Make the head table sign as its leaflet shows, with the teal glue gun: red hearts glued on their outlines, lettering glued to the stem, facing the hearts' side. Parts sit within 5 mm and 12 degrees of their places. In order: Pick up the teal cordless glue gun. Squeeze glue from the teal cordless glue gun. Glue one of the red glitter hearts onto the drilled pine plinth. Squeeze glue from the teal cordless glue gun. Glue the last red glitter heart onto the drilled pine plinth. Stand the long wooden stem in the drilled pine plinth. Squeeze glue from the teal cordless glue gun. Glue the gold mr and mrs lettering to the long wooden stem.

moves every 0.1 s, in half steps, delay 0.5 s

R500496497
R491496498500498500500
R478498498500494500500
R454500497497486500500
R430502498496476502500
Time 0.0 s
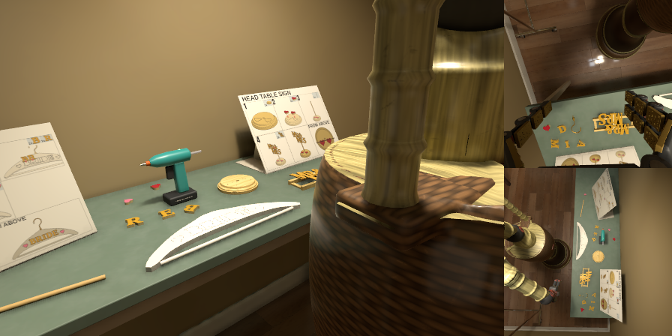C519 R602538477500600501413501450132e579393408

R404504498496468502500
R388506500495462503460
R379506499493460502460
R376506499493458502460
R374506498495458503460
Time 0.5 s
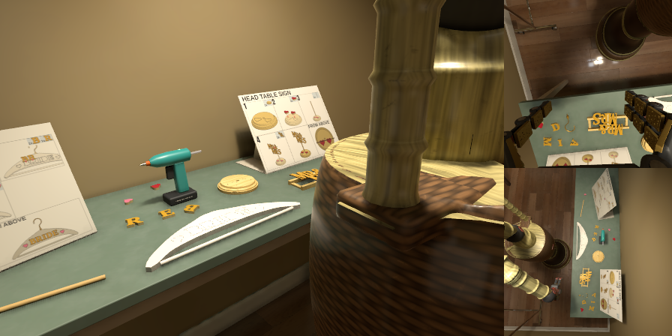C519 R593538478500600499419499442132e575393409

R376506499496458505461
R375506501498456503500
R372508501498456503500
R369508498498458503500
R368506500498458503500
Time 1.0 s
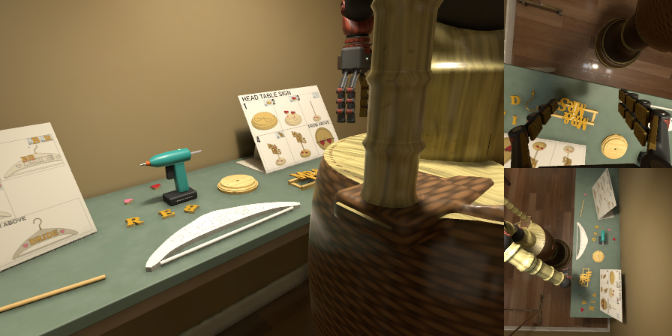C519 R558541478501600493449494414101e561394413

R368506500499458504500
R368508503499458504500
R371508502501460506500
R371508502501462506500
R374506502503464505500
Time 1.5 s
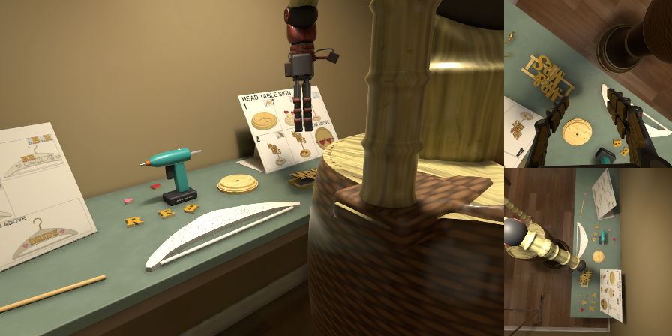C519 R527544479504600491482492402076e544398417

R374506502503464505500
R376508502502466507500
R378508503502466507500
R377506505505468507500
R378506503507470508500
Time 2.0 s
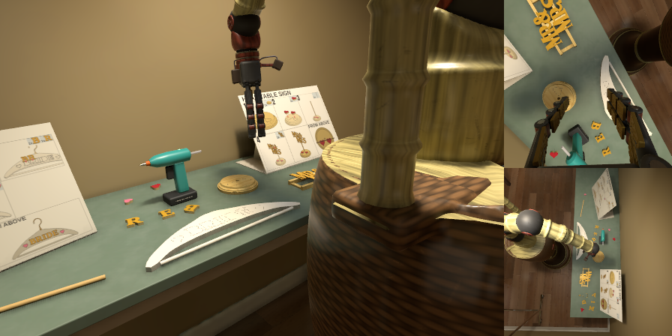C519 R491546480505600493519492402076e526405419

R389506502505472507500
R404504503505476507500
R428502504504482508500
R453500504502488507500
R478498503
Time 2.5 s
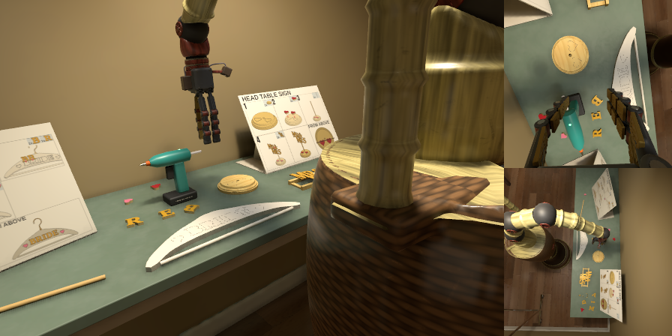C519 R458549481504600497548496412076e509415420

hold
hold
hold
hold
hold
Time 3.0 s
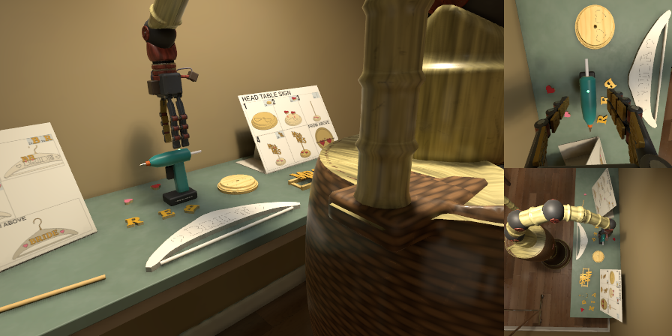C519 R440551482500600500560499420076e500421420

hold
R506494499
R506492499
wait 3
R502506497
R502516491503498500500
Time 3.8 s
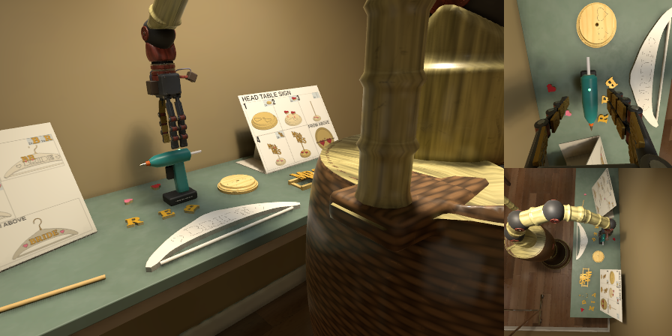C519 R440550482500600500560500420076e501421420

R502532491
R502544491
R502548494
R502544497500500500460
R503528500500500500460
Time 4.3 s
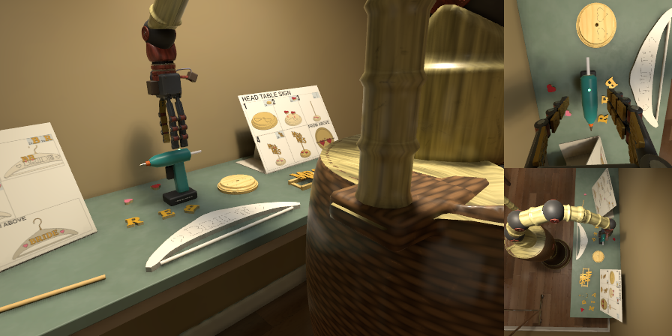C519 R440552481500600500561500420076e500421420

R506516499500500500460
hold
R504498498
R501496498502500501460
R501496498500500500461
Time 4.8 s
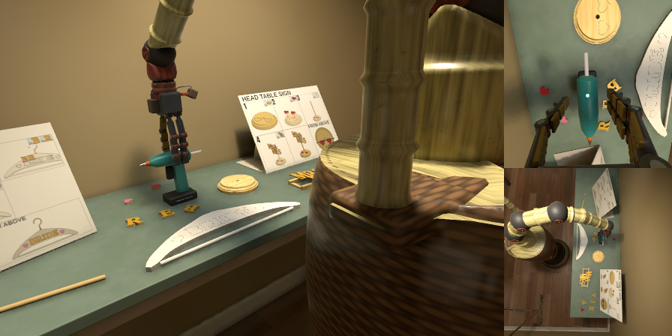C519 R439564480501600500561500421076e497428422

R503496500500500500500
hold
hold
hold
R504490498
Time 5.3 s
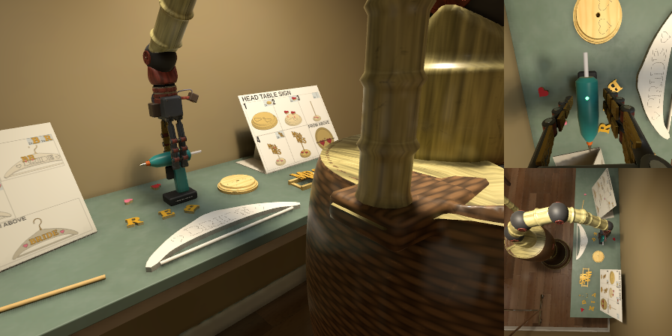C519 R440565480500600501561500421052e497428422

R504482498
R508468493
R516458487
R531450471
R545446456
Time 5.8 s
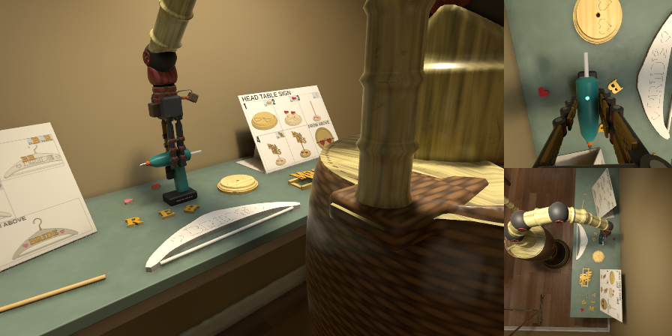C519 R440565480501600501561500421038e497428422

R559448442
R567454431
R570460431
R566466435
R556474445
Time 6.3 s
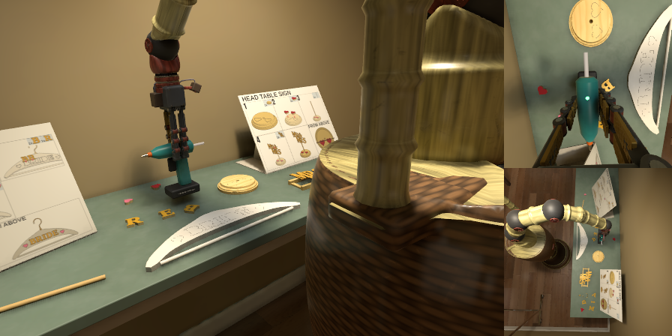C519 R445555475500600502561501421038e503417417

R545482456
R528486474
R516490487
R507494495
hold
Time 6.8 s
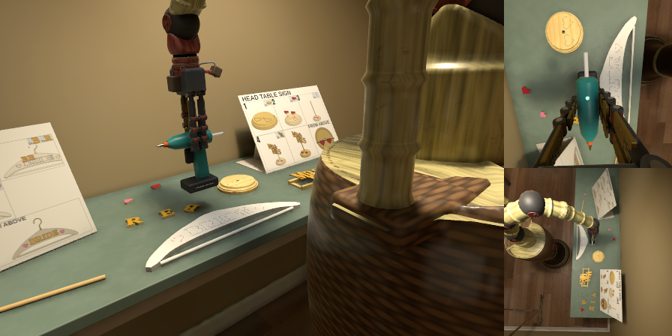C519 R462546457500600502561502421038e514402404

hold
hold
R504494498
hold
hold
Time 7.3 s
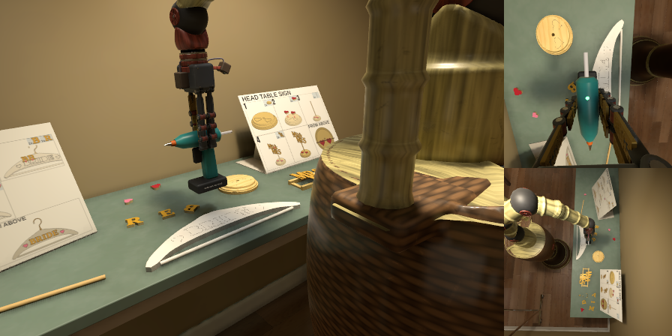C519 R466545454500600501561500421038e517400402

R504496498
hold
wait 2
B502498500
B506490500
B512480500
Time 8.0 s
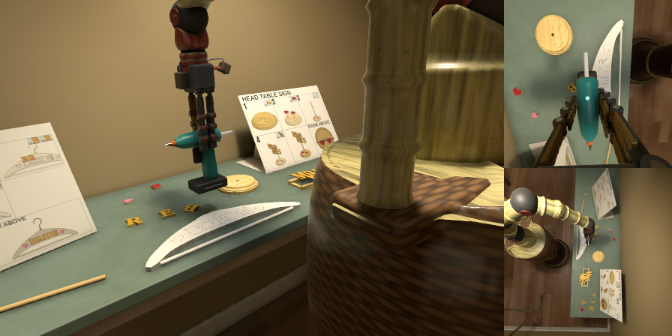C519 R466545453500600501561500421038e517400402

B519470500
B525461500
B530454500
R501494498 B534449500
B535446501
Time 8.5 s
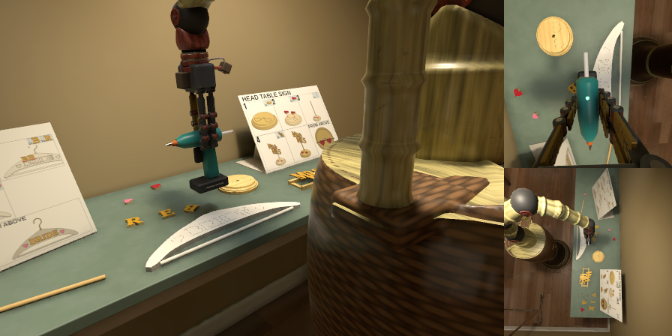C519 R468545457501600501561501421038e519400406

B535445501
B534446500
B532450500
B528457500
B523464500
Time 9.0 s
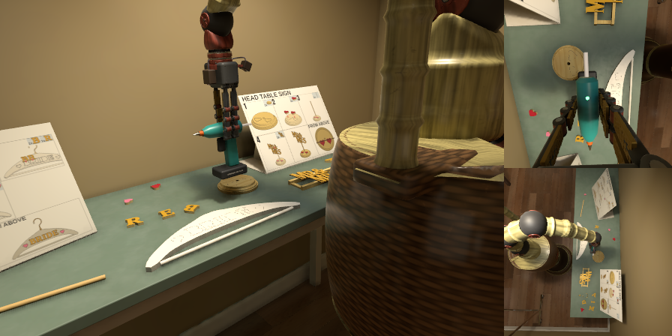C519 R481545484500600501561500421038e532400432

B517473500
B511484500
hold
hold
hold
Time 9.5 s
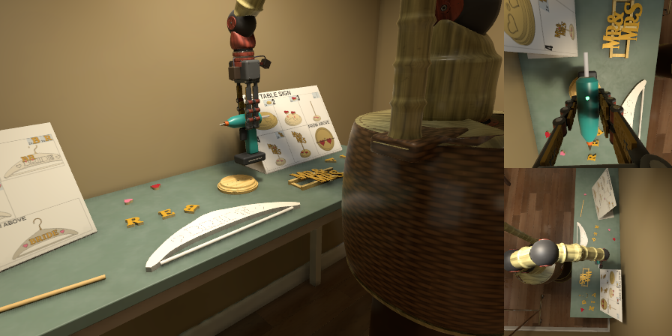C519 R495545510500600501561500421038e546399458

hold
hold
hold
hold
R502494497
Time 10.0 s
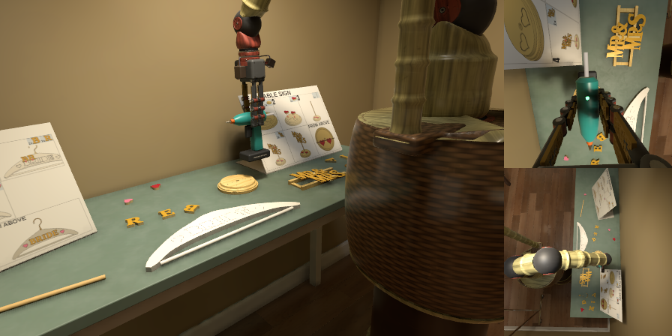C519 R497545513500600501561501421038e548399462

hold
hold
R508496493500506500500
R516498487500512500500
R524500473502522501500
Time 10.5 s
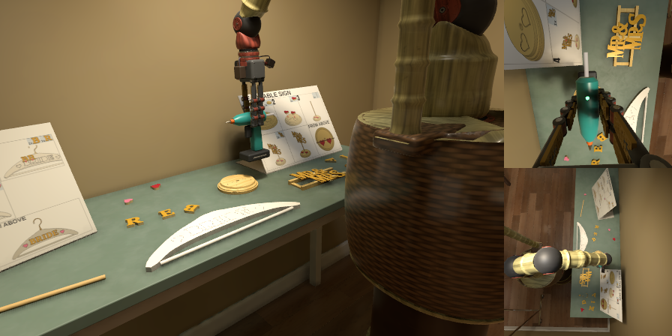C519 R497545514500600501561500421038e548400462

R533500462502532501500
R541498451500540503500
R546496445500546503500
R549498442500548503500
R547500443500548503500
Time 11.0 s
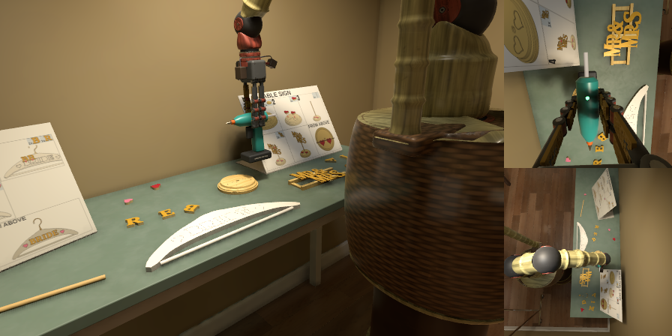C519 R499546511500600501553501415038e549398461

R547508443500548503500
R546514442499548502500
R548524439496546499500
R547530440494544498500
R543534445495540496500
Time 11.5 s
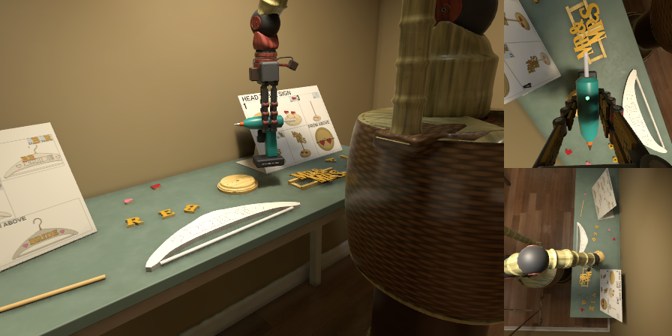C519 R511547496498600503514504401038e557393452

R537534453495534496500
R530526465497522498500
R519514479498514499500
R510504490
R507498495498502499500
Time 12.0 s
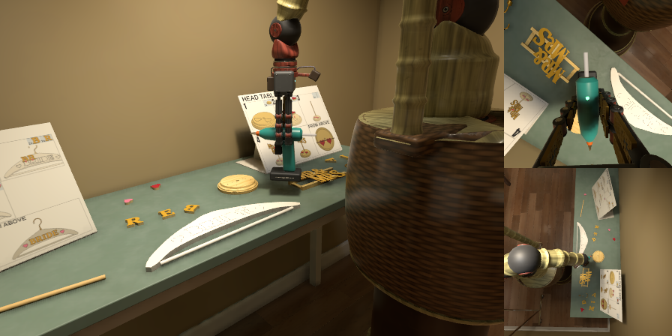C519 R522555481499600502473501404038e559393448

hold
hold
hold
hold
R503500500
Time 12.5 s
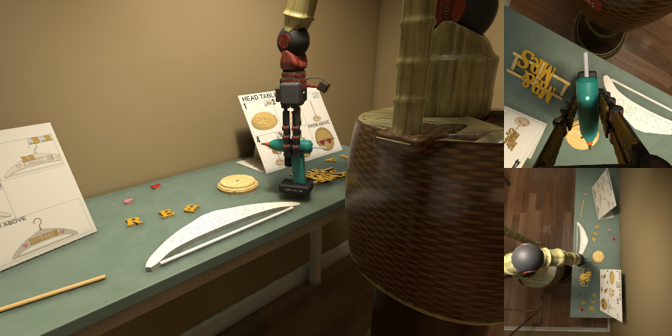C519 R526559476500600500461500408038e557395449

R503508500
R503516500
R501520498
R501518498502500501500
R503512500
hold
R503498500
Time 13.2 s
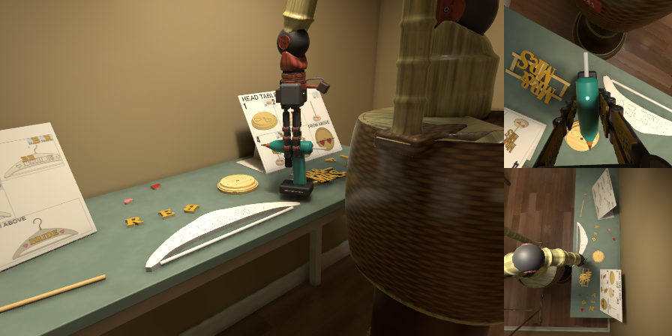C519 R526561476501600500461500408038e556396450

hold
hold
R503500500500500500534
hold
hold
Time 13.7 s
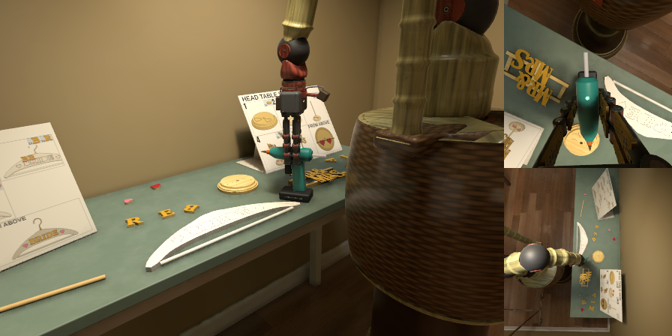C519 R526565476500600500461500408038e554398452

hold
hold
hold
hold
hold
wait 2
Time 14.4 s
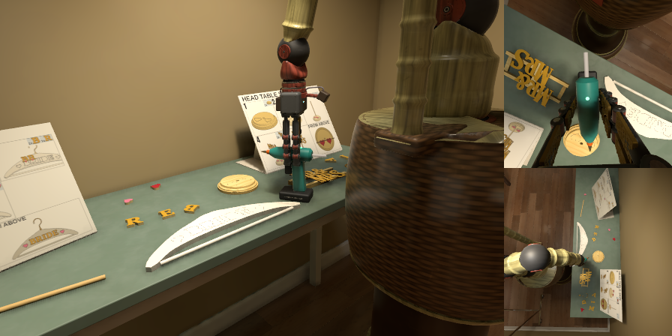C519 R526566476500600500461500408050e553399452

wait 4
R503486500
R503472500
R502452501499504502500
R503438502496510499500
R503432515489524494500
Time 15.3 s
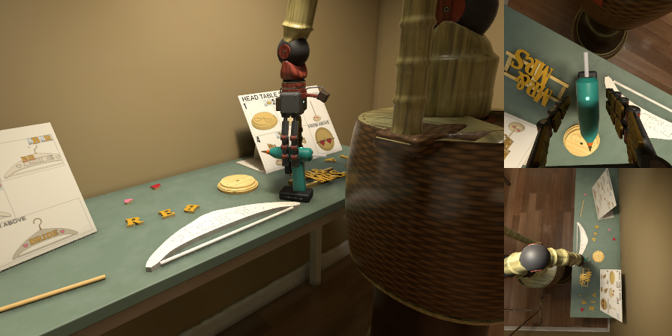C519 R526565476500600500461500408072e554399452

R504440524482540491512
R507458536470558486500
R511480544461572482500
R516502548453578478500
R521518545449578478500
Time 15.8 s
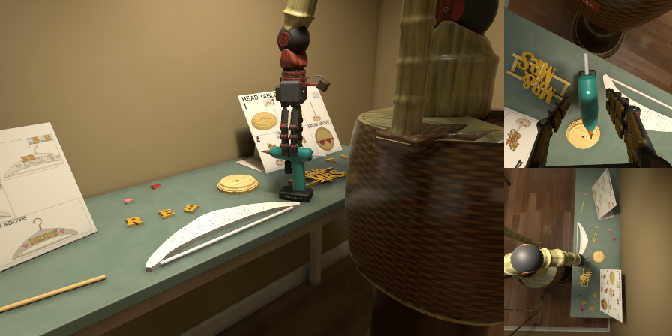C519 R526555476501600498456499410072e561391447

R526532538443576478500
R528544532439572480500
R526554525435568482500
R522558517434562484500
R515558504434554486500
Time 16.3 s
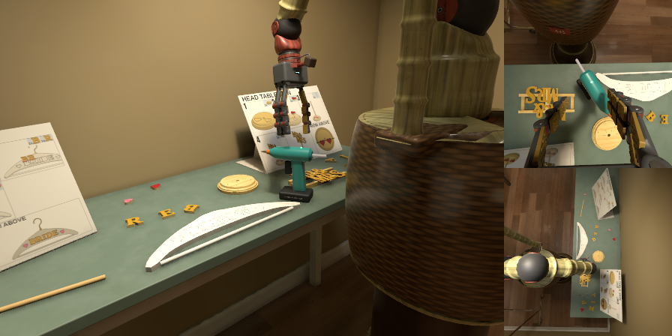C519 R528549487504593464413486453084e559399469

R507556491433546488500
R500548477438536492500
R492540468447526493500
R488524467461516495500
R490512474474510497500
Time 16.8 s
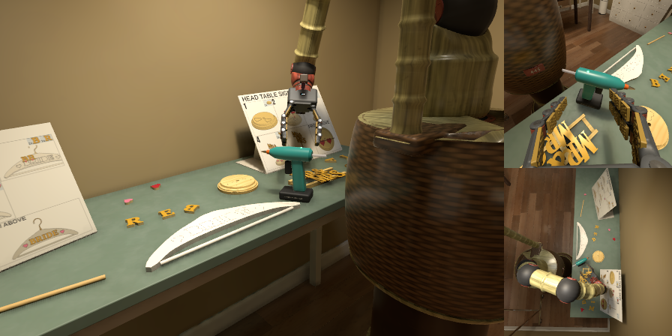C519 R534561495482559422402495520084e565432505

R494504485488504499500
hold
hold
R501498498500502500500
hold
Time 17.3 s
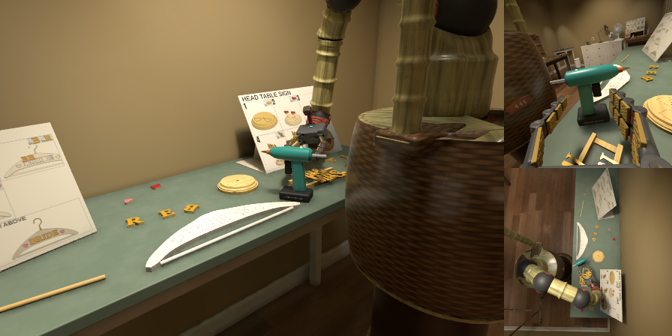C519 R532572489462519409410518541084e568461517

R500498497
R497498488
R491498475
R484500459
R480504448500502500500
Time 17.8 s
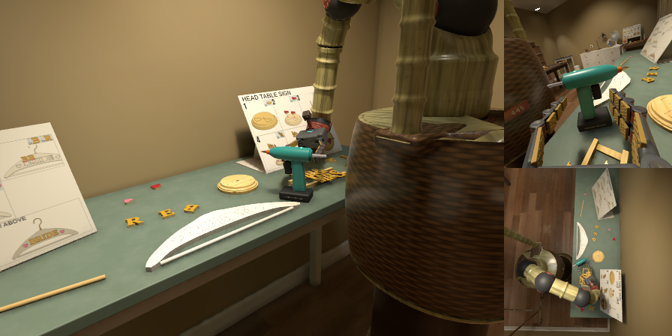C519 R532572488462517409411519541084e568462517

R479506445
R482504452500500500473
R486502466
R493502479
R499500492
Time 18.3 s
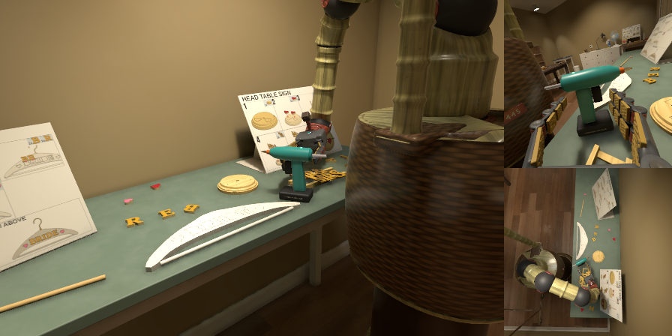C519 R530573482461517409411519541084e565461515

hold
R501496498
hold
hold
hold
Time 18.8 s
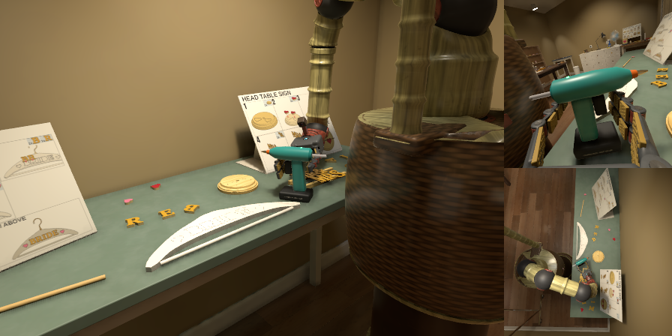C519 R526575473461517409411519542075e561461513

hold
hold
R500496500
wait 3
R501492498
R501484498
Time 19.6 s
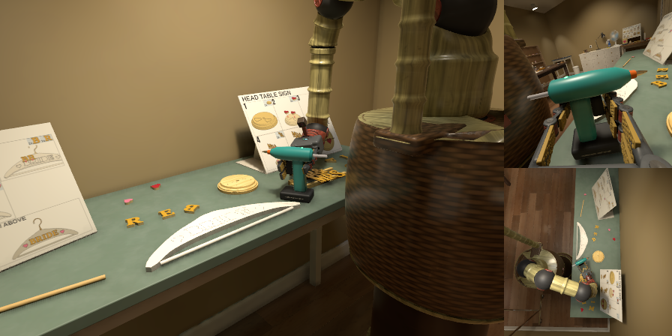C519 R526574473461517409411519542058e561461513

R497470498498502499500
R491460498495504496500
R480454500490508490500
R468456498482512484500
R454462500476518479500
R446472498470524474500
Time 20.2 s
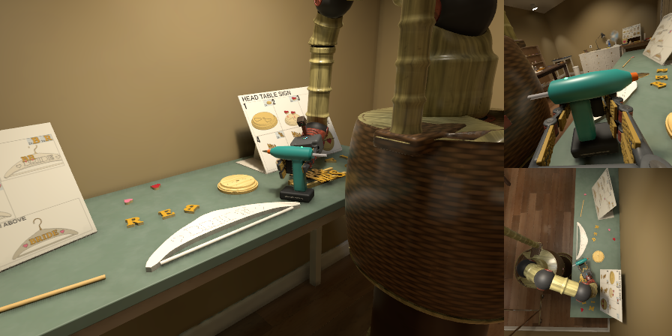C519 R525573473461517410411519542057e561459513

R442480500467526471500
R443488498465526473500
R444496499467526471500
R446504501467528471500
R449508500467528471500
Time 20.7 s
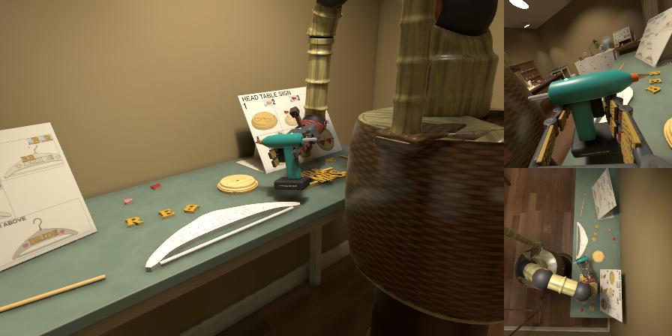C519 R516563473453510413420537548057e558454511

R452510500467526471497
R456512501467526471496
R458512502467526471509
R460510502468526470500
R465508503470526471500
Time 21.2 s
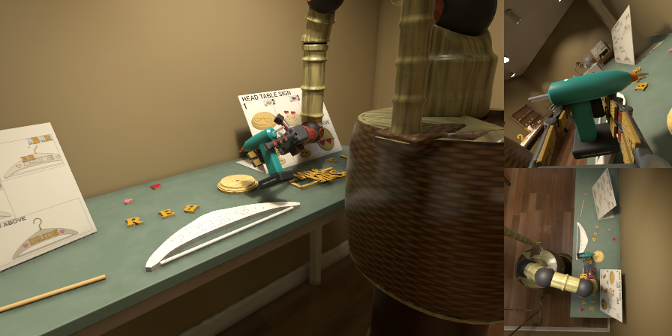C519 R499562473433500426449573546057e553460511

R469506504473524473500
R475502503475520477500
R483498502481516482500
R492496501487510487500
hold
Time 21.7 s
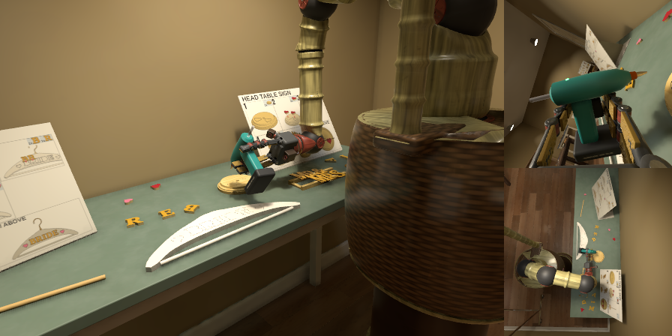C519 R488566474419499442478593530057e548462509

hold
hold
hold
R502502501
R500510503497500500491
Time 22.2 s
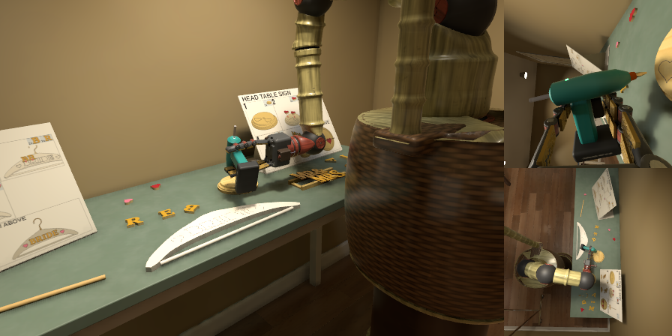C519 R483567475411504454497599515057e545460507

R501512506
R502510507
R502504504
hold
hold
hold
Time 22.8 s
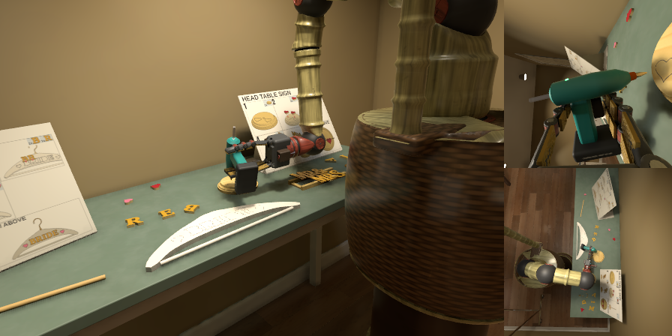C519 R483569475411504454497599514057e545463507

R503496500
hold
hold
hold
R506496499
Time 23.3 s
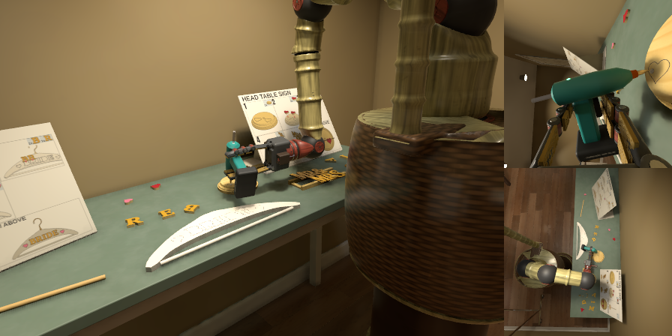C519 R482570476411504454497599514049e545464508

R510496497
R514496496
R514494496
R514494496
R514496496
R511496496
R507496501
R503496505500500500500
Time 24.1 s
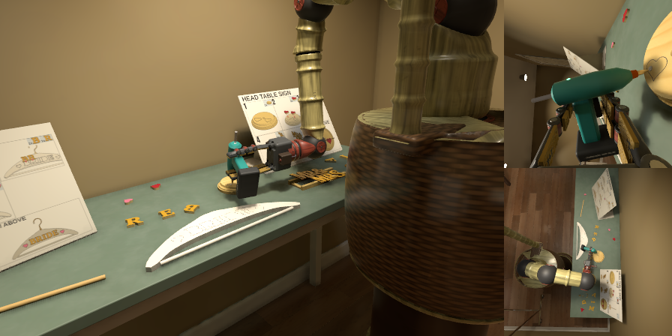C519 R485570475411504454497599514049e546464508

R501496508
R500496513
R500496513
R501496511
R501496508500500500507
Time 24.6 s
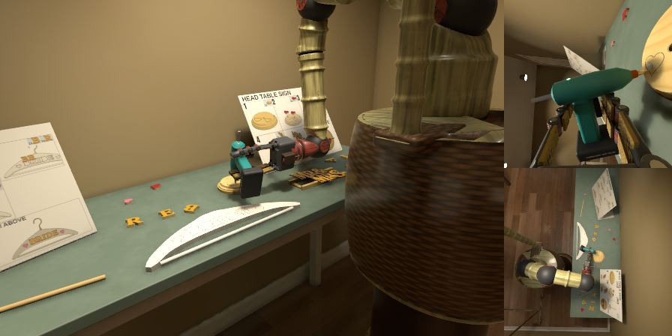C519 R486570476411504454497599514049e548464509

hold
hold
hold
hold
hold
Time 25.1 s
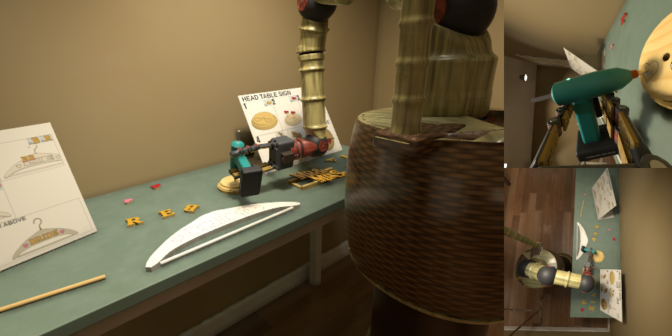C519 R486570479411504454497599515049e549464509

hold
hold
R503488500
R504478501502500501500
R510472500505496507500
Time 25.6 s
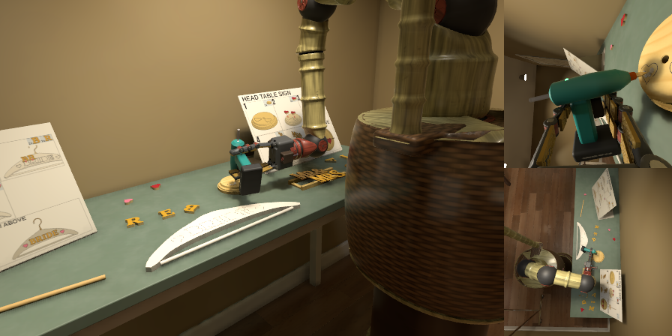C519 R486570479411504454497599515057e549464509

R520470498510490510500
R534472496519484518500
R545476495529478525500
R557482492535472533500
R565482492540468539500
R570482492542464541500
R573484491545464540500
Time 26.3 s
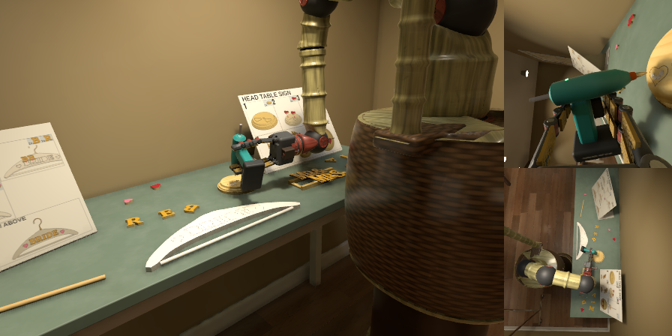C519 R488565479413502450491597521057e552459510

R571490490546464542500
R569500490546462542500
R563516491545462540500
R555530492541464538500
R545540492534470532500
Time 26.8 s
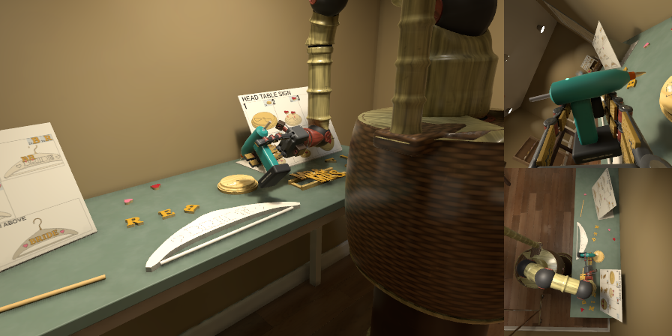C519 R506561477433500426449572546057e559458512

R533544493527478524500
R519542495518486516500
R511534496509492507526
R505522497
R501512498
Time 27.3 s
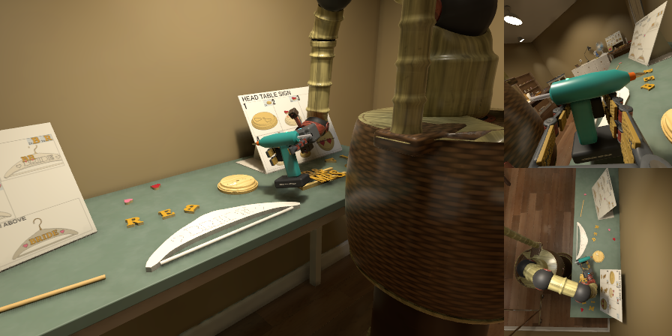C519 R520565475455511412418533546057e561457512

R501506498502500501500
R501500498
hold
hold
hold
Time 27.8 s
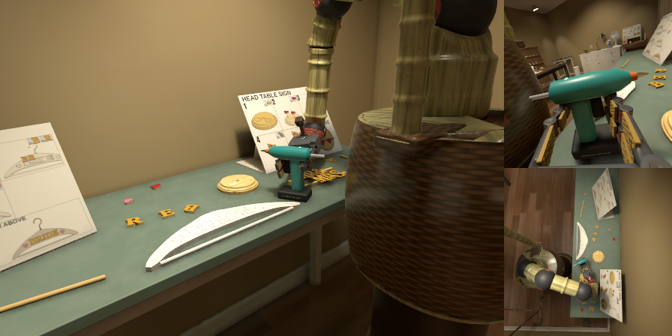C519 R524575475462517409411519541061e560462513

hold
R505496509
R511492521
R519488543501498498500
R523484559502496497500
R512474568513490490500
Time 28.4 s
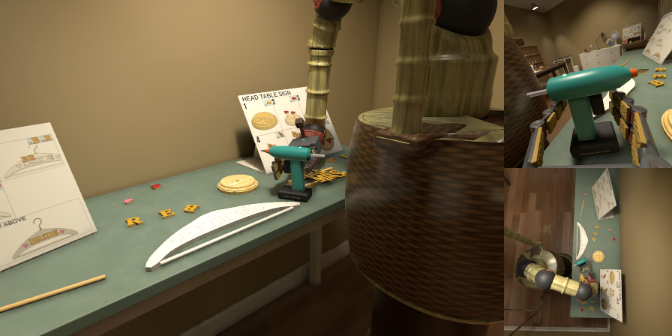C519 R524575475461517409411518541083e560462513

R495470568525480484466
R463468557540470475500
R432474541550462468500
R402484530558458469500
R387498518559458473500
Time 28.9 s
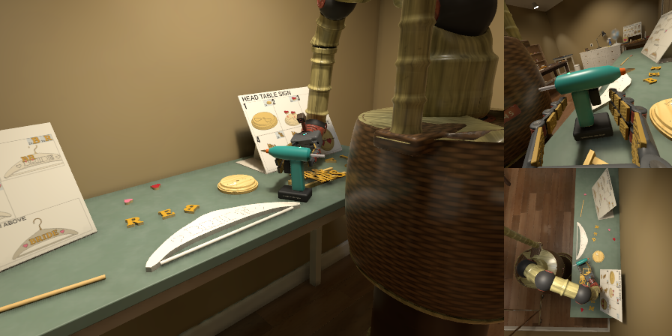C519 R528572487465522409410520539083e564459515

R379512511555464482500
R379520509551470490500
R380526507547476496500
R379526504540478501500
R379530501536482506500
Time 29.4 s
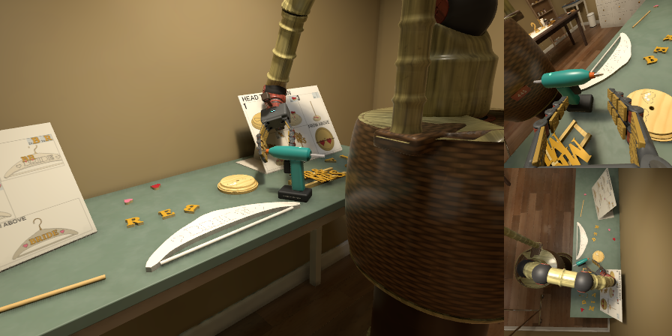C519 R509568499505565424407531520070e540439499

R379530501534484509500
R379528504531488512500
R378526506529490512500
R380524507526490515500
R379520509525492517500
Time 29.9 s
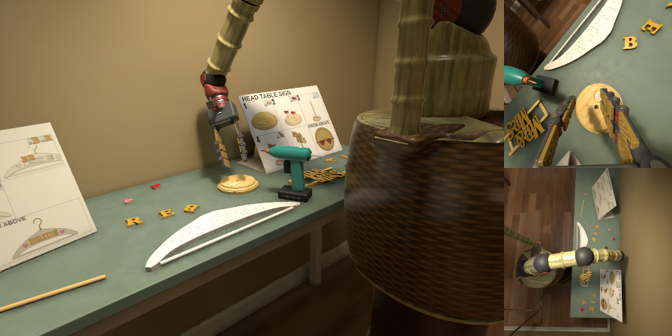C519 R475575501523588458405529510049e517441482

R383514512522494520500
R388510513519496520500
R401506516518496519500
R416502516515498517500
R442498513510500513500
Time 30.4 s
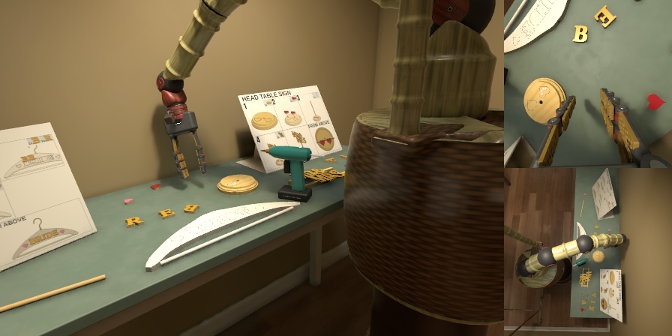C519 R441582503516597484402517507049e503452471

R467498507507500511500
R489498504
R502498501
hold
hold
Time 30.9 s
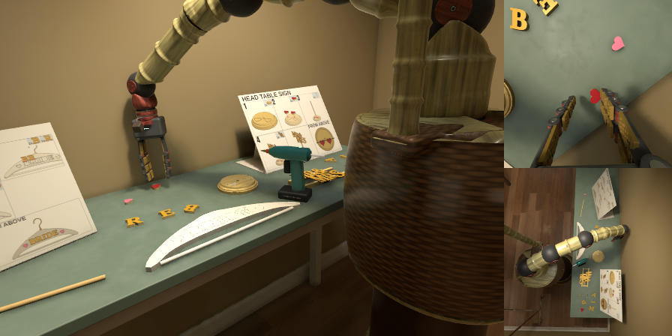C519 R416584507503600499400503505049e497463466

hold
hold
R506494499
hold
R506496499
hold
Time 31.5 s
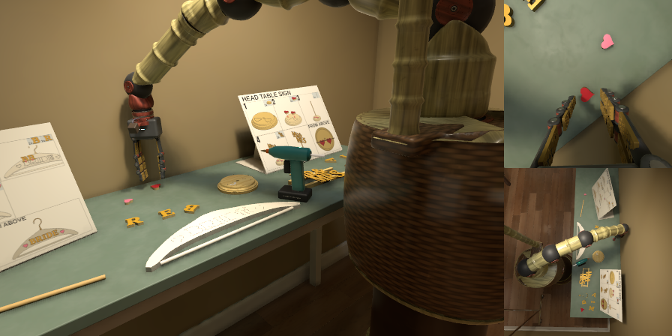C519 R414584507500600500400500505049e496463466

hold
R503494500
R503500500
R503508500
R503522500
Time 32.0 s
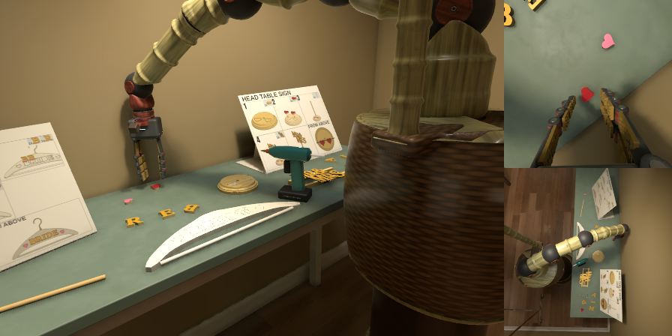C519 R414584507500600500400500505049e497463466

R503534500
R503534500500498500467
R503522500
R503508500
hold
hold
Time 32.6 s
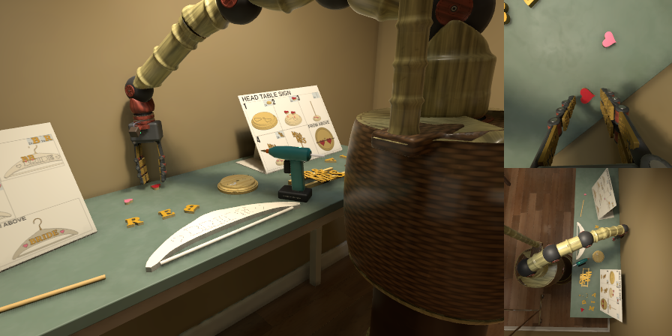C519 R414589508501600500400501505049e496467467

hold
hold
hold
R507500498
hold
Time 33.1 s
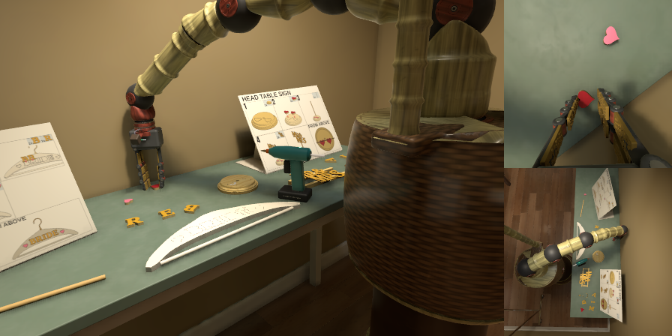C519 R413592508500600500400500504027e495470467

hold
R507494498
R510486497
R515470497500492500500
R527454495499480502500
R546444493498464499500
R563442488498448499500
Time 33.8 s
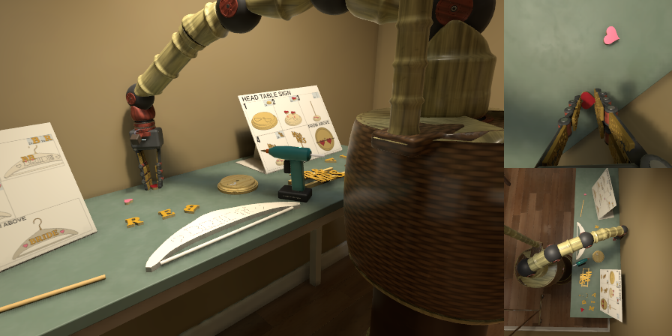C519 R413592508500600500400500504025e495470467

R572444486498436499500
R579448484498428499500
R581454485498422499500
R580460486500420500500
R575470485502422501500
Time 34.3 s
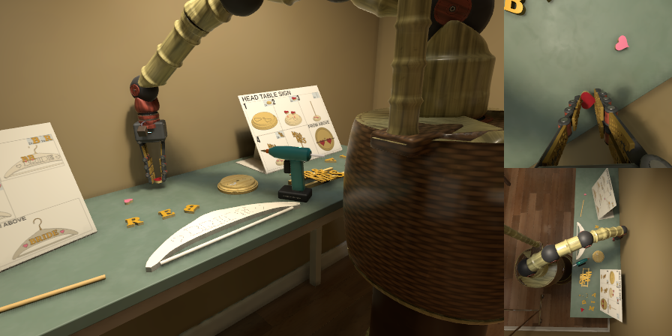C519 R421584507500600500401500485025e500453466

R574478484502424501500
R572488483500424500500
R574498484501424498500
R574508484501424498500
R575516485501422498500
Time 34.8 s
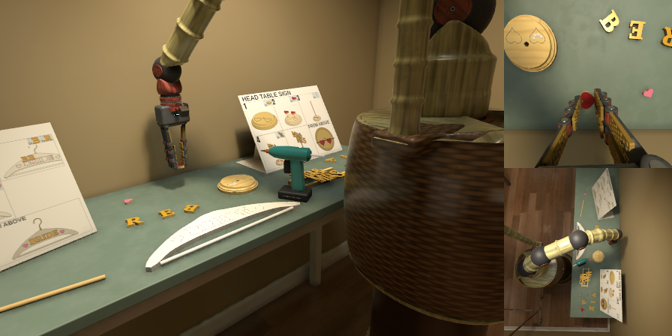C519 R443572503499600501439500421025e512431464

R578526485500424500500
R578534485498426499500
R572538486500434497500
R563538488500446497500
R547528492500462497500
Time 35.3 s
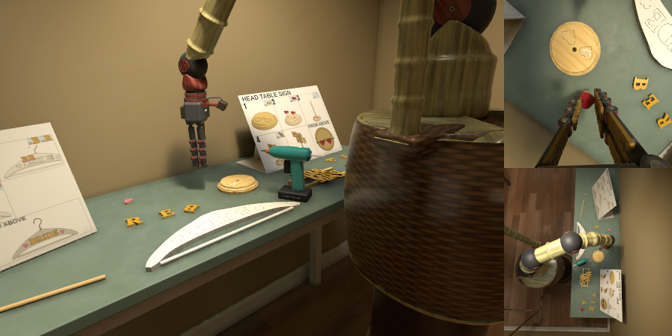C519 R462573498498600501505501400025e520423463

R529516495500476497500
R515504497500488500500
hold
hold
hold
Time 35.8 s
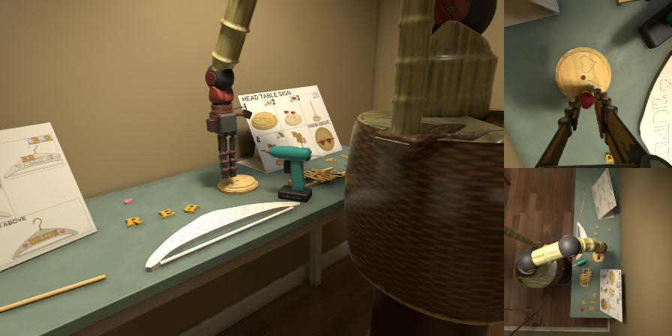C519 R478582495499600500554500416025e524424465

hold
hold
R500496500
hold
hold
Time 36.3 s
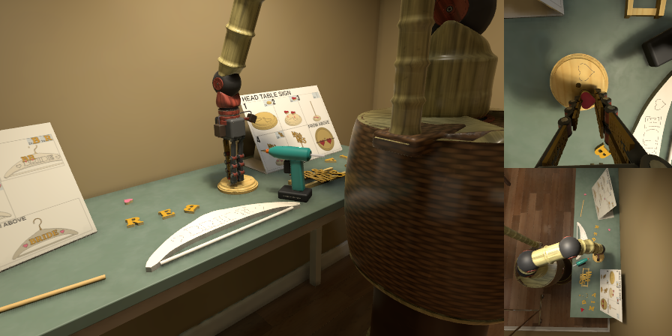C519 R480584495500600500561500420025e524424466

hold
R502502501
R502506501
R502510501500502500500
R502510501
R503508500
R503502500
hold
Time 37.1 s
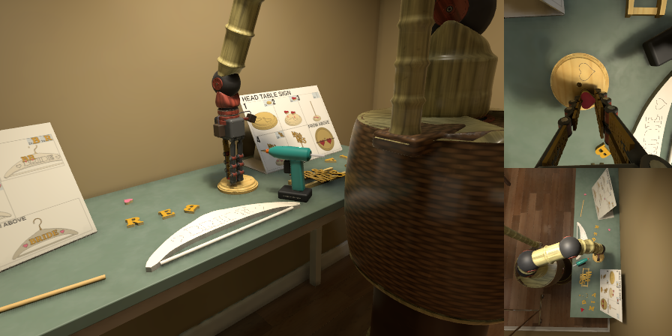C519 R480585495500600500560500420025e523425466

R501500498500500500520
hold
hold
hold
hold
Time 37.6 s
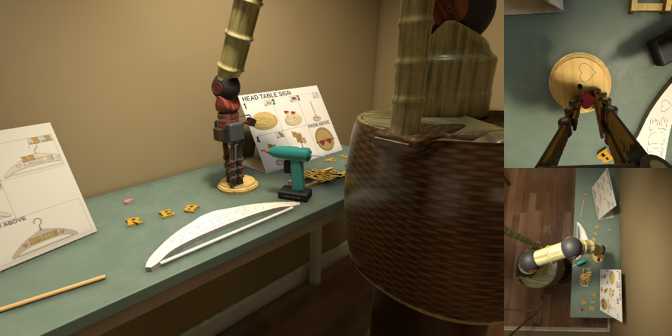C519 R480587496500600500560500420025e523427467

hold
hold
hold
hold
hold
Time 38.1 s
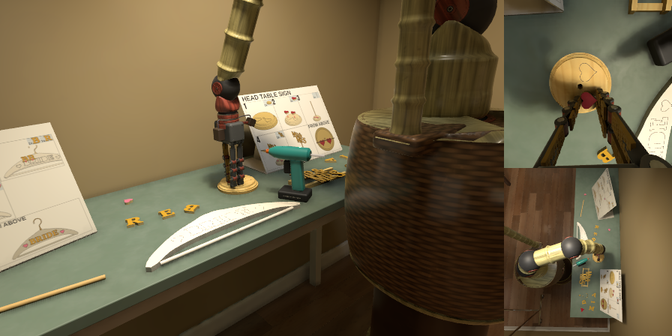C519 R480587496500600500560500420044e522427467

R504490498
R504476498
R506454502498508499500
R509436505497520498500
R520428510491538495500
R530426516485556490538
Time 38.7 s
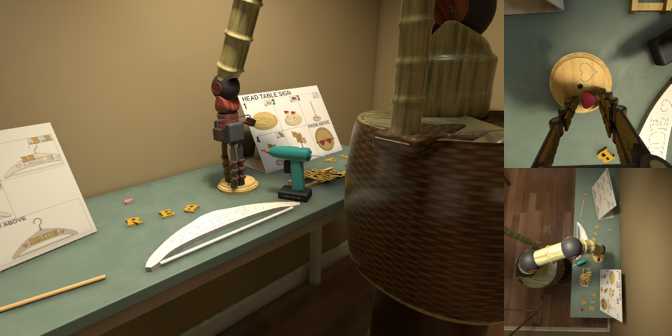C519 R480586495500600500560500420045e523426466

R547434522478576485500
R558446523475588480500
R571460523469594475500
R578470521464596471500
R586484517461594469500
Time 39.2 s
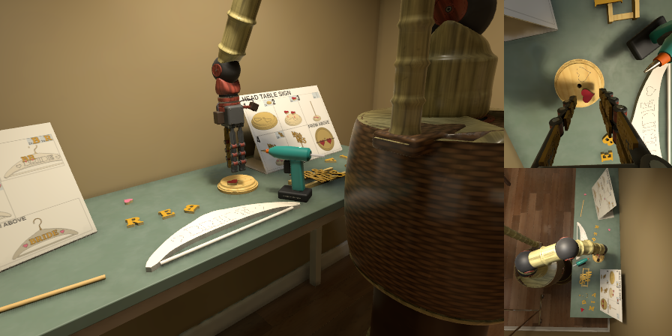C519 R484572497503600493537493407045e530417466

R591494513458592467500
R593506505452590464500
R590512499449588462500
R584518490443582460500
R576522481437578460500
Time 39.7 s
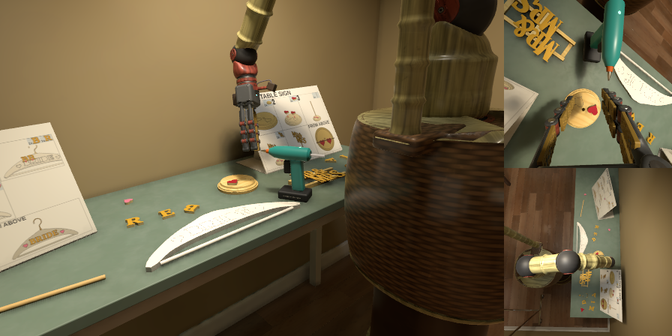C519 R502562503505592461452468418063e541416480

R565524470433570460500
R553524458430560460500
R535522449432548464500
R519518446438538469500
R508512455453526478500
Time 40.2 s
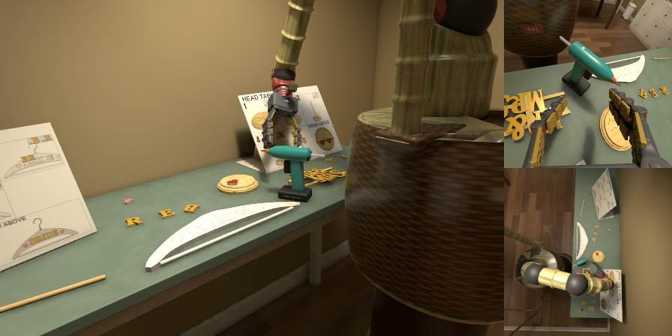C519 R524566502486563424404473495083e556434504

R500506467470514486500
R498500483485506493500
hold
R501498498
hold
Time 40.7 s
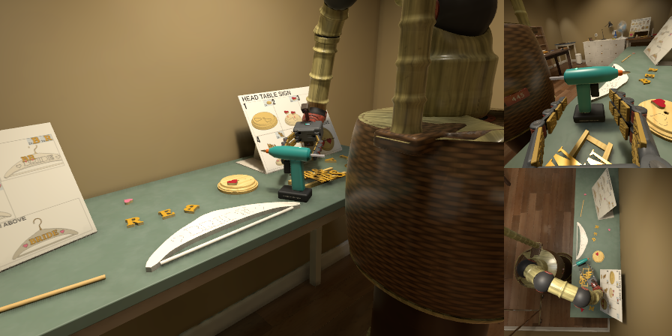C519 R532571491464522410409513540083e567458517

hold
hold
R500498497
hold
R501498496
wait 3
R496498489500504500500
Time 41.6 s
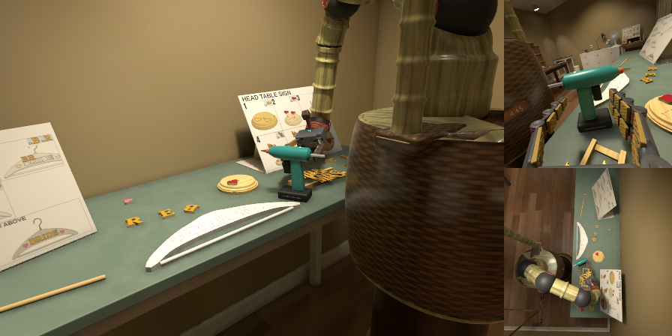C519 R531572489462518409411519541083e568462518

R493500477500506500500
R487502462500508500500
R480504451500508500500
R477506449
R480506454500502500473
R486502469
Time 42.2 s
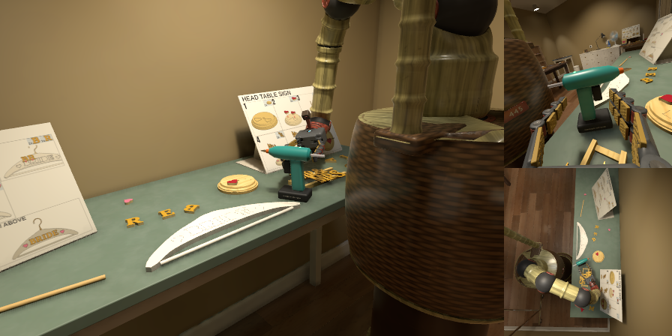C519 R531572487460517410412519543083e568461517

R494500482
R498498493
hold
hold
hold
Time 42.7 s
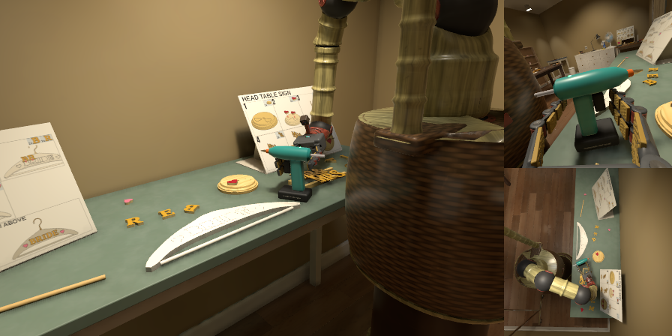C519 R526574476456517412413519546083e563461515

hold
hold
hold
R500492497
R500484497
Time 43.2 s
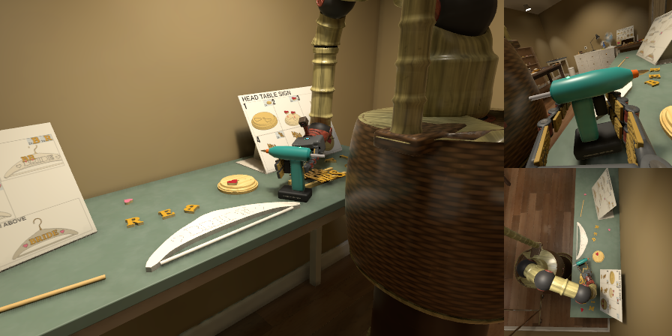C519 R525574474456517412414519547062e563461514

R498472499498500499500
R496462499497502498500
R488456503491508493500
R478456505484512488500
R467462507477518484500
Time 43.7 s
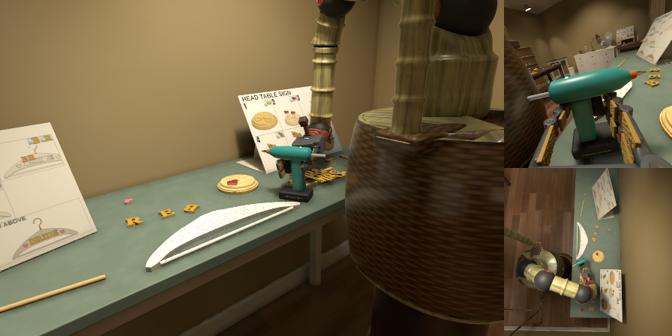C519 R525573474456517412414519547057e563459514

R458470508472522481500
R457478507468526480500
R457486507466528478500
R458492508465528477500
R460498509466528476500
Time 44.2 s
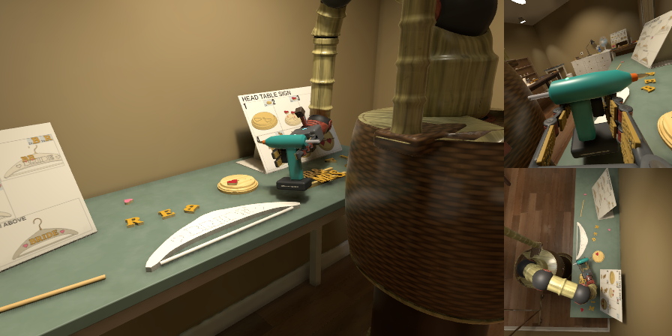C519 R518563476448511415422534552057e562454513

R463504509467528477500
R465508506467528477500
R466512504467526477500
R467512507467526477500
R468512505467528477500
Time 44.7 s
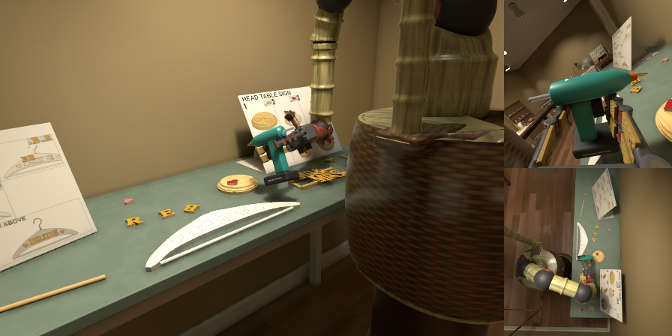C519 R508561478432500427443562553057e561458514

R471512505466528476500
R473510505466528476500
R475506506467526477500
R479502504471524479500
R482500504475520483500
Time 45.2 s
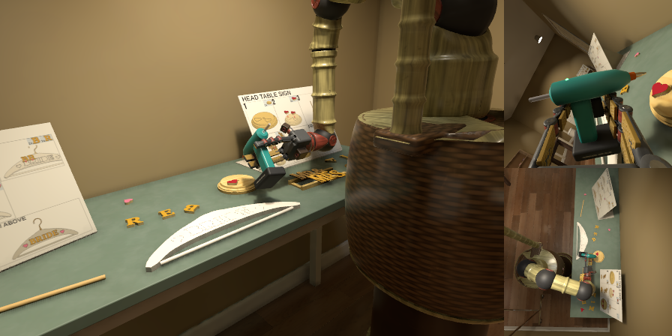C519 R498564480416497446470586542057e558463514

R489498501484514488500
R494496501491508493500
hold
hold
hold
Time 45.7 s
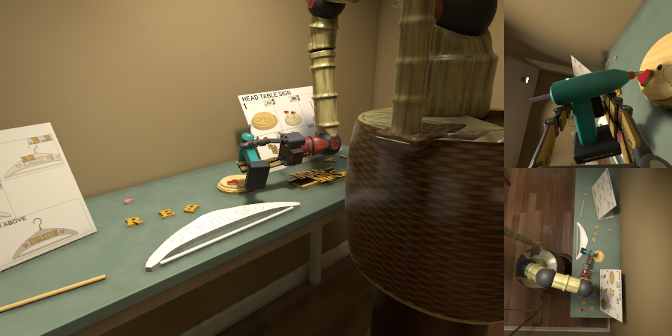C519 R491567482406502467495598519057e554462511

R502496497497500500500
hold
R504498501
R508502503
R511508506
R513510510500500500490
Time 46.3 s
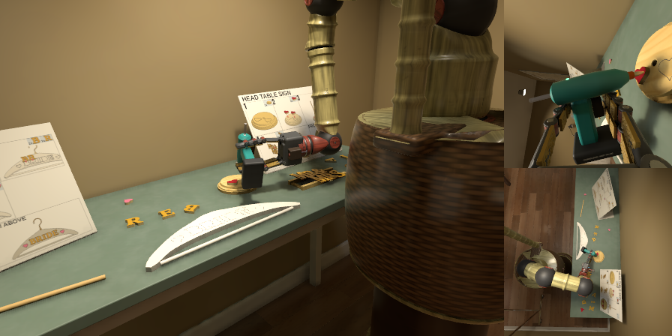C519 R490567482405504470499599515057e553461511

R511508509
R508504506
hold
hold
hold
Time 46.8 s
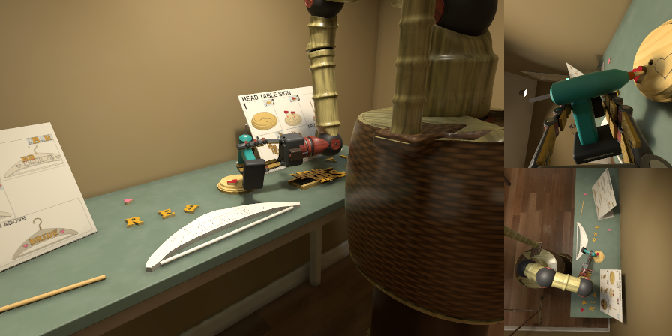C519 R491569483405504470499599515057e555463512

hold
hold
hold
R504496498500500500496
R504496498500500500509
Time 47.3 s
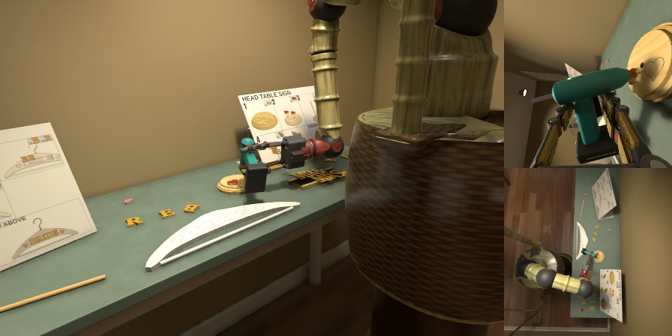C519 R492570484405504470499599515049e556464513

R504496498
R507496498
R511496496
R515496494
R515496494
R514498496
hold
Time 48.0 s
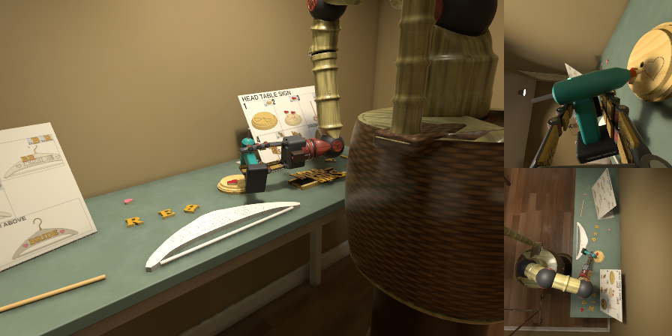C519 R493570484405504470499599515049e557464513

R504496501
R502496507
R503496510
R501496511
R500496513
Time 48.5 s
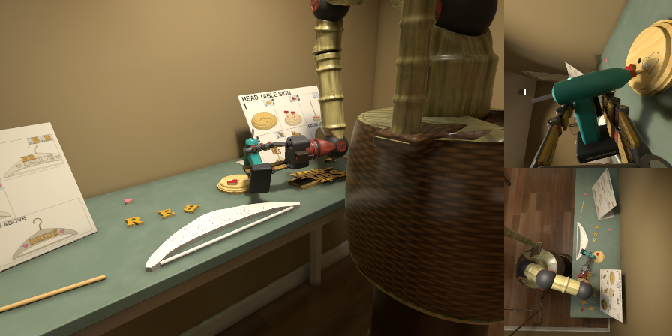C519 R496570483405504470499599515050e559464513

R499496512
R501496508500500500510
R502496504500502500507
hold
hold
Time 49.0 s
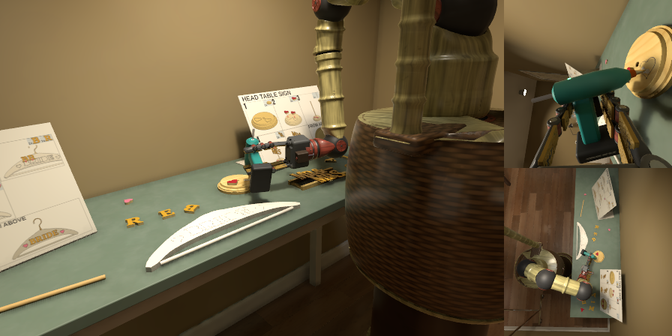C519 R495570486405504470499599515050e560464514

hold
hold
hold
hold
R501486498
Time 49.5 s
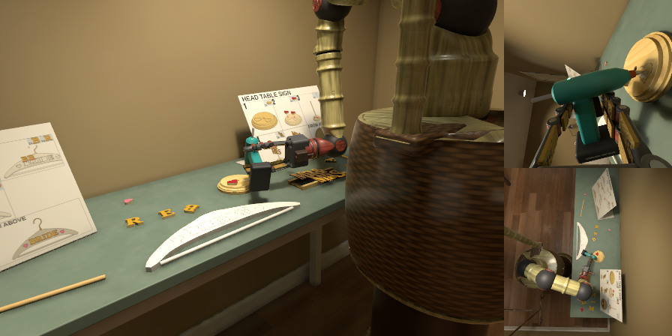C519 R495570487405504471499599515057e560464514

R502476497502498501500
R509466495508492506500
R516464492517484514500
R527466488530472524500
R538472484539464531500
R546474480547458537500e507508513
R549478477552454541500e499500512
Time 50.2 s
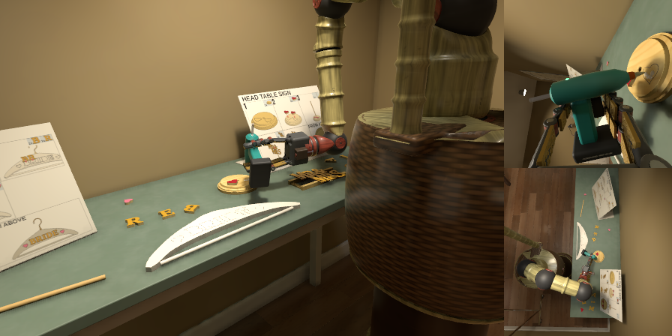C519 R496567487405503468497598518057e561461514

R553486475555452543500
R557498473555450543500
R558510472555450541500
R557526473553452539500
R551538477546458536500
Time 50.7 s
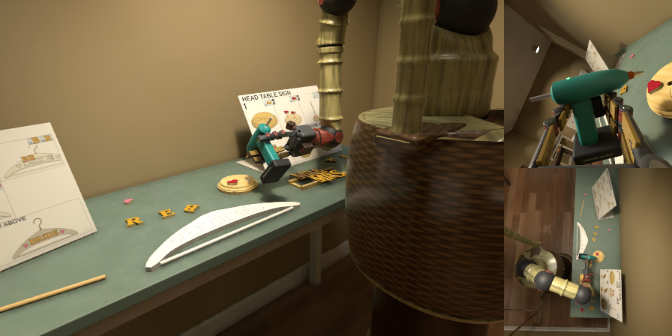C519 R507560482424497435456576548058e564459516

R542548482536466529500
R530548488525478520500
R518540494514486511526
R508528496508494503500
R504516495
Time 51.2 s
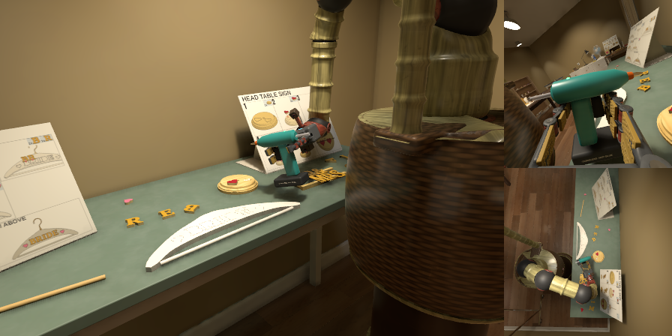C519 R520565476453510412418533548058e561457514

R501508496
hold
hold
hold
hold
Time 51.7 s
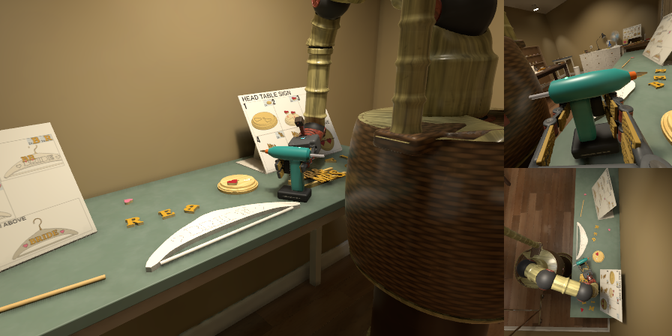C519 R524575475462517409411519541061e559462515

hold
R505494509
R513492523
R522488546
R533486562503500500500
R547490573508502496500
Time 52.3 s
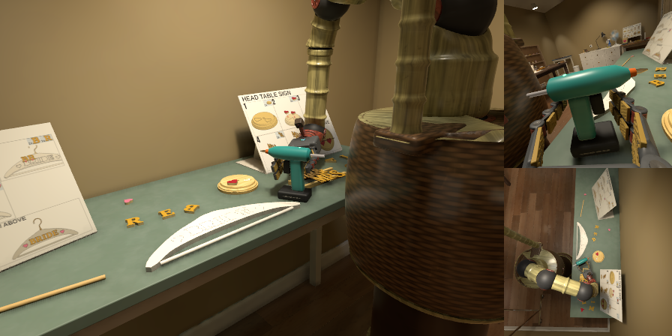C519 R524575475462517409411519541084e559462515

R559494574516502492500
R573498573526504487500
R582504570534506483466
R590508566540506481500
R594510564543504478500
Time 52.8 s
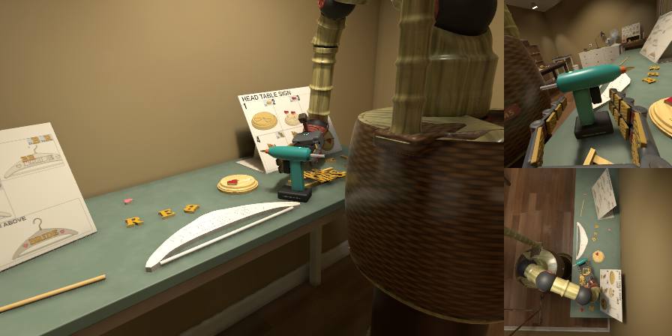C519 R531573488461520410412519543084e567460518

R596512568544502476500
R596512568545502475500
R599512571545500475500
R599510571544500476500
R601510572544500476500
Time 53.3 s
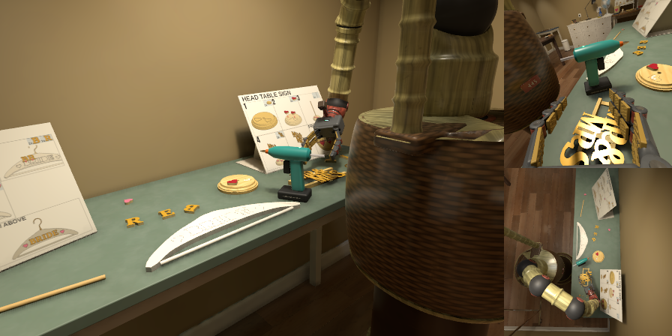C519 R553575507462552423417517553080e585445516

R599510571543500475500
R599510571541498477500
R598510570540498478500
R596508568540498478500
R593508566537498479500
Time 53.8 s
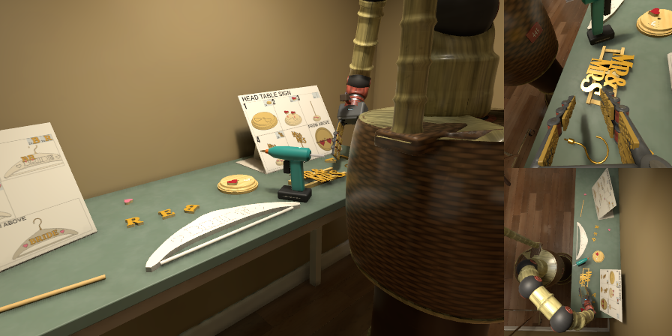C519 R580579526474583451422512561050e597430509

R584506558533498480500
R570506550530498485500
R550504534521498489500
R529500521513500493500
R514498508507500495500
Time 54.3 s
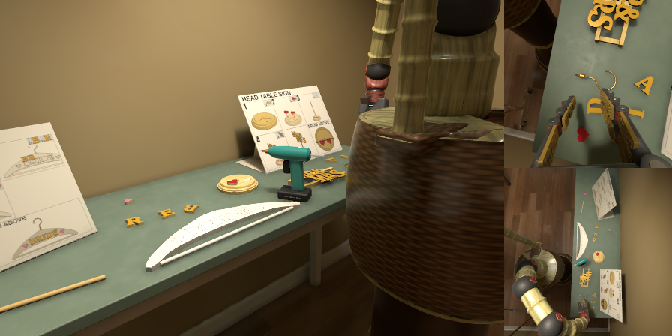C519 R607582545492598483423504564050e606424504

hold
hold
hold
hold
hold
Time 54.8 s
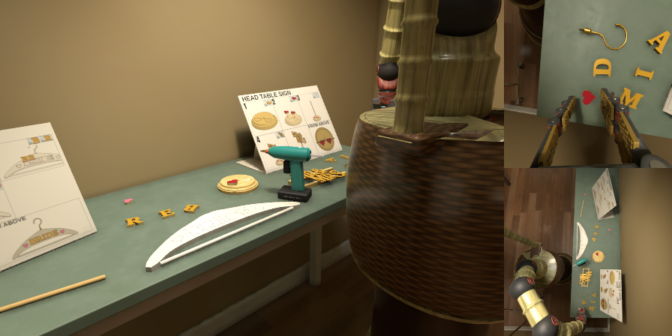C519 R619584554500600499423500564050e610424502

hold
R497496498
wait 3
R502506501
R502516504
R501530506
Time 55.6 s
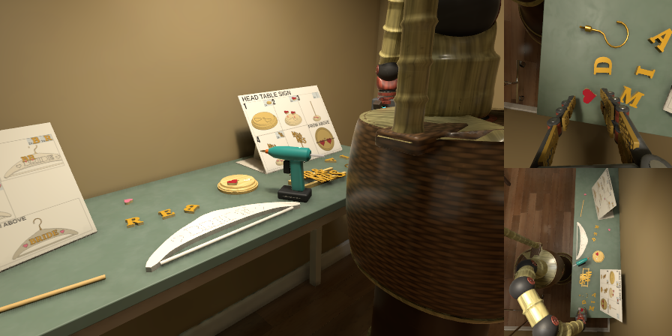C519 R619584554500600500423501564050e609424502

R499536504502500501467
R499530502
R500516497
R500504497
hold
hold
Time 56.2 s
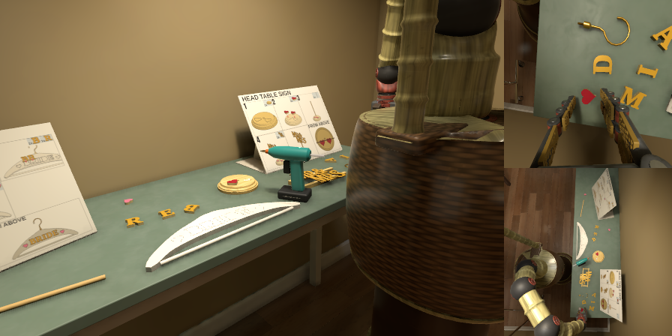C519 R619590555500600500423500564050e610430506

hold
hold
hold
R500492497
R497482495
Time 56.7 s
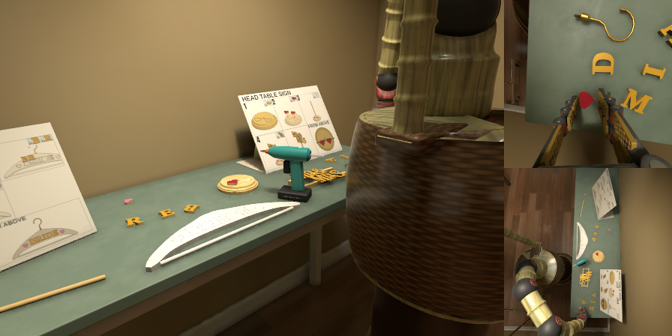C519 R619593555500600500423500564026e610431506

R485470493500494500500
R470460486500486500500
R446456475497474500500
R426456467497466500500
R410458462497456500500
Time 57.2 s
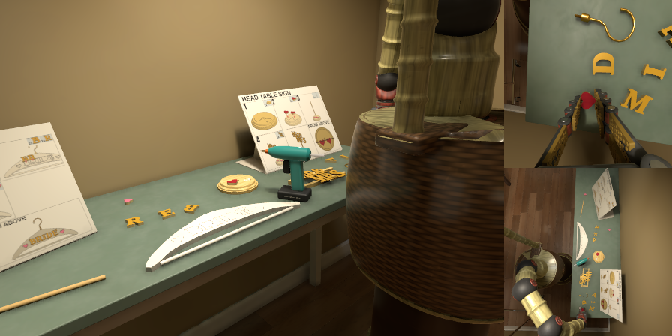C519 R619592555500600500423500564025e610430506

R403458459496450502500
R398458455496444502500
R396460454498440503500
R395460453500434503500
R395462453500430503500
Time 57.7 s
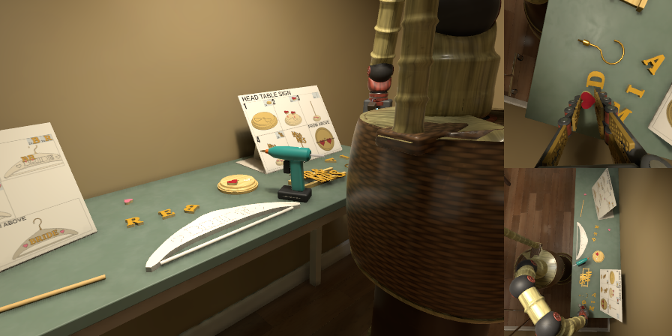C519 R606582550500600499411501546025e600420500

R390464452500422503500
R388470452499418504500
R388478452499414504500
R389486450500410503500
R389496450499408502500
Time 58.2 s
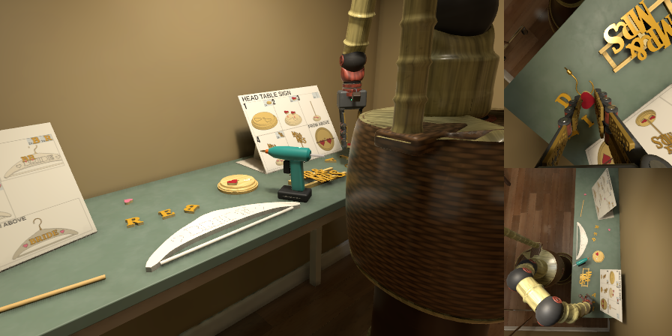C519 R578572539501600499400501492025e582410490

R389504450498408503500
R388514452498412503500
R389524450498414503500
R390532452498418503500
R392534453499424504500
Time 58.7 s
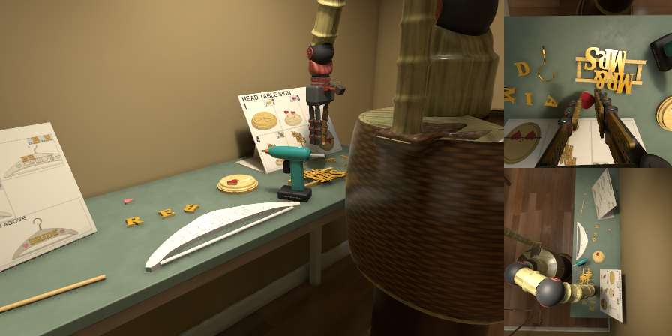C519 R546567525502600500441501419025e565406480

R394538454499430504500
R398540455499436504500
R409536461499446504500
R422530466499456504500
R445522477500468503500
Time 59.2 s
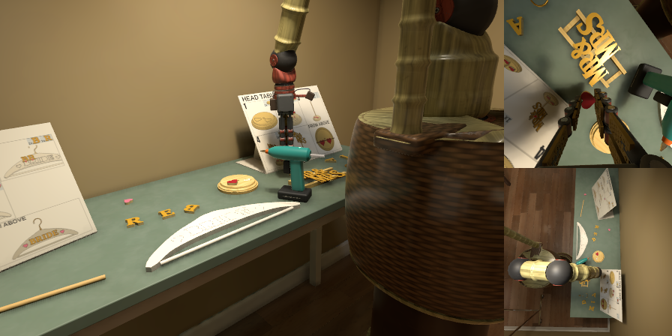C519 R518573514502600499508499400025e545412476

R466514486500480503500
R487504494
hold
hold
R501498498
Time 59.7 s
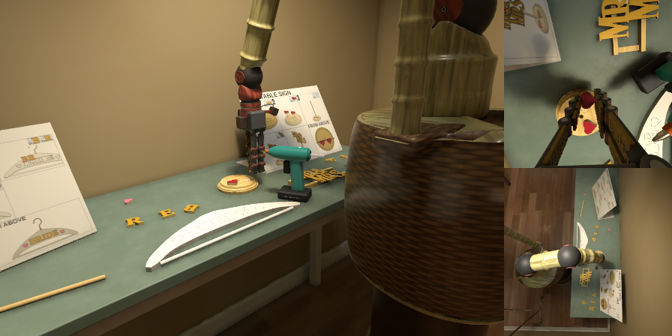C519 R494583504501600500555499416025e530421472

R501498498500498500500
hold
R502498501
R500502503
R502508504
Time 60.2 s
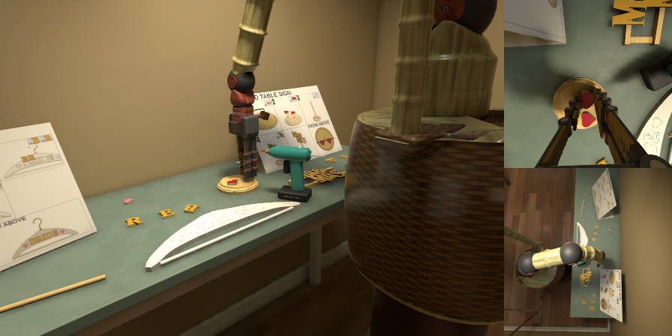C519 R491584503500600500560500420025e529422472

R502512504
R502512501
R503506500
hold
R504500498
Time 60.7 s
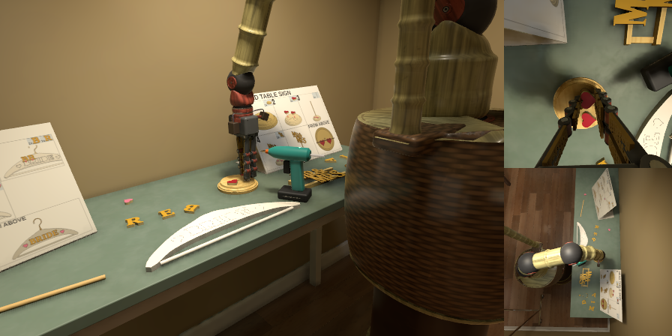C519 R490585503500600500560500420025e528424472

R504500498500500500520
hold
hold
hold
hold
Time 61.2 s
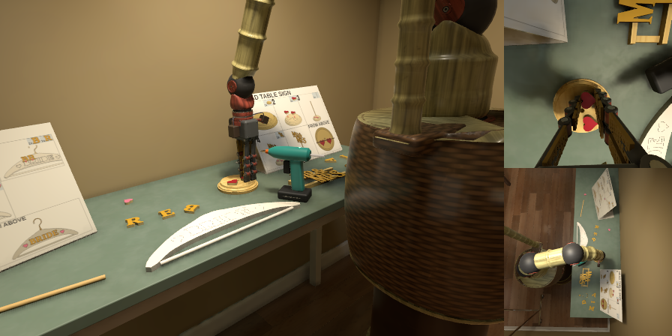C519 R490587504500600500560500420025e528425473

hold
hold
hold
hold
hold
R504494498
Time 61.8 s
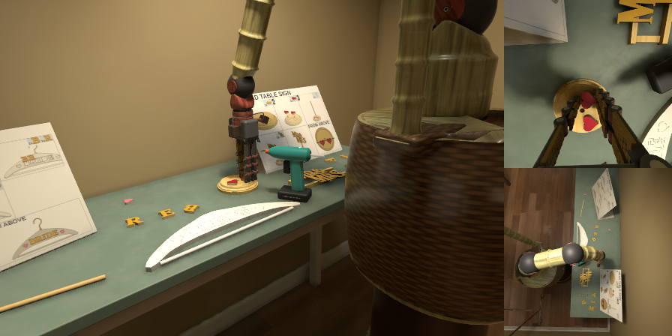C519 R490587504500600500560500420042e528425473

R504488498
R503474500
R503464500
R501460498
R501464498
R501472498
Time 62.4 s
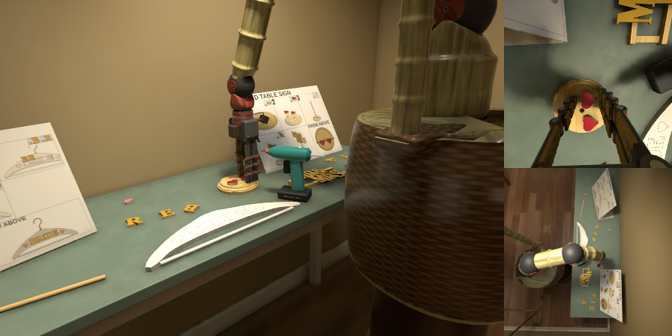C519 R490586504500600500560500420045e528424473

R503482500
R503490500
hold
hold
hold
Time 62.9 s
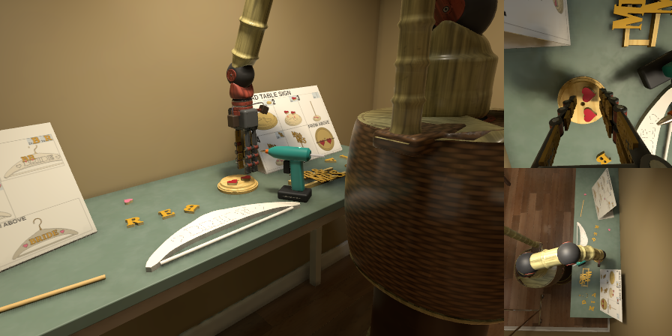C519 R490578503500600500560500420045e531418470

R503496500
R504496501
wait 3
B500500504
B500500517
B500500535
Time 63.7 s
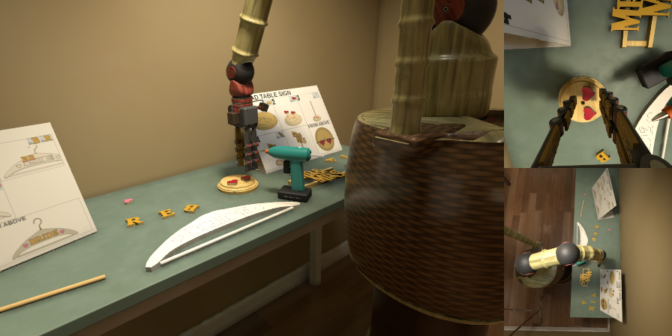C519 R491577504500600500560500420045e531418470

B500500551
B500500560
B500500563
R504496501 B500500558
B500500548
B500500532
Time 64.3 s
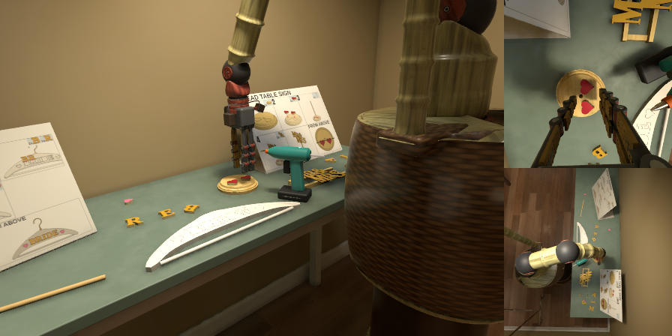C519 R484577496500600500566500425045e526418464

hold
hold
R501496498 B500500500
R496498489
R489498479501502498500
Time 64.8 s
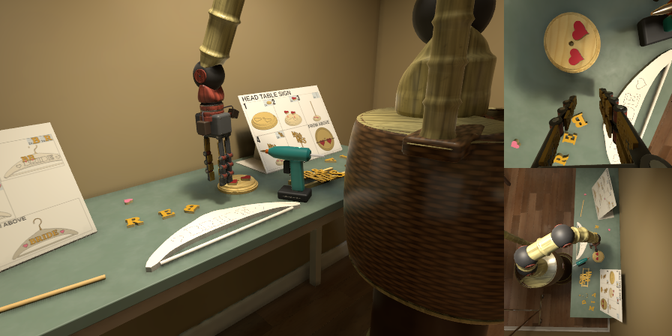C519 R469577471500600500580500440045e517418450

R475500460501504498500
R463500443500506497488
R454502426500506497500
R444502415500508497500
R439504409500510497500
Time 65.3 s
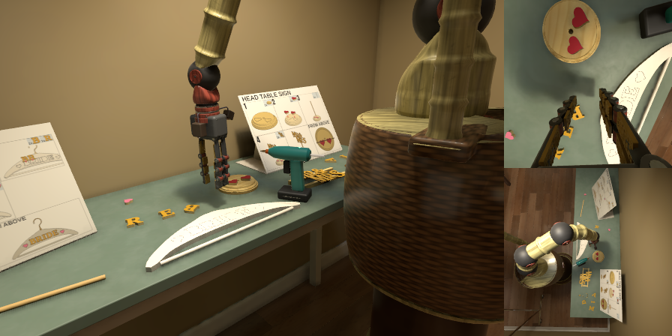C519 R467577468500600500580500440045e516418448

R438504408498510499500
R439504406498510499500
R439502406498510499500
R438502405500512500500
R436504404500514503500
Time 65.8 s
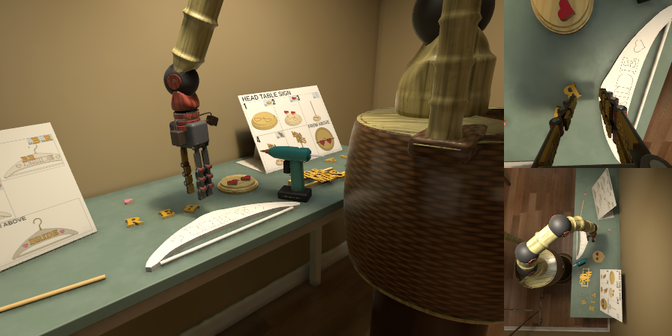C519 R455579451503600501576498435041e508422435

R436504404500514503500
R438504405499514502500
R438504408499514504500
R438504408499516504500
R439502409499516504500
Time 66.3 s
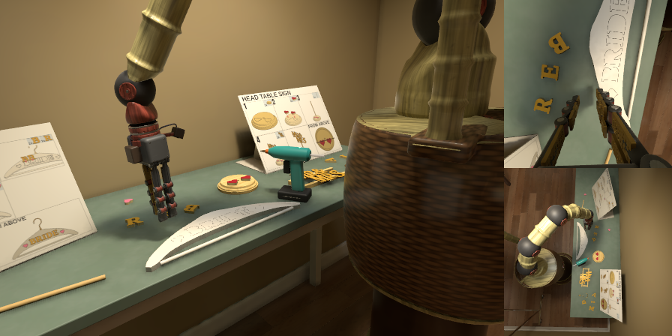C519 R438581425505600501569497428033e499430420

R443502411498516506500
R450502422499514507500
R460502435498512506500
R472500455499508504500
R483498474499506504500
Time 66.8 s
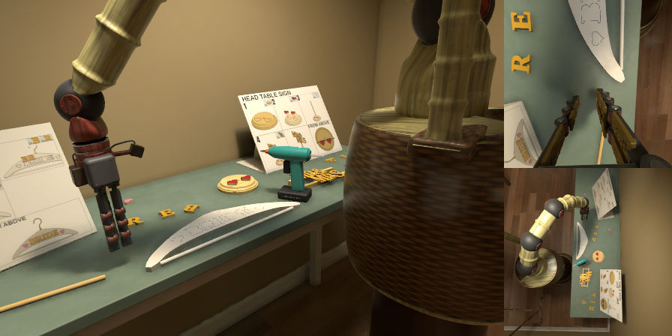C519 R420583400504600501558498419033e492441406

R494496488
hold
hold
hold
R501506498
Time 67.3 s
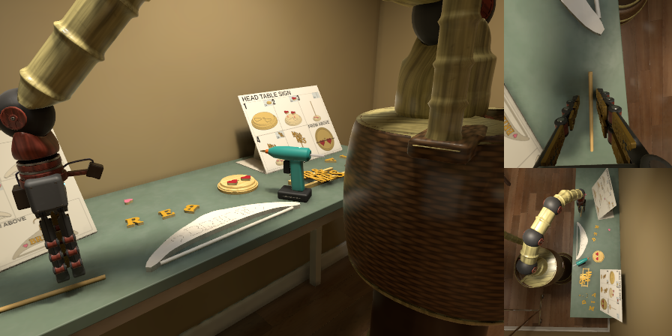C519 R407584382500600501549501413033e489449397

R501518496
R502532497501500498500
R502536497500500500466
R504530498
R503514500
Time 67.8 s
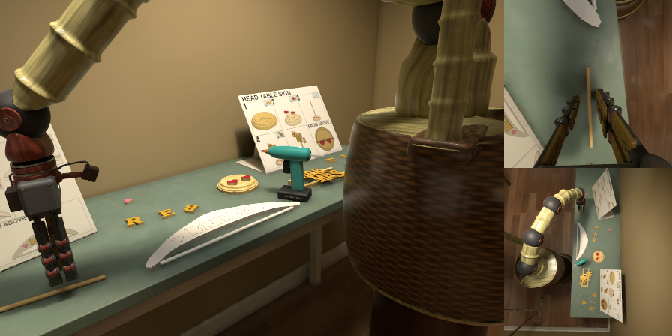C519 R407585382500600500548500413033e489450397

R504504501500500500500
hold
hold
hold
hold
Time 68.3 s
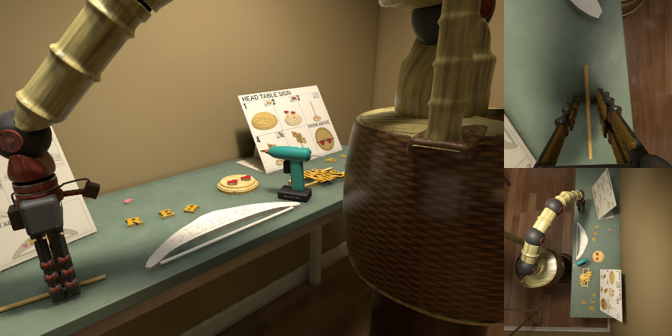C519 R407592381500600500548500413033e487456397

hold
R506494502
R505484504
R508470509498504499500
R515458517497510495500
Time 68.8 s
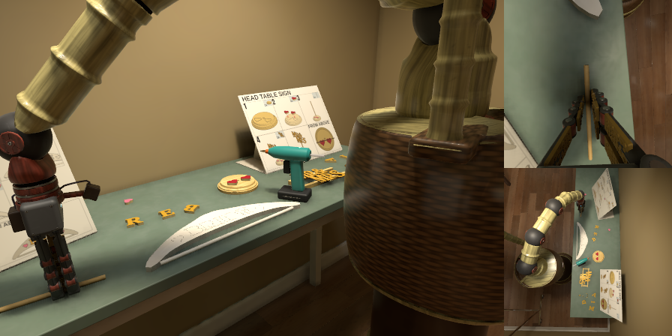C519 R407593381500600500549500413009e487457397

R530454536493520489500
R544456558490530484500
R556458577483542479500
R566458590479552475500
R568454597475560473500
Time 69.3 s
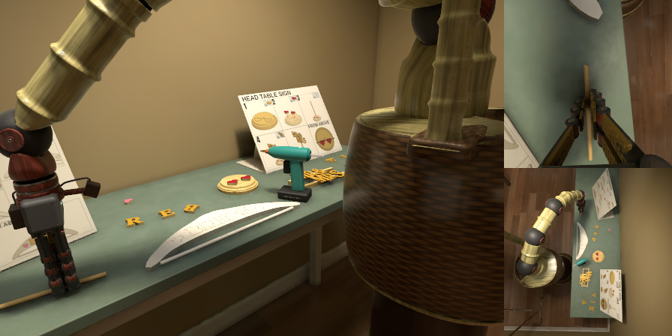C519 R408590382501600499547499411008e488453398

R573450598471564472500
R571446597468566472500
R568444597465566473500
R565442595464568471500
R564444594460570473500
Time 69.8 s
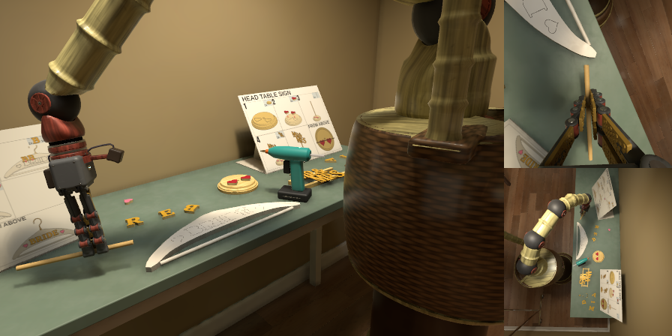C519 R423578403515597480505479402008e491441417

R564444594457570477500
R564442594456572478500
R564442596453572478500
R563446598449574480500
R562450600447574483500
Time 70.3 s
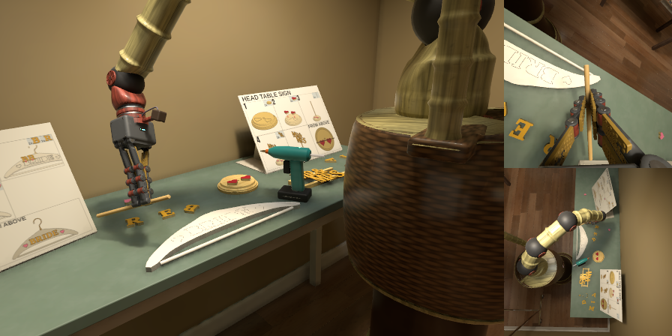C519 R439566426514583445448459425008e502432446

R563454601447574486500
R562460602449572490500
R562468602448570495500
R562478602450566496500
R562490605453564498500
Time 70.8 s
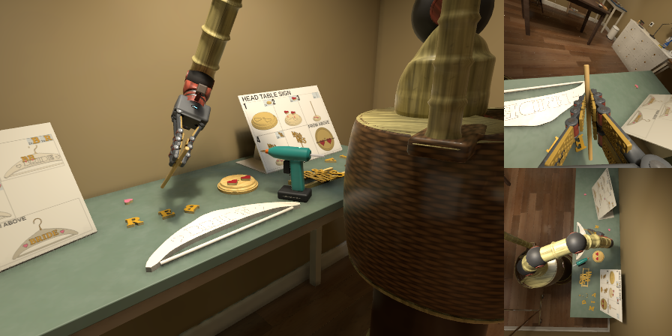C519 R455552451478552418411455495008e521430475

R561504604459560501500
R560516598462556503500
R554524586469546504500
R544528573478538503500
R532524550486526502500
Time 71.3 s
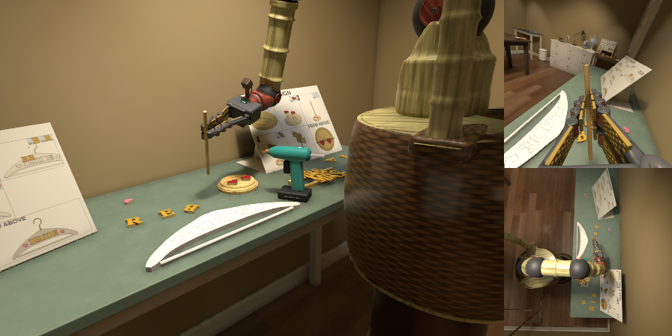C519 R472544478430519431428476566008e544435495

R519516530492516501500
R507506513
hold
hold
hold
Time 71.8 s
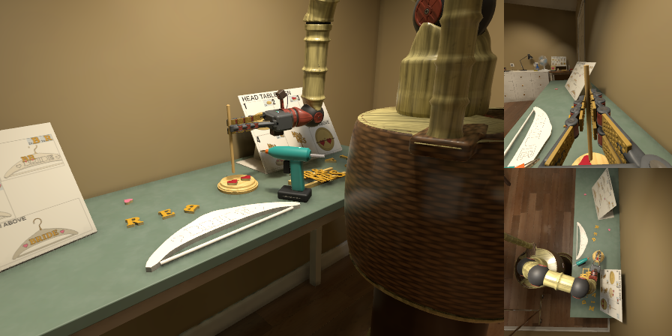C519 R486550501407501463463498593008e559448507

hold
hold
R500498497
R498498496
hold
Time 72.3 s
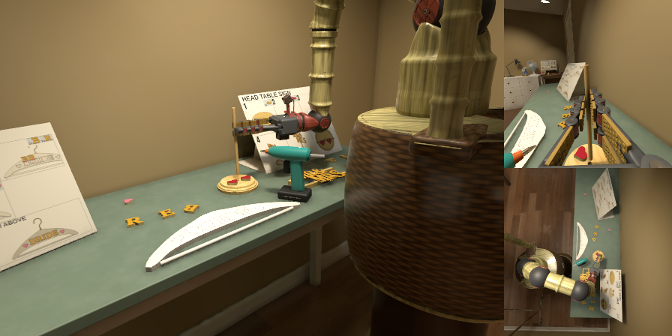C519 R487551504406500467467500594008e560449508

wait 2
R501500496
R499506494
R498512493
R499516494499500502500
R499516494
R501512496
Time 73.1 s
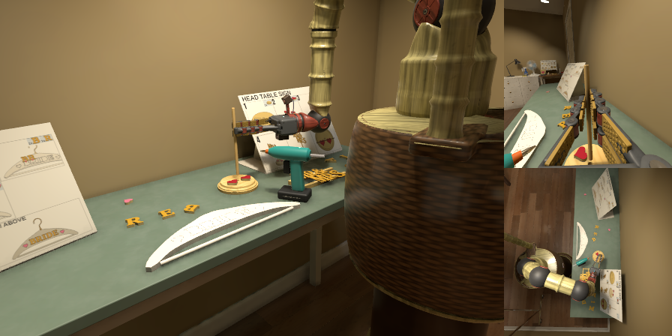C519 R487552504406500467467500594008e560449508

R500510497
R502512497
R501516496
R500516497
R500510497
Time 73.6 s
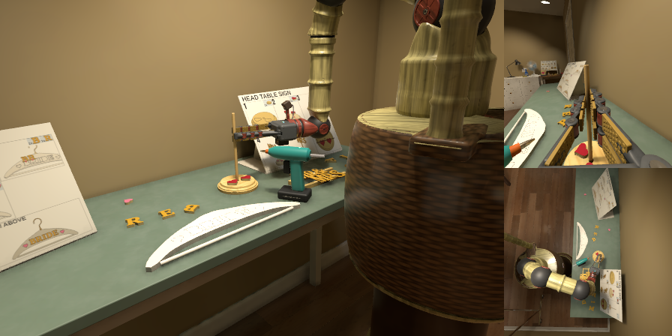C519 R486556503406499467467500594008e559454509

R500506497
hold
hold
R500500497501500498526
hold
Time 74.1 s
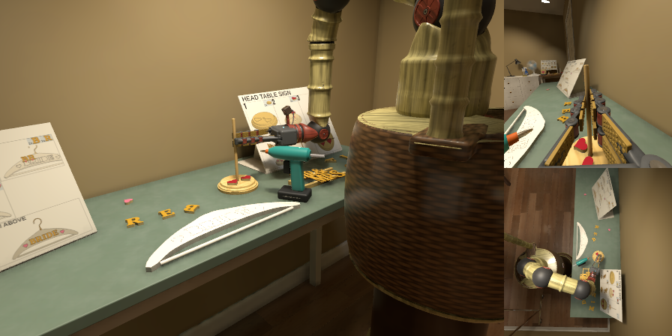C519 R486560503406499467467501594008e558458510

hold
hold
hold
hold
hold
hold
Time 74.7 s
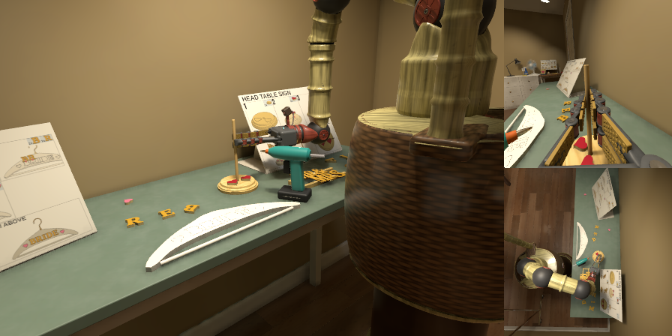C519 R486560503406499467467500594008e558458510

hold
hold
hold
hold
R510496500
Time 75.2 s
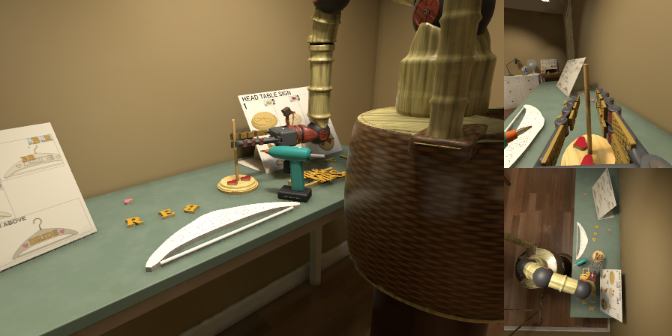C519 R486561503406500467467500594034e558458510

R520496503
R537496509
R553494514500496500500
R571492513501488498500
R583492512504478495540
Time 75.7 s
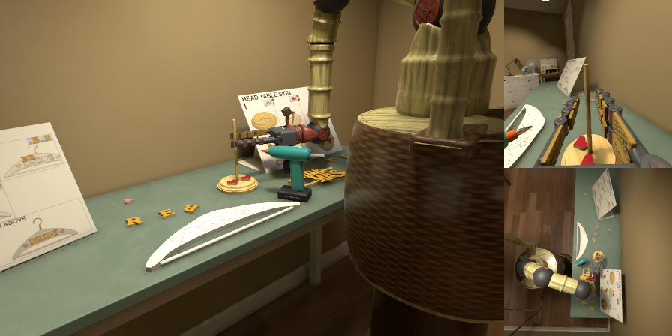C519 R487561503406500467467500594034e559458510

R589498504505466491540
R589508497504456488540
R586526484504448482540
R582542473505442478540
R572546457502442478540
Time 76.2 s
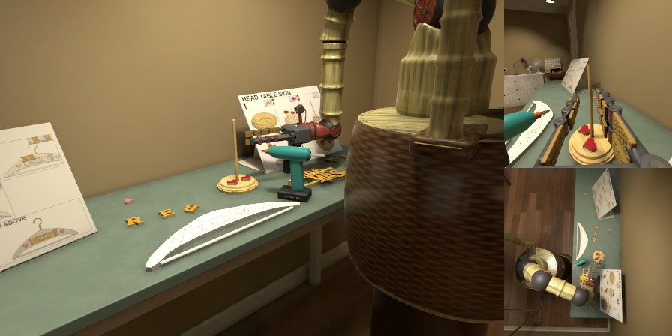C519 R503560507408502460460500592034e571457514

R559542445499446479540
R541528438496454482540
R527512440496464486540
R513500452495478491540
R506494467497488495535
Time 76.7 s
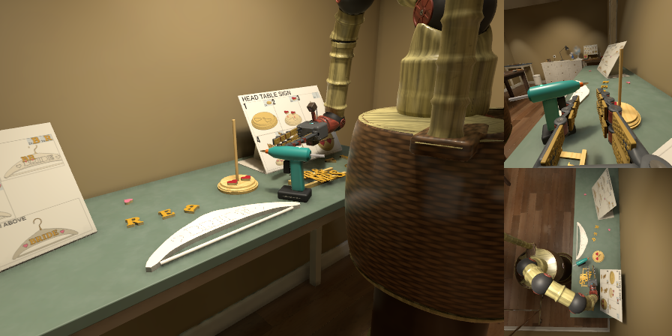C519 R526569501440516421422509561034e576460517

R504494482500494497500
hold
R500498497500498500500
hold
hold
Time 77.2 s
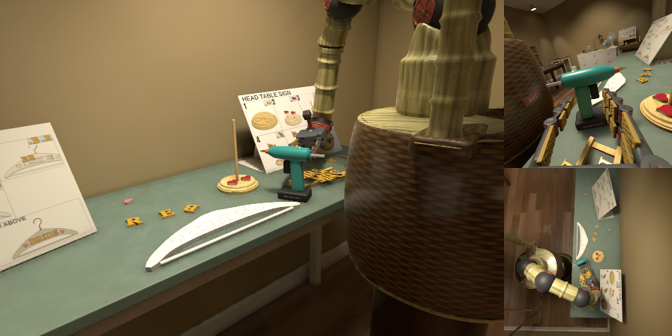C519 R531572489460517410411519542066e568462516

hold
R500496497
hold
hold
R496498489500502500500
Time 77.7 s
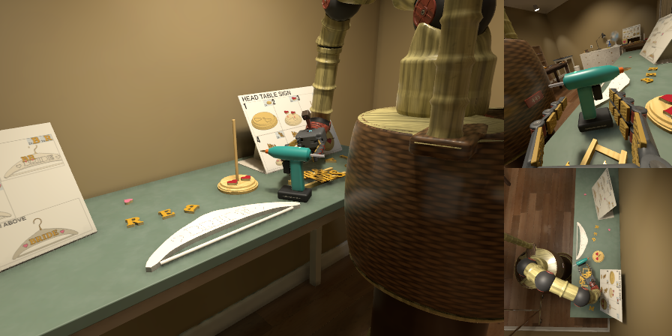C519 R532572489462517409411519541084e567462516

R490500477500506500500
R484502459500506500500
R480504451500506500500
R478506447
R480506451500502500473
R486504466
R492502481
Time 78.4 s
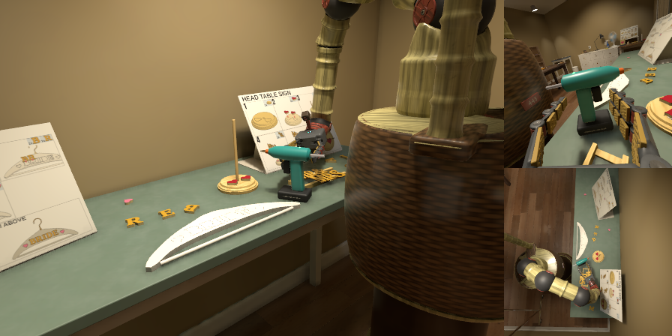C519 R530572485459517410412519543084e566461515

R496498492
hold
hold
hold
hold
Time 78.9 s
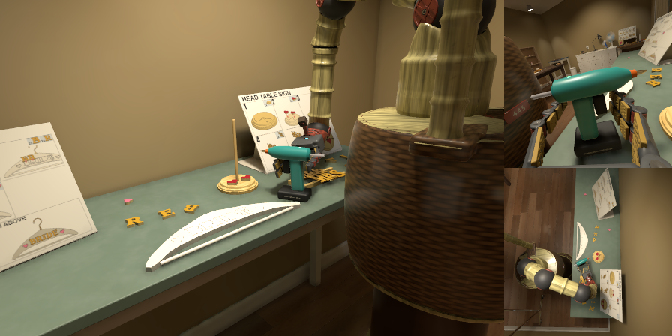C519 R525574475458517411413519545084e562462513

hold
hold
R500492497
R500484497
R498472499
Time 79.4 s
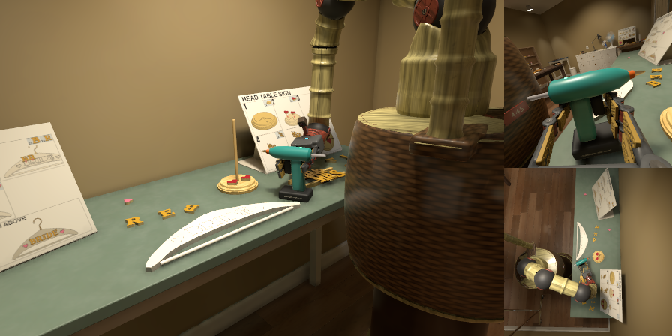C519 R525574474458517411413519545058e562461513

R494460501
R483450505502504501500
R471444508503506500500
R458446515503510500500
R445454521504516501500
R445466521504518501500
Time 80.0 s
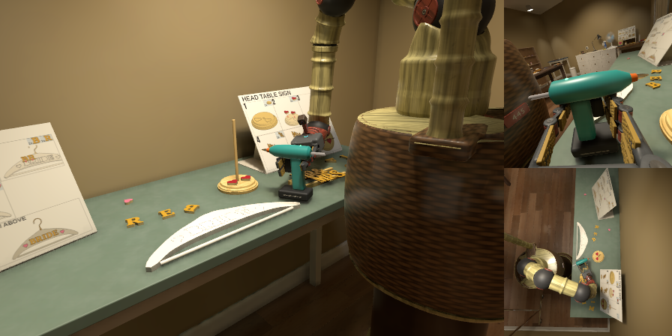C519 R524570475458517411413519545057e562457512

R452476518504516501500
R466486511502512501500
R481492505502508501500
R492496501
hold
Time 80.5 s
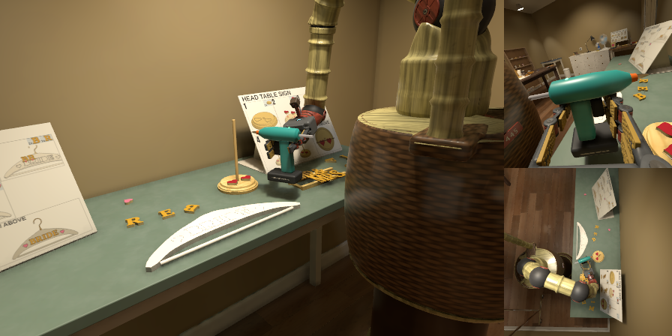C519 R514559479449520416417517554057e560444507

R501496498500502500500
R501496498
hold
R494498501
R489500504500500500490
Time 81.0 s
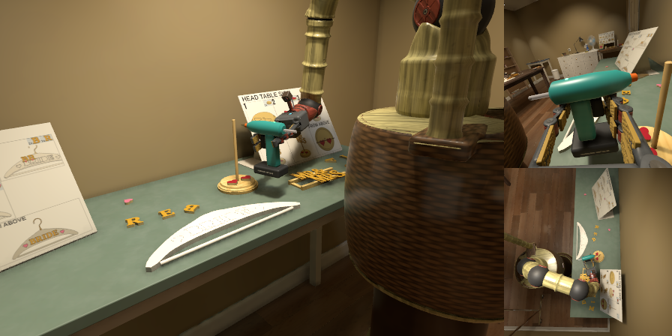C519 R507556481443521420422516560057e559443506

R487500507
R488500506
R492498504
hold
hold
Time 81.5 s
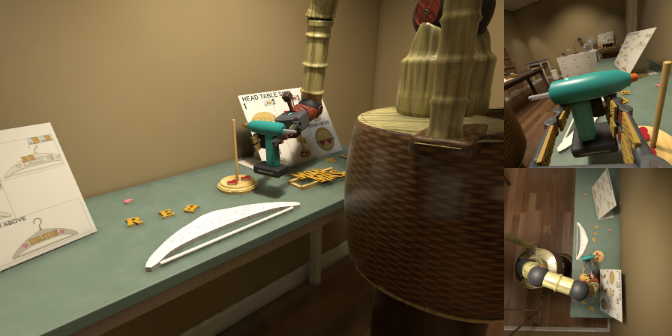C519 R506557482443521421422516561057e558443506

hold
hold
hold
R500498497500500500496
R500500497500500500508
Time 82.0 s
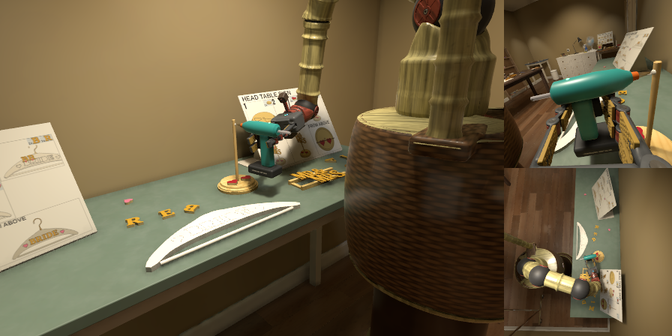C519 R504557484443521421422516561050e557444506

R500504497
R501506496
R501508496
R500510497
R500512497
R500512497
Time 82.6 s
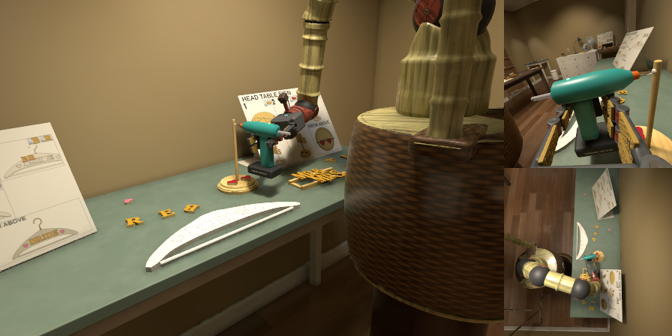C519 R504558483443521421422516561050e557445507

R500512497
R500512497
R501512498
R502512497
R501512496
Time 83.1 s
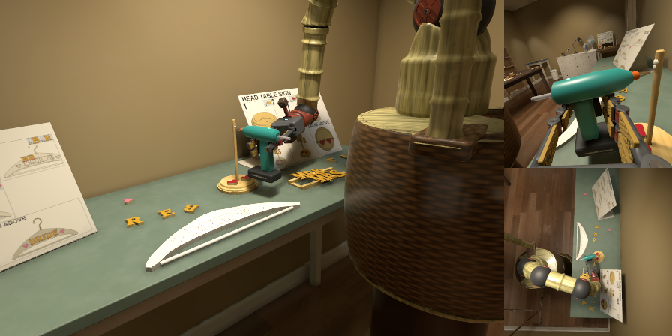C519 R504562483443521421422516561050e556448508

R500512497
R498512499
R501512498500500500510
R501508496500500500507
R501504496
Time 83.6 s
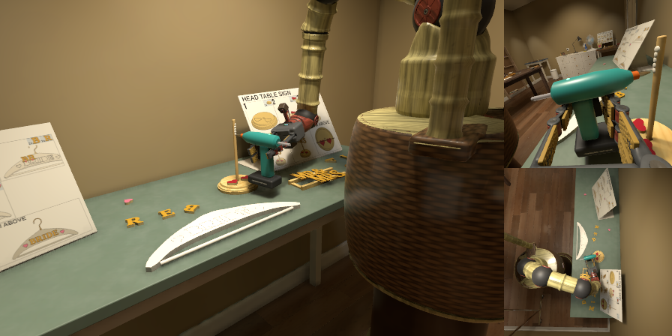C519 R504566483443521421422516561050e556452509

R500500497
R501498498
hold
hold
hold
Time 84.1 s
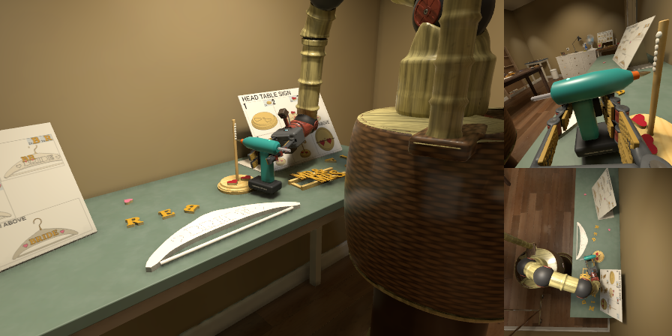C519 R504570483443521421422516560051e555456510

hold
R506496492
R514494488
R524484483500498500500
R533472480500496500500
R539456480498492499500
R542446482498488499500
R541454484497484500500
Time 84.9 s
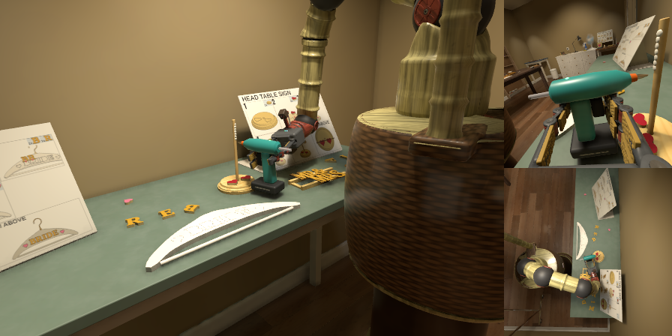C519 R505570483443521421422516560058e556455510

R538472484496480499500
R536506487496478499500
R533534488496482499500
R528552487497488500500
R521554489497492500500
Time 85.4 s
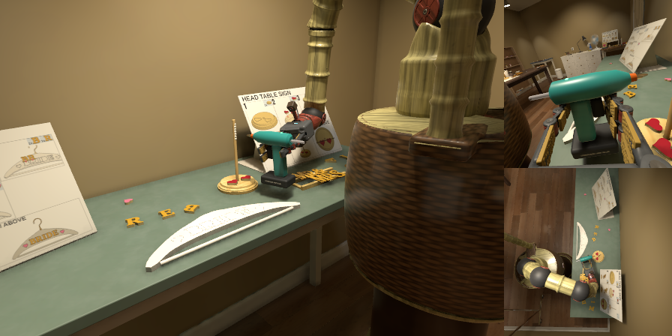C519 R514561478448520417418517555058e561446508

R515546491
R507536495500498500526
R502522497503500500500
R501512496
hold
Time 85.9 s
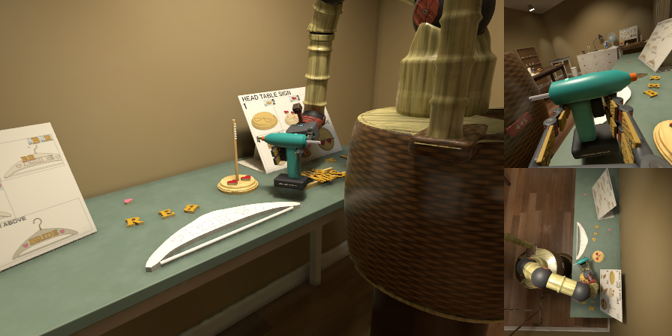C519 R523569475461517409411519542058e560457511

R500502497
hold
hold
hold
hold
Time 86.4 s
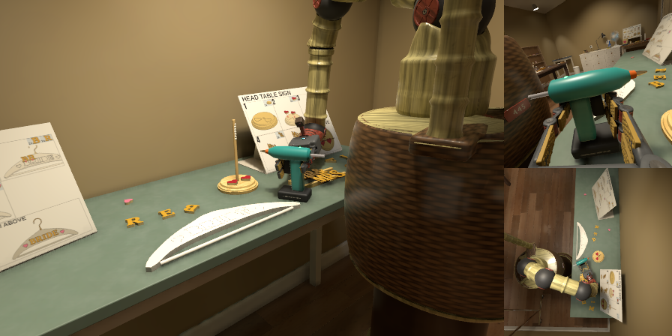C519 R524575475462517409411519541059e560462513

hold
R504496508
R510492523
R519490543501500498500
R525488558504498495500
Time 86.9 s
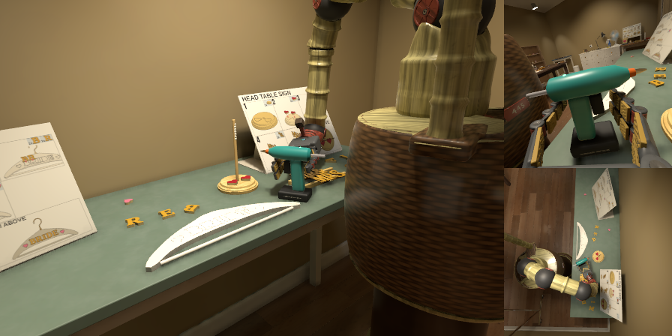C519 R524575475462518409411519541084e560462513

R528492565514496486500
R523500561525494471494
R515506545543492455500
R509510530557490443500
R505508517566492442500
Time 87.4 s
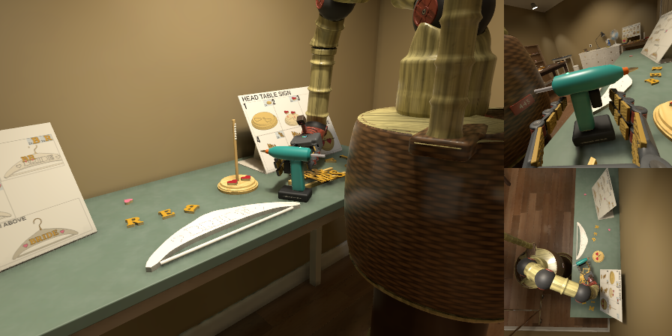C519 R528574484462519409411520541084e564462515

R504506511569494445500
R504504514572500455500
R505504519570504466500
R506508525566510478500
R505514532561514487500
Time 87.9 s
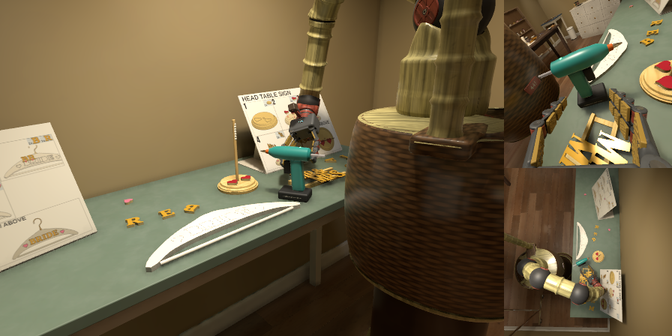C519 R532576495484564425421537548082e559438505

R504518537555518495500
R503518538546518500500
R504514531532514505500
R502510520519510505500
R502504507510504503500
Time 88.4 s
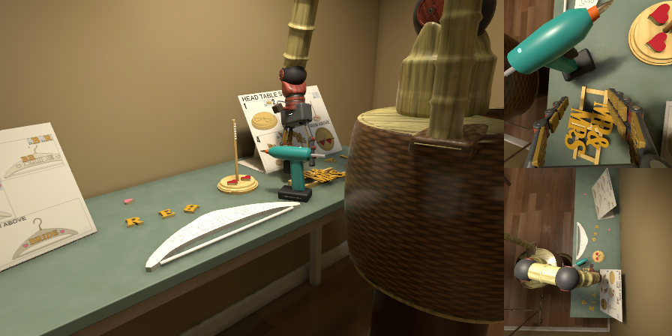C519 R534579502504597475435522573078e552417484

R502500501
hold
hold
R503506500
R504516501
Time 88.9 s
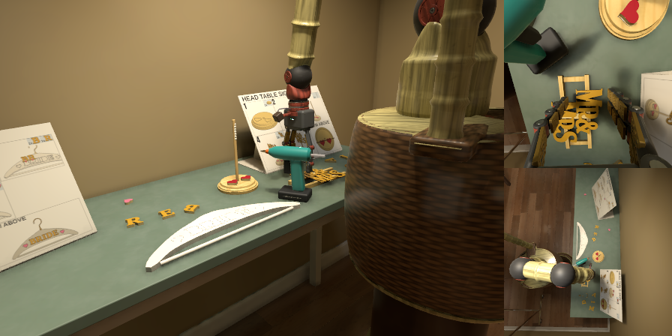C519 R534583509500600499444501583078e552415481

R506528502
R504534501502502501472
R504530498
R503516500
R501504498
hold
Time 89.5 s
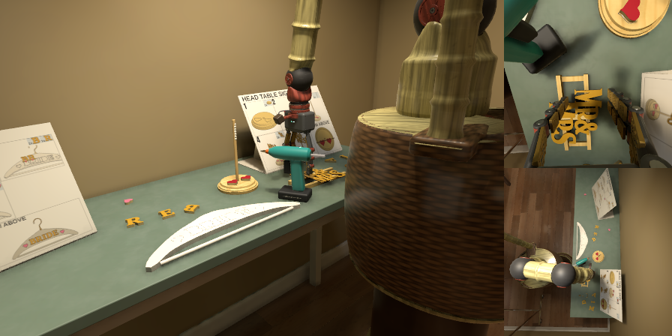C519 R534586510500600500444500583078e551418483

hold
hold
hold
hold
R501490498
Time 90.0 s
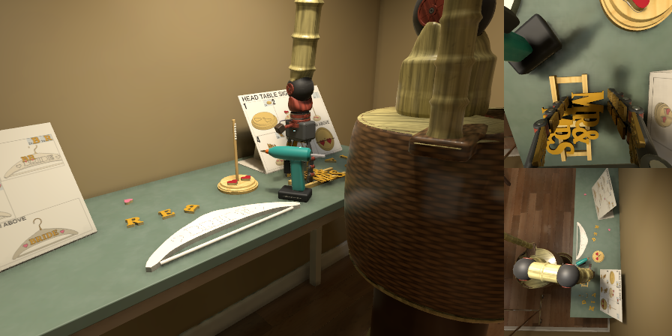C519 R535592510500600500444499583069e550422485

R501480498
R501458498
R501434498
R502406501
R500390500498498499500
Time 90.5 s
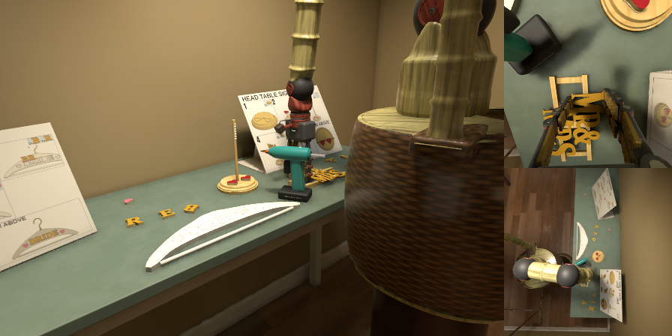C519 R535592510500600500444500583058e550422485

R497382500498492499500
R493386499500484497500
R482400504501464493500
R472414506503442487500
R463430509502424481500
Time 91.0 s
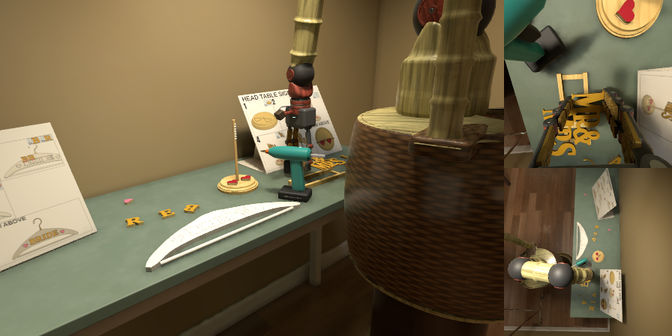C519 R535575510499600501444499583058e556407475

R455440508503412480500
R452444506504404475500
R455444502505404474500
R456442501505404471500
R456438498506404467500
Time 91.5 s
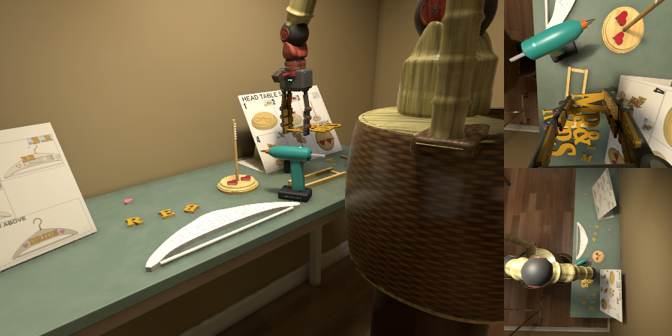C519 R529548511507600504416503554058e560393460

R455438495505406461500
R454438494507408459500
R453438491506410457500
R456440488507410452500
R458442485509412446500
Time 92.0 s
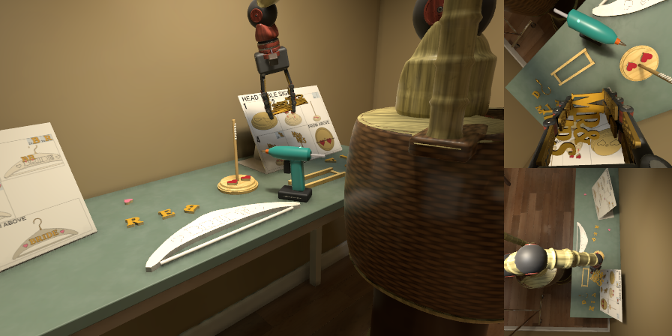C519 R518535512520596520406525477058e553389450

R464444481512416443500
R465448477511418440500
R466450476512420436500
R470456474515424433500
R474462472517428430500
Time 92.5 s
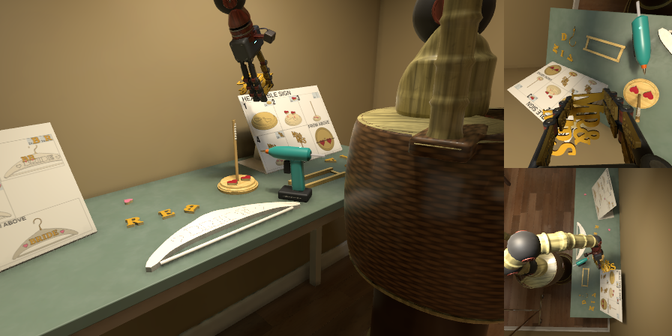C519 R505519510529583548471555422058e548387439

R476470469520430426500
R479476468522434423500
R484484469524438422500
R486488469528440420500
R489494469530444420500
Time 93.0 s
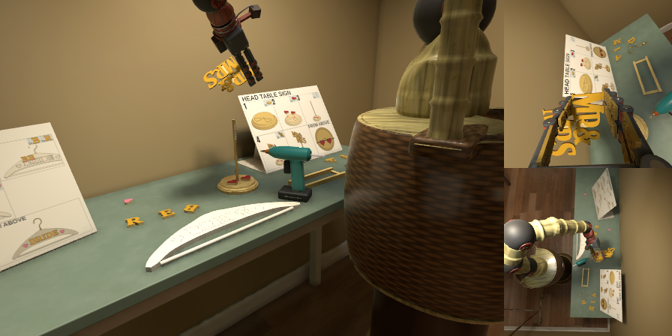C519 R495506503524558578561553441058e544387429

R492500465533446416500
R493506467534448415500
R495510468538450416500
R498516468541452415500
R500522467543454417500
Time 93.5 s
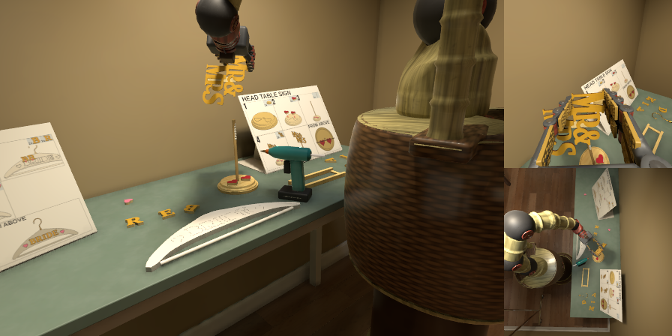C519 R488501494503528596600496499058e537391422

R500528467545456421500
R502538471545458426500
R504558475538466439500
R506578482530476455500
R505600491518486474500
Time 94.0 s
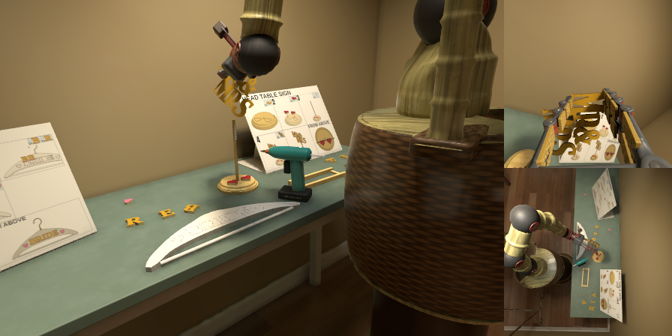C519 R485504484465504594552418523058e527399419

R503612500507492488500
R500606510
R494588521
R485560532
R480534535
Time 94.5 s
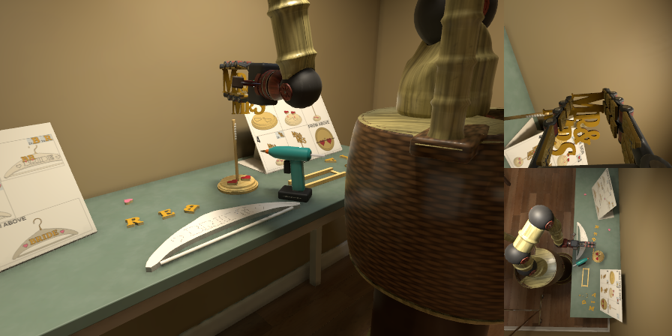C519 R484518478442499581503400501058e511419424

R482512532
R487500523
R494496511
hold
hold
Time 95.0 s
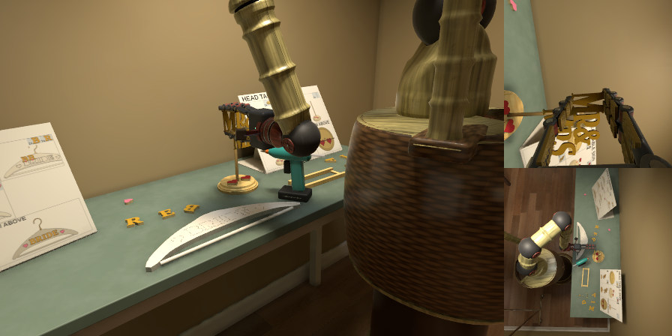C519 R480542484440500580500400500058e500441433

hold
hold
R503496502
R505498504
hold
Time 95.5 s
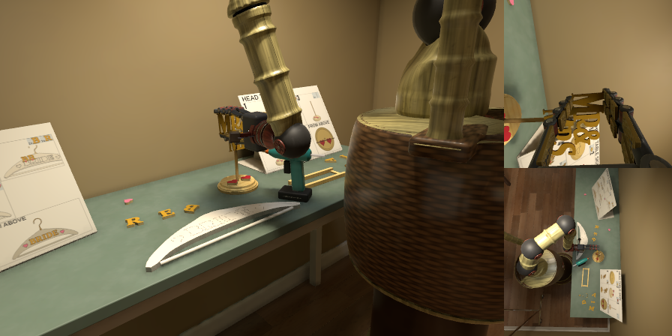C519 R478543487440500580500400500058e501441436

hold
Re479504501
hold
R502496501
R501494506499500502500
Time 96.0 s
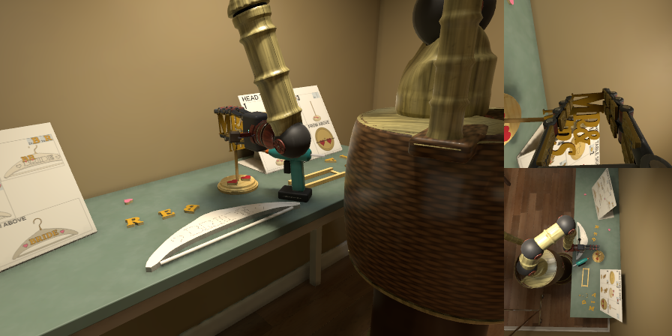C519 R478543487440500580500400500058e501441437

R499492512496500502500
R495492516496498502500
R492492517496498502500
R494494513
R497496508499500502500
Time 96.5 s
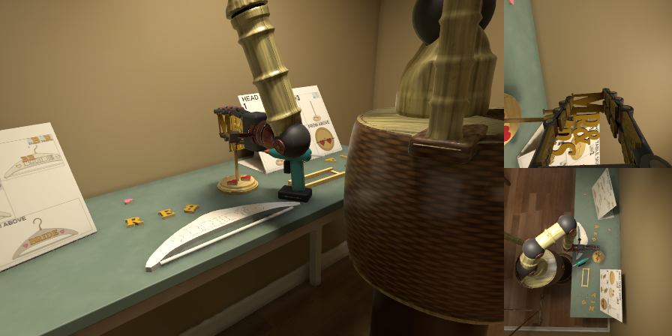C519 R478543488440500580500400501058e500441438

R499498504
R500496503
Re489506507
hold
hold
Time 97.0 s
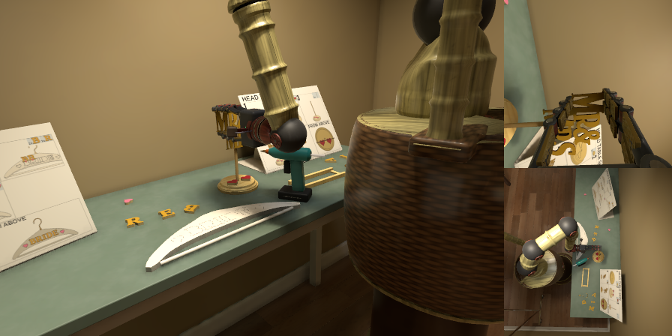C519 R476542491439502579501400503058e502438441

hold
hold
hold
hold
hold
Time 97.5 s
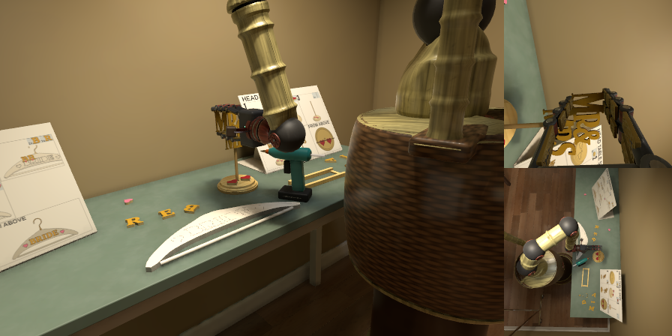C519 R475542492439502580501400504058e501438442

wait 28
R506496499499500502500
hold
R504496498497500500500
R504498498497500500500
hold
hold
hold
R503498500497500500517
hold
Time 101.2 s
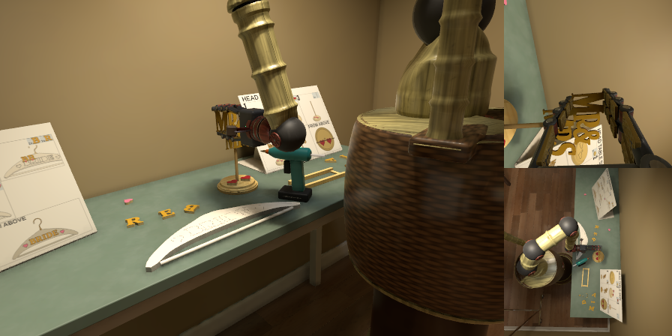C519 R476542491439503579502400505058e501438442

hold
hold
hold
hold
hold
hold
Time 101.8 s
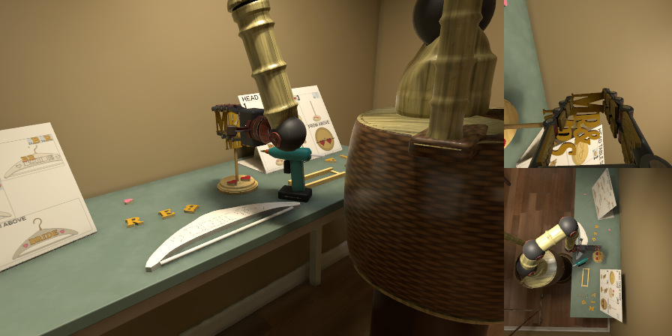C519 R476542491439503579502400505058e501438442

hold
R501496496
R503496490
R511496483
R521496473
R530496462
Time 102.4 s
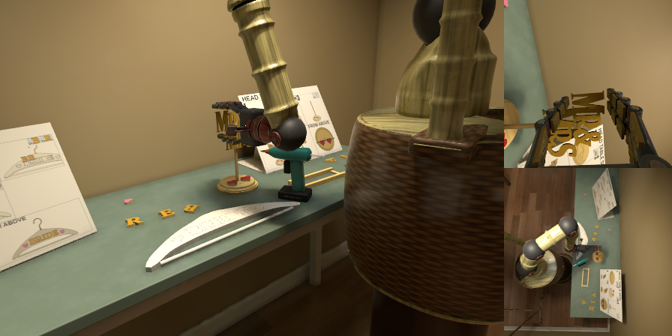C519 R476542491439503579502400506076e501438442

R533496458
R533496462
R523496475502500501500
hold
R504498501
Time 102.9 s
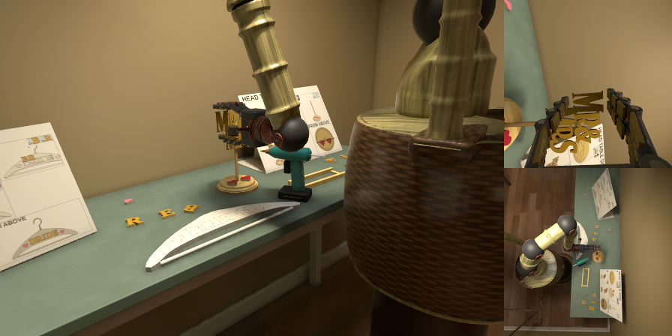C519 R478542487439503579502400506076e500438435

hold
hold
R504496498
hold
hold
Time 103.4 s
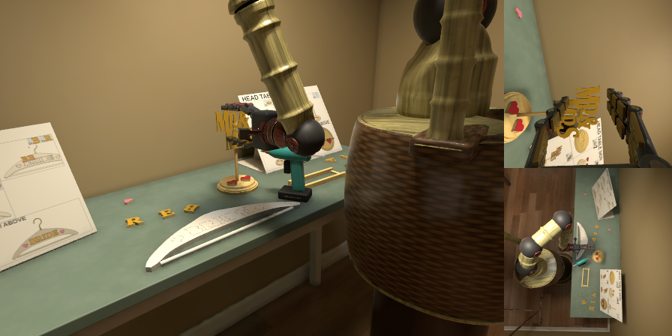C519 R483542480439503579502400505076e499440429

hold
hold
hold
hold
hold
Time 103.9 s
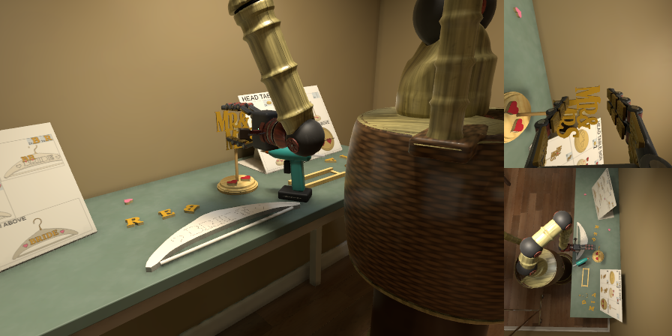C519 R484542480439503579502400505076e499440429

hold
hold
hold
hold
hold
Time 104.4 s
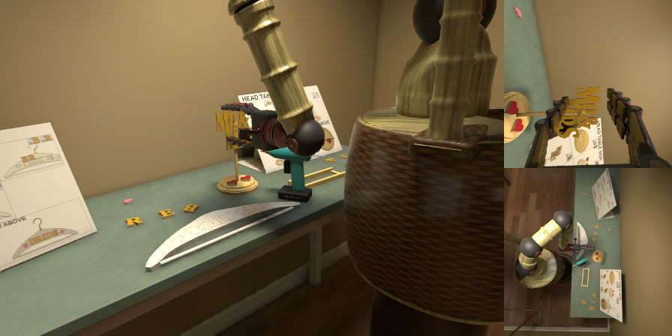C519 R483542480439503579502400505076e499440429

hold
hold
hold
hold
hold
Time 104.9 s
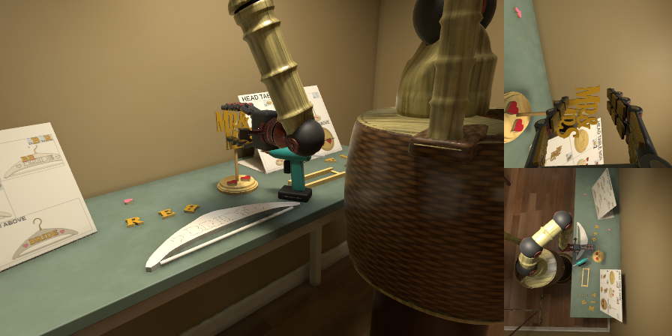C519 R483542480439503579502400505076e499440429

done
